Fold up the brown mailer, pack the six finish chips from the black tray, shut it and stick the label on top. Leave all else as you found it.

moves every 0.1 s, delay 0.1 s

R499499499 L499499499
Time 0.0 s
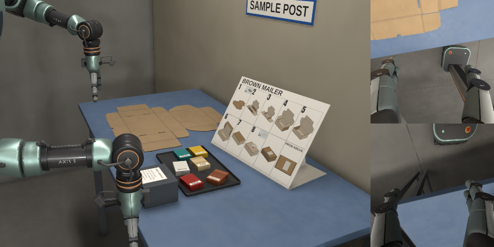C522 R473648431500600500481500598126t500425646i512574647m488574647e395580415 L418602585500600500519500402126t500575645i512426647m488426647e345520606

hold
L499498497
L499499495498500500500
L499499493496499499500
L500499490495499499500
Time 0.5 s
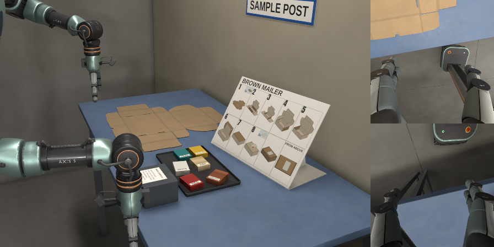C522 R473647431500600500481500598126t500425646i512574647m488574647e395580415 L418602584500600497519497402126t500575645i512426647m488426647e345522606

L501499487494499499500
L502499485492498498500
L502499483491498498500
L502498481490498498500
L504497478488497498500
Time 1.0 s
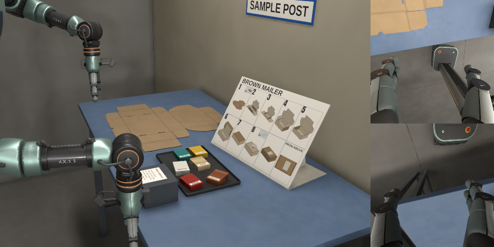C522 R473647431500600500481500598126t500425646i512574647m488574647e395580416 L420602576503599484522483404126t500575645i512426647m488426647e345520606

L505496476487496498500
L506494475486496497500
L508491474485496496500
L509490473484494496500
L511488473483493496500
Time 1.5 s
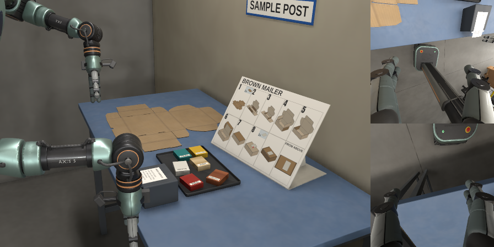C522 R473647431500600500481500598126t500425646i512574647m488574647e395580416 L424599563511591459527458414126t500575645i512426647m488426647e344523605

L513485474482493496500
L515482475482492495500
L517480477481490495500
L518477479480489495500
L520475482480488495500
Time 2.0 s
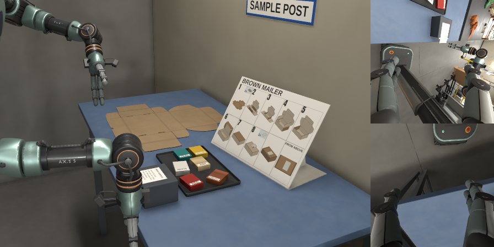C522 R473647431500600500481500598126t500425646i512574647m488574647e395580416 L433590549527570434535429439126t500575645i512426647m488426647e342528603

L522474486480486495500
L524472490479485495500
L524473496480484496500
L526472501479483496500
L526473506479482497500
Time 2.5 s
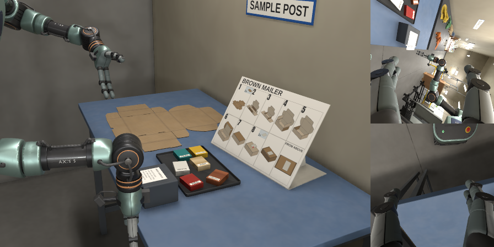C522 R473647431500600500481500598126t500425646i512574647m488574647e395580415 L447575544552539424539410481126t500575645i512426647m488426647e341531602

L526475512480481498500
L525478517480480500500
L525482522479479501500
L523486526479478502500
L520491530479478504500
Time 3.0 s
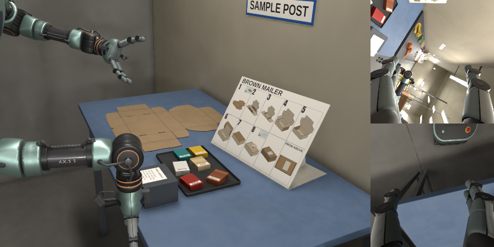C522 R473647431500600500481500598126t500425646i512574647m488574647e395580415 L463562554578511439536412531126t500575645i512426647m488426647e340536599

L517497532480479506500
L515503533480479507500
L511509532480480509500
L508514530479481511500
L504517527478483511500
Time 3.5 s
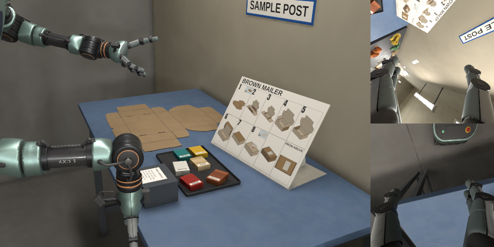C522 R473647431500600500481500598126t500425646i512574647m488574647e395580415 L472564574596506471526438574126t500575645i512426647m488426647e339541595

L502518522477485511500
L500519517475487511500
L499516511473489509500
L499512506472490507500
L499509503471492506500
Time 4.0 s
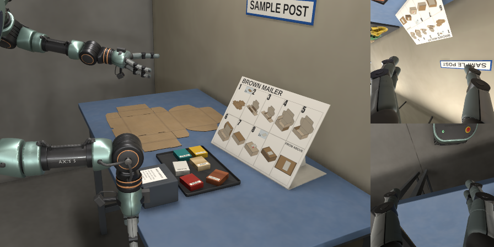C522 R473647431500600500481500598126t500425646i512574647m488574647e395580415 L473575585598516490512484598126t500575645i512426647m488426647e338546592

L499507501470493505500
L499506500470493504500
L500506499471493503500
L500508498472494504500
L501515497473496508500
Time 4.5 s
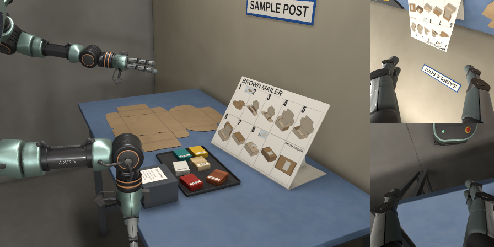C522 R473647431500600500481500598126t500425646i512574647m488574647e395581415 L473579585598519494498541591126t500575645i512426647m488426647e338551589

L504524495478499512500
L506531491484503514500
R500500499 L504529488494507513500
L502527486499509513500
L501524485500511513500
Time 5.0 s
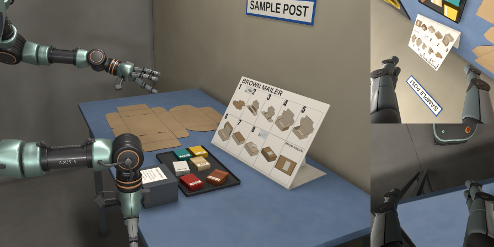C522 R473648431500600500481500598126t500425646i512574647m488574647e395580415 L475593582592535485488563577126t500575645i512426647m488426647e343559583

L500521484500512512500
L499518482500512510500
L498515481500512509500
L497513481499512508500
L497510481498512507500
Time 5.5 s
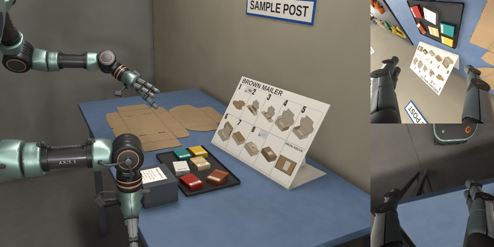C522 R473648431500600500481500598126t500425646i512574647m488574647e395580415 L475606572576554464494561579126t500575645i512426647m488426647e352565577

L497508480498512506500
L496506480498512505500
L495504481498511505500
L495502482498511504500
L496501483498511503500
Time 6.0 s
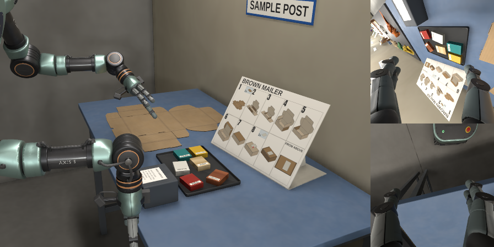C522 R473648431500600500481500598126t500425646i512574647m488574647e395580415 L473610561561559447504564577126t500575645i512426647m488426647e360569573

L496500484498510503500
L496499485498509502500
L496499488498508502500
L496498489498507502500
L496498490498506501500
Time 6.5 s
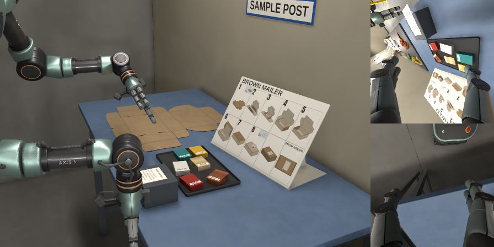C522 R473648431500600500481500598126t500425646i512574647m488574647e395580415 L471611553548559435515568572126t500575645i512426647m488426647e366570570

L497498492499505501500
L497498494499504501500
L497498495499503500500
hold
hold
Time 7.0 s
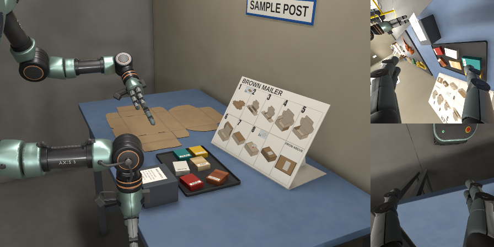C522 R473648431500600500481500598126t500425646i512574647m488574647e395580415 L470610550542558430519569569126t500575645i512426647m488426647e369571569

L499499499
hold
hold
L498498498
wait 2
R510490507501518501500 Lt500498500i500502500m500502500
R522481515502536502500 Lt500490500i500510500m500510500
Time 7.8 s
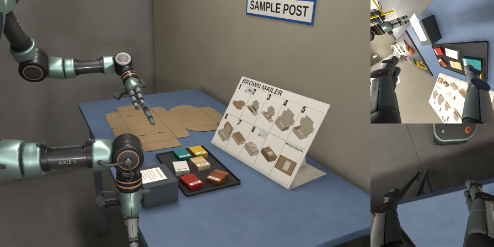C522 R473647431499600500484500599126t500425646i512574647m488574647e395580415 L470610549542558430519569569126t500575645i512426647m488426647e369571569

R527478519502542502500 Lt500488500i500512500m500512500
R526479518502542502500 Lt500489500i500511500m500511500
R526479518502542502500 Lt500492500i500511500m500511500
R524479517502541502500 Lt500494500i500511500m500511500
R525478517503542502500 L498498499t500495500i500511500m500511500
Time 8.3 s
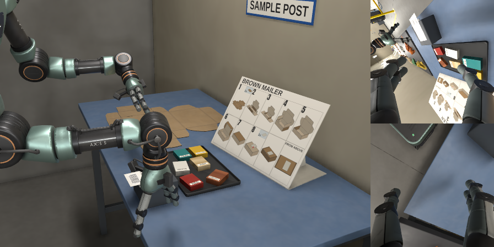C522 R488636442497600505560497580126t500425646i512574647m488574647e410577422 L470610549542558430519569569100t500560646i512443647m488443647e369571569

R525479517503541501500 Lt500494500i500511500m500511500
R525479517502541501500 Lt500493500i500511500m500511500
R524480517502540502500 Lt500492500i500511500m500511500
R514487510502525501500 Lt500492500i500511500m500511500
Lt500491500i500512500m500512500
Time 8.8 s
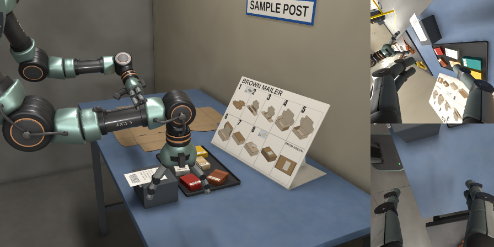C522 R502625451500599510598498519126t500425646i512574647m488574647e423570427 L470610549542558430519569569074t500550646i512459647m488459647e369571569

R498499499500501500500 Lt500491500i500512500m500512500
Lt500491500i500511500m500511500
R499499499 Lt500489500i500506500m500506500
R500499499 Lt500489500i500504500m500504500
Lt500488500
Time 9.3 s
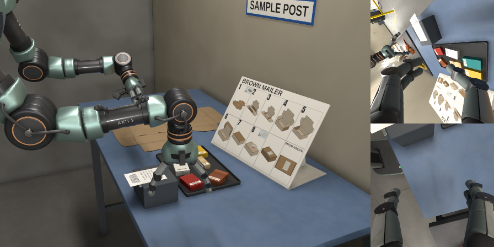C522 R502625452500599510599498516126t500425646i512574647m488574647e424569428 L470610549542558430519569569045t500536646i512474647m488474647e368571569

Lt500494498i500506498m500506498
R499498498 Lt500496500i500501500m500501500
Lt500498500
hold
Li500499500m500499500
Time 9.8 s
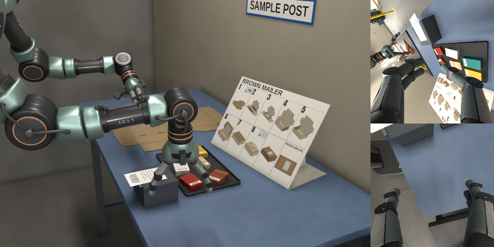C522 R502625451500599510599498516126t500425646i512574647m488574647e424569427 L470610549542558430519569569033t500526646i512476647m488476647e369571569

Lt500499500
B500502500
B501508502
B502516504
B503525507
B504533509
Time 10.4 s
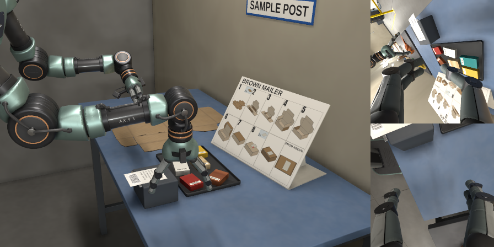C522 R502625456500599511599498517126t500425646i512574647m488574647e424569431 L469609554542559431519569570033t500526646i512475647m488475647e368571572

B505541511
B506548512
B506552513
B507558515
B507561516
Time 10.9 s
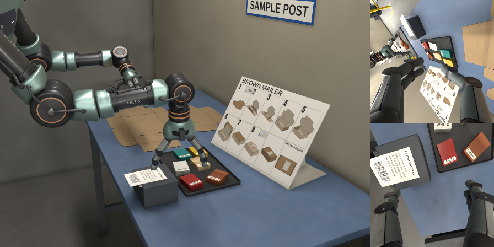C522 R500625489499599510598498521126t500425646i512574647m488574647e424569458 L463610586545558433516569570033t500526646i512475647m488475647e361571596

B507566517
B507568518
B508569518
B508570518
B507568518
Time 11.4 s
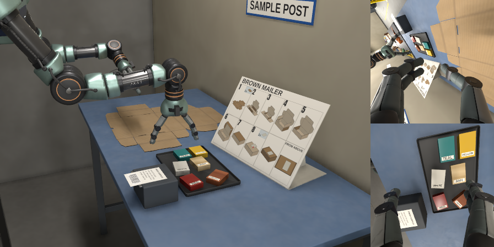C522 R494625536499599510596498528126t500425646i512574647m488574647e421569499 L451610630550558436511569571033t500526646i512475647m488475647e349571633

B507563517
B507560516
B507558515
B506551513
B506547512
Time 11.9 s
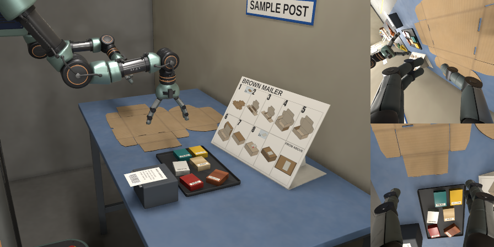C522 R487625579498599510594498533126t500425646i512574647m488574647e415569538 L437610669554558439506569572033t500526646i512475647m488475647e335571667

B505539511
B504533509
B502524506
B502515504
B501507502
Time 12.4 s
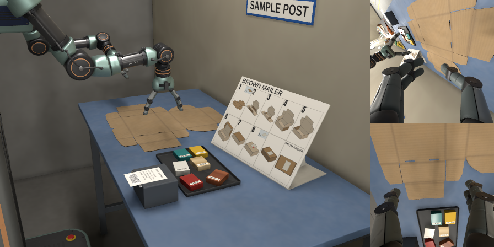C522 R481625602498600510593498537126t500425646i512574647m488574647e411569560 L429610691556558441504570572033t500526646i512475647m488475647e326571686

hold
hold
hold
hold
hold
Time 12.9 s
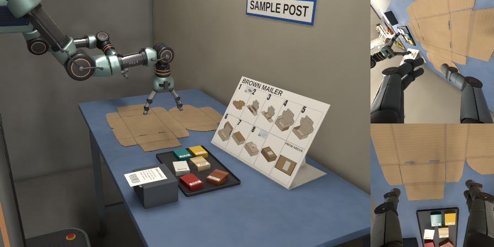C522 R481625602498599510593498537126t500425646i512574647m488574647e410569562 L429610691556558441504569572033t500526646i512475647m488475647e326571688

hold
hold
hold
hold
R499503499e502503500 L499503499e502504500
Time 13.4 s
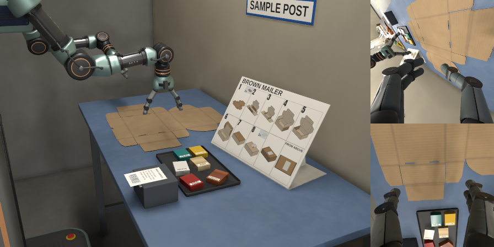C522 R481625603498599510593498537126t500425646i512574647m488574647e410569562 L429610691556558441504569572033t500526646i512475647m488475647e326571688

R499511499e502511500 L499511499e502512500
R499517499e502518500 L499517499e502519500
R500519499e502520500 L500519499e502521500
R500515499e501516501 L500514499e502517500
R499507499e501508501 L499506499e502508500
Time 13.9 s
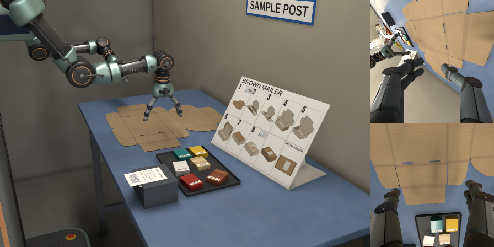C522 R481633603498599510593499537126t500425646i512574647m488574647e410576562 L429618691556558441504569572033t500526646i512475647m488475647e326578688

hold
hold
hold
hold
hold
R500499499t500497498i500504498m500504498
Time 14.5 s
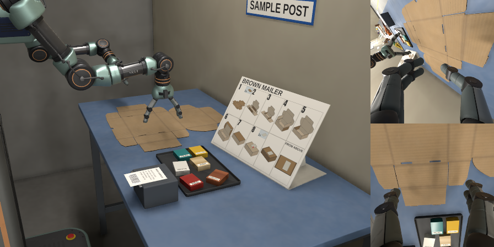C522 R481634603498599510593498537126t500425646i512574647m488574647e410578562 L429619691556558441504569572033t500526646i512475647m488475647e326580688

Rt500488493i500512494m500512494
Rt500479486i500522487m500522487
Rt500477482i500524484m500524484
Rt500483486i500518487m500518487
hold
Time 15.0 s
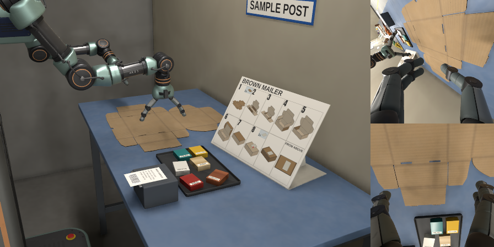C522 R481634603498599510593498537126t500407634i512593636m488593636e410578562 L429619691556558441504569572033t500526646i512475647m488475647e326580688

Rt500497497
hold
R500500499 L500500499
R502515500 L500509498
R505534502 L500521497
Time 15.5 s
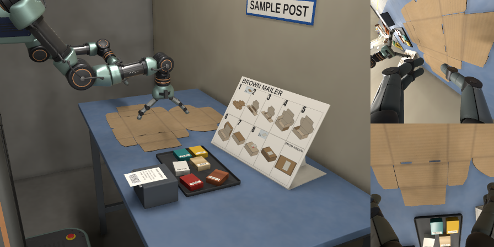C522 R481635603498599510593498537126t500398626i512602629m488602629e410578562 L429619691556558441504569572033t500526646i512475647m488475647e326580688

R507543503 L501527497
R507544503 L501528497
R504537502 L501525497
R501529500501500499500 L500520497
R499519499 L499512498
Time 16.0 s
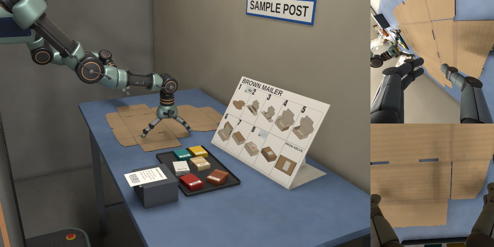C522 R485657605497599510593499537126t500398626i512602629m488602629e418573565 L430634690556558441504570572033t500526646i512475647m488475647e330582684

R498511499
R497507499
hold
R498507499
hold
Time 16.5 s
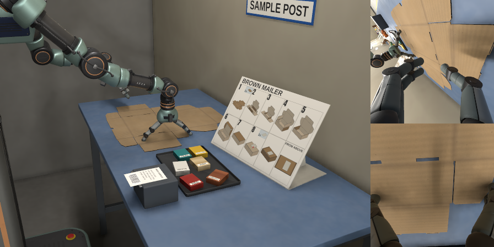C522 R485660605497599510593499537126t500398625i512603628m488603628e422569566 L429636690556558441504569572033t500526646i512475647m488475647e332582683

L500499499
hold
Rm500499501
Rt500501501i500499501
L501499500
hold
L501500500
Rm500498501
Ri500498501
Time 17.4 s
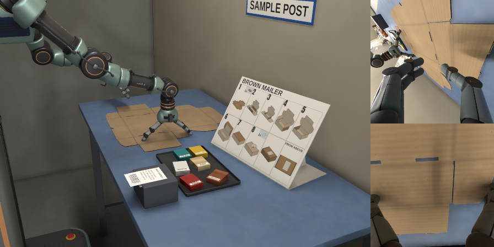C522 R485660605497599510593499537126t500397625i512603628m488603628e422569566 L429636690556558441504569572033t500526646i512475647m488475647e332582683

Rt500502501 B497500500
B486501501
B471501501
B460502501
B460502501
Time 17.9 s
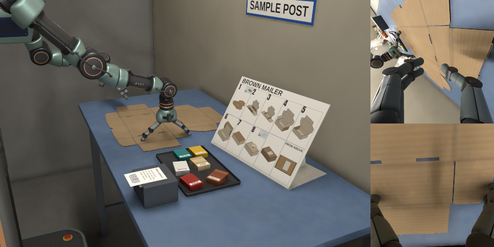C522 R482660604497599510593499537126t500398625i512602629m488602629e417569564 L425637689556558441503570572033t500526646i512475647m488475647e326582681

Rt500501501 B468501501
Rm500501500 B483500501
Ri500502499
L510503502
Ri500502498m500499500
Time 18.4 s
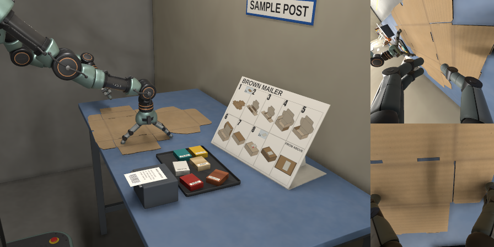C522 R464659598497599510593499537126t500398625i512601630m488603628e404569559 L409635683557558441504569572033t500526646i512475647m488475647e313582676

hold
Rt500503502m500497502
Ri500499500
Rt500503502i500499500
hold
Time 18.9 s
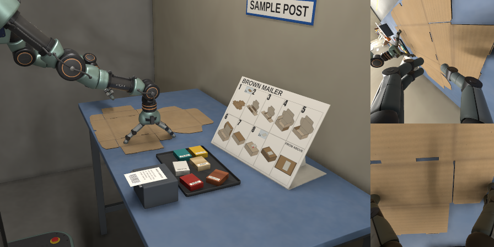C522 R467659599497599510593499537126t500397625i512602629m488602629e405569559 L411636684556558441504569572033t500526646i512475647m488475647e313582676

Rt500503502
R500500499500500500500i500501499
R496503498
R491508496
R483508493500499499500 L498500499
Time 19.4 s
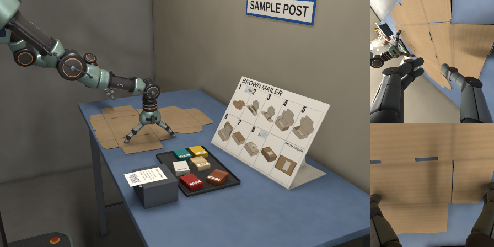C522 R467659599497599510593499537126t500399626i512602629m488602629e404569559 L411636684556558441504569572033t500526646i512475647m488475647e313582676

R476508490i500501499 L496501499
R473508488 L496502499
R474507488 L497502498
R475507489501499499500t500501501 L497502498
R476507490 L497502499
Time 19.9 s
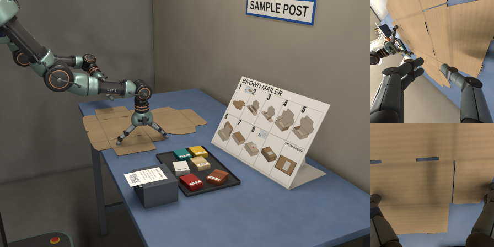C522 R460659596497599510593499538126t500399626i512602628m488602629e392579555 L410637684556558441504569572033t500526646i512475647m488475647e312582676

R476507489 L497502499
R475507489500499499500 L497503499
R475507489 L496502499
R475507488t500500502 L496502499
R475507488501499499500t500500501 L497502499
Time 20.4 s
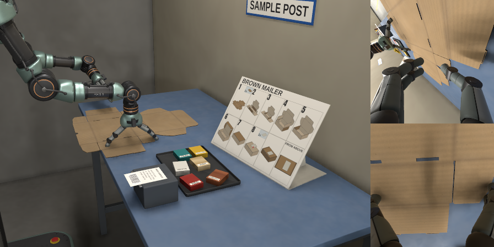C522 R448659591497599510592499539126t500399626i512602628m488602628e380585551 L408639684556558441504570572033t500526646i512475647m488475647e311583676

R475507489 L497502499
R476507489500499499500 L497502498
R476507488t500503502 L497502498
R482506491500499499500 L498501499
R489506495
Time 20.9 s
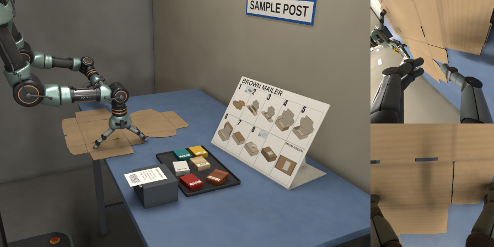C522 R438660586497599510592499539126t500397625i512603628m488602628e369588547 L407641684556558441504569572033t500526646i512475647m488475647e310583676

Rt500502502
hold
hold
R495506497 L499499498
R495505497501499498500i500499501 L500501498
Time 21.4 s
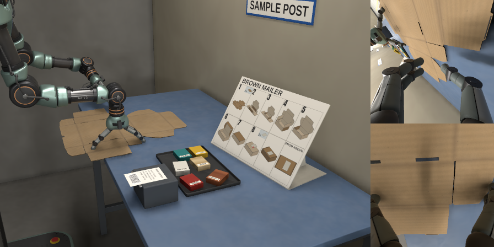C522 R436660586497599510592499540126t500398625i512603628m488602628e367589546 L406641684556558441504569572033t500526646i512475647m488475647e310583676

R494501497503499494500 L504505498500501500500
R494498497504500491500 L507508497
R495496497505500489500 L508509496
R496494497505499488500m500501499 L507510497
R496493497505500488500 L508510497
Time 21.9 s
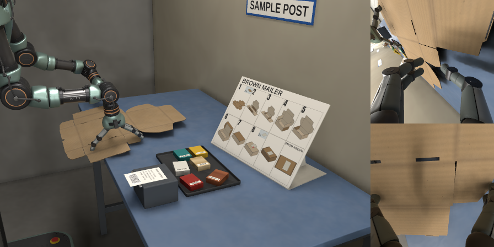C522 R435657585508599515591487540126t500398625i512603628m488601629e360590544 L409645683556558440504570572033t500526646i512475647m488475647e315583675

R497494498505500490500 L507509494
Rt500502502 L507504489501501501500
R499500499501500497500 L507501485
L507499483500500500500
R499500498 L505500485
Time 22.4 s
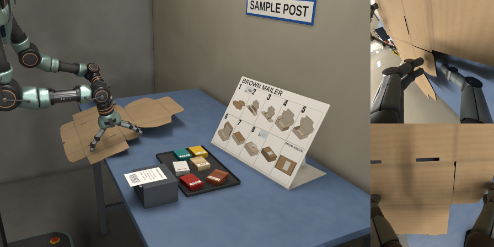C522 R435655585518597519589476539126t500398626i512602629m488601629e352590542 L413648678555559440505569572033t500526646i512475647m488475647e320583672

hold
L500499498
L499499499
hold
R499496499t500508507i500492505m500492505 Lt500494500i500505500m500505500
R499485499t500512510i500487508m500487508
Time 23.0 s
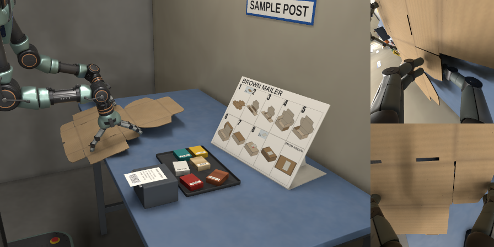C522 R435655585518597519589476539126t500398626i512602629m488601629e352590542 L415648675555558440504569572033t500526646i512475647m488475647e321584670

R499475499t500512510i500488507m500487508 Lt500494500i500505500m500505500
R499471499t500513510i500489507m500488508 Lt500500499i500505500m500505500
R502474498503494497500t500512508i500489507m500488508 Lt500501500i500505500m500505500
R509482493510481490500t500513508i500488508m500488508 Lt500502500i500505500m500505500
R515489489515471484500t500512506i500489507m500488506 L499497499501500499500i500505500m500505500
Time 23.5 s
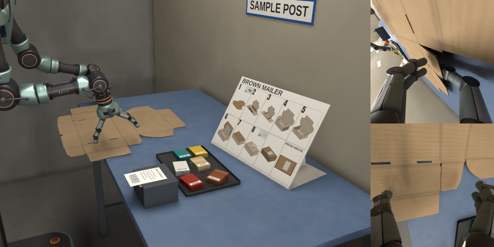C522 R436644585520596522587473542126t500414639i512586639m488584640e351590541 L415648675555558440504570572022t500521645i512482647m488482647e321584670

R518491487517466481500t500510504i500489505m500488504 L499493497501499496500i500505500m500505500
R518492488517466481500t500507502i500488503m500488502 L499489496502498494500i500505500m500505500
R517492489517467482500t500504501i500489502m500487501 L498488497502498493500i500505500m500505500
R517493490516469483500t500503500i500487500m500488500 L497489499501499494500i500505500m500505500
R518494491515470484500t500505500i500489500m500489500 L498490499501499494500i500505500m500505500
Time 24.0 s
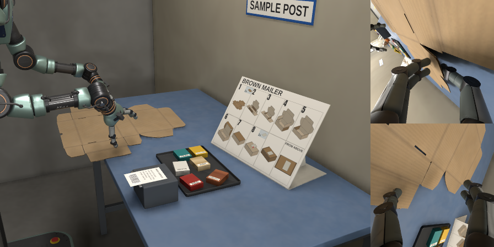C522 R445639581522576561537435567121t500429646i512568647m488565647e360587511 L414645674560555443508567574016t500522646i512490647m488490647e315585669

R518495491514471484500t500510500i500489500m500489500 L499490498501499494500t500498500i500501500m500501500
R516499493513474485500t500510500i500489500m500489500 L498493498501499496500t500493498i500504498m500503498
R513505496513476486500t500510500i500489500m500489500 Lt500489497i500506497m500505497
R510509498512477487500t500508500i500489500m500489500 Lt500489496i500507496m500506497
R506511500509480489500t500508500i500489500m500489500 Lt500490496i500509496m500506498
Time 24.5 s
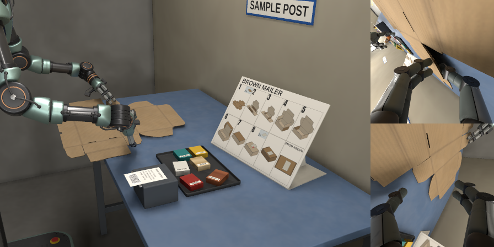C522 R453638577502552585484416552091t500441646i512551647m488548647e379583508 L414641674565552445512565575009t500520645i512493646m488495645e310586668

R501514503506486492500t500509500i500488500m500488500 Lt500490496i500511495m500505498
R499517504505489494500t500510500i500488500m500488500 Lt500490496i500512495m500505498
R498517503504490495500t500510500i500488500m500488500 Lt500489495i500514493m500504497
R498511502502493496500t500510500i500488500m500494500 Lt500488495i500514493m500505497
R498504501t500509500i500495500m500494500
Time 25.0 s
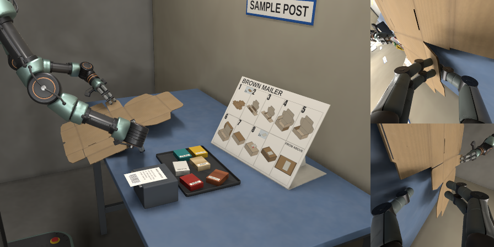C522 R455646579484541590459414532061t500454646i512534647m488531647e398578521 L414641674565552445512565575001t500515644i512494646m488501643e310586668

R498501500t500511500i500494500m500496500 Lt500487495i500515493m500506498
Rt500512500
R499499500500500500500t500506499i500498499 Li500516493m500506497
R499499500t500508498i500492498m500492498 Lt500487495m500507497
Rt500505500i500499500m500499500
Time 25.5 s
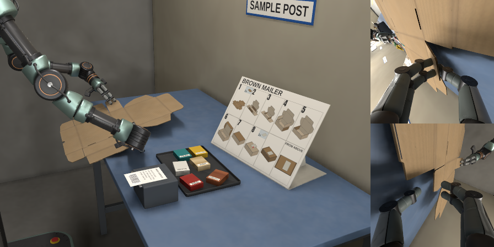C522 R455647579483541590457415530038t500470646i512525647m488525647e400577523 L414641674565551445512565575000t500515644i512495646m488502643e310586668

Rt500507499i500496500m500495499 L499499500
Rt500501501i500503501m500503501 L498499500
Lt500485494i500516492m500507496
hold
hold
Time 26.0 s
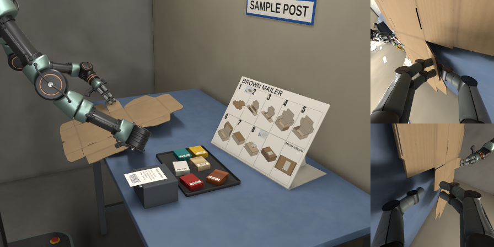C522 R455647579483541590457415530031t500475645i512523647m488523647e400577523 L414641674565552445512565575000t500515644i512495646m488502643e310586668

R497501502496500498500m500501500
R494502505492500496500 Lm500508495
R492502507491501496500
R492501508491501496500
R492501511
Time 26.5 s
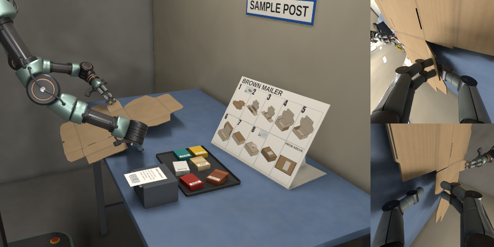C522 R453648581485550585454420538033t500474646i512524647m488524647e393581521 L414641674565552445512565575000t500515644i512495646m488502643e310586668

R492500515
R493499518500500500500
R493499516
R494499510
hold
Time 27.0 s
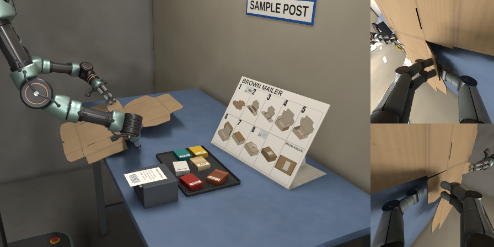C522 R450649589486554583452423542033t500474646i512524647m488524647e387584523 L414641674565552445512565575000t500515644i512495646m488502643e310586668

hold
hold
Rt500505500i500496500m500495500
Rt500506500i500495500m500494500 Lm500509495
Rt500506500i500495500m500494500
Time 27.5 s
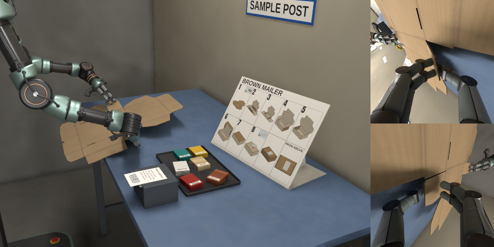C522 R449649590486554583452423542029t500477646i512523647m488523647e387584524 L414641674565552445512565575000t500515644i512495646m488502643e310586668

Rt500506500i500495500m500494500
Rt500506500i500495500m500494500
Rt500506500i500495500m500494500
Rt500506500i500495500m500494500
Rt500506500i500495500m500494500
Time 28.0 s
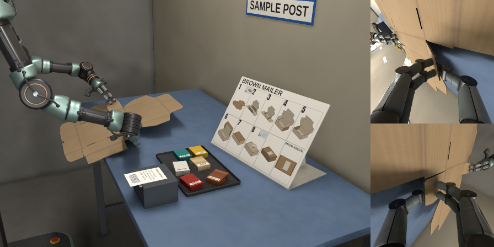C522 R449649590486554583452423542012t500486646i512515647m488514647e387584524 L414641674565552445512565575000t500515644i512495646m488502643e310586668

Rt500506500i500495500m500494500 Lt500486495m500510494
Rt500500499i500499499m500493499
Rt500506497i500494497m500494497
Rt500512494i500490496m500491495
Rt500518491i500487494m500488493
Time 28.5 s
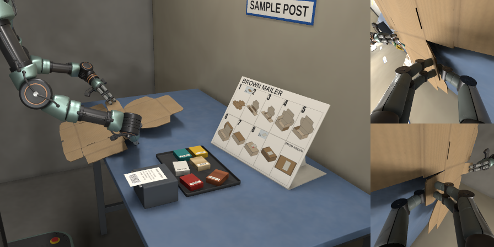C522 R449649590486554583452423542004t500490645i512512646m488509647e387584524 L414641674565552445512565575000t500515645i512495646m488503643e310586668

Rt500516492i500488495m500488494
Rt500514493i500487495m500487494
hold
hold
R503498502497501498500 L504503499500500504500
R507496505494502496500 L510507498500500509500
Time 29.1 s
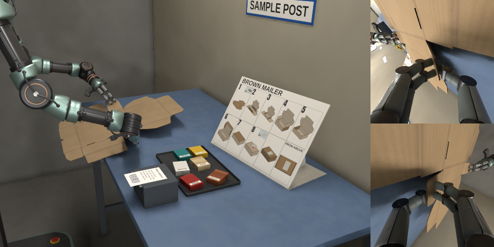C522 R449649590486554583452423542000t500492644i512511646m488508646e387584524 L414641674565552445512565575000t500515645i512495646m488503643e310586668

R508496506494502495500 L513508498500500511500
R508496507494502495500 L513508497501499511500
R505494508493502495500m500491496 L511505495502498510500
R502492509492503495500 L509501493505498509500
R497490512489504494500 L507495488509497508500
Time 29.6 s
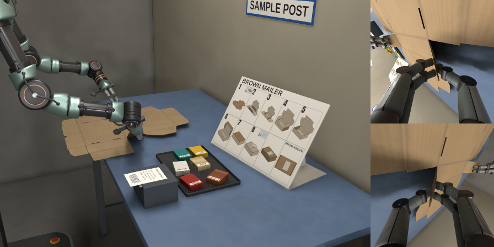C522 R454647594494565576448434553000t500493644i512511646m488506645e384585526 L421646673555565447497565576000t500515645i512496646m488503643e321585666

R493489514488505494500 L505491485512495507500m500511494
R491490515487506494500 L505490483513494506500
R491492515488506494500 L506492483512495505500
R495495510493504496500m500489494 L504495490507497503500i500513494m500513492
L501498496
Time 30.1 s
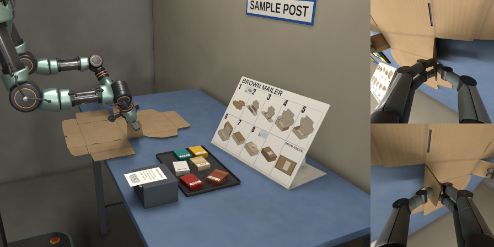C522 R451642601509580559448453571000t500494643i512510646m488508647e373589534 L424642666550580467483547587000t500515645i512498645m488502644e322588653

hold
Rt500511495m500487493
hold
Rt500510495 Li500511494
R496496501502499500500t500505498i500495498m500494497 L498497494499501499500t500493497i500505497m500507496
R493492504503499501500t500499500i500501500m500501500 L498492487497502498500t500501500i500499500m500499500
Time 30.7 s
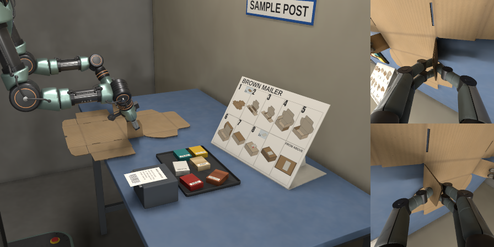C522 R451643601509581559448454572000t500494643i512510646m488508647e372589535 L424642665550581467482546587000t500515645i512498646m488502644e323588652

R492490506504499502500t500498500i500502500m500502500 L499489482495502498500t500502500i500498500m500499500
R492488506506498502500t500497500i500503500m500502500 L499489480494502498500t500503500i500497500m500498500
R491490510507497503500t500497500i500503500m500503499 L501491479493503497500t500503500i500496500m500498499
R490494517508497504500t500491500i500509500m500509499 L505494478492504496500t500508500i500486500m500486500
R489499522507497503500t500480501i500517501m500518499 L508499477493504497500t500518500i500479501m500479500
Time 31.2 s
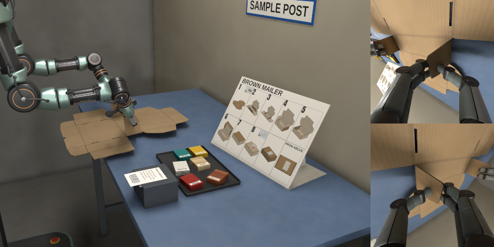C522 R447638604504575565448446566007t500489644i512513646m488513648e371589535 L424638656551575459488554583007t500520645i512495646m488496646e322589648

R489504524t500473500i500521500m500523498 L510504475t500524499i500472500m500472499
R489510523t500475499i500518500 L508510477498500499500t500522498i500477499m500477500
R490515520t500481499i500508500m500508500 L507514480498500499500t500517499i500488500m500487501
R492519515m500500501 L505518485496500498500t500509499m500496501
R493522513t500496500i500499500m500498501 L504520489494500497500t500504500i500500501m500500501
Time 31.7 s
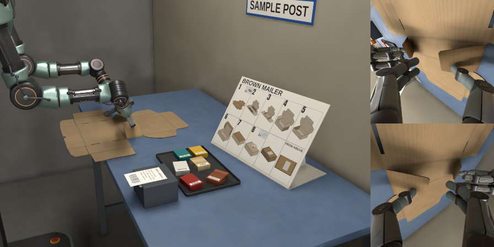C522 R441641617501571570447441561062t500457644i512535647m488537646e369589543 L429641644552570451492561579066t500548644i512465646m488466646e326588642

R496516508t500500501 L502515493495500498500t500499500i500501500
R497508503t500501501 L499511496t500499501
R499499496t500502502 L497501499500500502500t500499502
R503484488t500504502 L494487506503500504500t500499502
R510474478t500504501 L492477517505500503500t500499502
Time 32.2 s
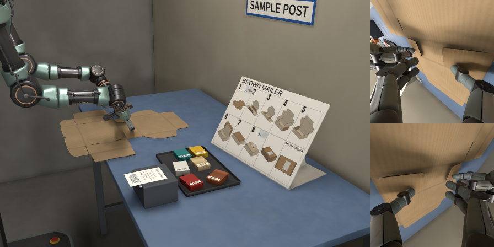C522 R440646619502572569447442562061t500457644i512535647m488535647e369588545 L430645642554567449493563577063t500545644i512465646m488465647e327588642

R511475470t500505501 L487475527504500502500t500498501
R509486469496502499500t500504500 L484486528505499503500t500497500
R508497475490504497500t500503500 L488497525508496505500t500496500
R508503483487504500500 L493503519508496509500t500494500
R507506490486503506500t500501500 L497505512505497514500t500493500
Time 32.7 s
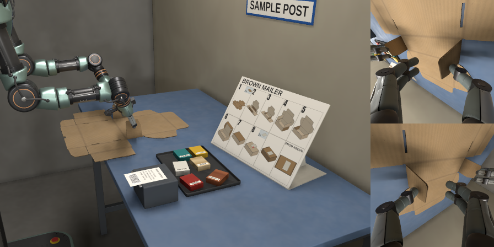C522 R446638605504576564448447567055t500463646i512535647m488535647e370589536 L425638655550576459487553584060t500543646i512466646m488466647e322589647

R505506494487503509500 L499507507503497517500
R504506495487502510500 L499507506502498517500
R502504495490501508500 L498503504502499513500
R499501498495501503500 L498500501t500499500
R497499499
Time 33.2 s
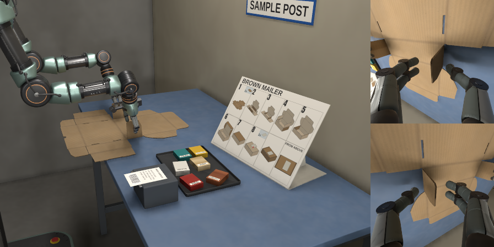C522 R449642601495589545458457580054t500464646i512535647m488535647e378587543 L423642660529589466470542586054t500536646i512466646m488466647e333586648

hold
hold
hold
hold
R500500501 L500500500
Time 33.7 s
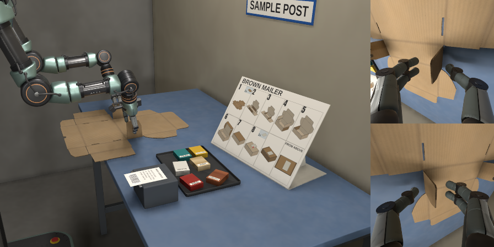C522 R448642601495590543459459581054t500464646i512535647m488535647e378587543 L423642660528590466470542586053t500536646i512466646m488466647e333586648

hold
hold
Rt500501500i500499500m500499500 Lt500499500i500501500m500501500
Rt500505500i500495500m500495500 Lt500495500i500505500m500505500
hold
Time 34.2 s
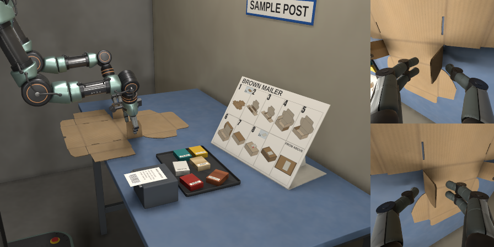C522 R449642601495590543459459581054t500464646i512535647m488535647e378587543 L423642660528590466470542586053t500536646i512466646m488466647e333586648

Rt500505500i500495500m500495500 L500499500t500495500i500505500m500505500
Rt500506500i500495500m500494500 Lt500495500i500505500m500505500
Rt500506500i500495500m500494500 Lt500494500i500505500m500505500
Rt500506500i500495500m500494500 Lt500494500i500505500m500505500
Rt500506500i500495500m500494500 Lt500494500i500505500m500505500
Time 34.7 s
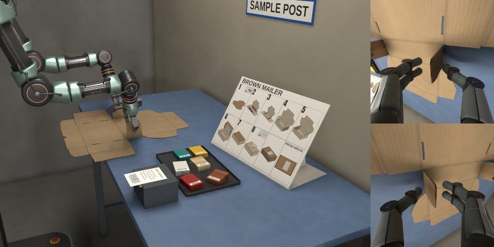C522 R449642601495590543459459581038t500472646i512528647m488527647e378587543 L423642660528590466470542586038t500528646i512473646m488473647e333586648

Rt500506500i500495500m500494500 Lt500494500i500505500m500505500
Rt500506500i500495500m500494500 Lt500494500i500505500m500505500
Rt500506500i500495500m500494500 Lt500494500i500505500m500505500
Rt500506500i500495500m500494500 Lt500494500i500505500m500505500
Rt500506500i500495500m500494500 Lt500494500i500505500m500505500
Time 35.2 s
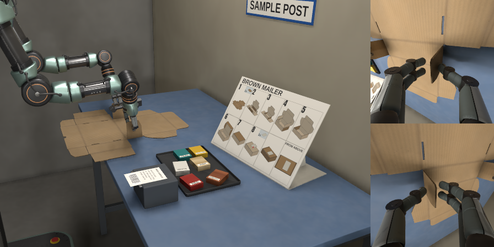C522 R449642601495590543459459581021t500481646i512520647m488518647e378587543 L423642660528590466470542586022t500519646i512480646m488480647e333586648

Rt500506500i500495500m500494500 Lt500494500i500505500m500505500
Rt500506500i500495500m500494500 Lt500494500i500505500m500506500
Rt500506500i500495500m500494500 Lt500494500i500505500m500506500
Rt500506500i500495500m500494500 Lt500494500i500505500m500506500
Rt500501500i500495500m500494500 Lt500495500i500505500m500506500
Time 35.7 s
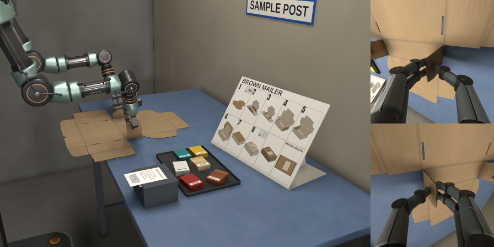C522 R449642601495590543459459581005t500490646i512513647m488510647e378587543 L423642660528590466470542586006t500510646i512487647m488488647e333586648

Rt500500499i500495500m500499499 Lt500499499i500505500m500501499
R497499499502499496500i500495500 L497499499502499495500t500492496i500505498m500506497
R494499498505499489500t500503499i500499500m500496499 L493499497505499489500t500483490i500512494m500513493
R492498497507499484500t500513494i500493496m500488495 L490498496507499485500t500474485i500517491m500519491
R491498497508499483500t500522489i500486493m500481492 L489498496507499483500t500475484i500518490m500520490
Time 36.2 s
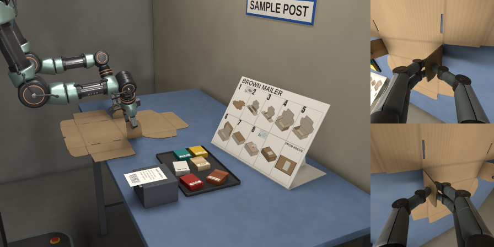C522 R448642601501589547455459579002t500490646i512508647m488509647e374588541 L423642660535589470472541587000t500507645i512490646m488491646e328588646

R492499498508499483500t500527484i500481489m500477488 L490499496507499482500t500476486i500518491
R493499498508499483500i500481490 L492500497507499483500
R493501499508500483500t500524486m500477488 L492501497507499483500
R493501499508500483500 L492502497508500482500
R492502498508499483500 L492503497508500482500
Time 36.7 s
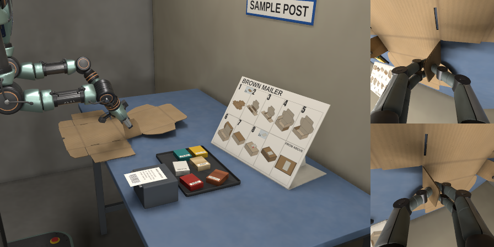C522 R445641600527576559441465573000t500493645i512508646m488507648e356590534 L418641658562577482482535592000t500505644i512491646m488491646e310590636

R490503497508499483500 L490504496507500483500
R488504497507499485500 L487505495507500485500
R486506497505499490500 L484507495505499489500
R485509496503499494500 L483511494503499494500t500479487i500520490m500521489
R484513496 L482515494501500498500
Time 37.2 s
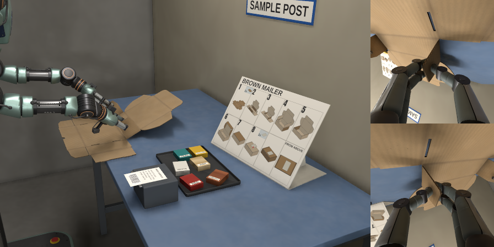C522 R441641599545559567432473568000t500493644i512508646m488507648e343589528 L414641657581559492490527596000t500505644i512490646m488491647e295588630

R488514498m500476487 L485516495
R493512499t500521488i500480489m500475486 L491515496t500478487i500519491m500520490
L497513497
Rt500519490i500478488m500473485
R499509501
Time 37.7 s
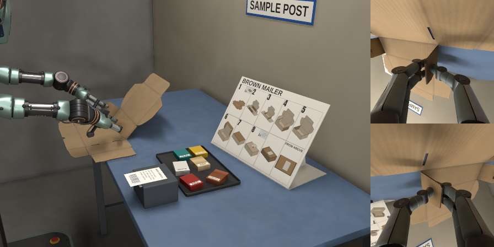C522 R436643597548554569431475568000t500496643i512509647m488509648e339588527 L408642656584553494491526596000t500503643i512490646m488490646e291587629

R498510501497499507500t500515493i500482491m500478489 L497513497497501508500t500484491i500516493m500518493
R496512500494498513500t500511495i500485492m500481490 L495515496494501514500t500487493i500514494m500515494
R496514500492498517500t500509497i500486493m500482491 L495516496493500518500t500489495i500512495m500513495
R497514500491499519500t500506499i500486493m500483492 L496516498492500519500t500491496i500511495m500513495
R498514501491499519500t500503500i500486493m500483493 L497516499491500519500t500493497i500510495m500512495
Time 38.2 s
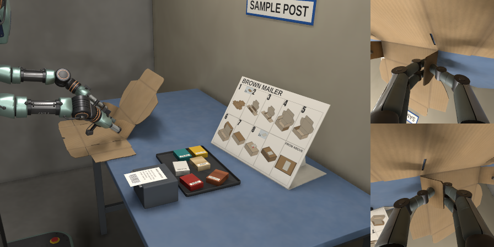C522 R434644597540564566433471568000t500497642i512511648m488510648e341589528 L407644655577564490487530594000t500502642i512489647m488488647e292588629

R499514502491499519500t500507498i500488495m500485494 L497515500491500519500t500495498
R499514503491499519500i500488495 L498515500492500519500t500497499i500511495
R500513504492499519500t500506498m500486495 L499514501492501519500t500498500
R500512503492499519500i500488495m500487495 L500511501492501518500
R500510501491500519500t500505499i500487494 L500509501492500518500
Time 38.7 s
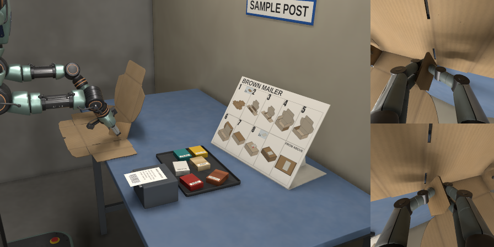C522 R433648596517582555443462573000t500497642i512513648m488509648e351590533 L404649654554582479476539589000t500501641i512487647m488487647e302590634

R499508500493500514500t500503500i500487495 L500508501494500514500t500498500
hold
Lt500499501i500511496
Ri500487494
Rm500488495 Lm500512495
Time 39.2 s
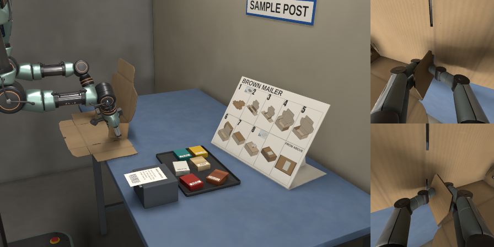C522 R432650596503588548450459577000t500498642i512513649m488509648e359590536 L404650654540587472470541586000t500501642i512487647m488487647e309590639

R497502500499503504500t500501500i500494498m500494498 L500505501
R492500500498509507500t500499500i500501500m500501500 L500506501
R488498499497512508500t500499500i500502500m500502500 L500507501
R487496498497513507500t500498500i500503500m500503500 L500508501
R490497500498513505500t500497500i500504500m500503500
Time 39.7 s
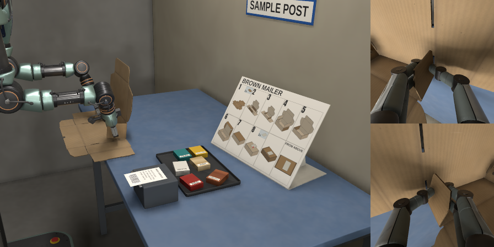C522 R430650596502589546462458582000t500496642i512515649m488511648e356590537 L404651654539587472470542586000t500501642i512487647m488487647e309590639

R494502504500512503500t500493501i500503499m500505499
R497506506501512502500t500491502i500500499m500503499
R498507506501512501500t500492502i500498498
R499505504500508500500t500495502m500500499
R500502502500503500500t500497501i500498499m500499499 L500504501
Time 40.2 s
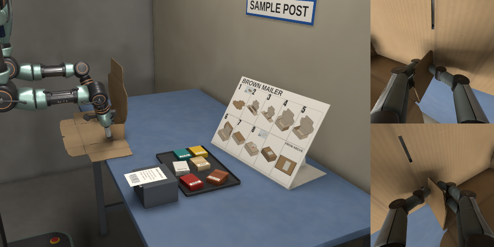C522 R426651598507589545485457589012t500487644i512517648m488516648e350590540 L404652654539587472470541586000t500501642i512487647m488487647e309590639

R500500501
hold
hold
Rt500501500i500498500m500498500
Rt500504500i500495500m500495500
Ri500495500
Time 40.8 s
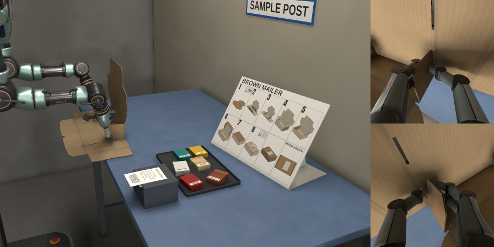C522 R426652598509589545487457589013t500484645i512515647m488514647e349590540 L404652654539587472470541586000t500501642i512487647m488487647e309590639

Rt500504500i500495500m500495500
Rt500504500i500494500m500495500
Rt500505500i500494500m500495500
Rt500501500i500497500m500498500
R500503500t500503498i500498498m500498498
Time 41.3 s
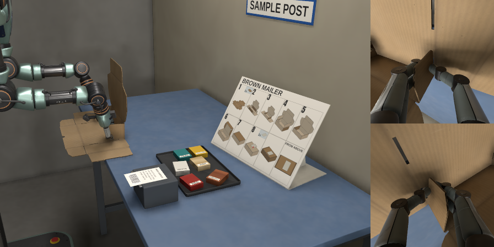C522 R426652598508589545487457589002t500489646i512508647m488508647e349590540 L404652654539587472470541586000t500501642i512488647m488487647e309590639

R501507500t500505497i500496497m500496497
R501510500m500496498
R501511501i500494498m500495498
R501511501t500501501m500494498
Rt500501501i500494498m500494498
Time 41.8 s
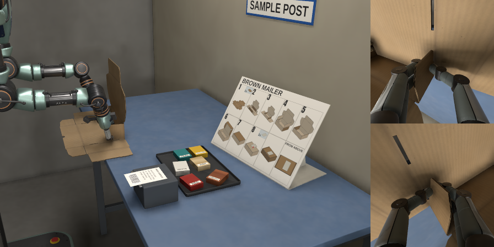C522 R427654598509589545487456589000t500494642i512509647m488509647e350590540 L404652654539588472470541586000t500502643i512488647m488487647e309590639

hold
hold
L501501501500500500500
hold
hold
hold
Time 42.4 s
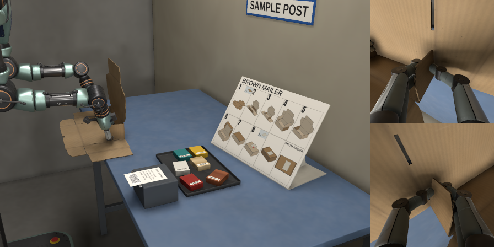C522 R427654598509589545487456589000t500496641i512510647m488510647e351590540 L404652654540587472470541586000t500502643i512488647m488487647e309590639

L501500501500500500500
hold
Li500510495m500511496
hold
Lt500497499i500508496m500509497
R500509502 Lt500499500i500503499m500504499
R500510502 L501500501t500501500i500499500m500499500
R500511502 L498489504499500502500t500502500i500498500m500498500
L493475507499500503500t500503500i500497499m500497499
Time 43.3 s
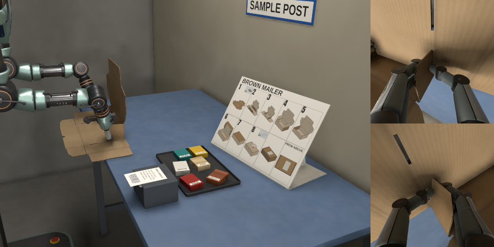C522 R427654598509589545487456589000t500496641i512511647m488510647e351590540 L404652654540587472470541586000t500503643i512487648m488486648e309590638

L491466509t500504500i500496500m500497499
L489466509t500515501i500491500m500491499
L481475494495496499500t500523502i500484500m500481499
L473489475490491498500t500525501i500482499m500480499
L467497464487489497500m500489500
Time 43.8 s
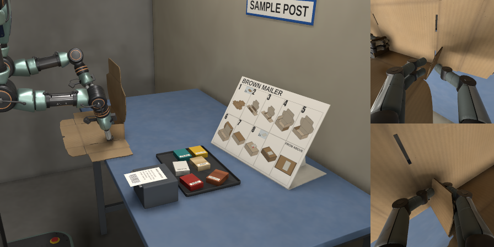C522 R427655598509589545487456589000t500496641i512511647m488510647e351590540 L397636655540587471467543584023t500518645i512478647m488476647e301590641

L466498462487489497500t500509500i500493500
L465498462487489497500i500498500
L467498463487489496500m500501500
L467498462487489497500t500501500
L468498463487489497500
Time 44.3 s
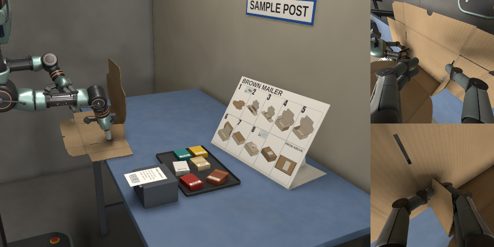C522 R427655598509589545487456589000t500496641i512511647m488510647e351590540 L378634634552576461455564563052t500535645i512466647m488465647e276581624

L471502468488490497500
L476508474490491497500
L485519483491493498500
L492531490490493498500
L499536498492494498500
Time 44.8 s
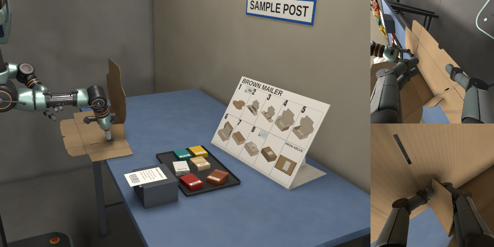C522 R427655598509589545487456589000t500496641i512511647m488510647e351590540 L363637617564564457449577539053t500535645i512466647m488465647e262567610

L505535503496496499500
L517527507
L528516512
L523508510500500501500
L511503505
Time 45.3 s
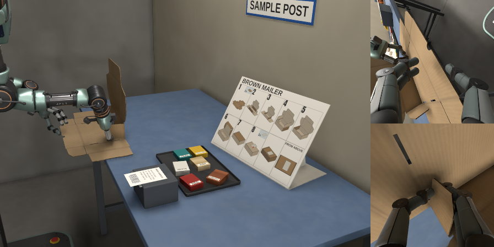C522 R427655598509589545487456589000t500496641i512511647m488510647e351590540 L368653619568559457449581530053t500535645i512466647m488465647e268575617

hold
hold
hold
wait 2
L503501501
hold
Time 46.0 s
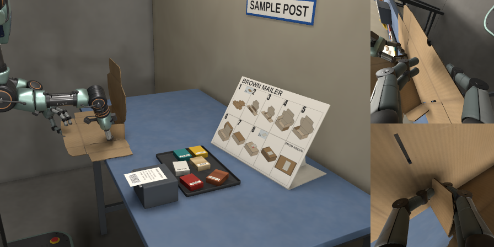C522 R427655598509589545487456589000t500496641i512511647m488510647e351590540 L371653620568559457449580530053t500536645i512466647m488465647e270577618

Lt500499501
hold
hold
L504489497498502498500t500498500
L506478494496504496500
L508475492495506496500
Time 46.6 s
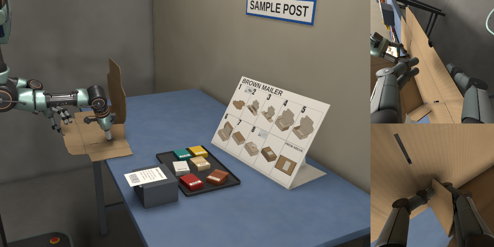C522 R427655598509589545487456589000t500496641i512511647m488510647e351590540 L371650619568557454451582529054t500537646i512466647m488465647e270576618

L512475492495507496500t500497499
L517477493495506495500t500495499
L522478495494506494500
L526481496493507494500t500493499
L528484497493507493500t500492499
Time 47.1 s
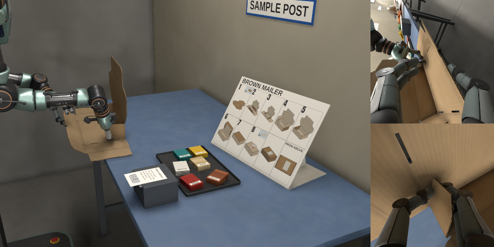C522 R427654598509588546487455589000t500496641i512512647m488510647e351590540 L378638615567546441462589526057t500539646i512466647m488465647e273578619

L529489498492506493500t500491499
L531493499492506493500t500491499
L532499499491507492500t500492499
L531505499491507492500
L529511498493507493500
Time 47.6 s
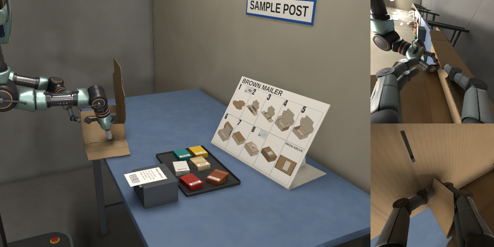C522 R428655599510589545487456589000t500497641i512513648m488510647e351590540 L392635614563528428476596516049t500532645i512466647m488465647e287586626

L526514496495506494500
L516510497497503497500t500501501
L507505499499501499500t500504502
Lt500506502
L502501499t500508502
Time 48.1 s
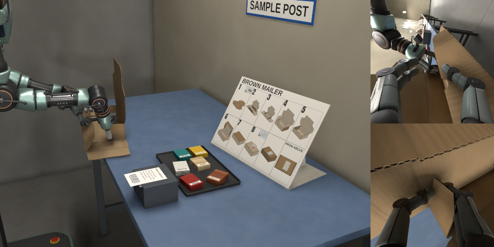C522 R428655599509589545487456589000t500497641i512513648m488510647e351590540 L400639613559518422484598510045t500528644i512466647m488465647e301589632

L501500500502500501500t500509501
L496494505511501505500t500510501
R497511498 L490488511520501509500t500510501
L481488517520498510500
L469494521514494509500t500505500
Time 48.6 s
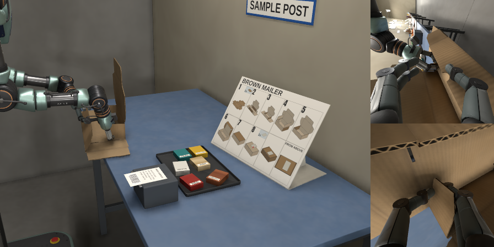C522 R428655599509589546487456589000t500497641i512513648m488510647e351590540 L396635616557538427475593529054t500537646i512466647m488465647e296588629

L464501526509494506500
R495511497 L466505531508497503500
R493511496 L470507533509503501500t500498500
R489511494 L474506531510511500500t500497500
R485511493 L475506529510516499500t500496500
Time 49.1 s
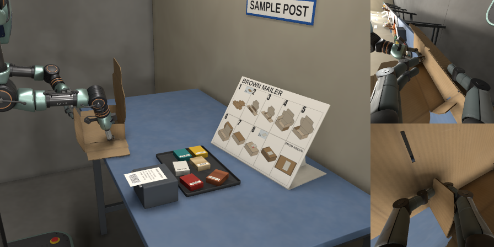C522 R427655599510588546487456589000t500497641i512513648m488510647e351590540 L378637632554555437468583545057t500539646i512466647m488465647e276583638

R483511492 L475505529511517498500
R482511491 L475505528511517499500
R482511491 L475505528511517499500
R485511492 L480504522509513499500
L491501509
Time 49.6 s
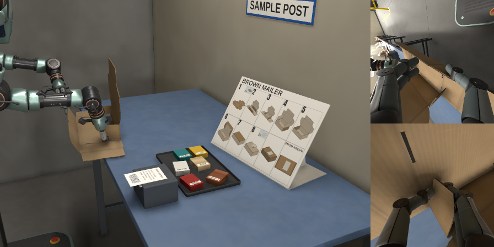C522 R422655597510588546487456589000t500497641i512513648m488510647e345589538 L364640648535567435488572568054t500536646i512466647m488465647e271579659

R492511495
L501499498501500500500
hold
L500500499500500500500
hold
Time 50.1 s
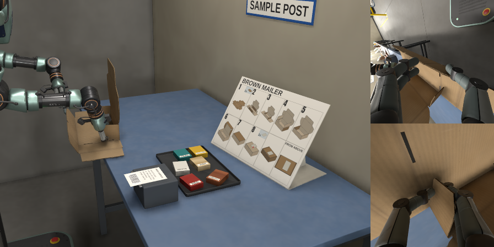C522 R422655596510588546487456589000t500497641i512513648m488510647e344589538 L362640649534569436490571570054t500536646i512466647m488465647e270578662

L500499499
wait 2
L498499497
hold
L499499498
hold
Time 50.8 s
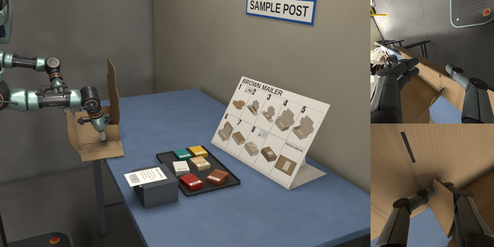C522 R422655596510588546487456589000t500497641i512513648m488510647e344589538 L362640649534569436490571570054t500536646i512466647m488465647e270578662

hold
R496512497 L514494505499500500500
R498512498 L528490510
R499512498 L535489506498500499500t500499500
L536490497497500499500
L535490487497501499500
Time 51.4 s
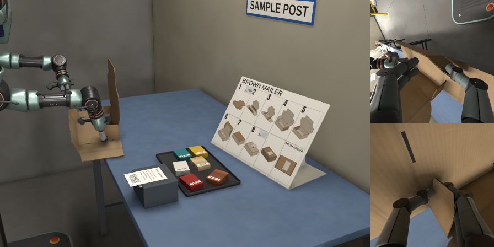C522 R422655596509589546487456589000t500497641i512513648m488510647e346589538 L371637651534567434490572568053t500536646i512466647m488465647e279581663

L533492480497501499500
L526495473497501499500
L518498468497501499500t500499499
L507501465496500499500
L497504464496500499500t500499499
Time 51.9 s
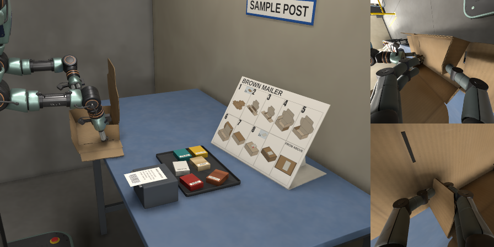C522 R422655596509589546487456589000t500497641i512513648m488510647e345589538 L386634640535562430493577564053t500536646i512466647m488465647e293588650

L487507468497501499500t500499500
L482508474497501499500
L487506484
L497502494
hold
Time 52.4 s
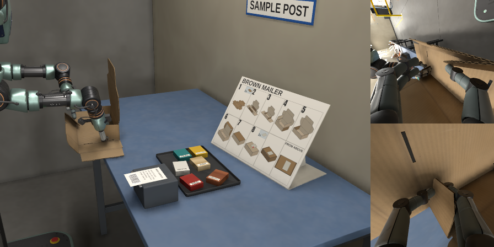C522 R422655596509588546487456589000t500497641i512513648m488510647e346589538 L380636624535557426495580559052t500535645i512466647m488465647e288588637

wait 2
Lt500500501
hold
Lt500501501
L502501501t500501500
L503502501
hold
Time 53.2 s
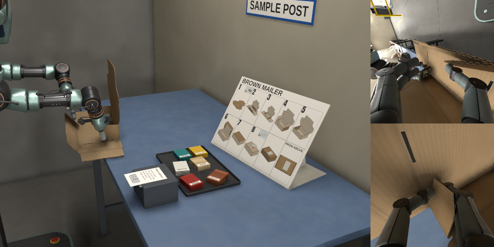C522 R422655596509588546487456589000t500497641i512513648m488510647e346589538 L380637624535557426495580559052t500535646i512466647m488465647e288588637

Lt500501500
hold
hold
L511496509507499502500t500508500i500494500m500494500
L520491520514498505500t500513499i500490500m500490500
L516491533510498504500t500510500
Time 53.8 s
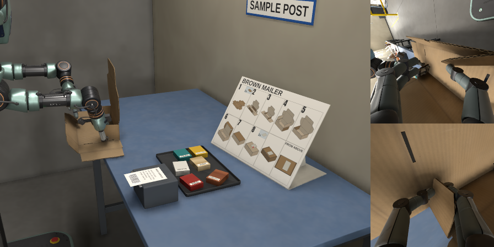C522 R422655596509589546487456589000t500497641i512513648m488510647e346589538 L383636628535563431493576565059t500539646i512463647m488463647e290588637

L506493543504498502500t500504500
R498512499 L490497548498497504500
L476501545493493508500
L469503540485484517500
L467503537477476525500
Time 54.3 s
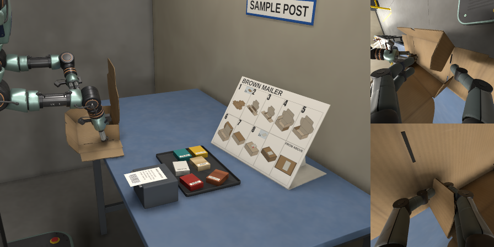C522 R422655596509589546487456589000t500497641i512513648m488510647e345589538 L380634648533567434482574565073t500546646i512456647m488456647e287585659

L467504537474472529500
L468505538473472530500
L471510539473472530500
L477516539474472529500
L484522536475474528500
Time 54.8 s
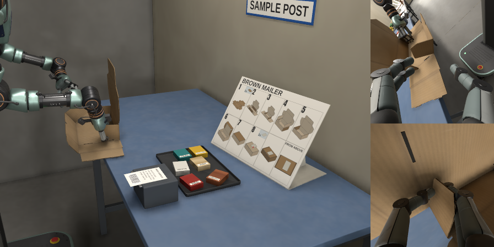C522 R422655596509589546487456589000t500497641i512513648m488510647e346589538 L360637672540549422420560497073t500546646i512456647m488456647e276573680

L489527532476475527500
L494534520476475527500
L498540508478477525500
L502541495484482520500
L506535485490489513500
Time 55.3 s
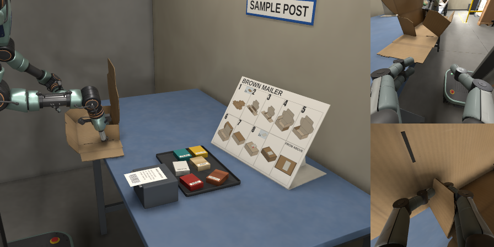C522 R422655596509589546487456589000t500497641i512513648m488510647e346589538 L355655684555536425419504442073t500546646i512456647m488456647e289578681

L510523473495495507500
L512511466
L507505475
L503501492501500500500
hold
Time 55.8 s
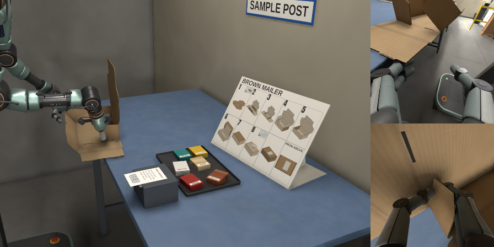C522 R422655596509588546487456589000t500497641i512513648m488510647e346589538 L359664671558536427423493436073t500546646i512456647m488456647e294583673

hold
L499496499506500502500t500504500i500495500m500495500
L498491497511500505500t500510500i500490500m500490500
L497487495512500506500t500509500
L498483495512500505500i500493500
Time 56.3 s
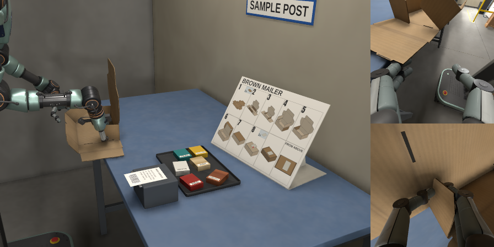C522 R422655596509589546487456589000t500497641i512513648m488510647e345589538 L358662671555547431424496436085t500552646i512449647m488450647e286581671

L501478494511501504500i500496500
L506472494507502502500
L510470495505505500500
L511474496507510499500
L511477495510513498500
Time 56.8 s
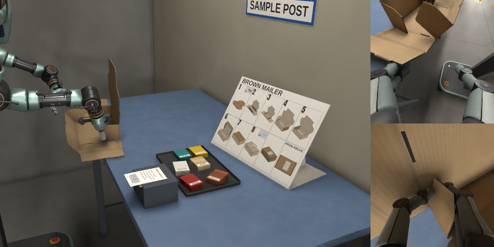C522 R422655596509589546487456589000t500497641i512513648m488510647e346589538 L359649669549560437420503440093t500555646i512444647m488446647e270573673

L511479493512512497500i500500499
L510482490514511496500
L508486487515509494500
L508487484516508493500
L507488483515507493500
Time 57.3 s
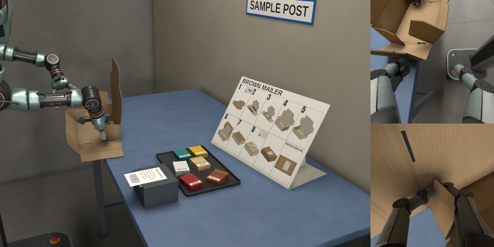C522 R422654597509589546487456589000t500497641i512513647m488510647e346589538 L363639664542572446411522460092t500555646i512446646m488446647e267571675

L508489480515505492500
L510493474514502491500
L512496469512499490500i500500501
L513498466510498489500
L513501467508498489500
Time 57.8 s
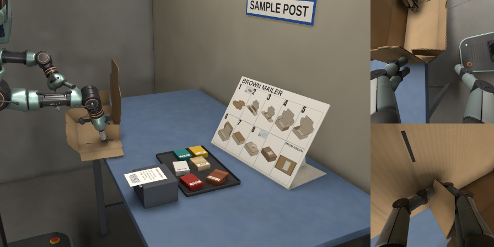C522 R422655597510589545487457589000t500497641i512513647m488510647e345589539 L367635652553576463415545472093t500555646i512445646m488446647e262574657

L513505471506499492500
L510507479504499496500i500501500
L506505489
Li500502500
L502501499
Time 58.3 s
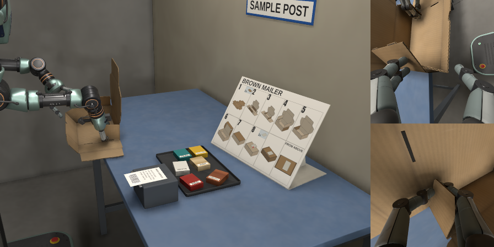C522 R422655597510589545487457589000t500497641i512513647m488510647e345589539 L372637641562573471421556474093t500555646i512444647m488446647e264576629

hold
hold
L513499503t500494500i500508500m500506500
L524498506500501502500t500499500i500502500m500501500
L528497506499500504500t500495500i500504501m500503500
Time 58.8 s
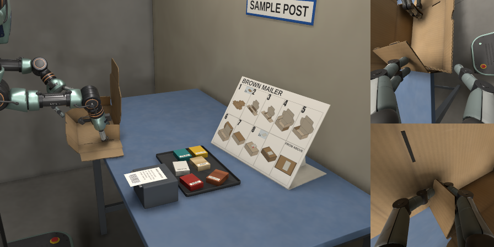C522 R422655597510589545487457589000t500497641i512513647m488510647e345589539 L375637642562573471421556474088t500553646i512448646m488448647e266577629

L527498504499500504500t500492500i500505501m500505500
L520501495498500506500t500489500i500508501m500507500
L515505487497500510500
L511510486496501511500t500491500i500507500m500506500
L510514488495501510500t500492500i500507500m500506500
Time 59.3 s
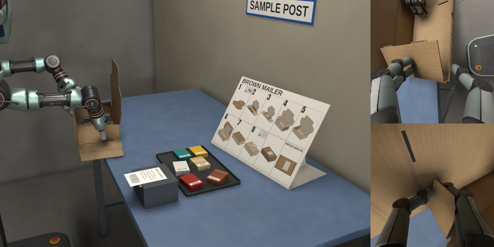C522 R422655597510589545487457589000t500497641i512513648m488510647e345589539 L384637640552579467415545472075t500546646i512453647m488454647e281584627

L507517491496502509500t500492499i500506499m500507500
L504518493498503508500t500490499i500507499m500511500
L497514496501508507500t500493500
L490510498505514505500t500496500i500502500m500508500
L489508504510522504500t500498500i500502500m500508500
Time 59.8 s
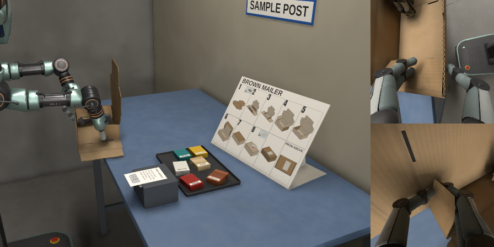C522 R422655596510589545487456589000t500497641i512513648m488510647e345589539 L384644637539584462408533479059t500536645i512463646m488457647e291587625

L492506509513529503500t500507500i500496500m500502500
L499505513515534501500t500510500i500493500m500499500
R502500500500500500500 L503499497496491500500m500499500
Lm500499500
hold
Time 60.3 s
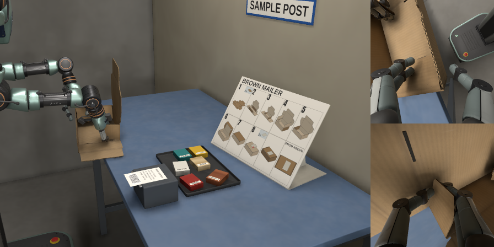C522 R423654597510589544487457589000t500496642i512511648m488510647e345589539 L382646638530588462405532499072t500545645i512457646m488454647e295588626

hold
Lm500502500
hold
R496506499 L497502502503505501500m500503500
R494512497 L494504505506511502500
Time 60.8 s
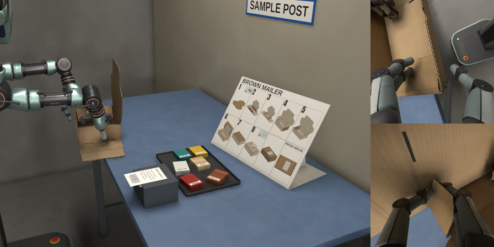C522 R423654597510589545487457589000t500496642i512511648m488510647e345589539 L382645638530588463405532499074t500545645i512456646m488453646e293587626

R493513497 L496504508509521501500m500505500
R493513498 L501504513513532499500
R493513498 L510504517515537496500m500507500
L518505518514538493500m500507500
L522505517512535491500m500506501
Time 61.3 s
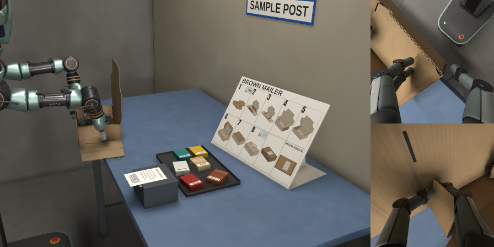C522 R423655596511588545487456589000t500497641i512512648m488510647e345589539 L383647644516594471421530553073t500545645i512456646m488455646e301589627

L522504514509529490500
L521503511507524490500
L521503509507521490500
L520504508505517492500
L518506507504513494500
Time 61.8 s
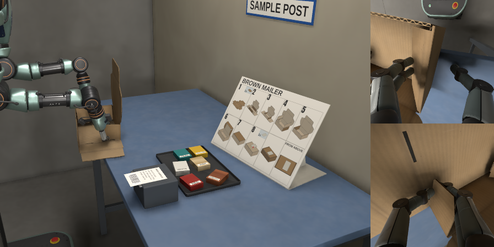C522 R423655596511588545487456589000t500497641i512512648m488510647e345589539 L394649650520595476460530587073t500545645i512456646m488456647e310590631

L512506505502508497500
hold
Li500501501
L500500501501499500500
Li500502501m500503500
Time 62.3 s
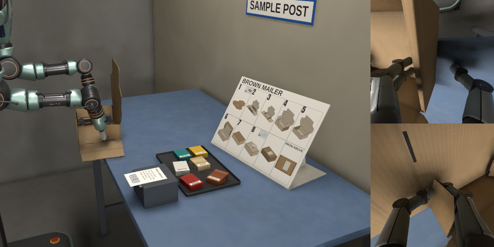C522 R423655596511588545487456589000t500497641i512512648m488510647e345589539 L399651652522595477474529592073t500545645i512454646m488457647e314590634

L500500500
Lt500495501i500500499m500501500
Li500499500m500500499
Lt500495500
Lt500495500m500500499
Lt500495500m500501500
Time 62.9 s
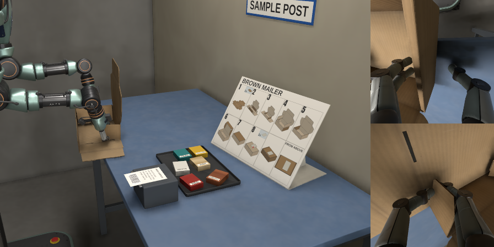C522 R423655596511588545487456589000t500497641i512512648m488510647e345589539 L399651652522595477474528592070t500541646i512453647m488455646e314590634

Lt500495500i500500499
Lt500495500i500500499
Lt500495500i500500499m500501501
Lt500495500i500500501
Lt500495500i500501501m500501501
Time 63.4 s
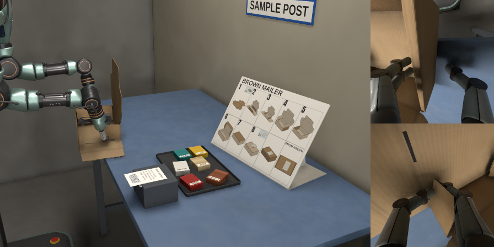C522 R423655596511588545487456589000t500497641i512512648m488510647e345589539 L399651652522595477474528592064t500534646i512452646m488454646e314590634

Lt500494500m500501500
Lt500494500i500501500m500500499
Lt500494500m500500499
Lt500494500
Lt500494500m500500501
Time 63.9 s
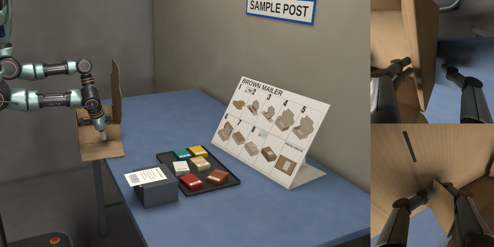C522 R423655596511588545487456589000t500497641i512512648m488510647e345589539 L399651652522595477474528592057t500525646i512451647m488453646e314590634

Lt500494500i500501500
Lt500494499
Lt500494500i500501500
Lt500495500m500499500
Lt500495500
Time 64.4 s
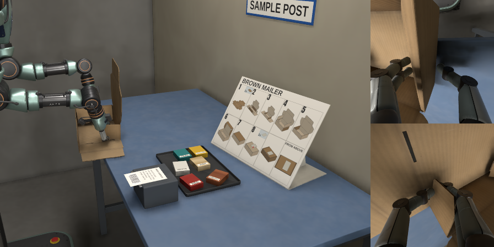C522 R423655596511588545487456589000t500497641i512512648m488510647e345589539 L399651652522595477474529592048t500516645i512450646m488452647e314590634

Lt500495500
Lt500495500i500501500
Lt500495500
Lt500493497i500508501m500506500
Lt500485491i500517500m500516499
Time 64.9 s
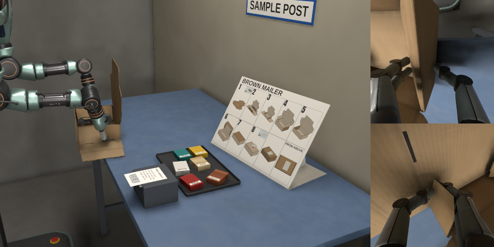C522 R423655596511588545487456589000t500497641i512512648m488510647e345589539 L399651653522595477474528592043t500510646i512449646m488450647e314590634

Lt500477485i500525498m500524498
Lt500478486m500519498
Lt500476487i500518497m500516497
Lt500477489m500513498
Lt500478489
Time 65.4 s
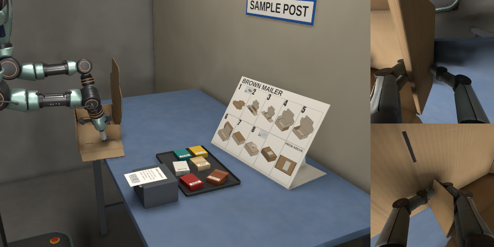C522 R423654596511588546487456589000t500497641i512512647m488510647e345589538 L398652653522595478474528592021t500503641i512465646m488465646e313590634

hold
Lt500480488i500514497m500513497
L502498496
L501498499
L500498503
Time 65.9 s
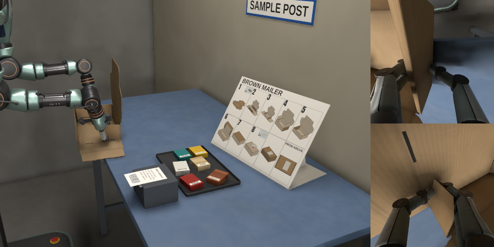C522 R423654596511588546487456589000t500497641i512512647m488510647e345589538 L398651654522595478473527592019t500501643i512465646m488466646e313590634

L499497505
L499496506
L499495505t500484491i500518497m500517497
L499494505
L500493504
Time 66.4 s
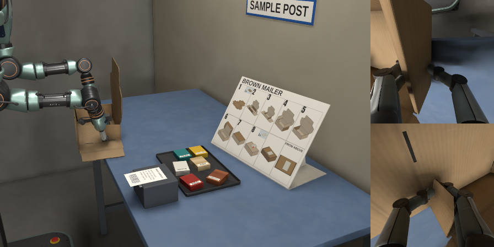C522 R423654596511588546487455588000t500497641i512512647m488510647e345589538 L398651655522595477474528592019t500498642i512462646m488462646e313590636

L500492504
L501491503
L501491503
L501490503t500483490i500521495m500520495
L501490503m500520495
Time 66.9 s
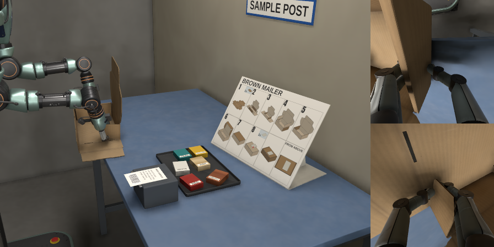C522 R422654597510588547487455588000t500497641i512513647m488510647e345589538 L398649655522595478473528592015t500497642i512464647m488465647e313590636

L501491503t500484491i500520495
L501491502m500518495
L502490502i500517495
L502492501t500487492i500514496m500515496
hold
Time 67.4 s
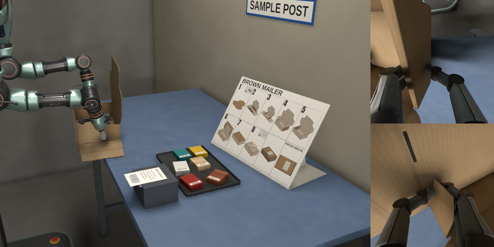C522 R422654596510588547487455588000t500497641i512513647m488510647e345589538 L397647655522595478473528592004t500493641i512473645m488472645e313590636

L502494502
Li500515495
hold
L501498502
L502505501
L502510500
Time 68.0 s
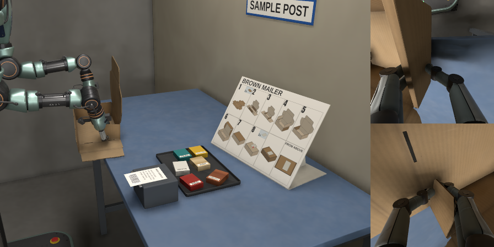C522 R422654596510588547487455588000t500497641i512513647m488511647e345589538 L398647656522595478473528592004t500494642i512473646m488473646e313590636

L502512499
L501514498
L501512497t500488492
L500515497t500490494m500515495
L500518497t500485489m500516496
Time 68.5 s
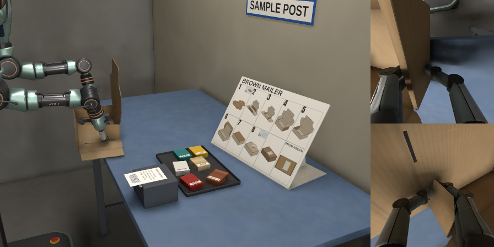C522 R422655597511588545487456589000t500497641i512512647m488511647e345589539 L398652656523595477474529592003t500492641i512472645m488472645e313590637

L500518496
L500516495t500488493i500517496
hold
hold
L500512495t500492496i500510498m500510498
L500510496t500499499i500501500m500501500
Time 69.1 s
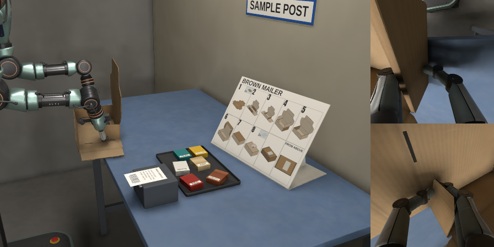C522 R422655597511588545487456589000t500497641i512512647m488511647e345589539 L398653657524594477475529592003t500491638i512470645m488470646e313590639

L500508497t500501499i500499500m500499500
L500505498t500503500i500498500m500498500
L499500499t500504501i500497500m500497500
L499496500t500513503i500493500m500493500
L503488496500500499500t500524505i500489501m500491500
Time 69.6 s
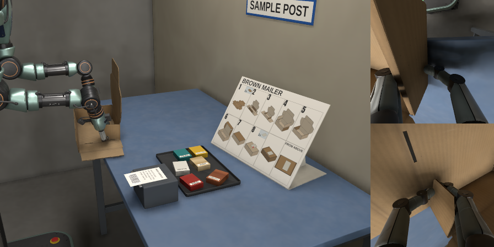C522 R422655597511588545487456589000t500497641i512512647m488511647e344589539 L398654657522595477474529592010t500494638i512467645m488467646e313590639

L506481491500500498500t500528507i500493501m500494501
L507478489500501498500t500524507i500499501m500499501
L507478490500501498500t500514502i500504500m500504500
L505487493i500506500m500506500
Lt500502499i500507500m500507500
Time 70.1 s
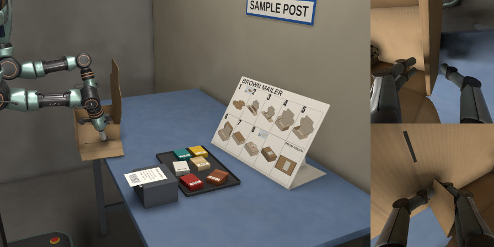C522 R422655597511588545487456589000t500497641i512512647m488511647e344589539 L401644653526594477476530592047t500526646i512461646m488462647e314590634

L501500500i500507500m500507500
Lt500501500i500507500m500507500
Li500507500m500506500
Lt500495500i500504500m500505500
Li500505500m500505500
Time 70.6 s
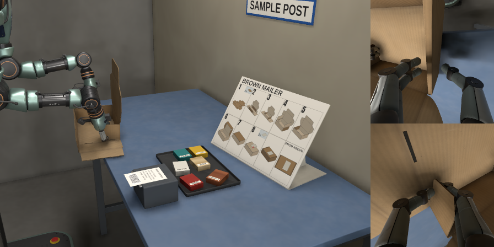C522 R422655597511588545487456589000t500497641i512512647m488511647e344589539 L401643653526594477476530592039t500527646i512471646m488472647e314590633

Lt500495500i500504500m500505500
Lt500495500i500504500m500505500
Lt500495500i500504500m500505500
Lt500495500i500504500m500505500
Lt500495500i500504500m500505500
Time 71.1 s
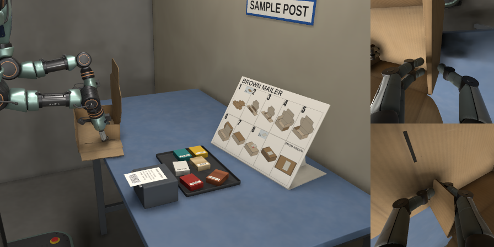C522 R422655597511588545487456589000t500497641i512512647m488511647e344589539 L401643653526594477476530592024t500519645i512477646m488479647e314590633

Lt500495500i500504500m500505500
Lt500495500i500504500m500505500
Lt500499500i500504500m500505500
Lt500501500i500504500m500505500
Li500504500m500505500
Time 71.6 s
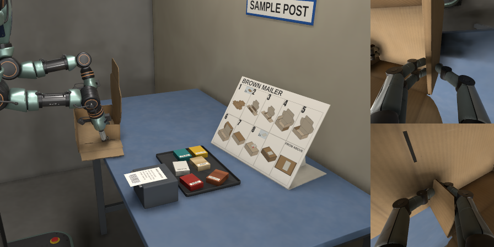C522 R422655597511588545487456589000t500497641i512512647m488511647e344589539 L401643653526594477476530592013t500514646i512482646m488486647e314590633

Li500504500m500505500
Li500504500m500505500
R496512498 L501500499500499500500i500504501m500501500
R500511500499497502500 L501500500500498500500i500504500
R505510502499495501500 L501500500500496500500i500505500
R509509504500495501500 L502501500500495500500i500506500
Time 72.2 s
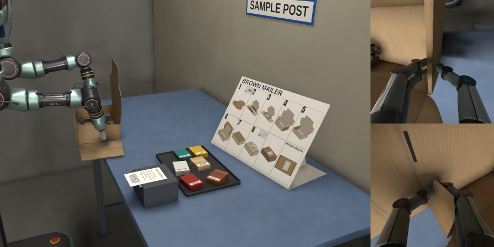C522 R422655597509589545486456589000t500497641i512512647m488511647e346589539 L401643653526594477474530592010t500516646i512488647m488489647e314590633

R512508506500495501500 L502501501499495500500
R513507506500495500500 L503501501499495501500t500496499i500502499m500503499
R511506506500496500500 L503503501500496501500t500486494i500508495m500511495
R507506503 L502508499499498500500t500477489i500516492m500517492
L501511498t500474486i500519490m500520490
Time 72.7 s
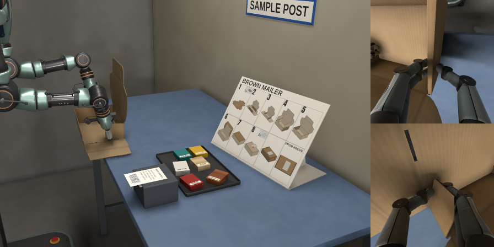C522 R427655599506589545478457587000t500496641i512512648m488510647e352590541 L401644653528594479466530589006t500515646i512492647m488491647e313590632

L500510498499500500500
Lt500477488i500519490
Lt500477488
Li500519491
R500503500501498501500i500494499m500496499
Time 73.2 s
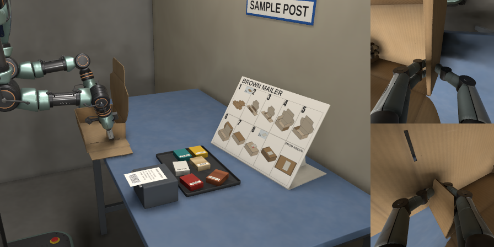C522 R427654599506589546477457587000t500496641i512512648m488510647e353590541 L402644653529593479466531589004t500512644i512492646m488491646e313590633

R497494497503492500500t500500501i500499500m500499500
R494485493504487500500t500499500i500501500m500501500
R493478491505486499500t500499499i500503499m500503500
R494473490507488500500t500499498i500504499m500505500
R495464485511492503500t500498499i500506499m500507500
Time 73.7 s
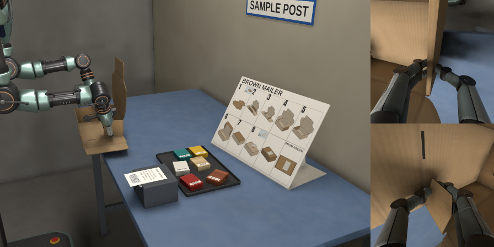C522 R425647596498586551462452579006t500490644i512514648m488511647e354590536 L402644653529593479466531589003t500512644i512492646m488491646e313590633

R493457478514495505500t500486500i500514498m500515499
R485461471514496505500t500474500i500520498m500523498 L499508495499500501500
R476468466513497505500t500474500i500516499m500522498
R466481467509498504500t500487501i500509500m500511500
R460491470506499503500t500498501m500502500
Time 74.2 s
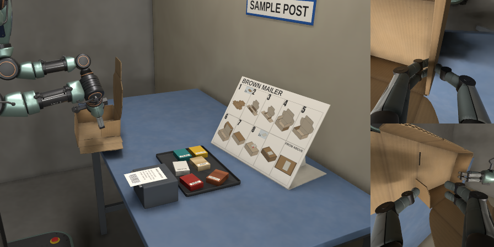C522 R416628582487572568460433563055t500463644i512533646m488536646e355586508 L402645652529593478466532589003t500512644i512493646m488490646e313590633

R456501474504499502500t500503501
R459513481503499501500m500498501 Li500519490m500523489
R473529491
R493535501
R515521508500500501500m500499500
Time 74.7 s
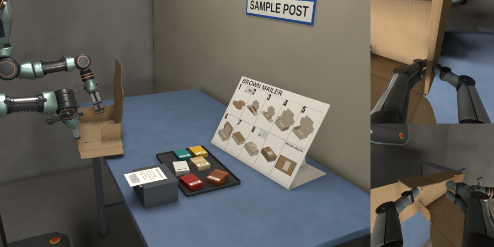C522 R397635571484568572461429559053t500465645i512535646m488535647e342575488 L402645652530593478466532589003t500511643i512492646m488489646e313590633

R529505514501500501500
R530497521502500501500
R524496527503499501500
R517497533503499501500
R509498536502500502500
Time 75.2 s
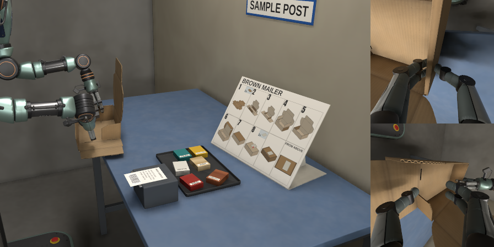C522 R410637582482564575462426555053t500465645i512535646m488534647e350584502 L402645652529593478466532589003t500511643i512492646m488489646e313590633

R499498538503500502500 Lt500479490i500520490
R490499535503499501500
R480500528503499501500
R472500522503500501500
R466501513503500501500
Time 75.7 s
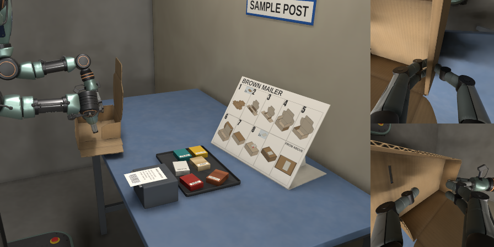C522 R407637598480560578464422551053t500465645i512535646m488534647e348589521 L402645652529593478466532589003t500511644i512492646m488489646e313590633

R468502507503499501500
R482501503
hold
hold
R503491499495505499500 L498508500
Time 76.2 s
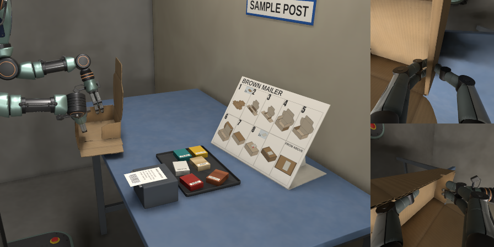C522 R395637602479556580464420547053t500465645i512535646m488534647e337587524 L402645652530593478466532589003t500511644i512492646m488489646e313590633

R504481496490509497500 L498508499
R502475492490508497500 L498508497t500478488i500519491m500522490
R499473488493507497500 L498509497
R488478484496504498500 L498509497
R475487481 L498509496
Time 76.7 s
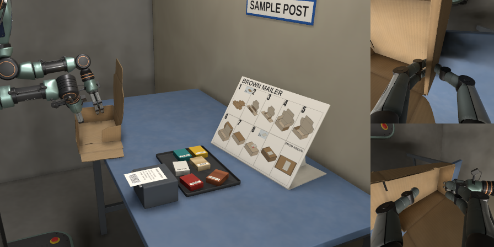C522 R395626597492568573467429562053t500465645i512535646m488534647e329585524 L403645652530593478466532589003t500511643i512492646m488489647e313590632

R470505484
R473522489
R490535495
R506540498
R516525499500497500500
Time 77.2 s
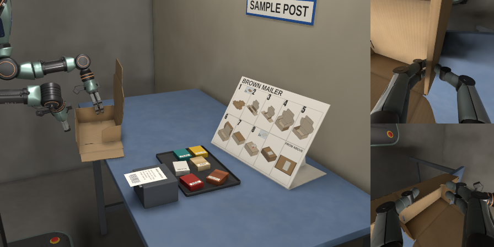C522 R384636591492568573467429563053t500465645i512535646m488534647e318579518 L403645651530593478466532589003t500511643i512492646m488489647e313590631

R517508499500495501500
R518500499500494500500
R517499499500494500500
R517499500500495500500
R517499497500495500500
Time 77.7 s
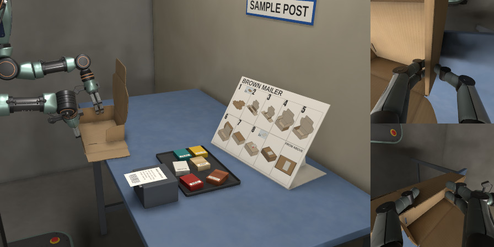C522 R393640590485568572462429559053t500464645i512535646m488534647e331584515 L403645651530593478466532589003t500510643i512491646m488489647e313589631

R514500481
R511500463
R511498455
R513496458
R510497475
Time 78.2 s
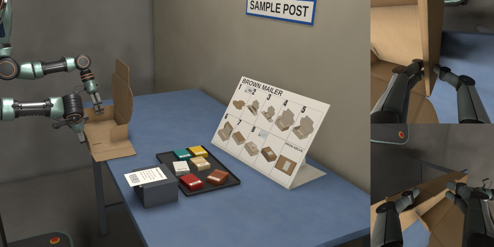C522 R401639574482568571460429558053t500465645i512535646m488534647e342581499 L403645651530593478466532588003t500510643i512490646m488489647e313589631

R503499493
L497508499
hold
hold
hold
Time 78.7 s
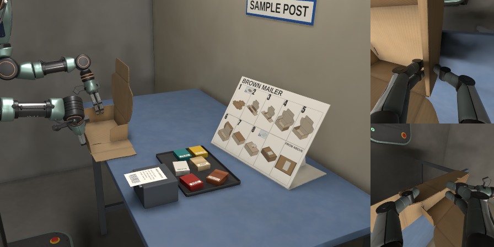C522 R402638570482568571460429558053t500465645i512535646m488534647e346578491 L403645651530593478466532588003t500510643i512490646m488489647e313589631

R514498504 L498509497
R528497510501500501500 L498511496
R530497519502500501500
R524497526503499501500
R517497531503499502500
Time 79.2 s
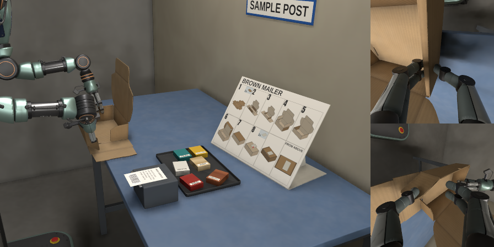C522 R412637576481566573460427556053t500465645i512535646m488534647e353582497 L403645651530593478466532588003t500510643i512490646m488489647e313589631

R510497534503500502500
R501498536503500501500
R491499533503499501500
R481500528503499501500
R474501522503499501500
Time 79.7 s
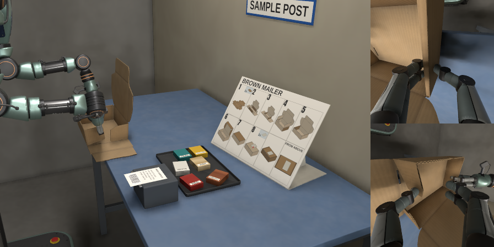C522 R413636594478561577462423551053t500464645i512535646m488534647e355588516 L403645651530593478466532588003t500510642i512490646m488489647e313589631

R469502514503500501500
R469502507503500502500t500500501
R480501502
R493500501
R500500500501500500500t500501500
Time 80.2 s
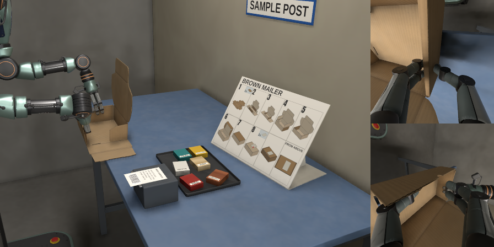C522 R399637599477557579463420547054t500464646i512535646m488534647e342588521 L403645650530593478466532588003t500510642i512490646m488489647e313589630

L498510497
hold
hold
R506495498493501497500t500492499i500508500m500508500
R514491493487503495500t500488499i500510500m500510500
R523491480489503496500t500488499
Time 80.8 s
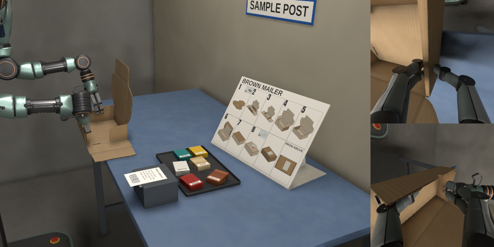C522 R400636599479560577462422550056t500463646i512536646m488536647e341588522 L403645650530593478466532588003t500510642i512490646m488489647e313589631

R529493467495502499500t500491499
R523496455499503504500t500498500
R511501450500507511500t500502500
R502503449500516523500t500504501
R499503449500525534500
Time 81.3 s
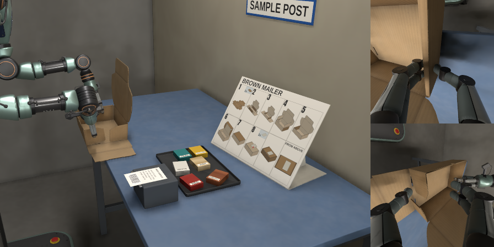C522 R411634580481567572470426560076t500452645i512544646m488544647e352584501 L403645650530593478466532589003t500510642i512490646m488489647e313589631

R498504450501528539500
R499505450501528541500
R504510453500528539500
R508516455500527539500
R511522459500527539500
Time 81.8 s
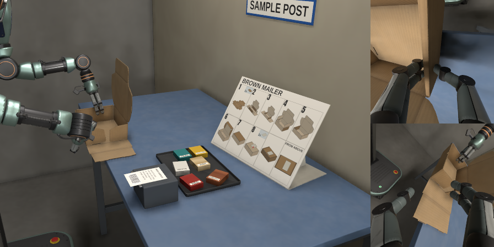C522 R411636552478552583554436555073t500455646i512544646m488544647e359569478 L403645650530593478466532589003t500510642i512490646m488489647e313589631

R513526467500526537500
R509534480500526536500
R503539493500523533500
R497539505500517525500
R494536514499512517500
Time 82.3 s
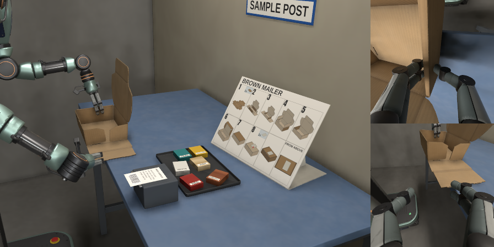C522 R416652537489539592599492515073t500455646i512544646m488544647e365575487 L403645650530593478466532589003t500510642i512490646m488489647e313589631

R489524526499506508500
R486512533
R490504523
hold
hold
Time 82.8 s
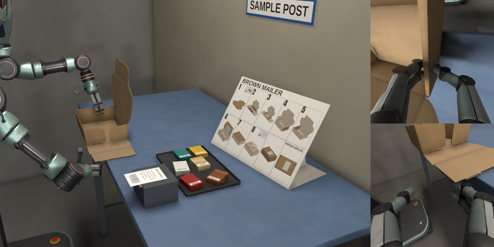C522 R411664549494537593600509503073t500455646i512544646m488544647e363582497 L403645650530593478466532588003t500510642i512490646m488489647e313589631

hold
hold
R500495501493500497500
R500489501486500495500
R500484502485500494500
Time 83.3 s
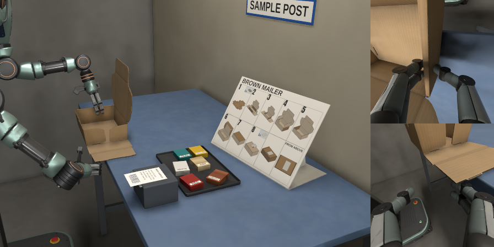C522 R411663549494542591600507503073t500455646i512544646m488544647e360581495 L403645650530593478466532589003t500510642i512490646m488489647e313589631

R501480503488500494500
R502475507492498495500
R504471510496497497500
R505471510496493496500
R504475510494488493500
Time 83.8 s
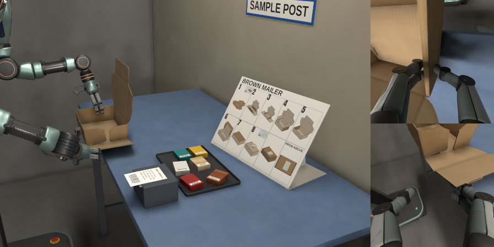C522 R411653550497559581600498504073t500455646i512545646m488544647e351572482 L403645650530593478466532589003t500510642i512490646m488489647e314589631

R503478512493487491500i500500501
R501481513492489490500
R498484514492490488500
R495486515493492485500
R493487516493494485500
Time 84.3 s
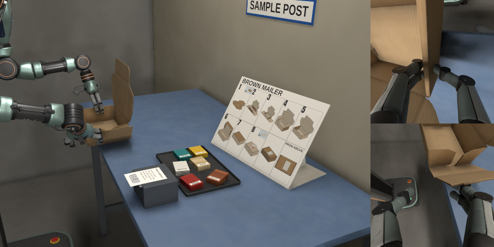C522 R412640556493571570595483527073t500455646i512544647m488544647e353569478 L403645650530593478466532588003t500510642i512490647m488489647e313589631

R493488516493494485500
R491490522495496484500
R488493529497500485500
R487495532499502485500i500499499
R487498533500502485500
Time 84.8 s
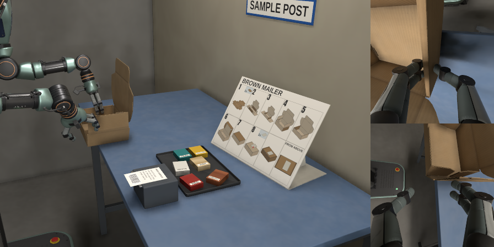C522 R408635567511577563584459536073t500455646i512545647m488544647e338573486 L403645650530593478466532588003t500510642i512490647m488489647e313589631

R488502531500502488500i500499499
R491507527500501492500
R503506521500500497500i500499500
R515503515499500502500
R516503515497500506500
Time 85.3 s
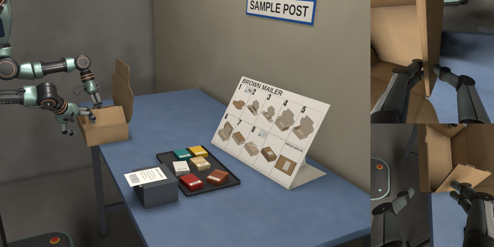C522 R403636582527573562576444533072t500455646i512544646m488544647e317577513 L403645650530593478466532588003t500509642i512490647m488489647e314589630

R508505516496500509500
R502507517496499510500
R499510517497499511500i500501501
R499515513497499511500
R499519508497498510500
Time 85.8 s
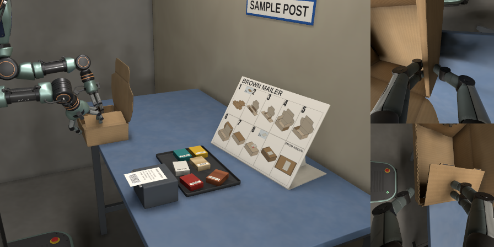C522 R407638590516579559583457536073t500455646i512544646m488546646e324583526 L403645650530593478466532588003t500509642i512490647m488489647e314589630

R498518502494493507500m500496501
R495516495490485503500m500494501
R498511491488476498500m500491501
R504507489486469494500m500490501
R510505489486464491500m500490500
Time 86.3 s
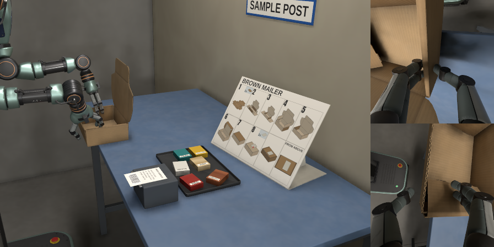C522 R405645590501587549574467558076t500455646i512545647m488550647e332586532 L403645650530593478466532588003t500509642i512490647m488489647e314589630

R515505491489463489500m500490500
R521506494492463488500m500491500
R526506496495462486500m500493500
R528505500497467486500
R526504503498473488500m500496500
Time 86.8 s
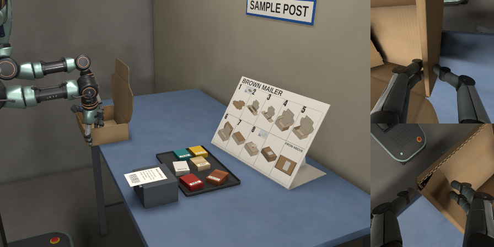C522 R413648587495595532511469594072t500455646i512545647m488542647e344589538 L403645650530593478466532588003t500509642i512490647m488489647e314589630

R524503505499477489500m500497500
R522504505500479489500
R520505505500483491500
R518506504499489494500m500497500
R512505503499494496500m500497500
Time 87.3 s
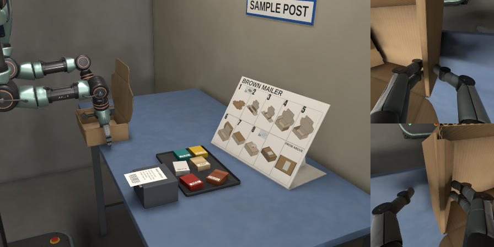C522 R425650590501595530464472589072t500455646i512545647m488543646e352590540 L403645650530593478466532588003t500509642i512490647m488489647e314589630

R505503501
R501501500500500500500m500498500
Ri500498499
Rt500502499i500500499
Rt500504500m500499500
Rt500505500
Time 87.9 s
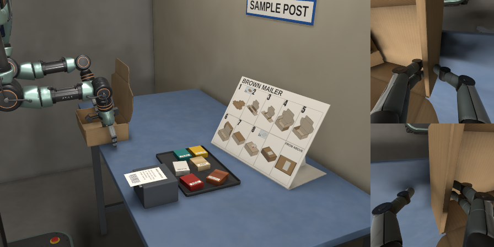C522 R428651590503595530458474587072t500455646i512546646m488543646e355590541 L403645650530593478466532588003t500509642i512490647m488489647e314589630

Rt500505500m500499500
Rt500505500i500500501m500499500
Rt500505500m500499500
Rt500505500m500499500
Rt500505500
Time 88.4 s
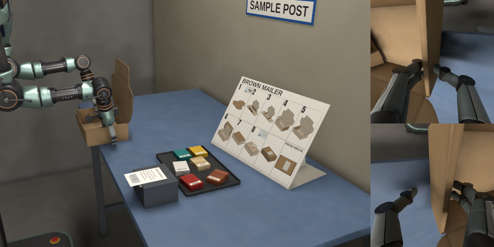C522 R428651590503595530458474587067t500462646i512547647m488545646e355590541 L403645650530593478466532588003t500509642i512490647m488489647e314589630

Rt500505500i500500499m500499500
Rt500505500i500500499
Rt500505500i500500499
Rt500505500i500500501
Rt500505500m500499501
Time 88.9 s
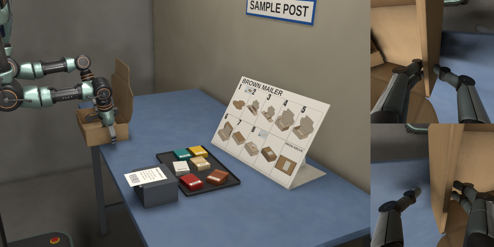C522 R428651590503595530458474587060t500469646i512548646m488545646e355590541 L403645650530593478466532588003t500509642i512490647m488489647e314589630

Rt500505500
Rt500505500m500499500
Rt500505500i500500499m500499500
Rt500505500i500501500m500499500
Rt500505500m500499500
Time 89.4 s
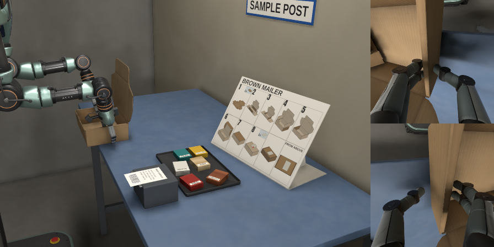C522 R428651590503595530458474587054t500477646i512549647m488546646e355590541 L403645650530593478466532588003t500509642i512490647m488489647e314589630

Rt500505500m500499500
Rt500505500m500499500
Rt500505500m500499500
Rt500505500
Rt500505500m500499500
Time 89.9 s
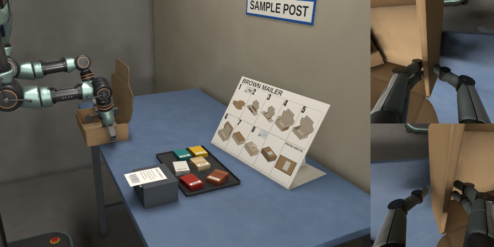C522 R428651590503595530458474587047t500484646i512550647m488547646e355590541 L403645650530593478466532588003t500509642i512490647m488489647e314589630

Rt500505500
Rt500505500
Rt500505500
Rt500502499i500499500m500498500
Rt500508496i500492500m500491500
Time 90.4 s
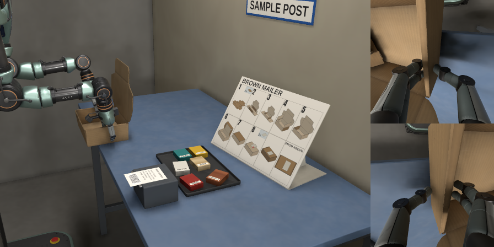C522 R428651590503595530458474587040t500492646i512550647m488548646e355590541 L403645650530593478466532588003t500509642i512490647m488489647e314589630

Rt500516490i500484499m500483499
Rt500522486i500477498m500477498
Ri500482499
Rt500520490i500485498m500482497
Rt500519491m500484497
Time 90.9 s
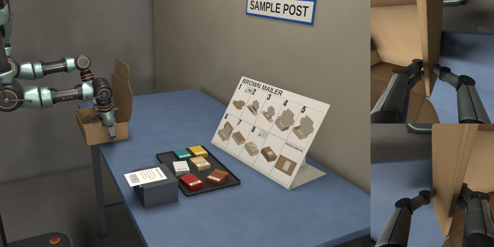C522 R429651590503596529458475587018t500501640i512536646m488535646e355590541 L403645650530593478466532588003t500509642i512490647m488489647e313589631

hold
Ri500488498m500484497
Rt500518489
R499499504
R500498502
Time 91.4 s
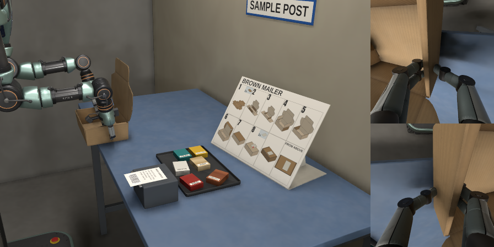C522 R429651589503596529458475587014t500502642i512534646m488533646e355590541 L403645650530593478466532589003t500509642i512490647m488489647e313589631

R501497499
R502496497
R503497495t500517490i500486496m500481495
R503497496
R502495497t500514492i500484496m500479495
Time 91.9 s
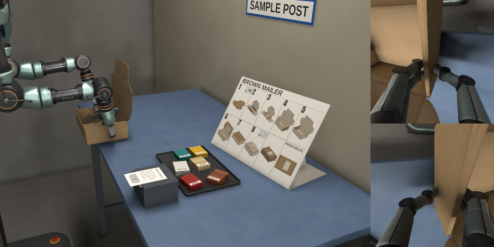C522 R429650588502595530458474587012t500505641i512535646m488534646e356590539 L403645651530593478466532588003t500509642i512490647m488489647e313589631

R502494497
R502495498
R502495498
R501494498t500512493i500484497m500479495
R501495498
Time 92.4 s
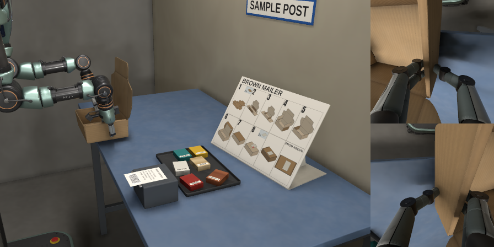C522 R429648588502596530458474587009t500507641i512533646m488533646e356590539 L403645650530593478466532588003t500509642i512490647m488489647e313589631

R502495498
R502494498t500512492
R502494498
R501494499m500482494
R501495499t500511493
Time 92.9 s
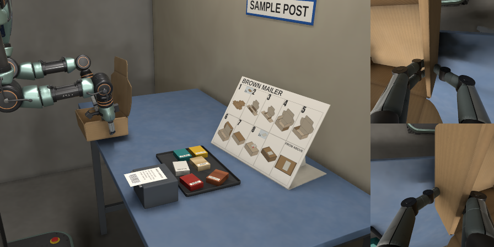C522 R429646588502596529458474587005t500507642i512529646m488529646e355590539 L403645650530593478466532588003t500509642i512490647m488490646e313589631

hold
hold
R501505499
R501512500
R500515501
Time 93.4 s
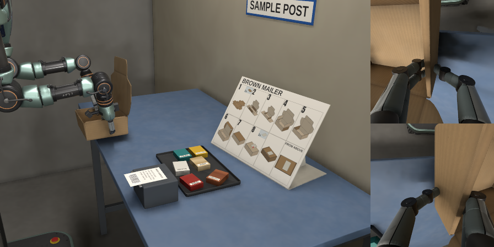C522 R429646588503596529458475587004t500507642i512528645m488528645e355590539 L403645650530593478466532588003t500509642i512490647m488490646e313589631

R500515502
R499513503
R499510503
R499510503
R499512503
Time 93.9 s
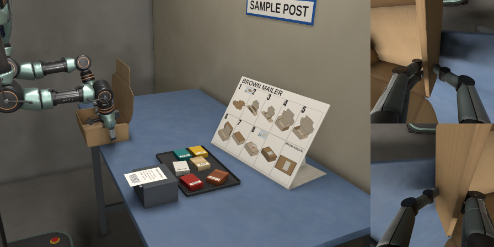C522 R430653587503595530458474587004t500507642i512528645m488527645e356590538 L403645649530593478466532588003t500509642i512489647m488489647e314589630

R498512504t500515489i500487497m500484497
hold
hold
hold
R498507504t500511493i500490498m500487497 L497508501497501501500t500485493i500517492m500517492
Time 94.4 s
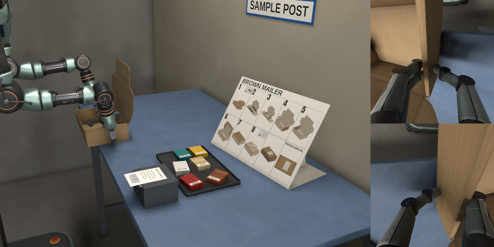C522 R430654587503595531457473586003t500509639i512529645m488529645e357590538 L403645649530593478466532588003t500509642i512489647m488489647e314589630

R499506503t500504498i500496499m500496499 L498506501495501500500t500495498i500506498m500506498
R499504503t500500499i500501500m500501500 L499505501496500500500t500501500i500499500m500499500
R500503502t500498500i500502500m500502500 L499503500t500502500i500498500m500499500
R500501502t500497501i500503500m500503500 L500501499t500504501i500498500m500498500
R499498500500500499500t500496501i500504500m500504500 L501497499t500505500i500497499m500497499
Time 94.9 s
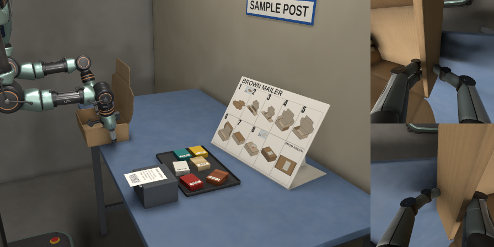C522 R430654587502595530458474587006t500508639i512531645m488530645e357590538 L403646650530591474466536587006t500510642i512486648m488486648e313590633

R493492499503500496500t500474505i500513501m500513501 L501488498499500498500t500517502i500487499m500486499
R486486498506499494500t500461505m500511501 L499478497499500497500t500528502i500479499m500479499
R482484497507498493500t500468504i500507501m500506501 L490467496501500499500t500522503i500481500
R482484497507498492500i500499500m500499500 L484460498502500500500t500511501m500489500
R483484498507499492500i500495500m500496500 L481462502503500501500i500495500
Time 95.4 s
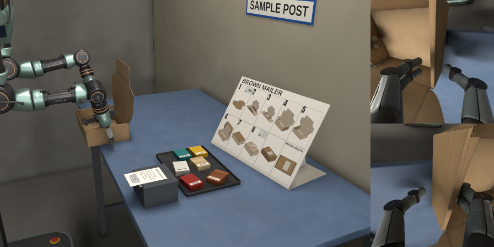C522 R426649587509593537454471584052t500473645i512543646m488542646e348590534 L402637649532591473467537587049t500535645i512469647m488469647e312590630

R485486499507499493500t500499500i500494500m500494500 L479470508503501501500
R492492500505499496500i500493500m500493500 L476483519500501500500
R497497500i500493500m500493500 L472492528497501499500
Ri500494500m500494500 L470495532495502498500
Ri500496500 L470496531495502497500
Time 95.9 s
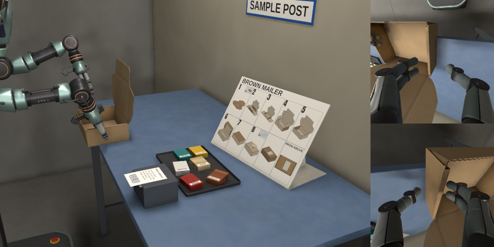C522 R421644586517587546450468580050t500469646i512536646m488535647e338588528 L392623654532592475468535588055t500537645i512464647m488465647e300590641

L471496530495502497500
L472495527495502497500
L474495525496501497500
L483497516
L494499506
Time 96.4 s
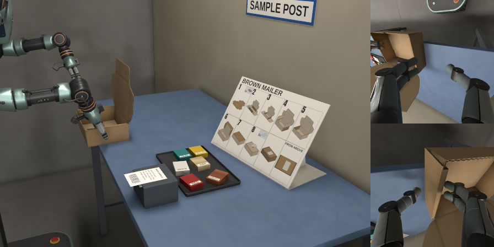C522 R420644587517587546450468580045t500469646i512531646m488531647e338588528 L375621672536587466473545585055t500537645i512464647m488464647e275572681

L499499500499501500500
L500499498
L500499498500500500500
hold
hold
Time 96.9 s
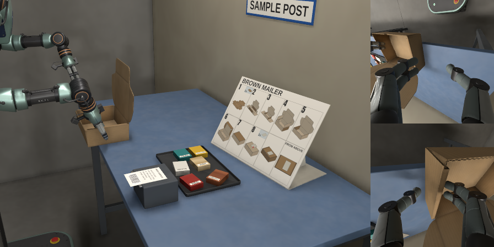C522 R421644586517587546450468580045t500469646i512531646m488531647e338588528 L373621673536586465473546585055t500537645i512464647m488464647e273568685

hold
hold
R499500498 L498499498
L497499498
hold
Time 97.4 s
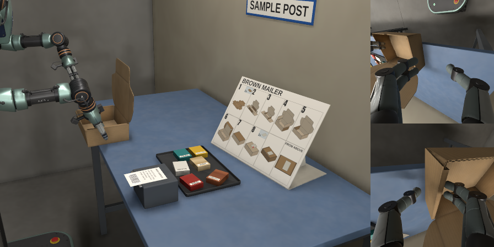C522 R420644586517587546450468580045t500469646i512531646m488531647e338588528 L373621673536586465473546585055t500537645i512464647m488464647e273568685

hold
hold
Rt500505500i500495500m500495500
hold
Rt500505500m500495500
Rt500505500i500495500m500495500
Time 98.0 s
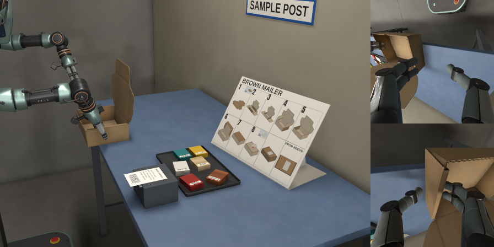C522 R420644586517587546450468580039t500472646i512528646m488528647e338588528 L373621673536586465473546585055t500537645i512464647m488464647e273567685

Rt500505500m500495500
Rt500505500i500496500m500495500
Rt500505500i500496500m500495500
Rt500505500i500496500m500495500
Rt500505500i500496500m500495500
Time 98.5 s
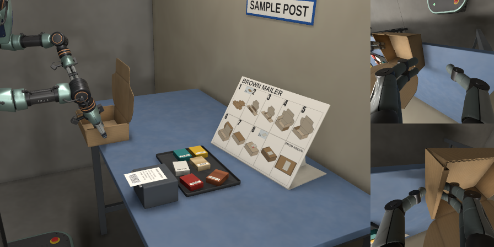C522 R420644586517587546450468580024t500480645i512522646m488520647e338588528 L373621673536586465473546585055t500537645i512464647m488464647e273567685

Rt500505500i500496500m500495500
Rt500505500i500496500m500495500
Rt500505500i500496500m500495500
Rt500505500i500496500m500501500
Rt500505500i500496500m500501500
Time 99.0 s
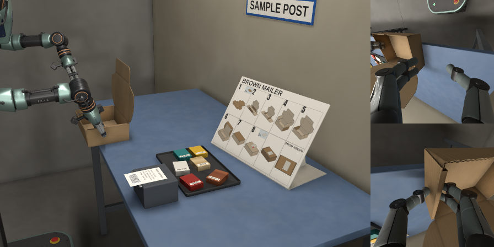C522 R420644586517587546450468580011t500487645i512516646m488514647e338588528 L373621673536586465473546585055t500537645i512464647m488464647e273567685

Rt500500499i500496500
Rt500503499i500498499m500497499
Rt500509496i500493497m500492497
Rt500515493i500489495m500487495
R502499499t500517492i500488495m500487495
R508499499t500515492i500488495
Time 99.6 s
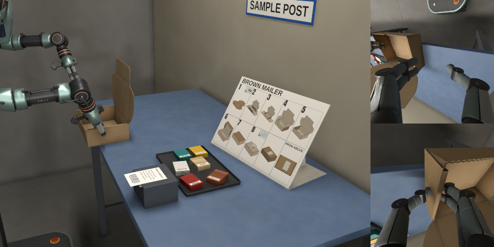C522 R420644586517587546450468580006t500491645i512513646m488513646e338588528 L373621673536586465473546585055t500537645i512464647m488464647e273568685

R519499498
R531500498500501500500m500487495
R538500497t500514493
R541499497500501500500
R540499497
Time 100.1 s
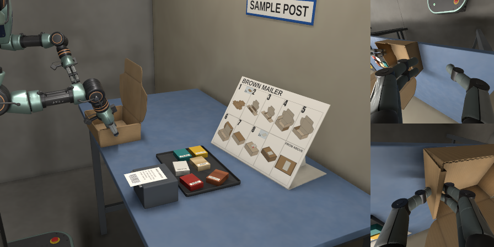C522 R433644586517587545451468581005t500491644i512513646m488514646e351590527 L373621673536586465473546585055t500537645i512464647m488464647e273567685

R539499497500502500500
R538499497
R539499497
R540499497500501499500
R540499497
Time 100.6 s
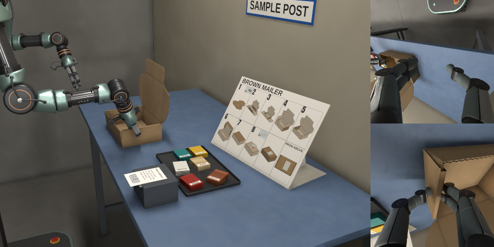C522 R457644585518588545452468582005t500491644i512513646m488514646e372589528 L373621673536586465473546585055t500537645i512464647m488464647e273567685

R539500497500502500500
R539500497
R540500496
R539500497500501500500
R533500498
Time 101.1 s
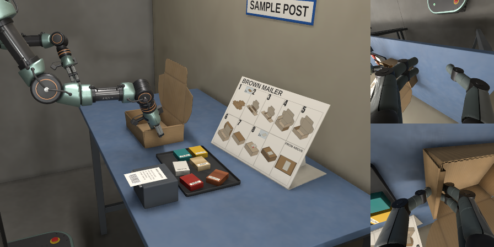C522 R478644584519588544454468583005t500491644i512513646m488514646e392582532 L373621673536586465473546585055t500537645i512464647m488464647e273567685

R523500498
R511500498500501499500
hold
hold
R499500499
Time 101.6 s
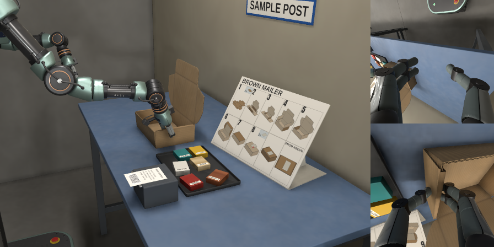C522 R489644584520587544455468583005t500491644i512513646m488514646e402576536 L373621673536586465473546585055t500537645i512464647m488464647e273567685

hold
Rt500507497i500494498m500493497
Rt500499500i500499500m500499500
Rt500498500i500501500m500501500
Rt500497500i500503500m500503500
Rt500497500i500504500m500504500
Rt500489500i500508500m500508500
Rt500481501i500516501m500515500
Rt500482501
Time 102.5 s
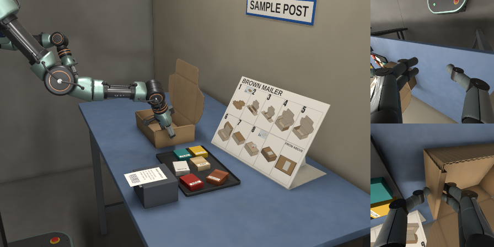C522 R489645583520587544455468583016t500486645i512518646m488519647e402576536 L373621673536586465473546585055t500537645i512464647m488464647e273567685

hold
hold
Rt500498500m500501500
hold
R499491498t500499500
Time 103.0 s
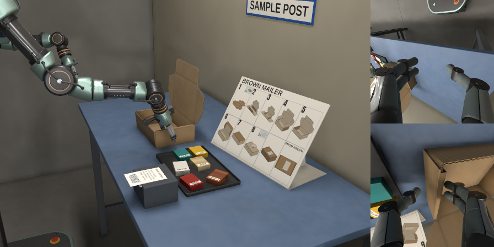C522 R489644584520587544455468583047t500468646i512532647m488532647e402576536 L373621673536586465473546585055t500537645i512464647m488464647e272567685

R498477495
R494470491
R489471489
R489479490
R494490495
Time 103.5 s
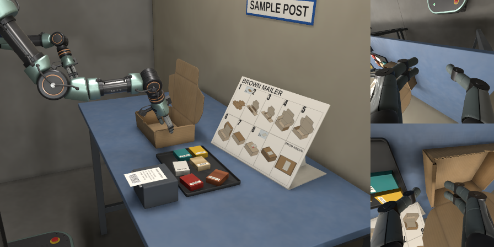C522 R486632580521587544455469583047t500467646i512532647m488532647e399578530 L373621673536586465473546585055t500537645i512464647m488464647e272567685

hold
hold
hold
hold
hold
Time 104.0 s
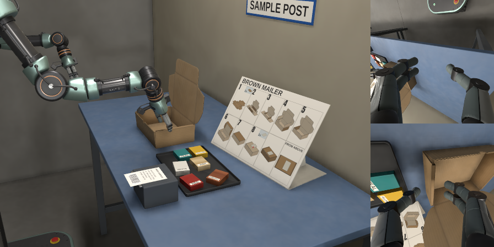C522 R485631579520587544455468583047t500467646i512532647m488532647e398579529 L373621673536586465473546585055t500537645i512464647m488464647e273567685

hold
R499498499
hold
hold
hold
R499498499t500492500i500508500m500508500
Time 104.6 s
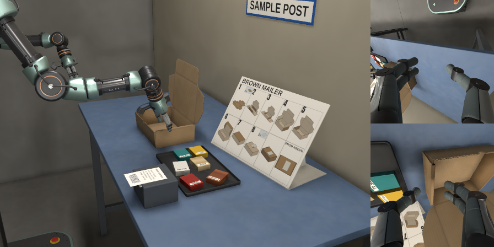C522 R485631579520587544455468583047t500467646i512532647m488532647e398579529 L373621673536586465473546585055t500537645i512464647m488464647e273567685

R498495496500501501500t500483500i500517500m500517500
R490488483500507503500t500476500i500524500m500524500
R483483468500514506500t500475500i500526500m500525500
R482484459499525511500t500473499i500527499m500527499
R484487455498534516500t500483500i500518499
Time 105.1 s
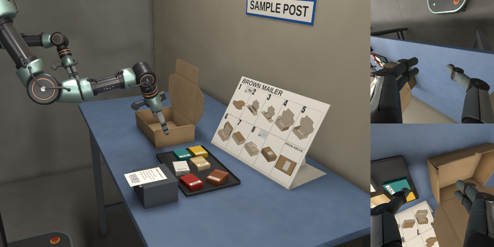C522 R481626570521589540471466590101t500440646i512559648m488558647e394580521 L373621673536586464473546585055t500537645i512464647m488464647e273567685

R486491454499538518500i500511499m500511499
R487493452499540519500t500495500m500504500
R487494451498541518500
R487494452497540516500t500499499
R486494451496540513500
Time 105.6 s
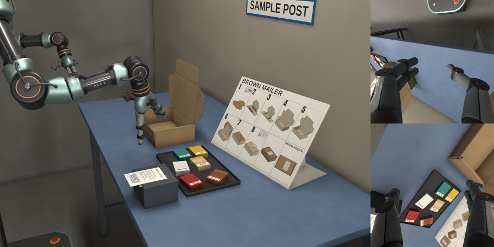C522 R473622543514596523549473583126t500424646i512574646m488574647e392575502 L373621673536586465473546585055t500537645i512464647m488464647e273567685

R486494452495539510500
R486494452494540509500
R487494453493539509500t500499500 L499499500
R487494453493539509500
R488494455494537508500
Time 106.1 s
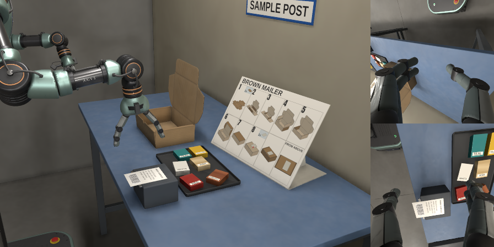C522 R466619516506600505596493527126t500425645i512574647m488574647e390565484 L373621673536586465473546585055t500537645i512464647m488464647e273567685

R492496472496524505500
R497498491
hold
hold
hold
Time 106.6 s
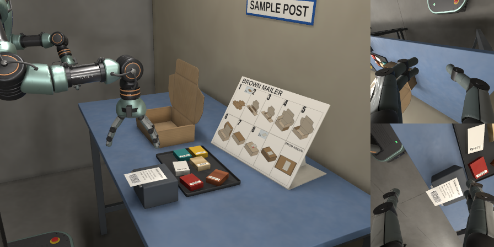C522 R464618507500600499600500499126t500424645i512574647m488574647e390558478 L373621673536586465473546585055t500537645i512464647m488464647e273567685

hold
hold
R498499500
hold
hold
B500499501
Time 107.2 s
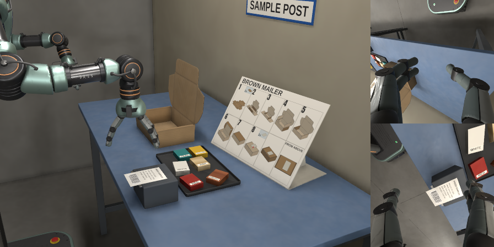C522 R464618507500600499600500499126t500424645i512574647m488574647e390558478 L373621673536586465473546585055t500537645i512464647m488464647e273567685

B501494508
B503485523
B506475538
B509465552
B511458562
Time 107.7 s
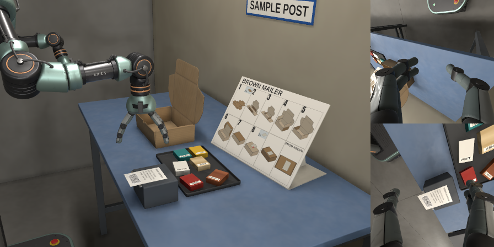C522 R474617514501600499600500508126t500424645i512574647m488574647e400558478 L369621672539586467466546582055t500537645i512464647m488464647e270567677

B511455566
B511455567
B511458565
B510463559
R497498503 B508469548
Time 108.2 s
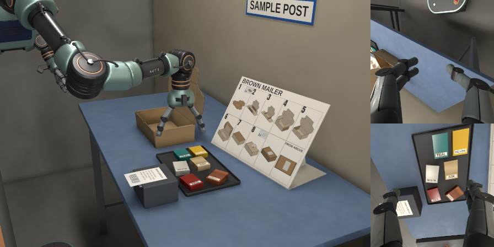C522 R501618533500600499595500530126t500424645i512574647m488574647e439558483 L363620663545587478448546573055t500537645i512464647m488464647e264567644

B505479532
B503489517
hold
hold
hold
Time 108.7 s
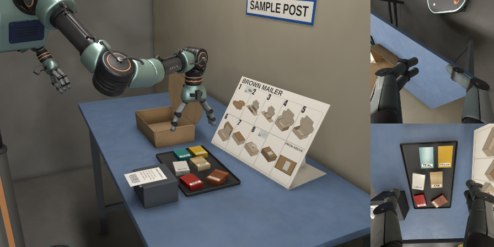C522 R511618545500600499592500540126t500424645i512574647m488574647e455558489 L360620660547587482441546567055t500537645i512464647m488464647e263567631

hold
hold
hold
hold
hold
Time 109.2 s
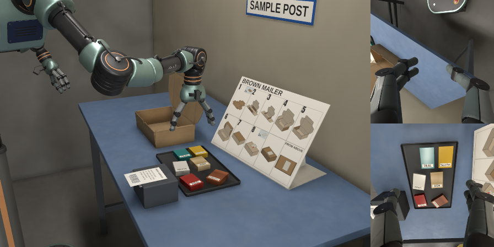C522 R511618545500600499592500540126t500424645i512574647m488574647e455558489 L360621660547586482441546567055t500537645i512464647m488464647e264567630

hold
R506512493t500506500i500495500m500495500
R514527485500499500500t500513500i500488500m500488500
R516533484t500512500i500488500
R514533486t500510500i500489500m500490500
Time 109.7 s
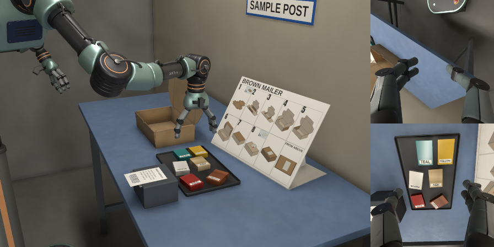C522 R515626542500600499591500541115t500434646i512566647m488565647e454560491 L360621660547586482441546567055t500537645i512464647m488464647e264567630

R509534489501499499500t500507500i500489500m500490500
R505532493t500505500i500489500m500489500
R502519497t500505500i500489500m500490500
R500505499t500506500i500489500m500490500
Rt500507500i500489500m500489500
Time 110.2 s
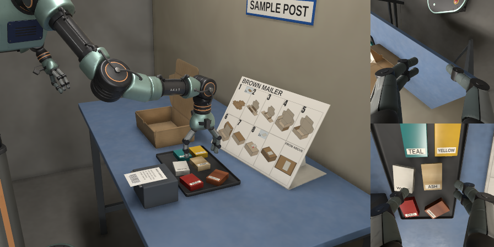C522 R519641538500600500591500542089t500444646i512549647m488551647e452566497 L360621660547586482441546567055t500537645i512464647m488464647e264567630

Rt500508500i500490500m500489500
Rt500509500i500495500m500496500
R499499500t500509500i500497500m500495500
Rt500509500
Rt500499500i500496500
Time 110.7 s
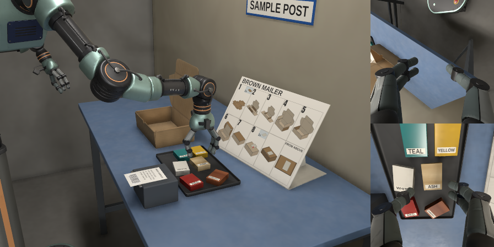C522 R519641538500600500591500542066t500456646i512539647m488540647e452566497 L360621660547586482441546567055t500537645i512464647m488464647e264567630

Rt500501500i500499500
R499505499t500503499i500498499m500498499
R499515499t500511499i500494499m500493499
R499523500t500501500i500499500m500499500
R499527500t500499500i500502500m500502500
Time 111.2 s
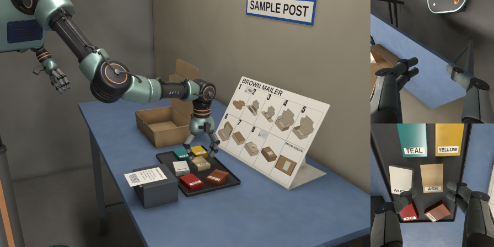C522 R519645538500600500591500542054t500463645i512535646m488534646e451567499 L360621660547586482441546567055t500537645i512464647m488464647e264567630

R499520500t500497500
R499509500
R499500499
hold
hold
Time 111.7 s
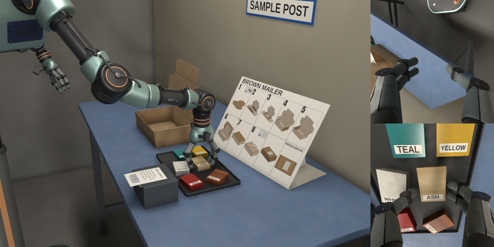C522 R519653538500600500591500542060t500461645i512538646m488538646e450570504 L360621660547586482441546567055t500537645i512464647m488464647e264567630

hold
Rt500505500i500495500m500495500
hold
Rt500505500i500495500m500495500
Rt500505500i500495500m500495500
Rt500505500i500495500m500495500
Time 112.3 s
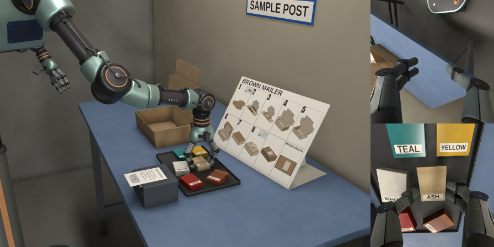C522 R519653538501600500591499542051t500465645i512534646m488534646e450570503 L360621660547586482441546567055t500537645i512464647m488464647e264567630

Rt500505500i500495500m500495500
Rt500502500i500499500m500499500
Rt500505499i500497499m500497499
Rt500509498i500494499m500494499
hold
R499498500t500509498i500493499m500492499
R499492500
R499482499
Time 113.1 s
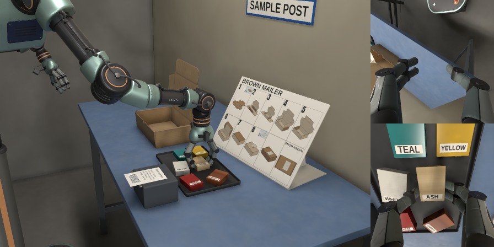C522 R519652538501600500591499542046t500468645i512531647m488531647e450570503 L360621660547586482441546567055t500537645i512464647m488464647e264567630

R499466499t500509498
R499453500
R497456504
R494466511
R489478520
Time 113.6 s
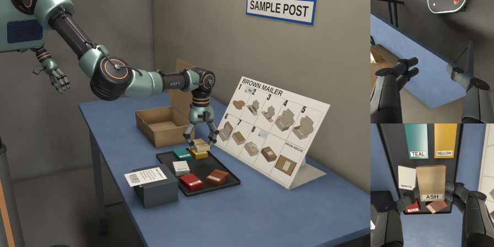C522 R518633539501600500591499542046t500468645i512531647m488531647e453564494 L360620660547586482441546567055t500537645i512464647m488464647e264567630

R485486529
R480493540
R476497546
R475498547
R476498547
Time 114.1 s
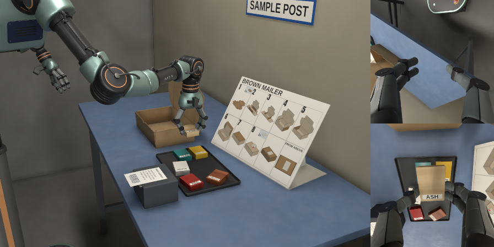C522 R508628559501600500591499542046t500468645i512531647m488531647e450570503 L360621660547586482441546567055t500537645i512464647m488464647e264567630

R476499547
R475499548
R475499548
R475499547
R476499546
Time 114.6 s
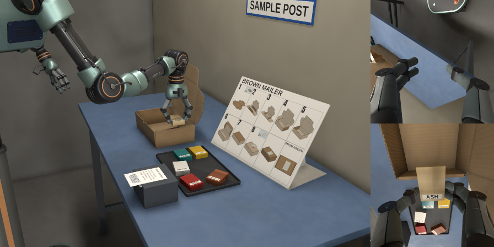C522 R495628586501600500591499542046t500468645i512531647m488531647e440581527 L360621660547586482441546567055t500537645i512464647m488464647e264567630

R476499547
R476499546
R477500545
R480502540
R483506532
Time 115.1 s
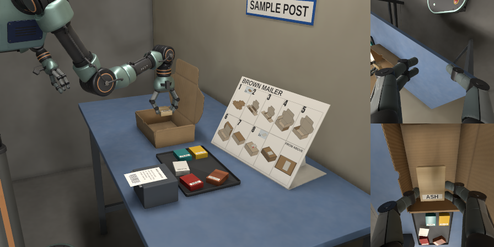C522 R482628612500600500591500542046t500468645i512531647m488531647e429581551 L360621660547586482441546567055t500537645i512464647m488464647e263567630

R487515523
R491526515
R496538507
R499545501
R500538498
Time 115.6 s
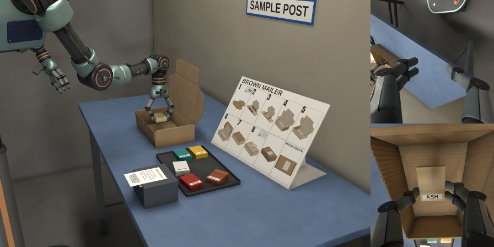C522 R476643622500600499591500542046t500468645i512531647m488531647e425578561 L360621660547586482441546567055t500537645i512464647m488464647e263567630

R500526498
R501511499
R500503498
hold
hold
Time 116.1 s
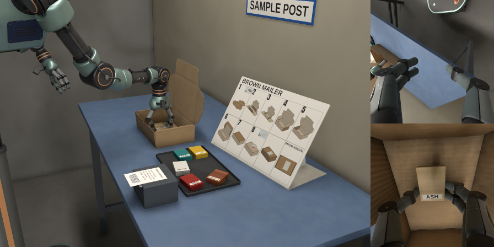C522 R476653622501600500591499542046t500468645i512531647m488531647e427578561 L360621660547586482441546567055t500537645i512464647m488464647e263567630

hold
hold
hold
R501499499
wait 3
R500500498t500504499i500497499m500497499
Rt500499500i500501500m500501500
Rt500498500i500502500m500502500
Rt500497500i500503500m500503500
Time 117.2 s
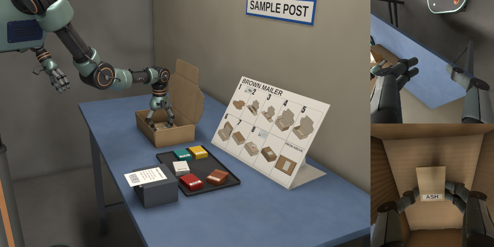C522 R477653622501600500591499542049t500466645i512532646m488532647e427578561 L360621660547586482441546567055t500537645i512464647m488464647e263567630

Rt500496500i500504500m500504500
Rt500492500i500508500m500509500
Rt500487500i500513500m500513500
hold
hold
hold
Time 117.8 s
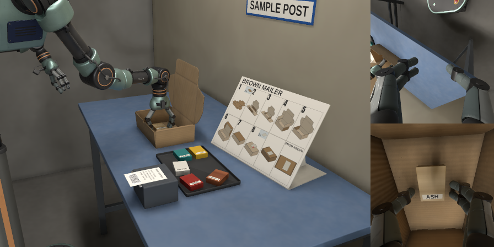C522 R477653621501600500591499542073t500454645i512544647m488544647e427578561 L360621660547586482441546567055t500537645i512464647m488464647e263567631

hold
hold
R500484499
R500461499
R499447499500502500500
R499445499500506501500
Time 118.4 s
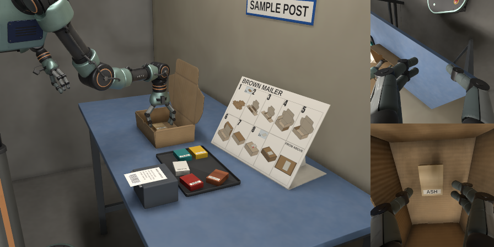C522 R477645622501600500591499542078t500452645i512546646m488546647e425579560 L360621660547586482441546567055t500537645i512464647m488464647e263567631

R501447495499512501500
R505453488499517500500
R510467476500520500500
R515482462500521501500
R519492452499522501500
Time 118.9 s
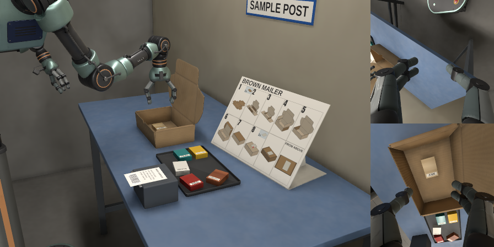C522 R479619617501600500598499518078t500452645i512546646m488546647e427579558 L360621661547586482441546567055t500537645i512464647m488464647e263567630

R521497449500523500500
R521499448500523500500
R520500448500523500500
R520500449500523500500
R521499448500524500500
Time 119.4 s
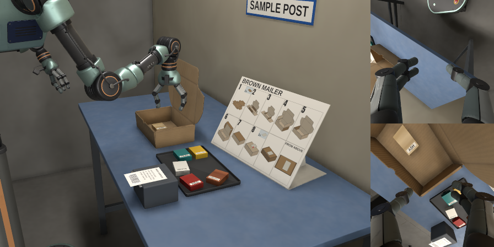C522 R490618590501600500597499475078t500452645i512547646m488546647e438581533 L360621660547586482441546567055t500537645i512464647m488464647e263567631

R523499453500523501500
R528500457500522501500
R535501467500522500500
R541504480500521500500
R536516489500521500500
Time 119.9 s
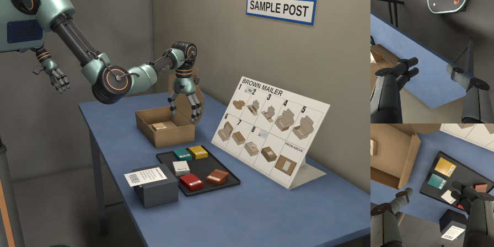C522 R505618566500600500577500436078t500452645i512547646m488546647e451572510 L360620660547586482441546567055t500537645i512464647m488464647e263567630

R522531495500520499500
R511544498500521499500
R502550499500522499500
R498539499499517499500
R498518500
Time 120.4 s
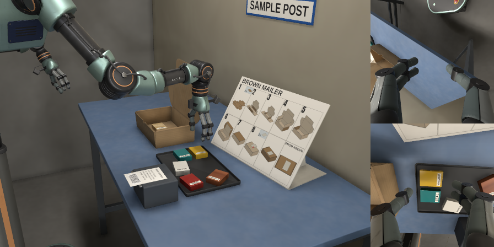C522 R517636563499600500545501411078t500452645i512547646m488546647e452572517 L360621660547586482441546567055t500537645i512464647m488464647e263567631

R499503500500501499500
hold
hold
hold
R499499500
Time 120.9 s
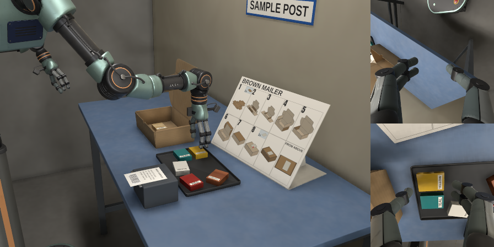C522 R517641563500600500539500408078t500452645i512547646m488546647e451573519 L360621660547586482441546567055t500537645i512464647m488464647e263567630

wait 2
R499500500
R499508501
R499517501
R499521501
R500518499
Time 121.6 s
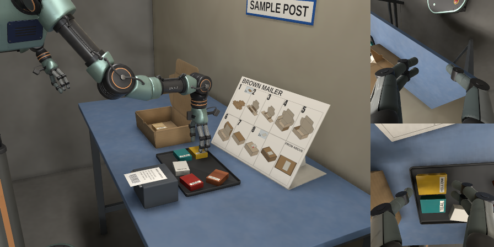C522 R517646563499600500539500408078t500452645i512547646m488546647e451574521 L360621660547586482441546567055t500537645i512464647m488464647e263567630

R500510497
R502502494
R502500492
R501500493
R500503496
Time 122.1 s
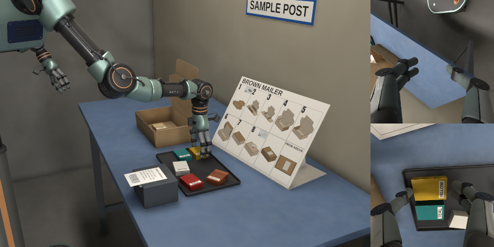C522 R518651561500600500539500408078t500452645i512547646m488546647e451574522 L360621660547586482441546567055t500537645i512464647m488464647e263567631

R500505499
R500504500
hold
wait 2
Rt500506500i500495500m500495500
hold
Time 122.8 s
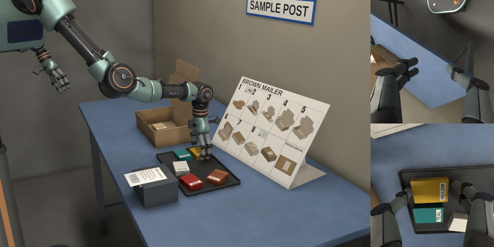C522 R518653561500600500539500408078t500452645i512547646m488546647e451574523 L360621660547586482441546567055t500537645i512464647m488464647e263567630

Ri500495500m500495500
Rt500505500i500495500m500495500
Rt500500501i500495500m500495500
Rt500501500i500499500m500499500
Rt500505500i500497500m500497500
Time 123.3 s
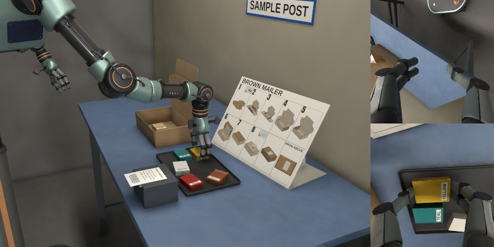C522 R518653561500600500539500408068t500456646i512541647m488541647e451574523 L360621660547586482441546567055t500537645i512464647m488464647e263567630

Rt500510499i500496500m500496500
R499495500t500511499i500494500m500494500
R499489500i500493499m500493499
R499476499500497500500i500492499m500492499
R499460499500491500500
R497455499500487500500
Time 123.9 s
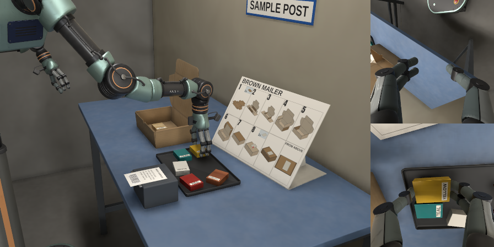C522 R518647561500600500541500409066t500458646i512541647m488541647e451573520 L360621660547586482441546567055t500537645i512464647m488464647e263567630

R493460501500484500500
R485470504500483500500
R476480507500483501500
R468489512500482501500
R464495518500480500500
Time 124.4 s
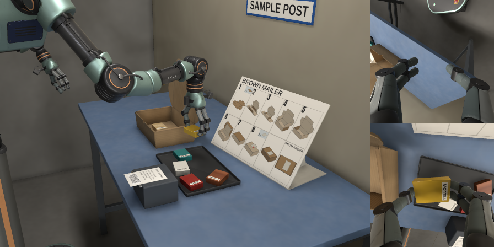C522 R511629563500600499566499425066t500458646i512541646m488541647e450573511 L360621660547586482441546567055t500537645i512464647m488464647e263567630

R465499526500478500500
R470499535500477501500
R476499542500476501500
R479499546500475500500
R480499547500476500500
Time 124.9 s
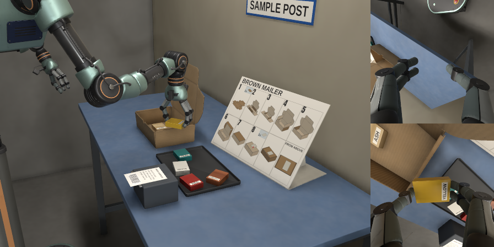C522 R494628579500600500591500459066t500458646i512541646m488541647e440581522 L360621660547586482441546567055t500537645i512464647m488464647e264567630

R480499547500475500500
R479499548500474500500
R479499547500475500500
R481499544501476500500
R482500542501477500500
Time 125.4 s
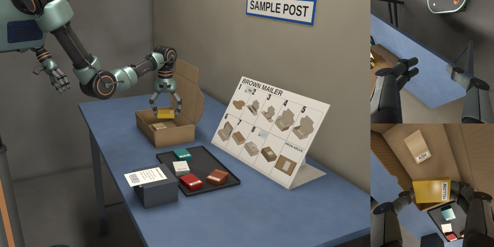C522 R483628606500600499600500506066t500458646i512541646m488541647e430582548 L360621660547586482441546567055t500537645i512464647m488464647e263567630

R485506535500480500500
R488513526500483500500
R492523517501488500500
R496534508501494500500
R498536502
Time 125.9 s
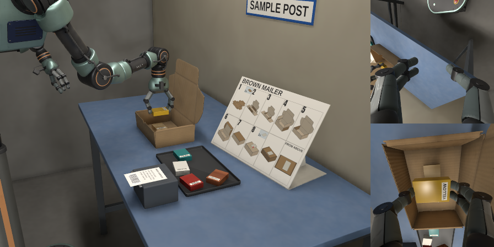C522 R476633623500600499592500539066t500458646i512541646m488541647e425578562 L360621661547586482441546567055t500537645i512464647m488464647e263567631

R500531499
R500519499
hold
hold
R500499498
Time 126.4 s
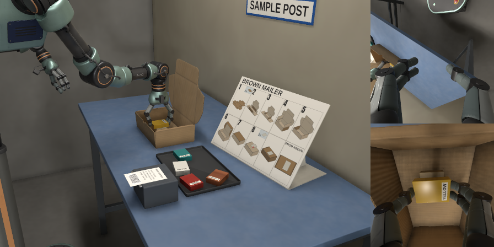C522 R475648625500600500591500542066t500458646i512541646m488541647e426577563 L360621660547586482441546567055t500537645i512464647m488464647e263567630

hold
hold
hold
R501499498
hold
hold
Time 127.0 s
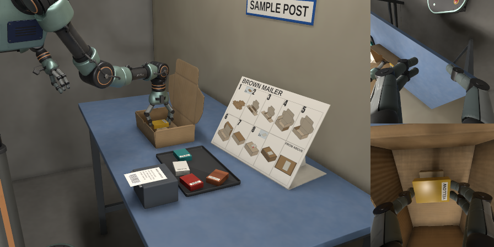C522 R476648624500600500591500542066t500458646i512541646m488541647e426577563 L360621660547586482441546567055t500537645i512464647m488464647e263567631

hold
Rt500505500i500496500m500496500
Rt500501500i500500501m500500501
Rt500499500i500502500m500502500
Rt500497500i500503500m500503500
Rt500496500i500504500m500504500
Rt500495500i500504500m500504500
hold
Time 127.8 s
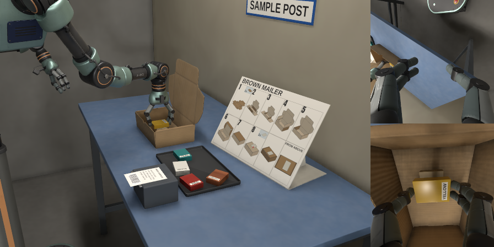C522 R476648624500600500591500542072t500455646i512544647m488544647e426577563 L360621660547586482441546567055t500537645i512464647m488464647e263567631

Rt500498500
R500488498
R500469498i500501500
R501459493
R505463484
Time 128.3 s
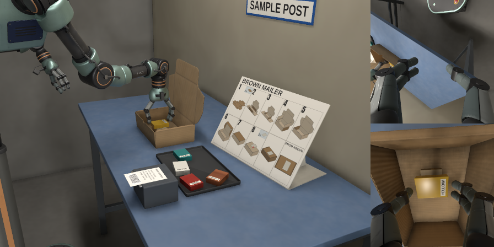C522 R476642624500600500591500542078t500452646i512546647m488546647e425578562 L360621660547586482441546567055t500537645i512464647m488464647e263567631

R510473473
R514487462500501500500
R517495454
R518499453
R518500453
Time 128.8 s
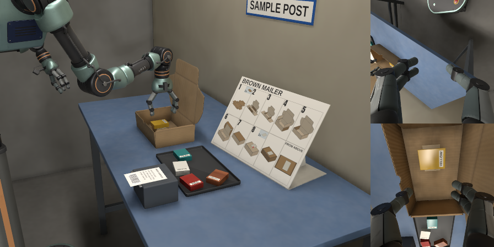C522 R482630608501600501591499541078t500452646i512547647m488547647e428582550 L360621660547586482441546567055t500537645i512464647m488464647e263567631

R518500452499501500500
R518499451
R517499453
R517500452500501500500
R518499452
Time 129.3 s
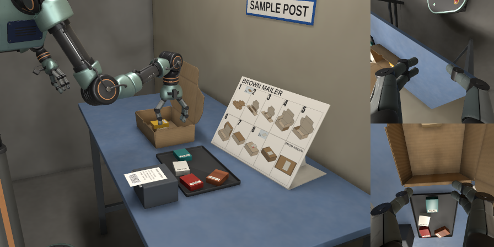C522 R492630583501600500592500540078t500452646i512547647m488547647e437582526 L360621660547586482441546567055t500537645i512464647m488464647e263567631

R517501454
R516505457
R512515466500501501500
R507528479
R503528489
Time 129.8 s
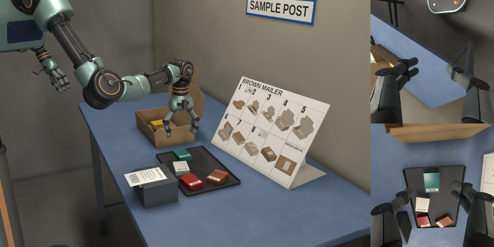C522 R501634560500600500592500539078t500452646i512547647m488547647e444575504 L360620660547586482441546567055t500537645i512464647m488464647e264567630

R500514496500500499500
hold
hold
R499499499
hold
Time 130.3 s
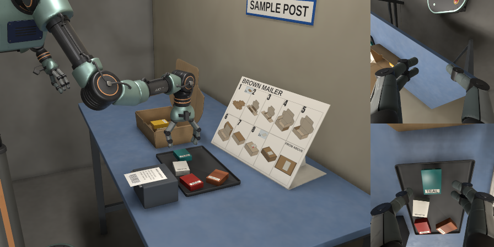C522 R502641557500600500592500539078t500452646i512547647m488547647e443576504 L360621660547586482441546567055t500537645i512464647m488464647e264567630

hold
hold
R499499500
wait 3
R499509499t500505500i500495500m500496500
R499519498
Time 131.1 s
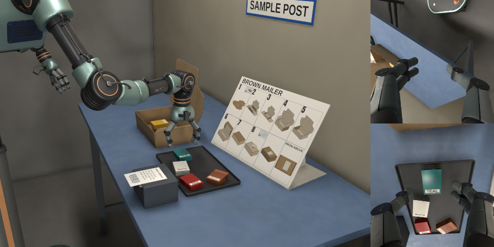C522 R502641557500600500592500539078t500452646i512547647m488547647e443576504 L360621660547586482441546567055t500537645i512464647m488464647e264567630

R499525499m500496500
R499525499t500504500i500495500m500496500
R499516499t500504500i500495500m500495500
Rt500500499i500500499m500500499
Rt500504500i500497500m500497500
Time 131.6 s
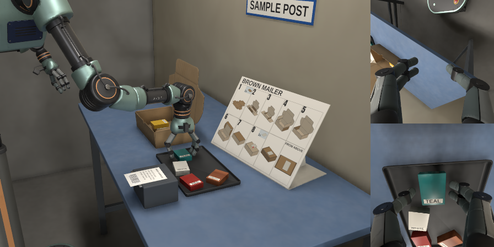C522 R502653557500600500592500539065t500458646i512540647m488541647e441578508 L360621660547586482441546567055t500537645i512464647m488464647e264567630

R499499499t500502500i500499500m500498500
Rt500503500i500497500m500497500
Rt500505500i500495500m500495500
Ri500495500m500495500
Rt500505500i500495500m500495500
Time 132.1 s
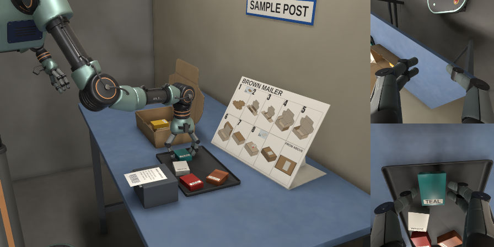C522 R502653557500600500592500539058t500462645i512537647m488537647e440578508 L360621660547586482441546567055t500537645i512464647m488464647e264567630

Rt500505500i500495500m500495500
Rt500505500i500495500m500495500
Rt500505500i500495500m500495500
Rt500501500i500499500m500499500
Rt500505499i500497499m500497499
Rt500508498i500494499m500494499
R499498499t500510498i500493499m500493499
R499492500t500510498i500492499m500493499
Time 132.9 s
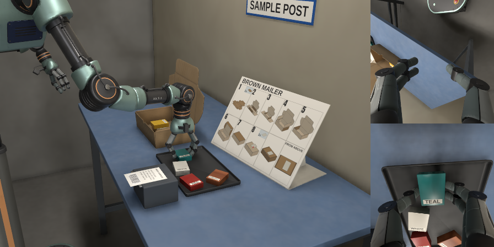C522 R502653557500600500592500539047t500468646i512531647m488531647e440578508 L360621660547586482441546567055t500537645i512464647m488464647e264567630

R500484500
R499469499
R499456499
R498457503
R496465508
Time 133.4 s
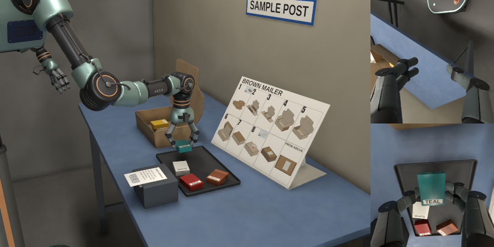C522 R502643557501600500592499539046t500468646i512531647m488531647e443575503 L360621660547586482441546567055t500537645i512464647m488464647e264567630

R493476517
R490484526500499501500
R486491537
R482496544
R481499547
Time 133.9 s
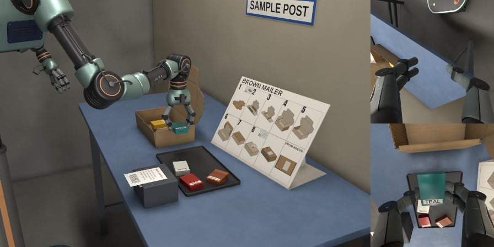C522 R498628566500600500592500539046t500468646i512531647m488531647e443577511 L360621660547586482441546567055t500537645i512464647m488464647e264567630

R481499546500499499500
R481499547
R481499546
R481499547
R481499548500499500500
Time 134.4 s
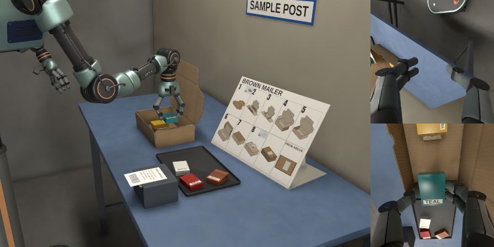C522 R487628594500600500592500540046t500468646i512531647m488531647e433583537 L360621660547586482441546567055t500537645i512464647m488464647e263567630

R482499546
R484500542
R486505534
R489512526
R493522517501499500500
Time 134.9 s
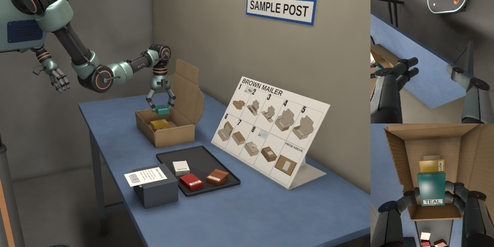C522 R478629619500600499591500541046t500468646i512531647m488531647e426579559 L360621661547586482441546567055t500537645i512464647m488464647e263567630

R496529509
R498528504
R499522500
R500512498
hold
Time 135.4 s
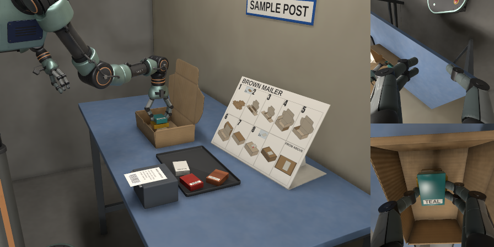C522 R475642625500600500591500542046t500468646i512531647m488531647e425577563 L360621660547586482441546567055t500537645i512464647m488464647e263567630

hold
hold
Rt500507499i500494499m500494499
R500501498t500502500i500498500m500498500
Rt500499500i500501500m500501500
Rt500498500i500502500m500502500
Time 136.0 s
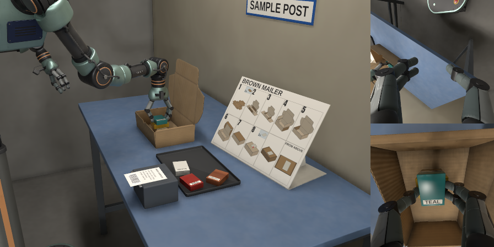C522 R475644625500600500591500542047t500468646i512531647m488531647e425577563 L360621660547586482441546567055t500537645i512464647m488464647e263567630

Rt500497500i500504500m500504500
Rt500496500i500505500m500505500
Rt500495500i500505500m500505500
hold
hold
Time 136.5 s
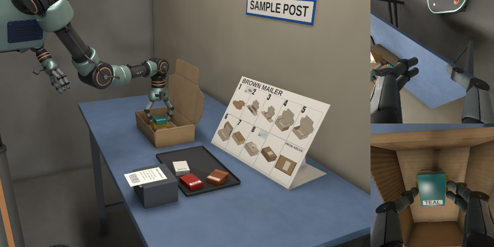C522 R475644624500600500591500542057t500462646i512537647m488537647e425578563 L360621660547586482441546567055t500537645i512464647m488464647e263567631

hold
R500496498
R501479496
R503463491500501500500
R509466478500505500500
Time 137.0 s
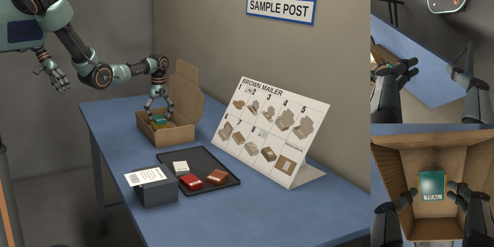C522 R476638623500600500591500542060t500461646i512538647m488538647e425578562 L360621660547586482441546567055t500537645i512464647m488464647e263567631

R514480465500509500500
R518491454500511500500
R520497450500511501500
R521499449499512501500
R521499449499512500500
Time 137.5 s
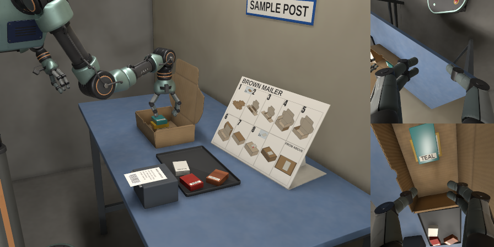C522 R485630602500600500597500525060t500461646i512538647m488538647e429583547 L360621660547586482441546567055t500537645i512464647m488464647e263567631

R521499448500512500500
R520499450500512500500
R520499449500512500500
R521500450500512500500
R524500449500512500500
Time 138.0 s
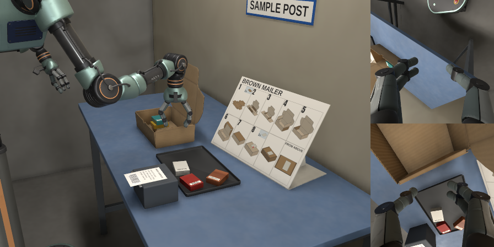C522 R496630574500600500600500502060t500461646i512538647m488538647e440581520 L360621660547586482441546567055t500537645i512464647m488464647e263567631

R525499451500512500500
R527499454500512500500
R529499454500512500500
R529499455500512500500
R529499455500512500500
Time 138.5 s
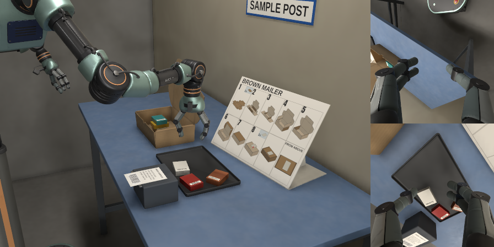C522 R512630548500600499598500478060t500461646i512538647m488538647e450568498 L360621660547586482441546567055t500537645i512464647m488464647e264567630

R528499455500512500500
R528499455500512499500
R528501456500511499500
R525507461500511500500
R518521473500511499500
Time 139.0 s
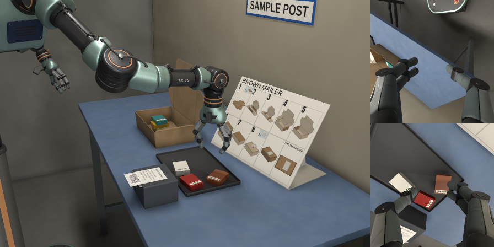C522 R528631524500600500590500457060t500461646i512538647m488538647e457557491 L360620660547586482441546567055t500537645i512464647m488464647e264567630

R511532483500510499500
R503523493
R499508498499502499500
hold
hold
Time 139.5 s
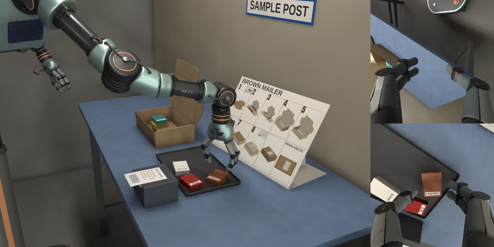C522 R533641518500600500584500446060t500461646i512538647m488538647e459559498 L360621660547586482441546567055t500537645i512464647m488464647e264567630

R499498500
hold
R499504500
R499514499
R499521500
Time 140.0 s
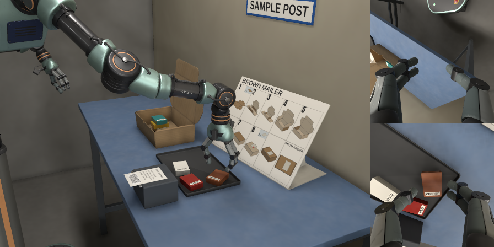C522 R533643517500600499584499446060t500461646i512538647m488538647e459560498 L360621660547586482441546567055t500537645i512464647m488464647e264567630

R499526500
R499520500
R499509500
hold
hold
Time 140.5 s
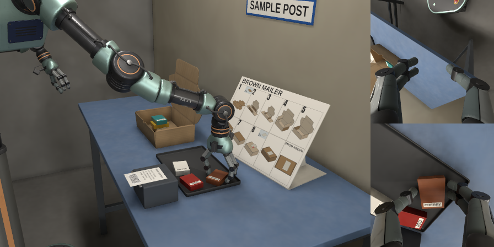C522 R533653518500600500584500446060t500461646i512538647m488538647e460562507 L360621660547586482441546567055t500537645i512464647m488464647e264567630

hold
hold
hold
R498499500
hold
hold
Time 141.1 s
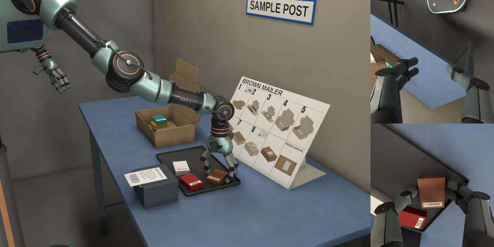C522 R533653518500600500584499446060t500461646i512538647m488538647e460562507 L360621660547586482441546567055t500537645i512464647m488464647e264567630

hold
Rt500505500i500495500m500495500
hold
Rt500505500i500495500m500495500
Rt500505500i500495500m500495500
Rt500505500i500495500m500495500
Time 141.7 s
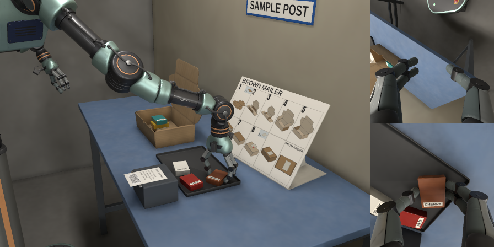C522 R532653518500600500584499446050t500466646i512533647m488533647e460562506 L360621660547586482441546567055t500537645i512464647m488464647e264567630

Rt500502500i500495500m500495500
R499495500t500503499i500498499m500498499
R499488500t500507498i500496499m500496499
R500476499500498500500t500511497i500494498m500494498
R499461499500495500500t500510498
R497455501501493500500i500493498m500493498
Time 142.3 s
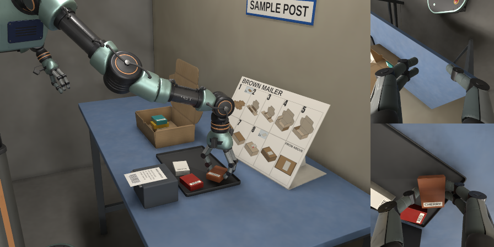C522 R533647518500600499585499448046t500468645i512531647m488531647e459561502 L360621660547586482441546567055t500537645i512464647m488464647e264567630

R494460505501492501500i500493499m500493499
R490470512500492501500
R486480520500492500500
R481488529500490500500
R475494536500488501500
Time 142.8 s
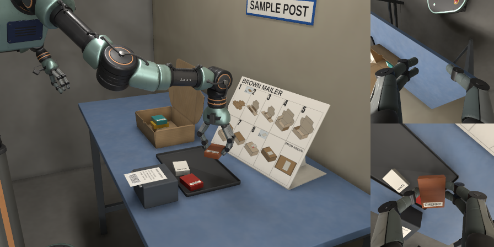C522 R529629523501600500592499461046t500468645i512531647m488531646e458555489 L360621660547586482441546567055t500537645i512464647m488464647e264567630

R471498540500487501500
R469499543501487500500
R470499543501487500500
R471499542500487500500
R471499543500487500500
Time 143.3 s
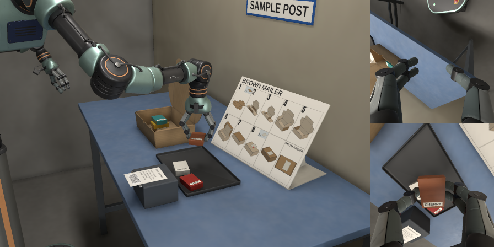C522 R514628545501600500599499484046t500468645i512531647m488531647e453564494 L360621660547586482441546567055t500537645i512464647m488464647e264567630

R471499543500487501500
R474498543500487501500
R475499545500487500500
R477499546500487500500
R479499547500487500500
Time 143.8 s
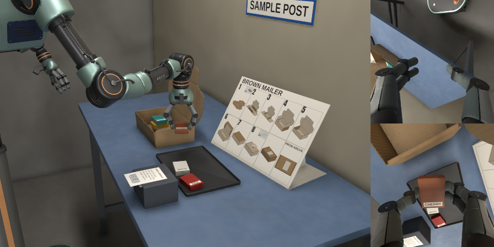C522 R499628569500600500600500509046t500468645i512531647m488531647e444577512 L360621660547586482441546567055t500537645i512464647m488464647e264567630

R480499547500487500500
R481499546500488500500
R483501542500489500500
R485505535500490500500
R489512525501492500500
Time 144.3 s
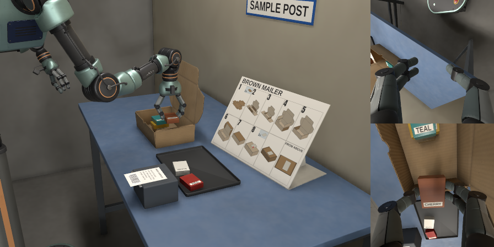C522 R488628595500600500595500532046t500468645i512531647m488531647e434583538 L360621660547586482441546567055t500537645i512464647m488464647e263567630

R492521517501494500500
R496532509500496499500
R498543503
R499542500501500500500
R500532499
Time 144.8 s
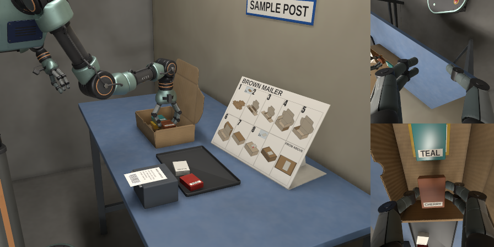C522 R485643604500600499591500542046t500468645i512531647m488531647e429583547 L360621660547586482441546567055t500537645i512464647m488464647e263567630

R500518498
R499506499
hold
hold
hold
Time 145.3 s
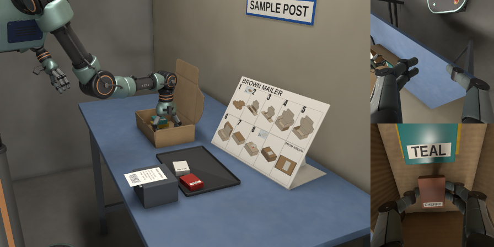C522 R484653604500600500591500541046t500468645i512531647m488531647e430582547 L360621660547586482441546567055t500537645i512464647m488464647e263567630

hold
hold
R501500498
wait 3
Rt500505499i500496499m500496499
Rt500501500i500500501m500499500
Rt500498500i500502500m500502500
Rt500497500i500503500m500503500
Rt500496500i500504500m500504500
Rt500492500i500508500m500508500
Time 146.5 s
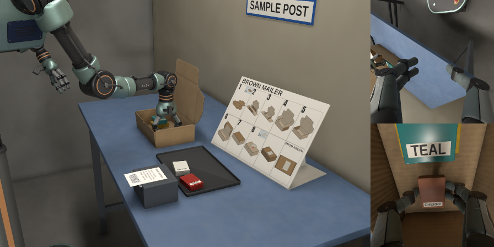C522 R485653604500600500591500541050t500466645i512533647m488533647e430582547 L360621660547586482441546567055t500537645i512464647m488464647e263567630

Rt500486500i500514500m500514500
hold
hold
hold
hold
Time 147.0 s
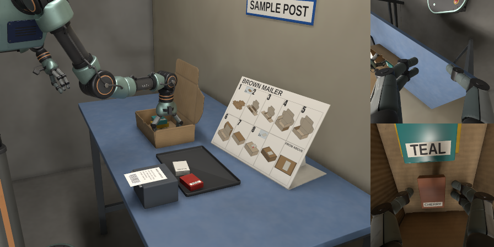C522 R485653604500600500591500541077t500452646i512547647m488547647e430582547 L360621660547586482441546567055t500537645i512464647m488464647e263567631

hold
R500487499
R500465499
R500452496500499500500
R501454490500497500500
R504464479499492500500
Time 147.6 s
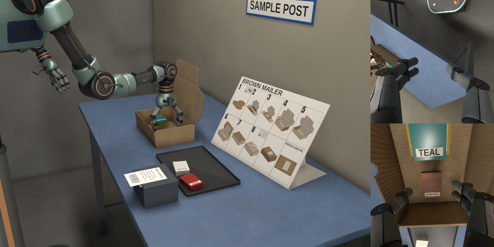C522 R485641603501600500591499542079t500451645i512548647m488548647e430583545 L360621660547586482441546567055t500537645i512464647m488464647e263567631

R507479465499484501500
R509491454500478501500
R511496448500475500500
R511499446500474500500
R511499448500475501500
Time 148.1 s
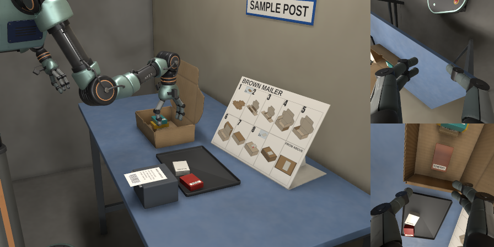C522 R489630584501600500573499569079t500451645i512548647m488548647e435583526 L360621660547586482441546567055t500537645i512464647m488464647e263567631

R511499448500475501500
R510500448500475500500
R510500447500475500500
R510499448500476500500
R510500449500476500500
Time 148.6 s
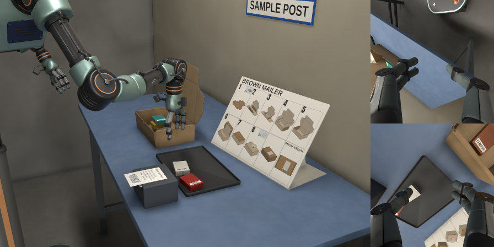C522 R495630555501600500532500595079t500451645i512548647m488548647e444571494 L360621660547586482441546567055t500537645i512464647m488464647e264567631

R510503453500477500500
R508514462500477501500
R505529474500477501500
R501529487500483500500
R499515495500492499500
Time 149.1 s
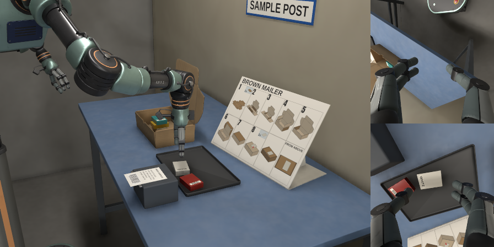C522 R501637533499600501488499599079t500451645i512548647m488548647e448556478 L360620660547586482441546567055t500537645i512464647m488464647e264567630

hold
hold
hold
hold
R501508499
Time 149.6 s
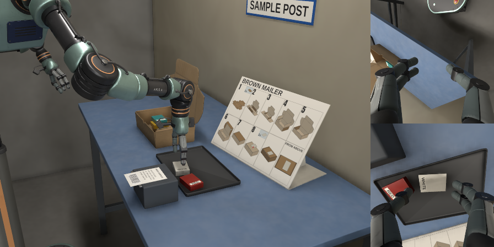C522 R501641532500600501481499598079t500451645i512548647m488548647e446558479 L360621660547586482441546567055t500537645i512464647m488464647e264567630

R502519499
R500525500
R499525500
R499515499
hold
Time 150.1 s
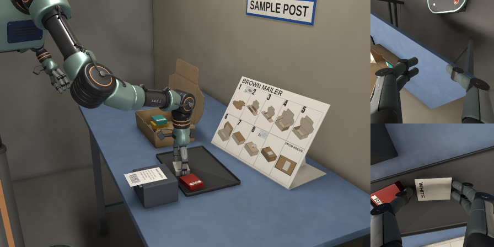C522 R501652532500600501481499598079t500451645i512548647m488548647e442566485 L360621660547586482441546567055t500537645i512464647m488464647e264567630

hold
hold
hold
Rt500505500i500496500m500496500
Rt500506500m500495500
Ri500495500m500495500
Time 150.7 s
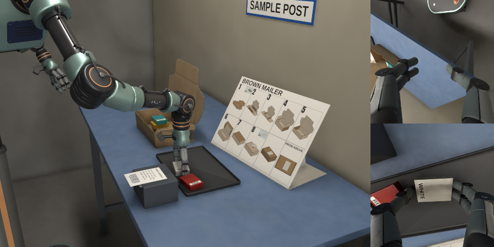C522 R501652531500600501481500598076t500454645i512546647m488546647e442567485 L360621660547586482441546567055t500537645i512464647m488464647e264567630

Rt500504500i500495500m500495500
Rt500504500i500495500m500495500
Rt500499500i500495500m500495500
Rt500502500i500499500m500499500
Rt500506500i500497500m500497500
Rt500511499i500495499m500495499
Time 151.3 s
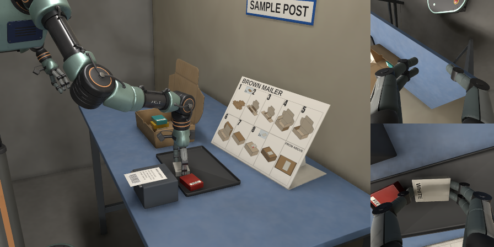C522 R501652531500600500481500598067t500457646i512541647m488541647e442567485 L360621660547586482441546567055t500537645i512464647m488464647e264567630

hold
Rt500510499i500493499m500493499
R499493500m500492500
R499483500i500492500
R500467499500505500500
R500455500500511500500
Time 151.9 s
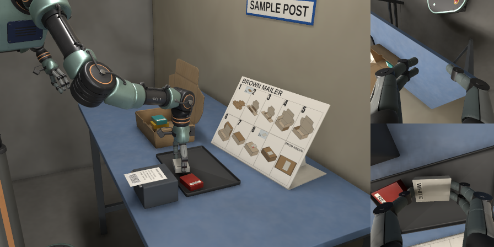C522 R501648532500600500482500598066t500459645i512541647m488541647e443565483 L360621660547586482441546567055t500537645i512464647m488464647e264567630

R498456504500514500500
R496466510500515501500
R494476520500516501500
R493484530500517500500
R491492540500519500500
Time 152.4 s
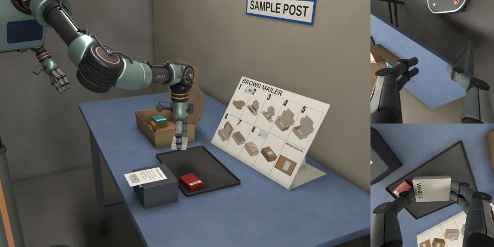C522 R500629538500600500510500599066t500458645i512541647m488541647e450553477 L360621660547586482441546567055t500537645i512464647m488464647e264567630

R489497547500522500500
R488499551500523500500
R488499552500524500500
R488499551500524499500
R488499551500523499500
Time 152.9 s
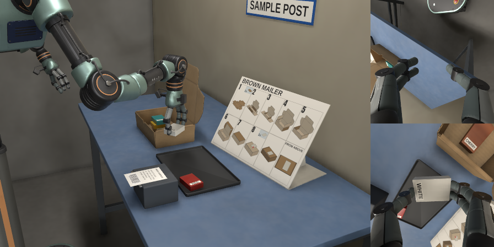C522 R494628565500600500551500586066t500458645i512541647m488541647e443575502 L360621660547586482441546567055t500537645i512464647m488464647e264567630

R488499551500523500500
R488499550500523500500
R489500547500522500500
R490502543500520499500
R492509533500517499500
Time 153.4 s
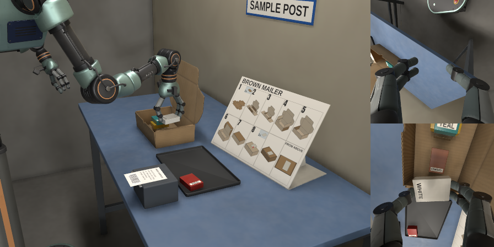C522 R488628592500600500582500557066t500458645i512541647m488541647e435583533 L360621660547586482441546567055t500537645i512464647m488464647e264567630

R494518524501515500500
R497530513501508500500
R498539505
R499535500
R500525499
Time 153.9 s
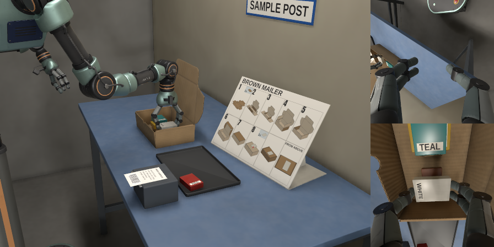C522 R486644602500600500591500542066t500458645i512541647m488541647e430583545 L360621660547586482441546567055t500537645i512464647m488464647e263567631

R500512499
R500503499
R499501499
R499501499500501500500
hold
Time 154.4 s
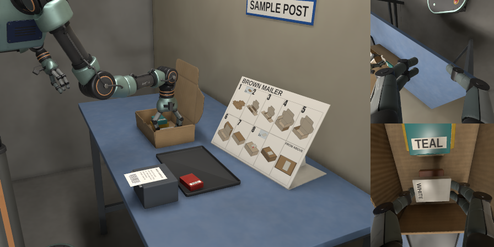C522 R486648602500600500591500542066t500459645i512541647m488541647e430583545 L360621660547586482441546567055t500537645i512464647m488464647e263567630

hold
R500499499
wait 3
Rt500508499i500494499m500494499
Rt500503500i500497500m500497500
Rt500499500i500501500m500501500
Rt500498500i500502500m500502500
Rt500497500i500503500m500503500
Rt500496500i500504500m500504500
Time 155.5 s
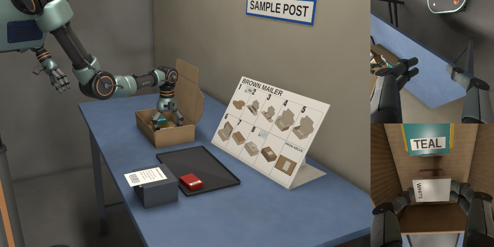C522 R486648602500600500591500541069t500456645i512543647m488543647e430583545 L360621660547586482441546567055t500537645i512464647m488464647e263567630

Rt500495500i500504500m500504500
Rt500497500
R500498499
R500483499
R500464498500499500500
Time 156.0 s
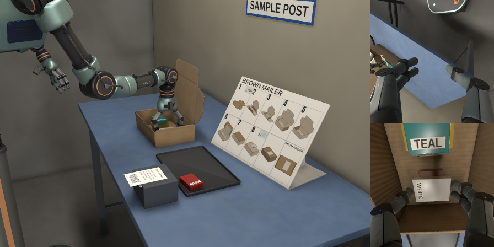C522 R486647602500600500591500541077t500452646i512547647m488546647e430583545 L360621660547586482441546567055t500537645i512464647m488464647e263567631

R501459490500496500500
R504465480500492500500
R508478467500486500500
R511490457500481501500
R512497452500478501500
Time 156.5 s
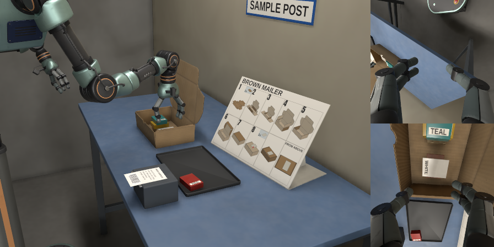C522 R488630592501600500583499556078t500452646i512547647m488547647e433583537 L360621660547586482441546567055t500537645i512464647m488464647e263567631

R513499451500476500500
R513500449500475500500
R512500451500477500500
R512499450500476500500
R512499449500476500500
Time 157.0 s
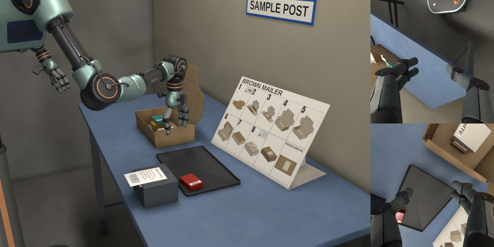C522 R496630565501600501550499587078t500452646i512547647m488547647e441578509 L360621660547586482441546567055t500537645i512464647m488464647e263567631

R513499450500476500500
R513499451500476500500
R512499450500476500500
R512499450500476500500
R512499450500476501500
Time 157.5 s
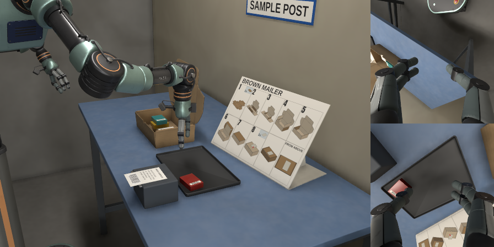C522 R503630537501600501505499600078t500452646i512547647m488547647e449558482 L360621660547586482441546567055t500537645i512464647m488464647e264567631

R511499451500477501500
R511502455500478500500
R511505458500478499500
R508517468500479499500
R504531479499479500500
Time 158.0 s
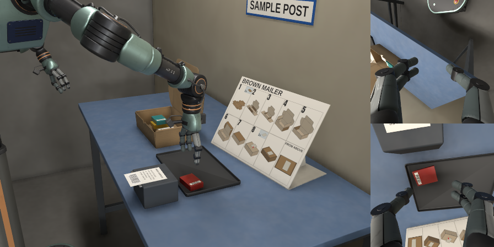C522 R510632512501600500463500593078t500452646i512547647m488547647e457532471 L360620660547586482441546567055t500537645i512464647m488464647e264567630

R500527491500485500500
R498510498500494500500
hold
R498499501
hold
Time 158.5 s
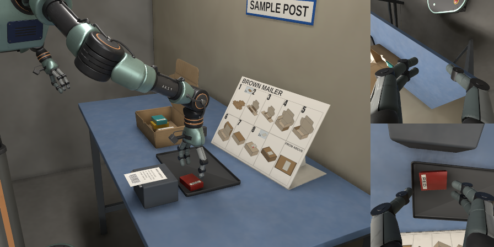C522 R511641509500600501447499585078t500452646i512547647m488547647e452544472 L360621660547586482441546567055t500537645i512464647m488464647e264567630

R497507499500499500500
R495516498500497500500
R496520498
R498519499
R498512500
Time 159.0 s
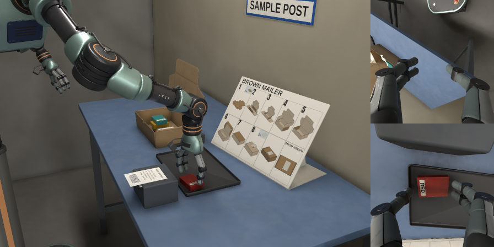C522 R510648508499600501445499584078t500452646i512547647m488547647e449551474 L360621660547586482441546567055t500537645i512464647m488464647e264567630

R498504501
R498500502
R498499502
R498502501
R498505500
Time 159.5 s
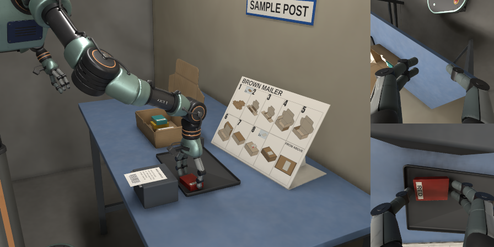C522 R509651509500600500445499584078t500452646i512547647m488547647e447554476 L360621660547586482441546567055t500537645i512464647m488464647e264567630

R499504500
hold
hold
R499499499
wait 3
R498499500
hold
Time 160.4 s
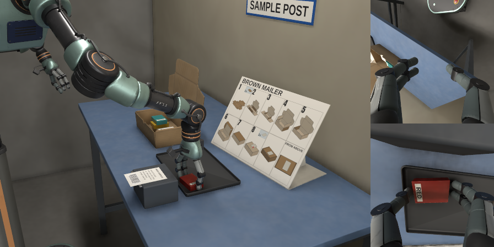C522 R509653509500600500445499584078t500452646i512547647m488547647e447556477 L360621660547586482441546567055t500537645i512464647m488464647e264567630

hold
Rt500503500i500498500m500498500
Rt500506500i500495500m500495500
Rt500505500
Rt500504500i500495500m500495500
Rt500504500i500495500m500495500
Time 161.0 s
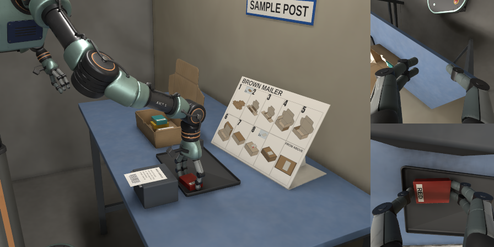C522 R509653509500600500445499584069t500457646i512543647m488542647e447556477 L360621660547586482441546567055t500537645i512464647m488464647e264567630

Rt500499500i500500499m500495500
Rt500502500i500499500m500499500
Rt500506500i500497500m500497500
Rt500511499i500493500m500495500
R499493500
R499486499500499500500t500510499i500492499m500492499
R500472498500496499500
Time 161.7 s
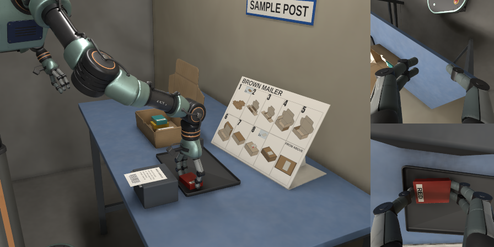C522 R509651509500600500445500584066t500458646i512542647m488541647e447555477 L360621660547586482441546567055t500537645i512464647m488464647e264567630

R500458498500492499500
R499458502500490500500
R498466506500490501500
R496474511500490501500
R494480521500488501500
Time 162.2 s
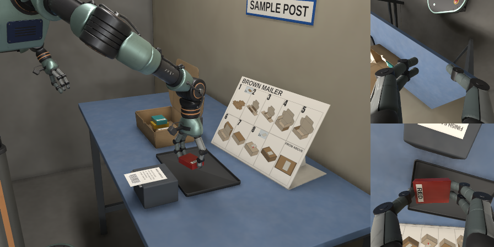C522 R509632510501600500433500574066t500458646i512541646m488541647e457530470 L360620660547586482441546567055t500537645i512464647m488464647e264568630

R492487529501487501500
R490493533501487500500
R490497534500486500500
R489499539500484500500
R488500546500483500500
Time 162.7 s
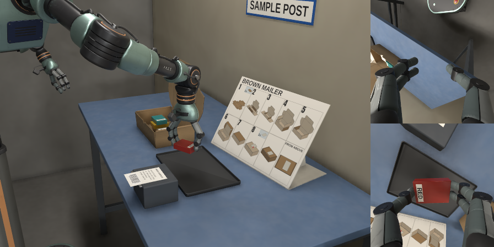C522 R504628528499600500416499554066t500458646i512541646m488541647e456537472 L360620660547586482441546567055t500537645i512464647m488464647e264567631

R488499549500482499500
R487499552500481499500
R487499550500481500500
R486499550500481500500
R486499548500481500500
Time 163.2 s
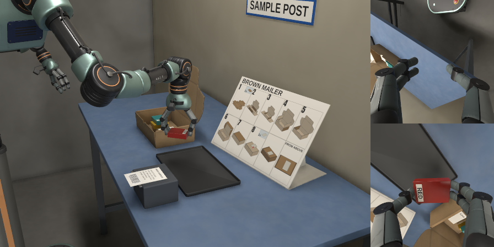C522 R498628555499600500402499521066t500458646i512541646m488541647e447568492 L360621660547586482441546567055t500537645i512464647m488464647e264568630

R486499549500481500500
R487499548500482499500
R487499548500482499500
R487499548500481500500
R488499546500482500500
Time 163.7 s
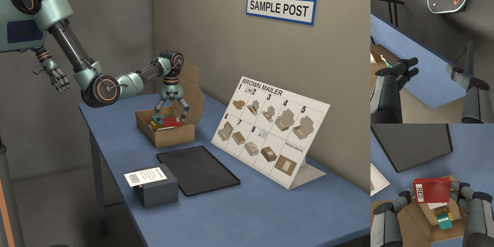C522 R490628582500600500401500485066t500458646i512541646m488541647e438582522 L360621660547586482441546567055t500537645i512464647m488464647e264567630

R489503541500483500500
R491509532500486500500
R494518522501490499500
R496527513501494499500
R498530506501497500500
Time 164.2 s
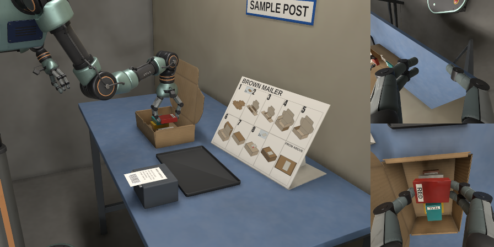C522 R486634601500600500408500460066t500458646i512541646m488541647e432583543 L360621660547586482441546567055t500537645i512464647m488464647e263567630

R500525501
R500517499
hold
hold
hold
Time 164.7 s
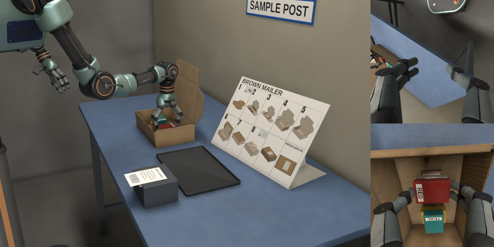C522 R485643602500600500409500458066t500458646i512541646m488541647e430583545 L360621660547586482441546567055t500537645i512464647m488464647e263567630

Rt500509499 Li500501500m500501500
Rt500504500i500497500m500497500 Lt500495500i500505500m500505500
Rt500499500i500501500m500501500
Rt500498500i500502500m500502500 Li500505500m500505500
Rt500497500i500503500m500503500 Lt500496500i500505500m500505500
Rt500496500i500504500m500504500 Lt500496500
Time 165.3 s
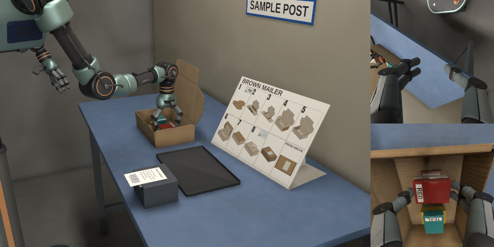C522 R485644602500600500409500459069t500456646i512543646m488542647e430583545 L360621660547586482441546567046t500532645i512469647m488469647e264567630

Rt500494500i500505500m500506500 Lt500488498i500509498m500509498
Lt500497499i500503499m500503499
Ri500503500 Lt500501500i500499500m500499500
Rt500499500 Lt500505501
L500499499
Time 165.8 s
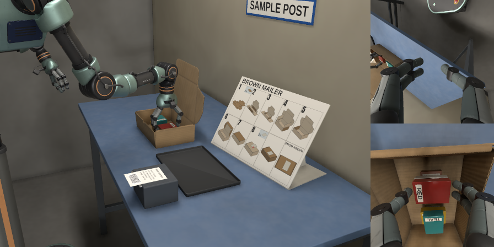C522 R485644602500600500409500459081t500450646i512548646m488548647e430583545 L360621660547586482441546567036t500527644i512474646m488474646e263567630

R500487499500502500500 L505494500494495501500t500501501
R499468499500505501500 L511486502486487502500
R498462499501516505500 L516481504481482502500
R497470499502532509500 L517480503479481502500
R496476499503542512500 L517479503478482503500
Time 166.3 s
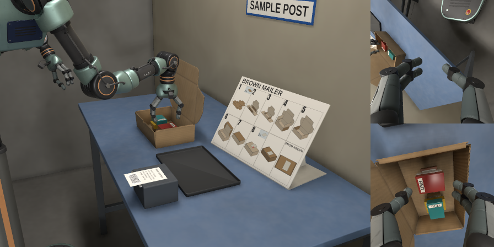C522 R485632602495600502403496476081t500450646i512548646m488548647e432582544 L365615662550583473429556542039t500529646i512472646m488473646e268570634

R494478499503544513500 L517479503479482503500
R492478499503544513500 L517480503479481502500
R489479499503545513500 L516480502479481502500
R487480498503546513500 L516479503478482503500
R487480499503545512500 L516479503477484504500
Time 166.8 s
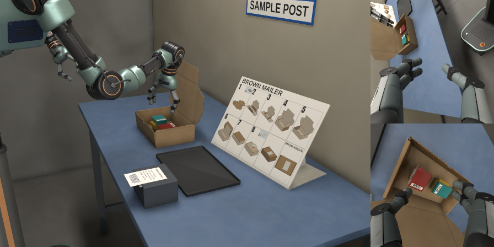C522 R480620603480596519421473555081t500450646i512548646m488548647e438581536 L375603664558571460420559490039t500529646i512472646m488473646e277573639

R488481500500543515500 L517479503477486505500
R487480501496541520500 L519479504476488505500
R487479501492540524500 L520478505475489506500
R487479501491539525500 L519478505474490506500
R487479501491537525500 L518479504474491506500
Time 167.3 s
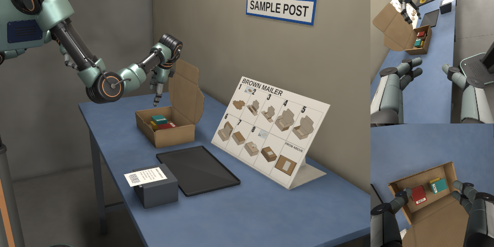C522 R473609604469590532496465594081t500450646i512548646m488548647e440581528 L385592666563555445423535447039t500529646i512472646m488473646e290576644

R486479500490537526500 L518478503474491506500
R486479500490537525500 L518478502475491506500
R486479500491537525500 L518478502475491506500
R489484499493528519500 L513483502481493505500
R494493499497513509500 L506492501491497502500
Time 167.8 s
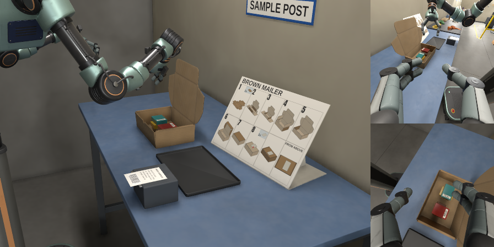C522 R465598604456578543567497574081t500450646i512548646m488548647e444579522 L396580668568533435432496427039t500529646i512472646m488473646e304578648

R498498500
R499499499500500501500
hold
hold
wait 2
R500500499
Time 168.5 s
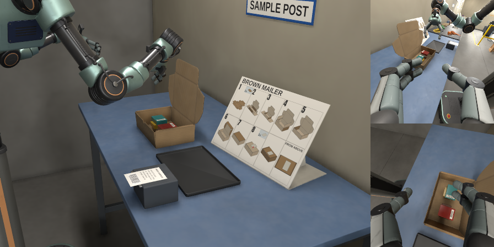C522 R464597604454577545571502570081t500450646i512548646m488548647e444578519 L397579668569531434433492426039t500529646i512472646m488473646e305578648

hold
hold
hold
B502500495
B507498483
R500499499 B514497467
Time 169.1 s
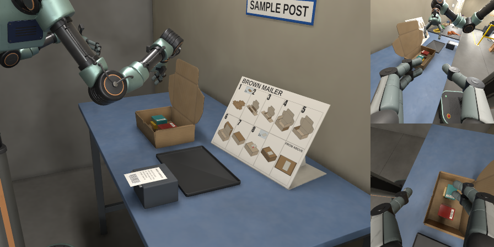C522 R465597604455577545572501570081t500450646i512548646m488548647e444578519 L397579668568531434433492427039t500529646i512472646m488473646e306578648

B520495453
B525494442
B528493436
B529492433
B528492435
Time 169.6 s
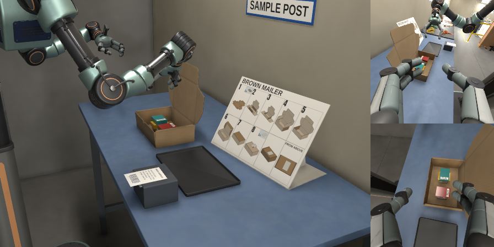C522 R483597588464577553583502555081t500450646i512548646m488548647e446578508 L428579663555531422420492440039t500529646i512472646m488473646e335578660

B525494441
B520495450
B514496465
B508498481
hold
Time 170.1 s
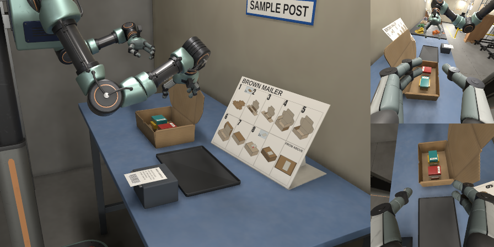C522 R498597566474577559593502538081t500450646i512548646m488548647e446578494 L459579651539531413410492457039t500529646i512472646m488473646e367578667

hold
hold
hold
hold
hold
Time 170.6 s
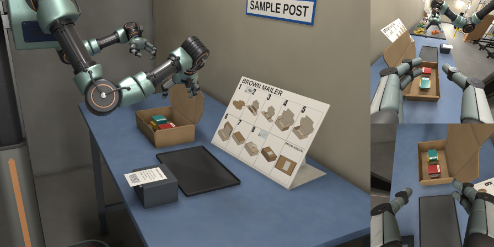C522 R498597564476577559593501536081t500450646i512548646m488548647e446578494 L461579650537531412409492459039t500529646i512472646m488473646e369578667

hold
hold
hold
hold
R517502504 L518502505
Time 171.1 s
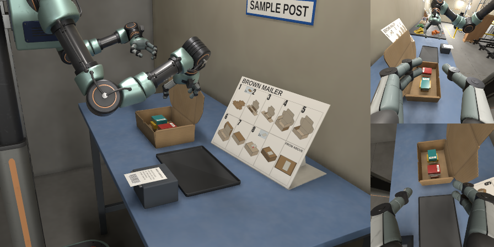C522 R498597564476577559593501536081t500450646i512548646m488548647e446578494 L461579650537531412409492459039t500529646i512472646m488473646e369578667

R536506509500501500500 L538506510
R543508513 L547507512500501500500
R543508514 L546507513
R538506514500501499500 L540506513501501500500
R532504513 L535505513
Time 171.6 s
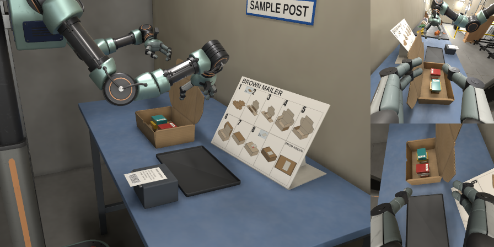C522 R516600570475576560593502536081t500450646i512548646m488548647e457574508 L480582655536530412409492460039t500529646i512472646m488473646e391572665

R520502509 L522502509
R507500503 L506500503
hold
hold
hold
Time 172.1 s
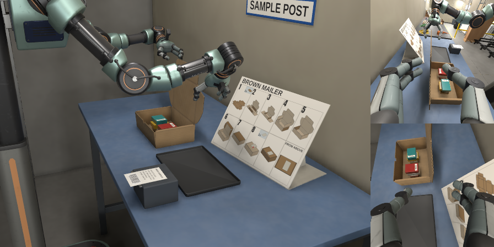C522 R526602574476577560594501535081t500450646i512548646m488548647e464569515 L490584659535531412408492460039t500529646i512472646m488473646e403564666

hold
R500499500 L500499500
R500499500
hold
R499498500 L498499500
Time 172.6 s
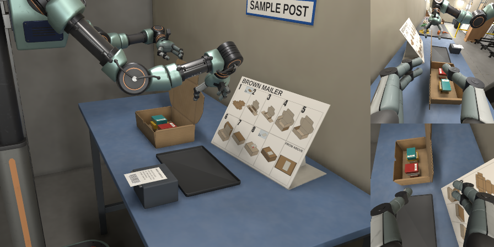C522 R526602574477577560594501535081t500450646i512548646m488548647e464569515 L490584660536531412409492460039t500529646i512472646m488473646e403564666

hold
hold
L499501497500499500500t500496500i500504500m500504500
L501504493500498500500t500493498i500504499m500504499
L503506487t500497500i500502500m500502500
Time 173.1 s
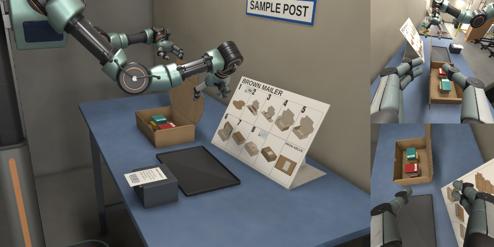C522 R526602574477577560594501535081t500450646i512548646m488548647e464569515 L490584659536531412409492460038t500528646i512473646m488473646e403564666

L506506482t500493498i500505499m500505499
L507506479t500487496i500510498m500510498
L506506480t500498500i500501500m500501500
L503503488t500506502i500497501m500497501
hold
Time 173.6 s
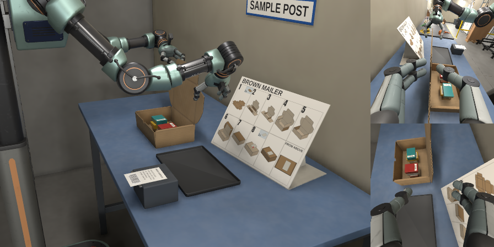C522 R526602574477577560594501535081t500450646i512548646m488548647e464569515 L494588651537531413409492459018t500516643i512481645m488481645e404568660

hold
R498499500
hold
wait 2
L498498499
hold
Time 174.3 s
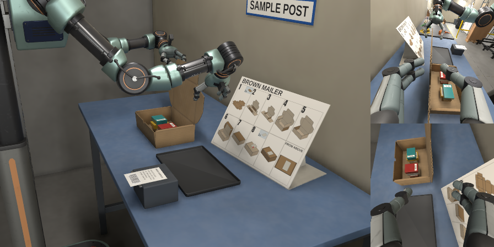C522 R526602574477577560594501535081t500450646i512548646m488548647e464569515 L494588650537531413409492459031t500525645i512476646m488477646e404568660

hold
hold
Lt500495500i500504500m500504500
hold
Lt500495500i500504500m500504500
Lt500495500i500504500m500504500
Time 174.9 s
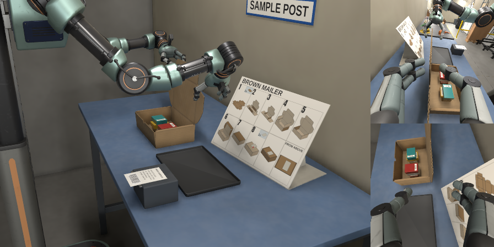C522 R526602574477577560594501535081t500450646i512548646m488548647e464569515 L494588649537531413409492459025t500521645i512479646m488479646e404568660

Lt500495500i500504500m500504500
Lt500495500i500504500m500504500
Lt500495500i500504500m500504500
Lt500495500i500504500m500504500
Lt500495500i500504500m500504500
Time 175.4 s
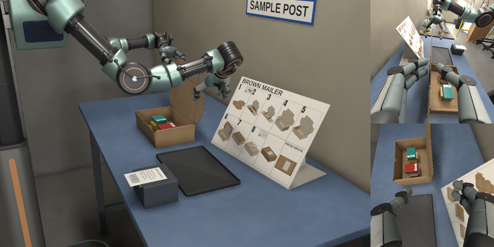C522 R526602574477577560594501535081t500450646i512548646m488548647e464569515 L494588649537531413409492459013t500514645i512484646m488484646e404568660

Lt500495500i500504500m500504500
Lt500495500i500504500m500504500
Lt500495500i500504500m500504500
Lt500497500i500504500m500505500
Lt500499500i500501500m500501500
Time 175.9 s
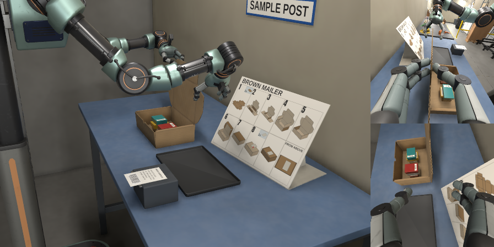C522 R526602574477577560594501535081t500450646i512548646m488548647e464569515 L494588649537531413409492459001t500507646i512489647m488489647e404568660

Lt500494497i500504498m500504498
Lt500488494i500508496m500508496
Lt500485492i500511495m500511495
hold
L496499499502502492500
L490500497506505477500
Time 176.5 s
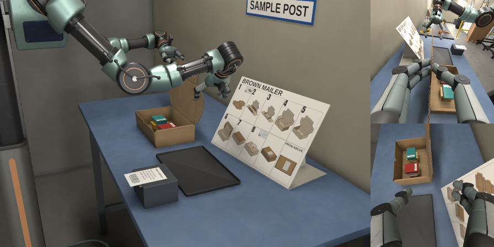C522 R526602574477577560594501535081t500450646i512548646m488548647e464569515 L494588649537531413409494459000t500506645i512490646m488491646e404568660

L486502495510507468500
L486504495512508466500i500512495
L487506495513508466500
L488508495515508465500i500516494m500507497
L489511496517508466500
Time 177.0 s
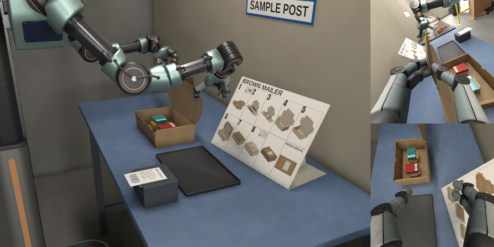C522 R526602574477577560594501535081t500450646i512548646m488548647e464569515 L488589647542525413419554477000t500505645i512486647m488494645e395574658

L491514496519507468500i500516494m500505498
L493517497520505469500
L494517497521503469500i500519492
L495517497522502469500m500508497
L495516497523500470500
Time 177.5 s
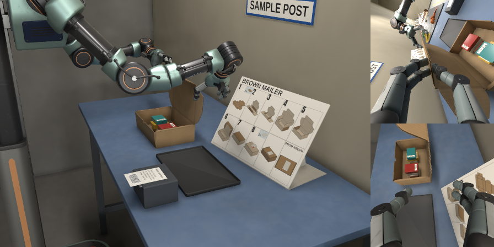C522 R526602574477577560594501535081t500450646i512548646m488548647e464569515 L484595645550528418465593511000t500505645i512487647m488491646e386580655

L497516498523498469500
L499516499521496469500
L502516500520493468500
L503515501519492468500
L504514501518491468500i500515494
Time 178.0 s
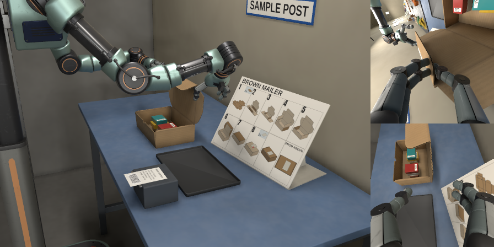C522 R526602574477577560594501535081t500450646i512548646m488548647e464569515 L485603645572522434518586548000t500506645i512488646m488492646e373586649

L506513501516491470500
L506511501513492475500
L503507501507494486500
L501503500503497495500
hold
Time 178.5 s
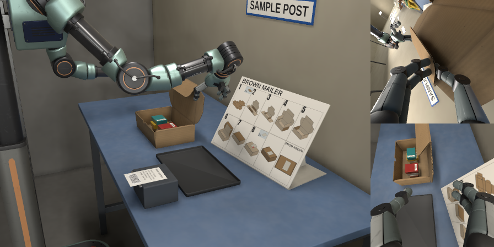C522 R526602574477577560594501535081t500450646i512548646m488548647e464569515 L487607646584503445542560568000t500507646i512489646m488492646e369588642

L499501500500499500500
hold
hold
Rt500506500i500494500m500494500 L497496498494503513500t500489495i500509497m500505498
R499499501t500512500i500488500m500488500 L495492497489507526500t500497499i500502500m500501500
R499499502i500488500m500488500 L495490497486508531500t500501500i500499500m500499500
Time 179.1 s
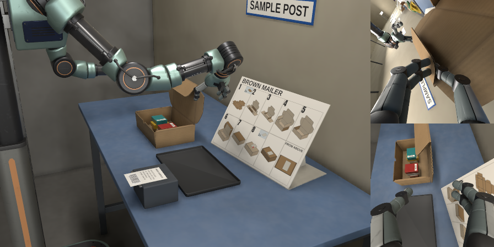C522 R526602574477577560594501535076t500453646i512546646m488546647e464569515 L487606646581509442537569562000t500507646i512489646m488492646e369588643

R499500503t500508500i500488500m500488500 L494488499483508533500t500503500i500497500m500498500
R499500502t500511500i500488500m500488500 L487486508485506528500t500504500i500496500m500497500
R499500502t500512500i500488500m500488500 L476484523491504516500t500507500i500494500m500495500
R498499503t500511500i500495500m500495500 L474485532493499514500t500515500i500485500m500485500
R497498503t500506500i500495500m500495500 L481490533491494522500t500513499i500485500m500488500
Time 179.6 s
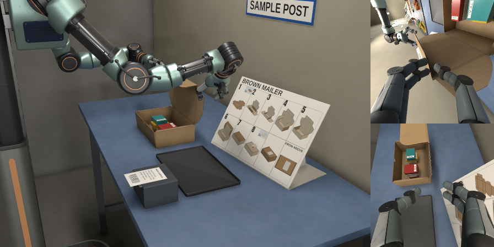C522 R526602575477577560594501535040t500470646i512528646m488527647e464569516 L479600652565529430504591541011t500513646i512483646m488487646e371584654

R498499503500499500500t500503499i500498500 L491494529488490532500i500492500
R499500502t500505498i500495499m500494499 L499498522486487539500i500501500
R500500501t500502500i500499500m500499500 L504500518485484543500
R500500501t500499500i500499500 L506501517485481545500i500504500
R500500502t500498501 L507502516487478544500
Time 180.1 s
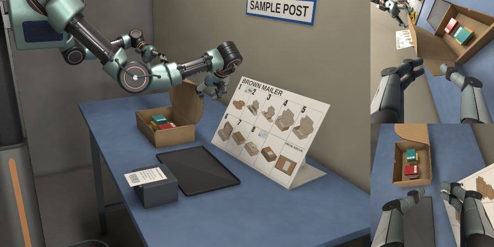C522 R526602577476577560593502536030t500477645i512524646m488523646e464569518 L476599666553552434437577510032t500525645i512475646m488476646e374578665

R499499502 L508503514489474543500
R498499502 L510505512491472543500
R498499501500499500500 L512507509492472542500
R499499501 L511505505494477533500
L506502502497488518500
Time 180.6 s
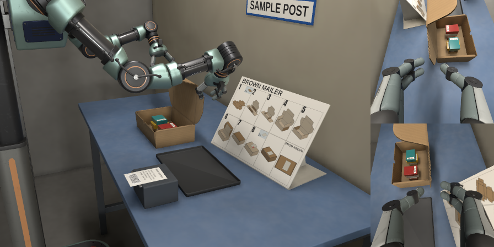C522 R526603578476577559593502536032t500475646i512524646m488524647e465569519 L481603673532575442409508459031t500525645i512476646m488476646e393571666

hold
hold
hold
hold
R499500499
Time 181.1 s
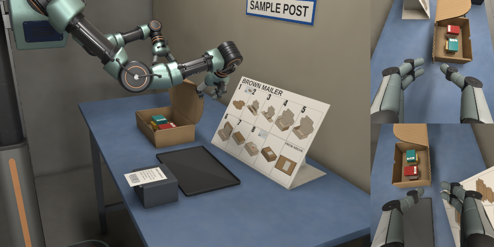C522 R526602578475577559593502536032t500475646i512524646m488524647e465569519 L482603674528577443411498454031t500525645i512476646m488476646e398568665

R499500499
R498499499 L500499499
hold
hold
hold
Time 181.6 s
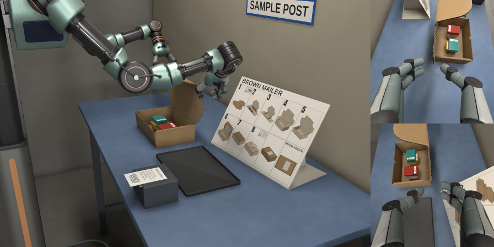C522 R526603578475577559593502536032t500475646i512524646m488524647e464569519 L483603673528577443411498454031t500525645i512476646m488476646e398568665

R496505506 L501504493
R493512512 L503510486
R491515514 L504513483
R490514514 L505513483
R490514515 L505514483
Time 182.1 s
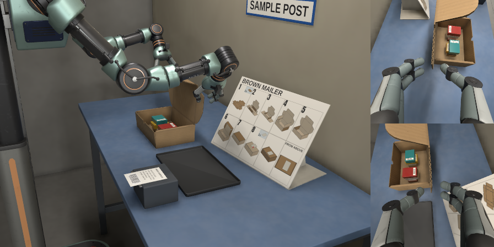C522 R523608583475577559593502537032t500475646i512524646m488524647e462570522 L484608668528577443411498454031t500525645i512476646m488476646e399570662

R491512514 L504513484
R494507508 L502508490
hold
hold
R499499500
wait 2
Rt500505500i500496500m500495500 Lt500496500i500504500m500504500
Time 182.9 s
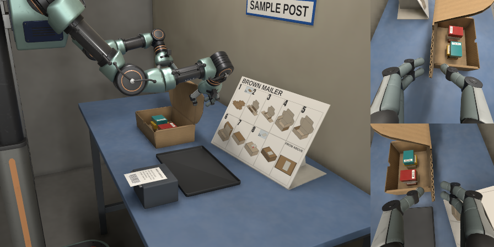C522 R520612588475577559593502536032t500475646i512524646m488524647e460572526 L486613663528577443411498454031t500525645i512476646m488476646e400572657

hold
Rt500505500i500496500m500495500 Lt500496500i500504500m500504500
Rt500505500i500496500m500495500 Lt500496500i500504500m500504500
Rt500505500i500496500m500495500 Lt500496500i500504500m500504500
Rt500505500i500496500m500495500 Lt500496500i500504500m500504500
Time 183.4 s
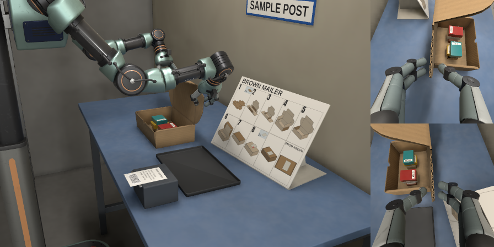C522 R520612588475577559593502536020t500482646i512519646m488518647e460572526 L486613663528577443411498454021t500519645i512481646m488481646e400572657

Rt500505500i500496500m500495500 Lt500496500i500504500m500504500
Rt500505500i500496500m500495500 Lt500496500i500504500m500504500
Rt500505500i500496500m500495500 Lt500496500i500504500m500504500
Rt500505500i500496500m500495500 Lt500496500i500504500m500504500
Rt500505500i500496500m500495500 Lt500496500i500504500m500504500
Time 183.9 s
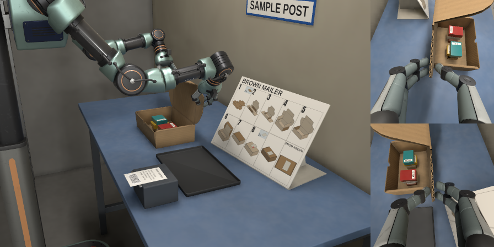C522 R520612588475577559593502536006t500489646i512513646m488511647e460572526 L486613663528577443411498454009t500513645i512487646m488487646e400572657

Rt500505500i500496500m500495500 Lt500496500i500504500m500504500
Rt500500499i500496501m500499500 Lt500496500i500504500m500504500
Rt500499499i500496500 Lt500496500i500504500m500504500
Ri500495500 Lt500496500i500499500m500504500
Rt500507498i500497498m500494498 Lt500496498i500503499m500502499
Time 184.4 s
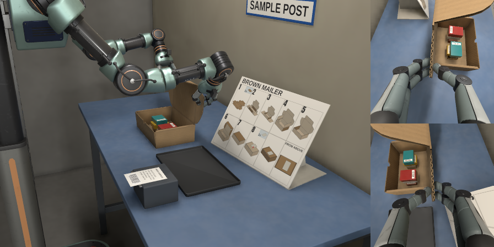C522 R520612588475577559593502536001t500490646i512508647m488509647e460572526 L486612663528577443411498454000t500509646i512491647m488491647e400572657

Rt500517493i500491496m500487495 Lt500488493i500510495m500509495
Rt500524487i500485492m500482491 Lt500480488i500517492m500516492
R494499498499508501500t500524486i500483491m500480490 L495498497499492502500t500478487i500518491m500518491
R487498496497521505500i500482491 L488498493498479506500t500479488
R480497495497530508500i500483491 L484497488496470507500
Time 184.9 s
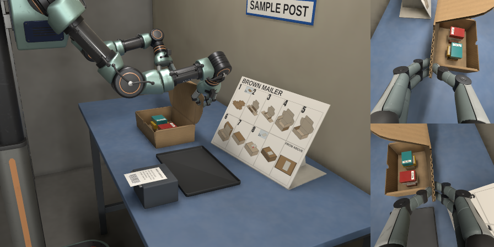C522 R519613588480577560596504528000t500493645i512507646m488507647e458574525 L485613663531577445416496446000t500506644i512493646m488492646e398573657

R477498497499533509500 L483497484494467507500
R478498502501534509500i500484492m500479489 L486498482493466505500
R480499507503533509500 L492499480492467503500
R480500510506533509500 L495500479490467501500
R481501511507533508500 L497501479489467499500
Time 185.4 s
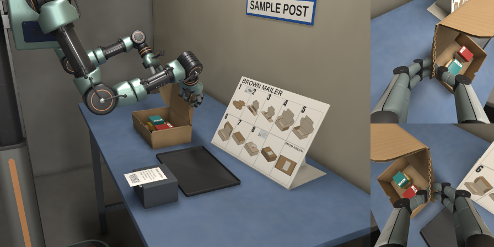C522 R509612588507576564593519468000t500493645i512507646m488507646e438585517 L478612655553576463464481409000t500506644i512492646m488492645e379585647

R482503512509533506500 L498503478490467497500
R483504514511533504500i500483491m500482491 L500504477490468495500
R487504511509525502500 L501504482492475495500
R494503507505512501500 L501503491496488497500m500516493
hold
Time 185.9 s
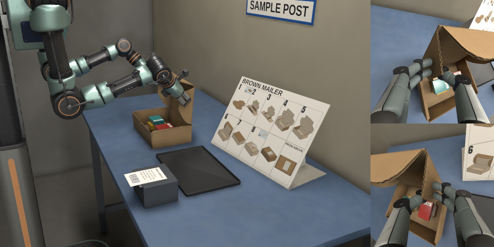C522 R502612592537568563562533429000t500492646i512507646m488508646e411590524 L477612646572568486513467407000t500508645i512492646m488492645e366590623

R501502504
hold
hold
R493506501504498495500 L496506495501502494500
R485511497508498486500 L488511491505502485500
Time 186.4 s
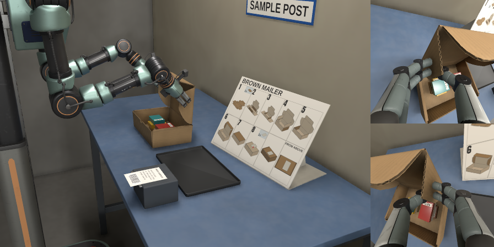C522 R502612592539567563562532428000t500492646i512507646m488508645e409590525 L477612646573567487514467407000t500508645i512493646m488492645e365590620

R478516495511499481500 L482516488508501479500
R477519494512499480500 L482519487508501478500t500477486i500516493
R483519496510498482500 L486519490507502480500
R489518498508498485500 L492518493506502484500
R491517499507498487500 L494517494505501486500
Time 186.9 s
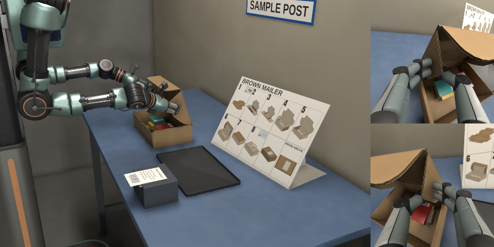C522 R493618588557539572572520433000t500492646i512508646m488508646e389588516 L468618642592538495503480402000t500508645i512492646m488492645e345588611

R492517500507498488500 L495517494505502487500
R492516500506498489500 L495516495505502489500
R494515500505498490500 L496515495504502490500
R494515500505498491500 L496515495504502490500
R496512501504498493500 L498512497503502492500
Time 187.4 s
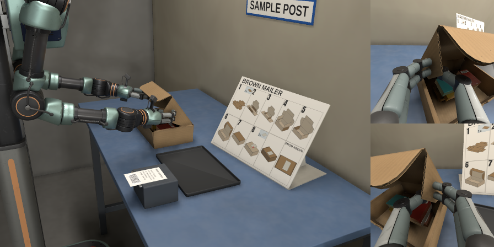C522 R489625587564517575575510434000t500492646i512508645m488508646e385586512 L465625640599517499500489401000t500508645i512492646m488492646e340586610

R499508501502498496500 L500508498502502496500
hold
Rt500525485i500484493m500480492
hold
Lt500487493i500510496m500509496
Lt500499500i500501500m500501500
Lt500501500i500499500m500499500
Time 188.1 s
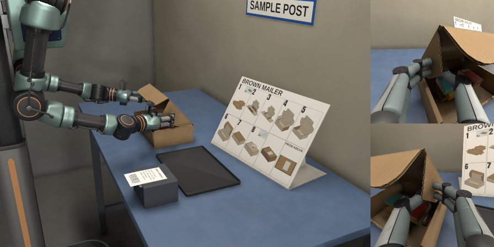C522 R488627586564511576575507435000t500492646i512508645m488508646e386587512 L464627640599511499500492400000t500508645i512492646m488492646e340587611

R500502503 Lt500502500i500497500m500497500
L502502499500501500500t500503499i500496500m500496500
L502501500t500508499i500493500m500492500
Lt500516500i500483501m500482501
Lt500522500i500475500m500475500
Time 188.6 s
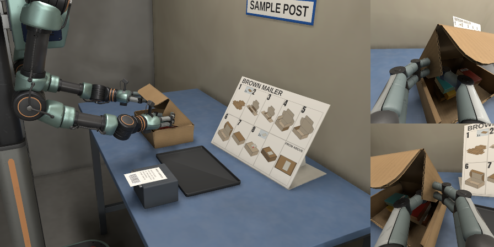C522 R489627586564511576575508435000t500492646i512507645m488508646e386587512 L464627640599511498499492400009t500513645i512487646m488487646e341587611

Lt500518500i500472499m500472499
Li500488500m500488500
Ri500486494m500480491 Li500499500m500499500
Li500505501m500506501
hold
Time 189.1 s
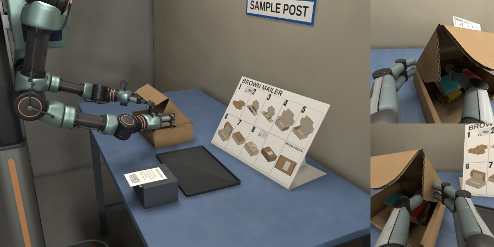C522 R488627587564512576576508435000t500492646i512506645m488508647e386587512 L464627640599511498498492400057t500535645i512462646m488461646e341587612

hold
L493499500i500501500
L480497500
L470496501
L467496501
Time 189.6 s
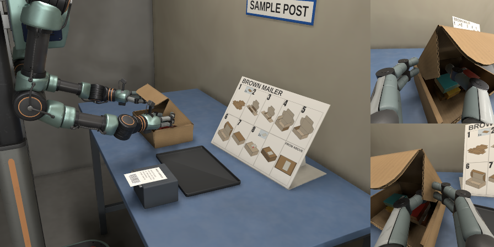C522 R489627587564511576576508435000t500492646i512506645m488508646e386587512 L461627640599512497498492400053t500536645i512465647m488466647e337586612

L469496509
L476496526500501500500
L483493535502505503500
L490485531505512508500
L497477521507518511500
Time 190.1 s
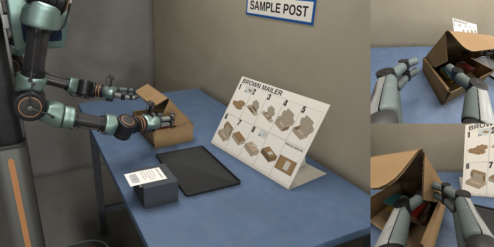C522 R488627587564511576576508435000t500492646i512506645m488508647e386587512 L446624649599514494495493400053t500536645i512465647m488466647e323581624

L505471509508521512500
L509467501509522513500
L511465497509523514500
Rt500526484i500487494 L514463494509525516500
L517468490510525517500
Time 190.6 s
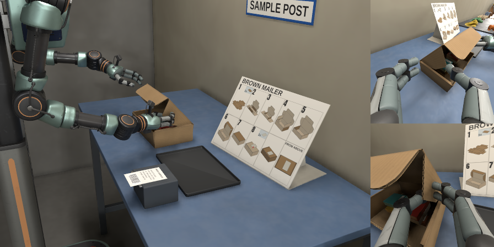C522 R488627587564512576576508435000t500492646i512506645m488508647e386587512 L448609653583539461457502410053t500536645i512465647m488466647e323574656

L520480485510523515500
L522488480509521514500
L523494476508522514500
L523498475508522514500
L523502473508521513500
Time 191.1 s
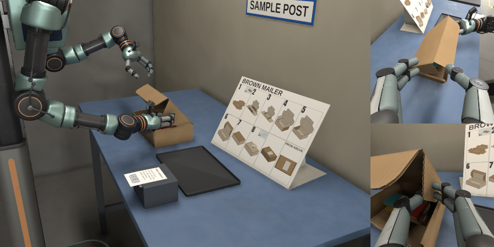C522 R488627587564512576576508435000t500492646i512506645m488508647e386587512 L458600645547567442423499437053t500536645i512465647m488466647e359585654

L520511470507517511500
L514516471505512508500
L508516478503506504500
L503513487
Ri500488495 L500507494
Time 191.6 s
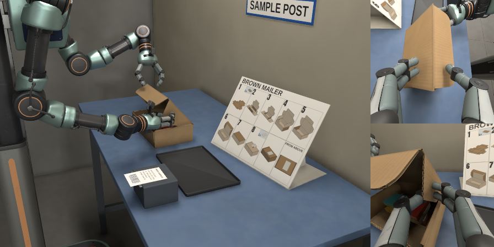C522 R488627587564512576576508436000t500492646i512506645m488508646e386587512 L468606630517578440409489459053t500536645i512465647m488466647e388585634

L499502499
hold
hold
L498502500500499500500
L496504500500498500500
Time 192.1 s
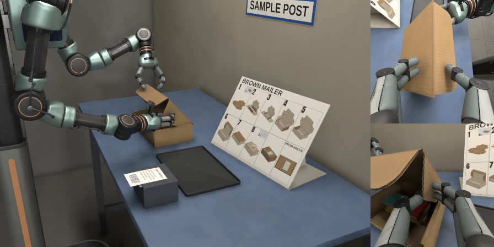C522 R488627587564512576576508436000t500492646i512506646m488508647e386587512 L468608629518579441409489459053t500536645i512465647m488466647e388585632

L495505500500497500500
L495505500499497500500
hold
hold
hold
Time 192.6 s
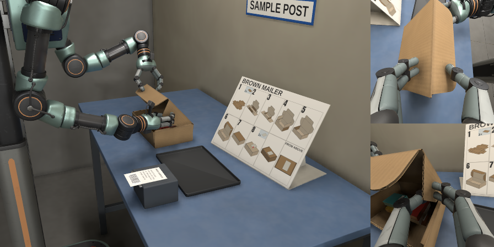C522 R488627587563512576576508436000t500492646i512507646m488508647e386587512 L466611629520578441411489456053t500536645i512465647m488465647e385586632

L499500500
Rt500520489i500491497m500484493
Rt500507497i500497499m500494498
Rt500499500i500501500m500501500 L499500500
Rt500498500i500502500m500502500
Rt500498499i500504500m500504500
Rt500497499i500505500m500504500 Lt500500501
Rt500488499i500513501m500512500
Rt500486500i500513501m500513500
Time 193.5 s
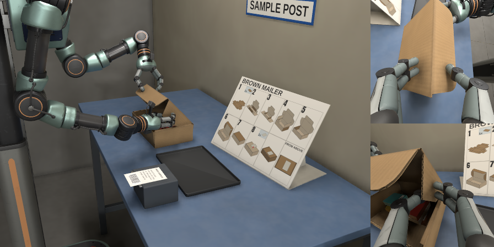C522 R489628587563512577576508436007t500487646i512511646m488512647e386587512 L466611629520578441411489456053t500536646i512465647m488465647e385586632

Rt500489500m500510500 Lt500499500
Rt500495500i500506500
Rt500499500
hold
R496499498
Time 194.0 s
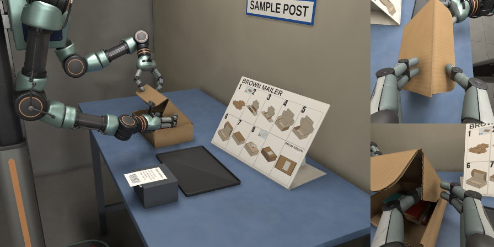C522 R489627587563512577576508436032t500475646i512524647m488524647e386587512 L466611629520578441411489456053t500535646i512465647m488465647e385586632

R480498488 Lt500500499m500501499
R466497477
R474498471
R490499472500500501500
R503501483499499506500 Lm500501500
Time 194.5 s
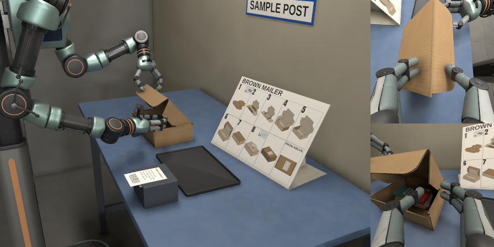C522 R478627577563512577576508436032t500475646i512524646m488524647e378583504 L466611629520578441411489456053t500535645i512465647m488465646e385586632

R509502494496497511500
R511502499495497514500
R510502500495497515500
R509502499495497515500 Lt500499501m500501501
R510503499494496516500
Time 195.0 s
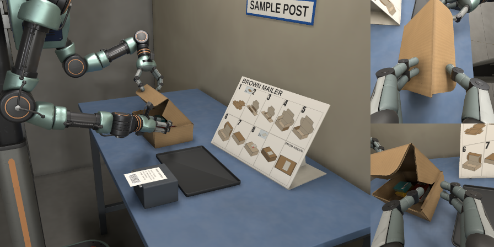C522 R483629574554531578576521439032t500475646i512524646m488524647e383583497 L466611630520578441411489456053t500536645i512465647m488466646e385586632

R511504499493496517500
R514505500492495521500
R515507502491495524500
R513509506490495526500
R509509510491495525500
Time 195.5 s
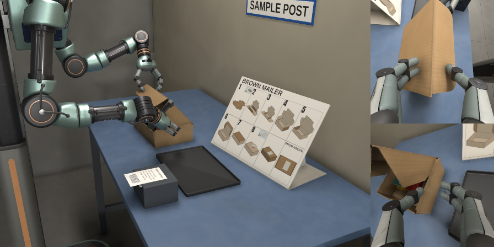C522 R490633575529559575570540441032t500475646i512524646m488524647e400587495 L466611629520578441411489456053t500536646i512465647m488465647e385586632

R505509513494496517500
R501508512496497508500
R498503507498499503500 Lt500499499
R498500502500500501500 Lm500501499
hold
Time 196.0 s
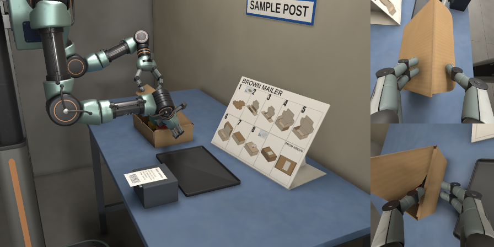C522 R492637580511570571563550441032t500475646i512524646m488524647e413589505 L466611630520578441411489456053t500536646i512465647m488465647e385586632

hold
R499502501
R498506501 Lm500502500
R498507501 Lt500501500
R499507500 Lm500502500
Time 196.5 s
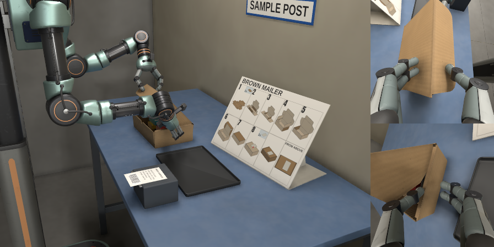C522 R491639580511570571563550441032t500475646i512524646m488524647e413590506 L466611629520578441411489456053t500535645i512465647m488465646e385586632

R499507500
R499509499 L499501500501500500500
L500505500502500497500
Rt500503500 L500509500504500493500
R498507500t500504500 L498511500505500491500t500499501
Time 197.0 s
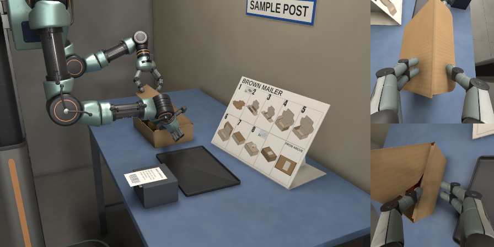C522 R492640580511568572563551442035t500472646i512524646m488524647e414589506 L466612629523579443411493456054t500536645i512465647m488466646e384586631

Rt500505500 L496512498505500490500
Rt500506500 L494513497504500490500
L492513497504500490500m500501501
Rt500506500 L492514497505500489500t500499500
Rt500507499 L492517496506499490500
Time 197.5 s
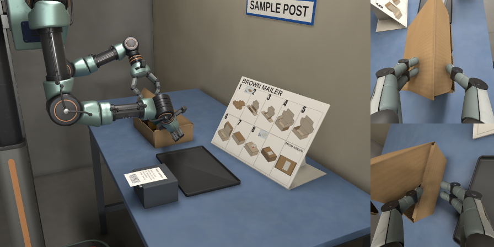C522 R492640580511568572563551442034t500473646i512524646m488524647e414590506 L464618628538578450411515456054t500536646i512465647m488463647e373589626

L491519496506499490500
L491520496504500492500t500498499i500501500m500503500
Rt500506500 L494517497502500497500t500495499i500504500m500507500
Lt500494499i500508499m500511500
Rt500506500 Lm500512500
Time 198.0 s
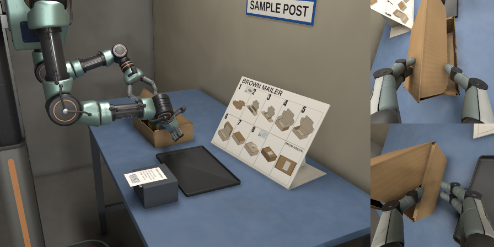C522 R491640580511568572563551442032t500475645i512524646m488524647e414590506 L462621627553574457416535458059t500533645i512460647m488453646e361590619

hold
hold
L498510500
R500506500 L501503501496501509500
R500504500 L504496503494501513500
R500503500 L507490504494500514500
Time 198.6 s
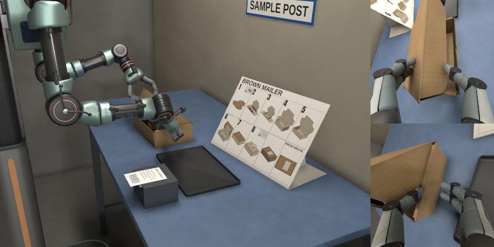C522 R491640580511569572563551442032t500475646i512524646m488524647e414590506 L462621627550574456415532458057t500532645i512462646m488454646e362590620

R500502500 L508487504494500513500i500505500m500508500
R501500498 L505490502496500508500t500496499i500504500m500506500
R501499496t500505499 Li500503500m500506500
R500501496 Lm500505500
R499505497
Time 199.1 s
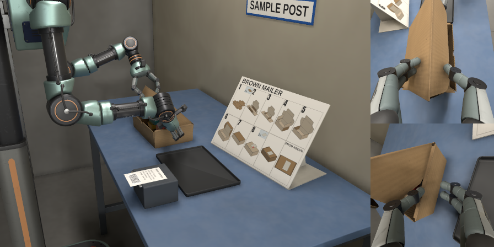C522 R492640580511569571563551441031t500476646i512524646m488524647e414590505 L465617629538578450411514456049t500531645i512470646m488460647e373590625

R499508498t500504498 Lt500498500i500501500
R499510498 Lt500499500m500504500
Lt500500501i500500501
Lm500503500
Lt500501500
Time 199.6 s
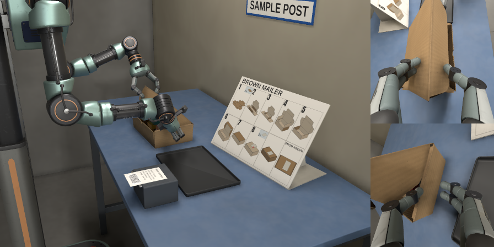C522 R492640580511568572563551442034t500473645i512524646m488524647e414589505 L464616629538578450411515456049t500531645i512470646m488460647e373589625

Rt500507499 L500500500i500499500m500503500
Rt500508499
R498504498
R498500498
R499499497t500509498
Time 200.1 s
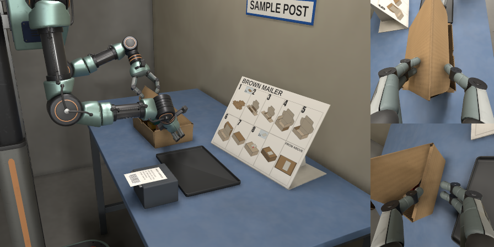C522 R492640580511568572563551442033t500473646i512524646m488524647e414589505 L464616629538578450411514456051t500533645i512469647m488461647e373589625

R500500496
R500502495
R500504496
R499507497
R499509497 L499501500
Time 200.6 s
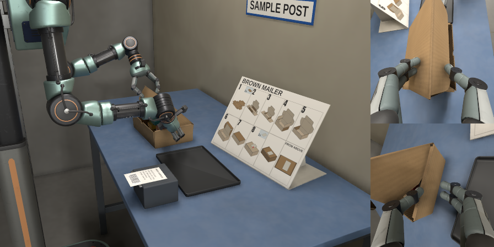C522 R492640579511569572563551441033t500474646i512524646m488524647e414589505 L464616629538578450411514456051t500533645i512469647m488461647e373589625

Rt500510497 L497505499501500498500
L495510498503499495500
L493513497504499493500
Rt500512497 L493513497504500492500
L494513497504500492500
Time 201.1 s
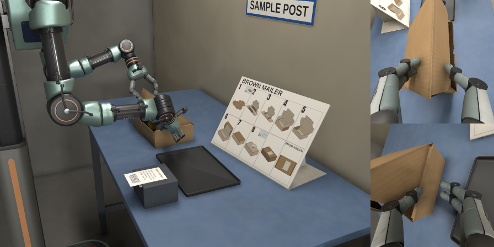C522 R493640579511568572563552442034t500473646i512524646m488524647e415589505 L463620628543577453413522456051t500533645i512469647m488461647e367590622

Rt500513497 L495513498504500492500
L497509499
Rt500513497 L499504500
Rt500513497 L501502500500499500500
Rt500514497
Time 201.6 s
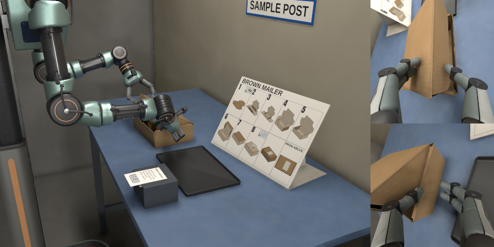C522 R493640579511568572563552442034t500473646i512524646m488524647e415589505 L460624627551574457416533458052t500534645i512469647m488461647e360590618

hold
L500502500500500500500
Rt500514496 L499508498502500496500
L497514497504500492500
Rt500514496 L495517496505500490500
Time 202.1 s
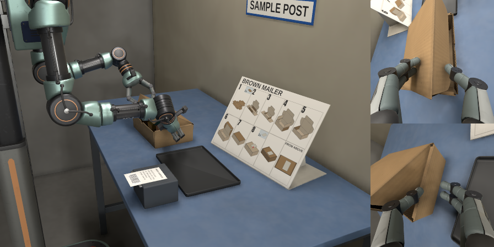C522 R492640579511568572563552442033t500474646i512524646m488524647e415589505 L460625627554573458417537458052t500534645i512469647m488461647e358590617

R499507496 L494516496505499491500
R500500495t500514496 L496510497500499501500
R500491493 L498504498495500510500
R498485486 L499501499493500514500
R495483479t500504499 L497501499493500516500
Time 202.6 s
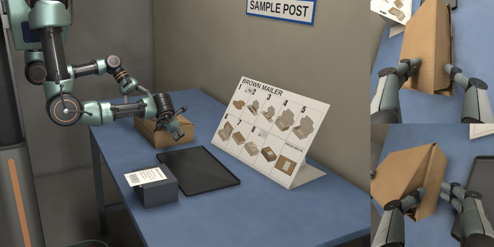C522 R492639578511569571563551441025t500482644i512524646m488524647e414589503 L458631625557572460419541459053t500534645i512469647m488459647e353589614

R491483476t500492503 L496501499492500516500
R491483476t500489503 L497502499492500515500t500503501i500497500m500507500
R499500501t500490502 L499499500500500499500t500503500m500510499
Lm500511499
Lt500501500m500504500
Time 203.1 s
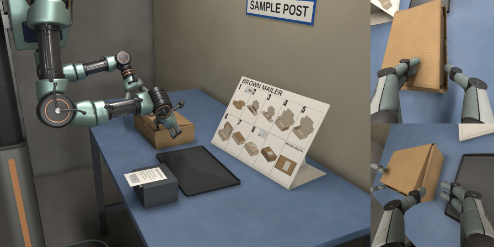C522 R490633569511570571563550441029t500478645i512524646m488524647e413587492 L457632625542577453413521456052t500534646i512467647m488463647e360590619

Lm500499500
R499499499
L499499499m500498500
R498496494 L499500499499500503500
R496492488 L498502499497500508500
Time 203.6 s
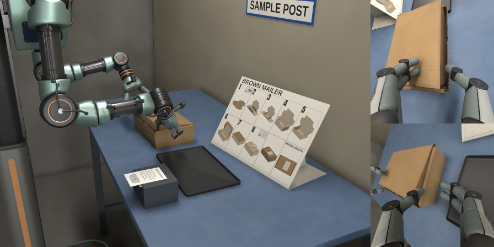C522 R491633571511570571563550441031t500476645i512524646m488524647e413587494 L457631625545576453413524456052t500535646i512466647m488466646e359590618

R494488482 L499503499495500512500
R493485479 L499505500493500514500
R494489484 L499508500493500513500
R497495493 L499511500495500511500
L499509500497500507500m500503501
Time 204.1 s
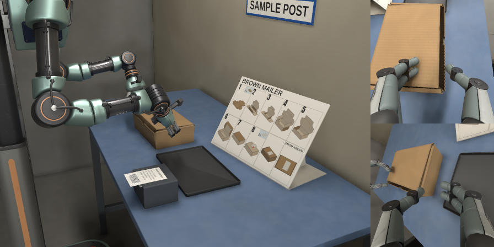C522 R488628562511570571563550441031t500475645i512524646m488524647e413582481 L457634624529579446411501455053t500535646i512466647m488464646e368590623

hold
Lm500502501
R499499501
Lm500502501
hold
hold
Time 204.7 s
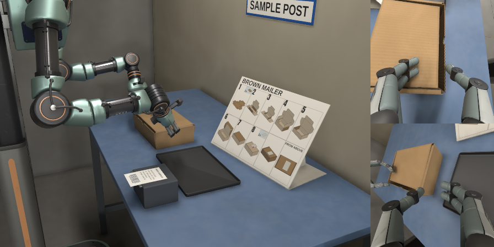C522 R488628562511570571563550441031t500475645i512524646m488524647e413582481 L458635624525579444411497455053t500535646i512466647m488465646e370590624

R500499501
hold
hold
R513495494495494487500t500499500m500501500 L497504500
R526492487489488474500 L496500500
R532490484487486470500 L496484501500502500500
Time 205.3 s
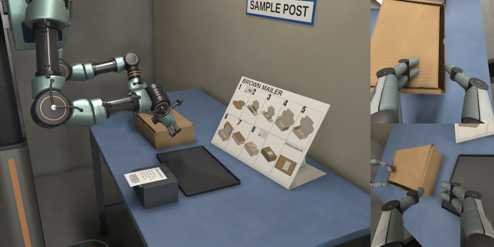C522 R491627561514571569569544442032t500475645i512524646m488524647e414582481 L457635624525579444411497455053t500535646i512466647m488465646e370590624

R531491484487486470500 L495467503502506497500m500503501
R530491484487486470500 L490463509507514490500m500501500
R530490484487486469500 L482468516512522483500m500499500
R529490484486487471500 L473477524515528478500m500499499
R529491485484487472500 L467482530517533476500
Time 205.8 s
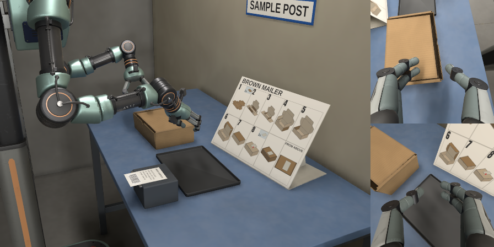C522 R510622552538571559591483461033t500475645i512524646m488525647e419579476 L453621628526581448404513474052t500535646i512466647m488467647e367590627

R530491486482487473500 L466485532518535476500
R531492485481486473500 L467486533519537476500
R528492486481487474500 L469488530518536479500
R526492486482489476500 L471489527518534481500
R522494487485490480500 L476490522515529483500
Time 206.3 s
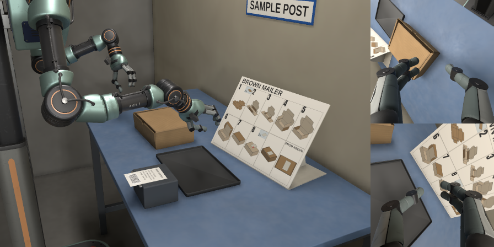C522 R527618544559564549574432499033t500475645i512524646m488525647e423577475 L435612646531585458426549546052t500535646i512466647m488466647e343583652

R519495489488492483500 L480492518512523486500
R517495491489493485500 L482493516512520488500
R514496492490494487500 L484494514510518490500
R508498495494497492500 L490496508505511494500
R502499498
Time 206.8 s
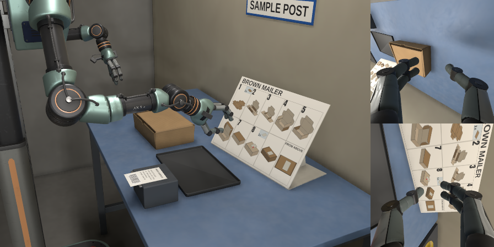C522 R538615538571554546547416527033t500475645i512524646m488525647e426577475 L425608656536586465469547583052t500535646i512466647m488466647e324558678

hold
R499499499500500500500
hold
hold
B494500498
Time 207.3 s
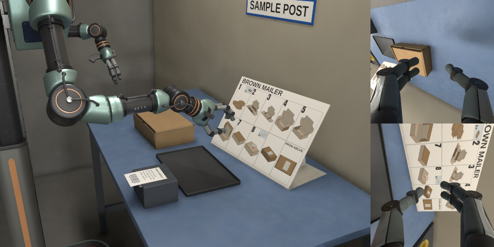C522 R539615538572553545545415529033t500475645i512524646m488525647e426577475 L424608656536586464472546584052t500535646i512466647m488466647e323555680

B485500496
B474500494
L495498498501500499500 B464500492
R494497497 L494497498 B456500490
B448500488
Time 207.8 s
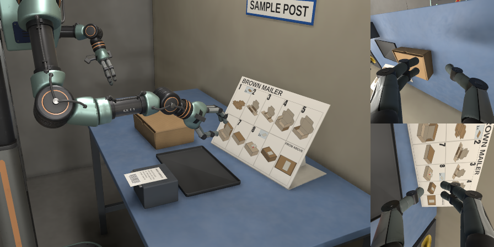C522 R530615531572553544546415528033t500475645i512524646m488525647e415577469 L417608652536586464474546585052t500535646i512466647m488466647e316554677

B442500487
B439500486
L499500500 B436500485
B433501484
B434501484
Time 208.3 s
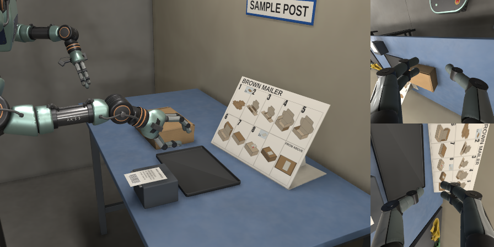C522 R498615509575553540547415525033t500475645i512524646m488525647e381577455 L392608636534586463478546586052t500535646i512466647m488466647e292554666

B434501485
B436500485
B442500486
B449500488
B456500490
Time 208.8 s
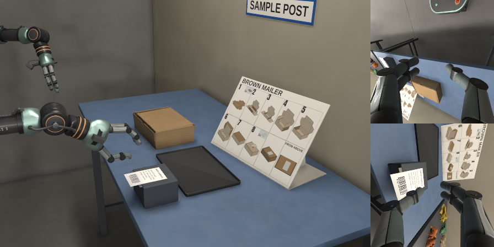C522 R465615490577553536548415523033t500475645i512524646m488525647e343577440 L365608622532586461483546587052t500535646i512466647m488466647e266555657

B464500492
L502500501 B474500494
B483500496
hold
hold
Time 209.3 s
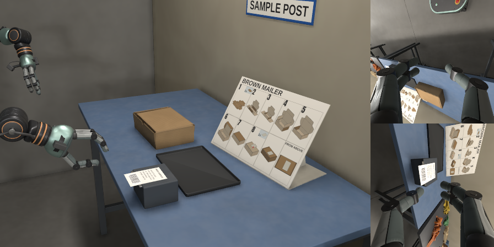C522 R443614478578553534548415521033t500475645i512524646m488525647e323577434 L348608613531586460486546588052t500535646i512466647m488466647e253555652

hold
hold
hold
hold
R494509494 L496510496
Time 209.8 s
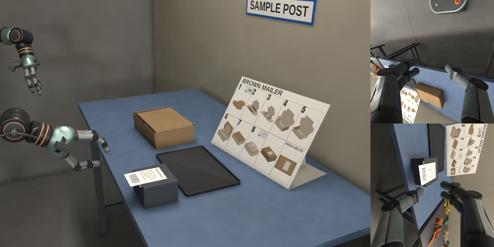C522 R444615478578553533549415521033t500475645i512524646m488525647e323577434 L349608614531586460486546588052t500535646i512466647m488466647e253555652

R492521490 L497523493500501500500
R494527491500501500500 L498527493
R497526494 L498525496
R498517498 L499516499
L499505500
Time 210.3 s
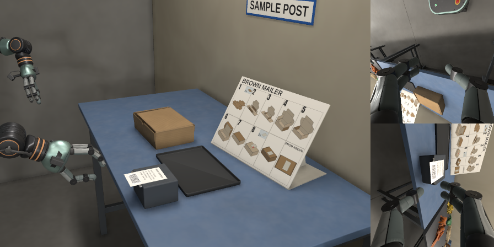C522 R441626475578553533549415521033t500475645i512524646m488525647e320579436 L348619611530586459487546588052t500535646i512466647m488466647e251567639

hold
hold
hold
hold
R509508506502500497500t500504500i500495500m500495500
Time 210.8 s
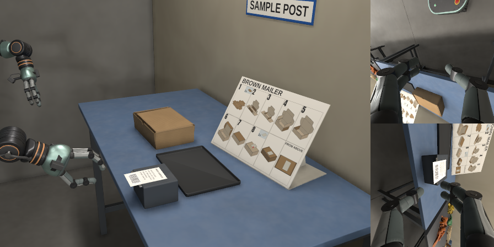C522 R441627475578553533549415521033t500475645i512524646m488525647e320579437 L348620611530586459487546588052t500535646i512466647m488466647e251569638

R519517512503500495500
R522520514502499495500
R523519514502499495500m500497499
R525516514502500495500t500508498i500494498m500494498
R526511513501500496500t500501500i500498500m500498500
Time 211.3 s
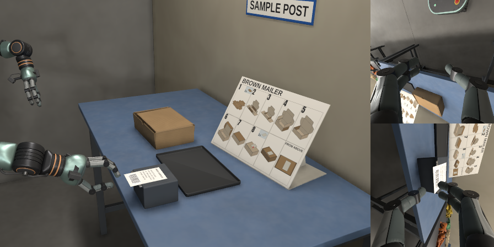C522 R452636482582545536541411517024t500479645i512519646m488519646e328584449 L348621611530586459487546588052t500535646i512466647m488466647e251569638

R522506510500499497500t500505499i500495499m500495499
R516502508t500497501i500503501m500502501
R509500504500500500500t500498501
hold
hold
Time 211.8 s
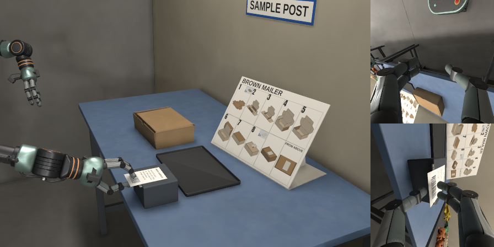C522 R462639486583542537538409517020t500481645i512518646m488517646e340583459 L348621611530586459487546588052t500535646i512466647m488466647e250569638

Rm500501500
hold
hold
hold
R499499499
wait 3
Rt500504500i500495500m500495500
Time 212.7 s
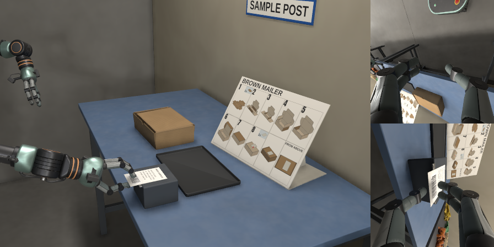C522 R462639486583542536538409517022t500480645i512519646m488519646e340583459 L348620611530586459487546588052t500535646i512466647m488466647e250569638

hold
Rt500504500i500495500
Rt500504500i500495500m500495500
Rt500504500i500495500m500495500
Rt500504500i500495500m500495500
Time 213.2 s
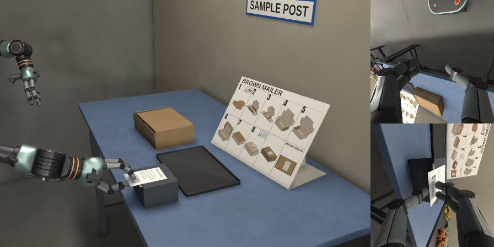C522 R462639486583542536538409517011t500485645i512513647m488513647e340583459 L348620611530586459487546588052t500535646i512466647m488466647e250569638

Rt500504500i500495500m500495500
Rt500504500i500495500m500495500
Rt500504500i500495500m500495500
Rt500504500m500496500
Rt500503499i500498499m500498499
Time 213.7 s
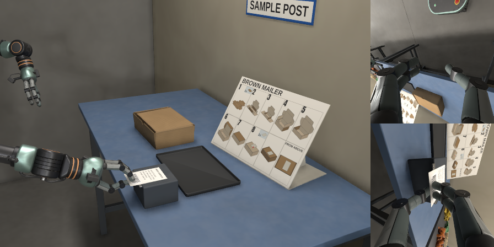C522 R462639486583542536538409517000t500490646i512507647m488507647e340583459 L348620611530586459487546588052t500535646i512466647m488466647e250569638

Rt500507496i500494497m500494497
Rt500512493i500491495m500491495
Ri500490495
R499500499t500512495m500490496
Rt500511495i500490496m500490496
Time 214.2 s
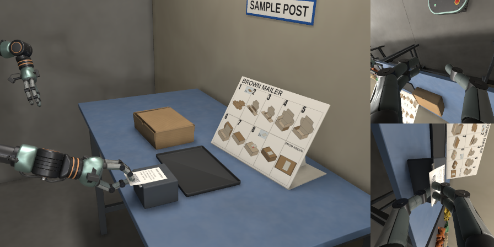C522 R462638486583542536538409517000t500492644i512506646m488506646e340583459 L348620611530586459487546588052t500535646i512466647m488466647e250569638

hold
L499499500
R499498499 L500499501
R494489498 L500499502
R487476494 L500499502
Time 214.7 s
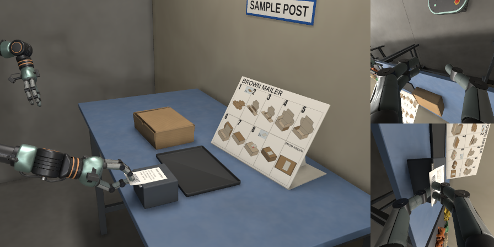C522 R462637486583542536538409517000t500492645i512506646m488506646e340583458 L348621612530586459487546588052t500535646i512466647m488466647e251568638

R478468491500501500500 L499499502
R475465491500503500500 L498499501
R476470494500506500500 L499499501
R481477503500507499500 L501499502
R485482512501508499500 L502499503
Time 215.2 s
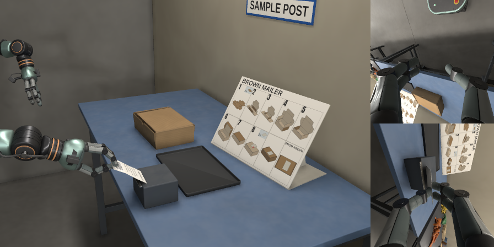C522 R450622482585542531540409515000t500493644i512505646m488505646e326583447 L348620613530586460487546588052t500535646i512466647m488466647e251568639

R489487524501510500500 L501500503
R493490534500512500500 L500500503
R496491541500514500500 L499500503500499500500
R497492547500516500500 L499499503
R498493538500512499500 L499499502
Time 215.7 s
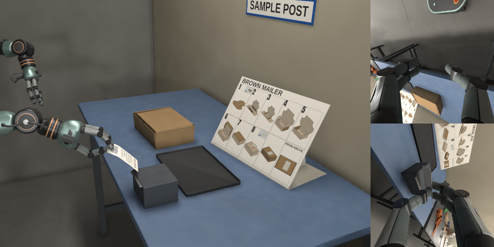C522 R446616499590542512542409505000t500493644i512505646m488505646e318589466 L349621614530586460486546588052t500535646i512466647m488466647e252567640

R498496518499506499500
hold
hold
hold
hold
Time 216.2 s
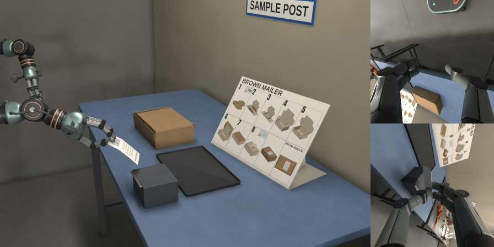C522 R446615506591542504542409502000t500493644i512505646m488505646e316590482 L349621615531586460486546588052t500535646i512466647m488466647e252567641

B501500501
B507502509
B517506523
B529511538
R504501503500500501500 B538514551
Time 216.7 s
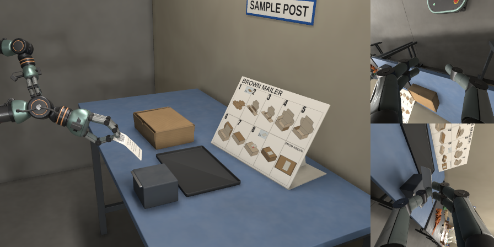C522 R450615516591541509541409504000t500493644i512505646m488505646e321590485 L348620620533586462482546587052t500535646i512466647m488466647e251567641

L504502504 B545517561
B550520568
B550520569
B547519566
B542517559
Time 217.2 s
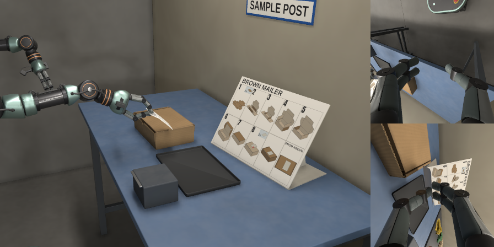C522 R471616577586542530540409514000t500493644i512505646m488505646e350590513 L347621653541586470461546580052t500535646i512466647m488466647e246567649

B533513546
B524509534
B512504517
hold
hold
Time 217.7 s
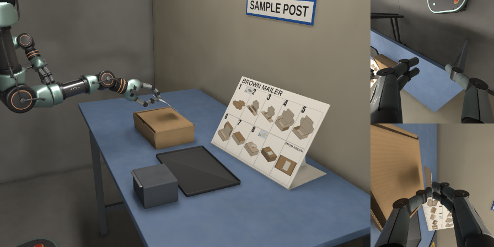C522 R474615611581542541538409519000t500493644i512505646m488505646e365590535 L341621670544586475451546574052t500535646i512466647m488466647e241566653

hold
hold
hold
R504508504500499500500
R505516504
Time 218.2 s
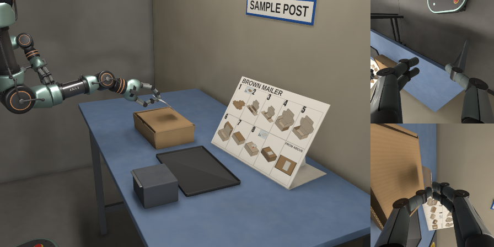C522 R474616610581542541537409519000t500493644i512505646m488505646e365590535 L341621669544586476451546574052t500535646i512466647m488466647e242567653

R502517501499499502500
R498516498498499504500
R495516496497499507500
R494517496495499510500
R495516497493500513500
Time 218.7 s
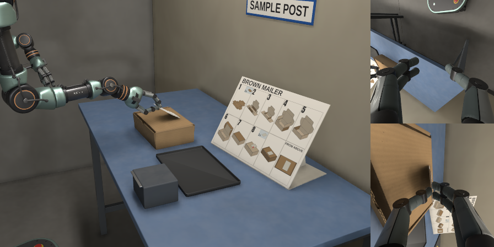C522 R474626610577550541544413523000t500493644i512505646m488505646e368590535 L341621669544586476451546574052t500535646i512466647m488466647e241567653

R496516498492500515500
R498515498492500516500
R499513498492500515500t500509496i500490495m500490495
R499506498495500510500 L499499498
R499502498
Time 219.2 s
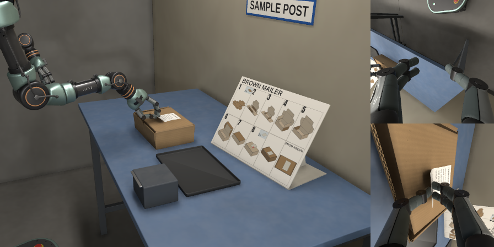C522 R472634610560573532564432534000t500493645i512505646m488505646e375589539 L341621669544586476451546574052t500535646i512466647m488466647e242567653

hold
hold
hold
R498499498 B501500500
R496499496 B504500500
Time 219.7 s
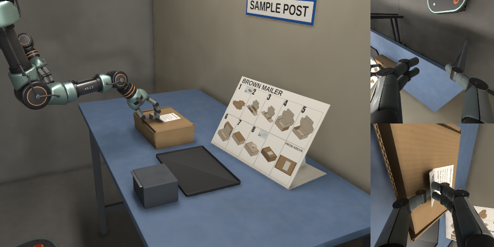C522 R472634609559574531566433535000t500492645i512505646m488505646e377589540 L341621669544586476451546574052t500535646i512466647m488466647e241567653

R494500494 B508500500
R492500492 B510500500
R491500491 B512500500
R490500491 B513500500
R489500490 B514500500
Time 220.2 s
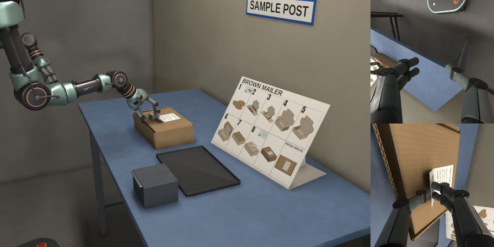C522 R472634609559574531566433535000t500492645i512505646m488505646e376589540 L345621672544586476451546574052t500535646i512466647m488466647e245567655

R490500491 B514500500
R491500492 B512500500
R493500493 B510500500
R495500495 B507500500
R497501496 B504500500
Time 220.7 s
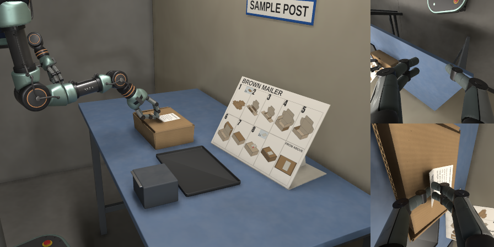C522 R472634609559574531566433535000t500492645i512505646m488505646e376590540 L350621677544586476451546574052t500535646i512466647m488466647e250567660

R499500498
Rt500511494i500492496m500491496
hold
hold
hold
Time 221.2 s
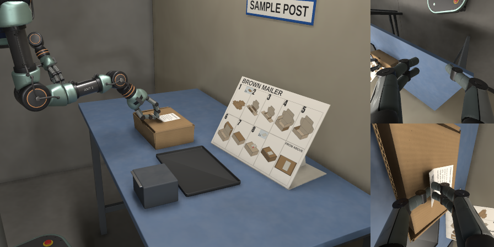C522 R472634609559574531566433535000t500492645i512505646m488505646e376590540 L350621677544586476451546574052t500535646i512466647m488466647e251567661

R507496501494500512500t500507497i500494498m500494498
R514492504487500524500t500502500i500499500m500499500
R517495506485500529500t500499500i500501500m500501500
R517500506485500529500t500498500i500503500m500503500
R513502505486500527500t500497500i500504500m500504500
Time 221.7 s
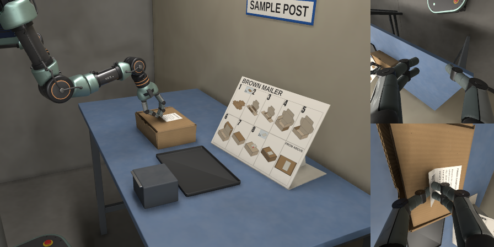C522 R476633611531594516583465544000t500490645i512506646m488506646e394587549 L350621677544586476451546574052t500535646i512466647m488466647e251567661

R507503502488500523500t500495499i500507500m500507500
R503504500490500520500t500486499i500517500m500517500
R501505499491500518500t500480499i500522500m500522500
R501504499493500515500t500480499i500521500m500522500
R501502500495500510500t500484499i500510500m500510500
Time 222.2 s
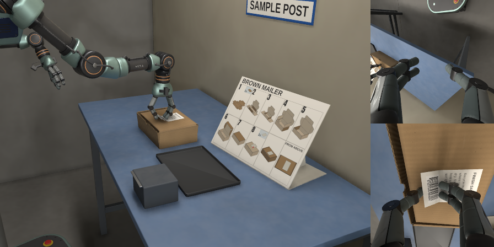C522 R479636612492600496588509547033t500473645i512524646m488523646e418570566 L350621677544586476451546574052t500535646i512466647m488466647e251567661

R498503498497500506500i500507501m500507501
Rt500496501i500504502m500504502
Rt500507500i500499501m500500501
Rt500516498i500495500m500495500
Rt500516497i500493499m500493499
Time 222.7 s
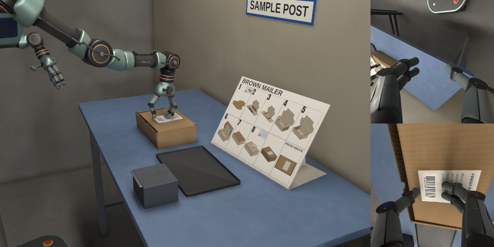C522 R479635612485599492587517546039t500470644i512526645m488526645e425561571 L350621677544586476451546574052t500535646i512466647m488466647e251567661

Rt500510498
R498495497t500500501i500500501m500500501
R498485497500501500500t500487503i500511503m500512503
R503485500501509495500t500478503i500519502m500519502
R508494503503518490500t500480502i500518501m500518501
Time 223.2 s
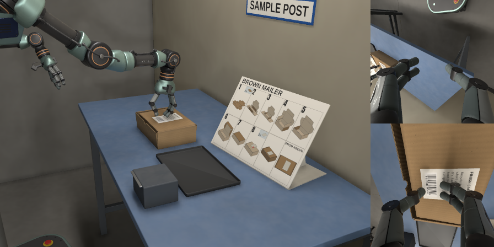C522 R479632612486599493588516544035t500474644i512526646m488526646e424562570 L350621677544586476451546574052t500535646i512466647m488466647e251567661

R511500505504522487500
R512501505504523487500
R507509503503515491500
R502518501501506496500
R500516499
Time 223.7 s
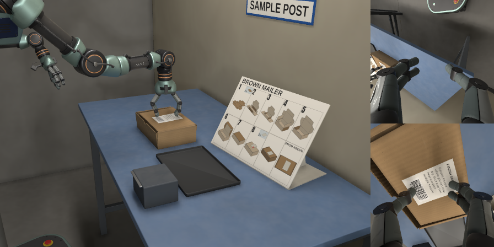C522 R484635615503600500599497513065t500458646i512540646m488540646e419569567 L350621677544586476451546574052t500535646i512466647m488466647e251567661

hold
Ri500501501
Ri500501501
Rt500501501m500501501
Rt500502501i500502501
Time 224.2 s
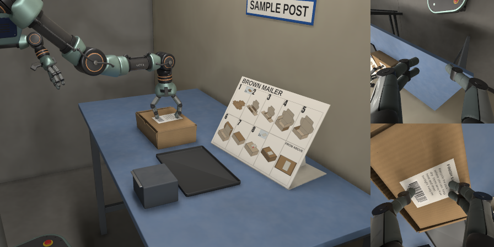C522 R485636615504600500599496512067t500457645i512540646m488541646e420568568 L350621677544586476451546574052t500535646i512466647m488466647e251567661

Rt500500501i500505501m500503500
R498499499t500499500i500506501
R499489499500499500500i500507501m500504500
R500487499500484500500i500505500m500501500
R499491498500466500500i500500499
R498496497500456501500i500498499
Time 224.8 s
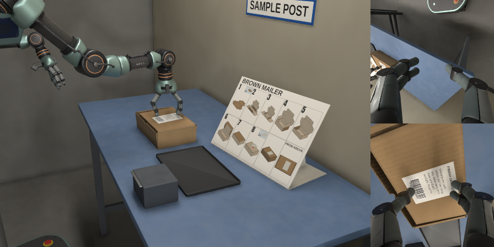C522 R485633615503600501596497529072t500456646i512546647m488544647e419569567 L351621677544586476451546574052t500535646i512466647m488466647e251567661

R499498498500456501500
R500507499500470500500
R500518499500488500500
R500516499
hold
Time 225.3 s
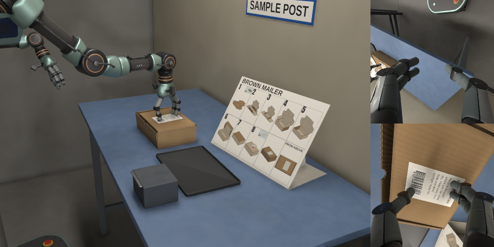C522 R485636615502600502568497573071t500456646i512543646m488544646e420568567 L350621677544586476451546574052t500535646i512466647m488466647e251567661

hold
R498507498i500501501m500501501
hold
hold
R498497498t500503500i500498501m500498501
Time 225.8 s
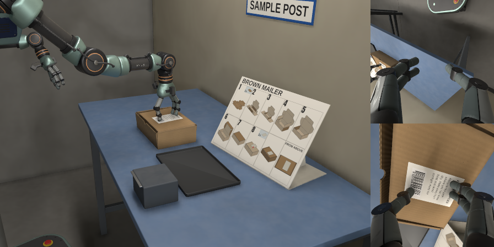C522 R485636615503600502568497574071t500455645i512543646m488543646e420568567 L350621677544586476451546574052t500535646i512466647m488466647e251567661

R498488498500502501500t500511500i500489500m500489500
R500487499500510500500t500512500m500488500
R499493498500519500500t500512500i500488500m500488500
R498496498500522500500t500512500i500488500m500488500
R499499499500521500500t500512500i500488500m500488500
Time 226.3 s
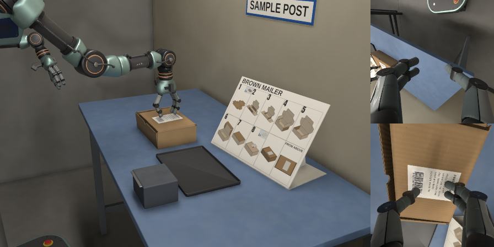C522 R485633615502600502581497559046t500468645i512531647m488531647e419569566 L350621677544586476451546574052t500535646i512466647m488466647e251567661

R499510499500513500500t500512500i500488500m500488500
R500519499t500503500i500499500m500499500
R500514499t500506498i500495498m500495498
Rt500511497i500492498m500492498
R499508498t500513496i500489497m500489497
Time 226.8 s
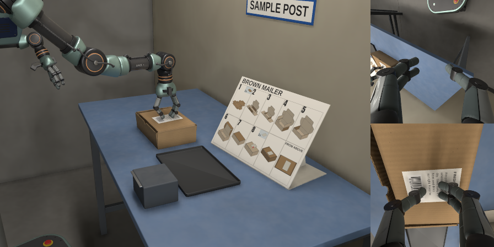C522 R484636615503600501589497546022t500480644i512519646m488519646e420568567 L350621677545586476451546574052t500535646i512466647m488466647e251567661

hold
R499506498t500507498i500494499m500494499
hold
R496501496
R495484496502500499500t500488504i500511504m500511504
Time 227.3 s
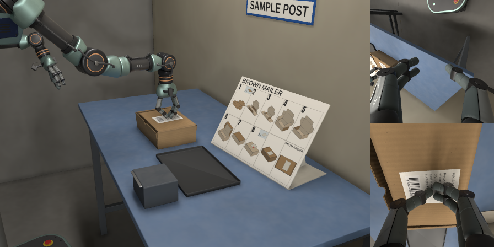C522 R485637616503600502589496546000t500493641i512509643m488509643e420568567 L350621677544586476451546574052t500535646i512466647m488466647e251567661

R496466495504500496500t500465507i500531506m500531506
R493461492506500493500t500457505i500542504m500542504
R487467487507500492500t500459501i500541500m500541500
R479478480507500492500t500473498i500527498
R472486474507500491500m500514498
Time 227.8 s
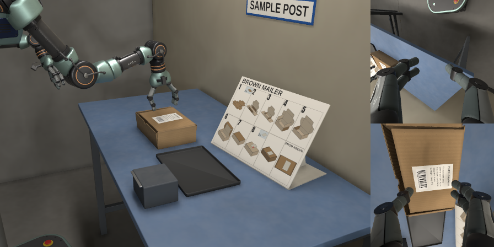C522 R481621611514598511588483544087t500447647i512552648m488552649e412577558 L350621677544586476451546574052t500535646i512466647m488466647e250567661

R466491468508500489500
R463493465509499489500i500502499
R460493462508499490500
R462493464507500492500
R475495477504500496500
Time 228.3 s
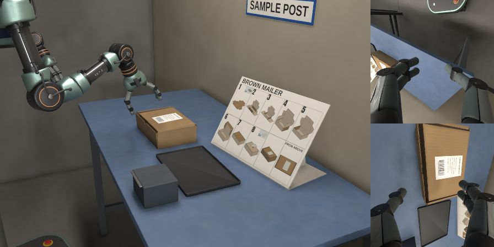C522 R462616594533591526582459540105t500438646i512560647m488560647e391588529 L350621677544586476451546574052t500535646i512466647m488466647e251567661

R490498492
hold
R501501501500500500500
hold
hold
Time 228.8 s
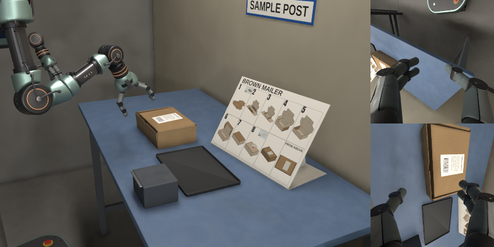C522 R458616590535590528581456539105t500438646i512561647m488560647e386587518 L350621677544586476451546574052t500535646i512466647m488466647e251567661

hold
hold
hold
hold
hold
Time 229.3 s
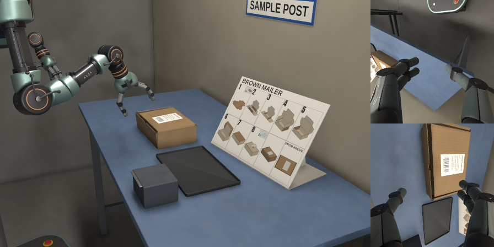C522 R458616590535590528581456539105t500438646i512561647m488560647e386587518 L350621677544586476451546574052t500535646i512466647m488466647e251567661

hold
hold
hold
hold
hold
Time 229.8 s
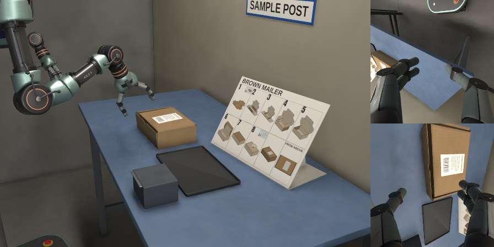C522 R458616590535589528581456539105t500438646i512561647m488560647e386587518 L350621677544586476451546574052t500535646i512466647m488466647e251567661

hold
hold
hold
hold
hold
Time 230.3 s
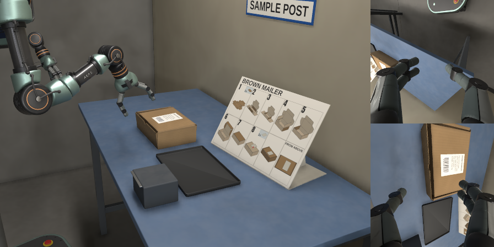C522 R458616590535590528581456539105t500438646i512561647m488560647e386587518 L350621677544586476451546574052t500535646i512466647m488466647e251567661

done
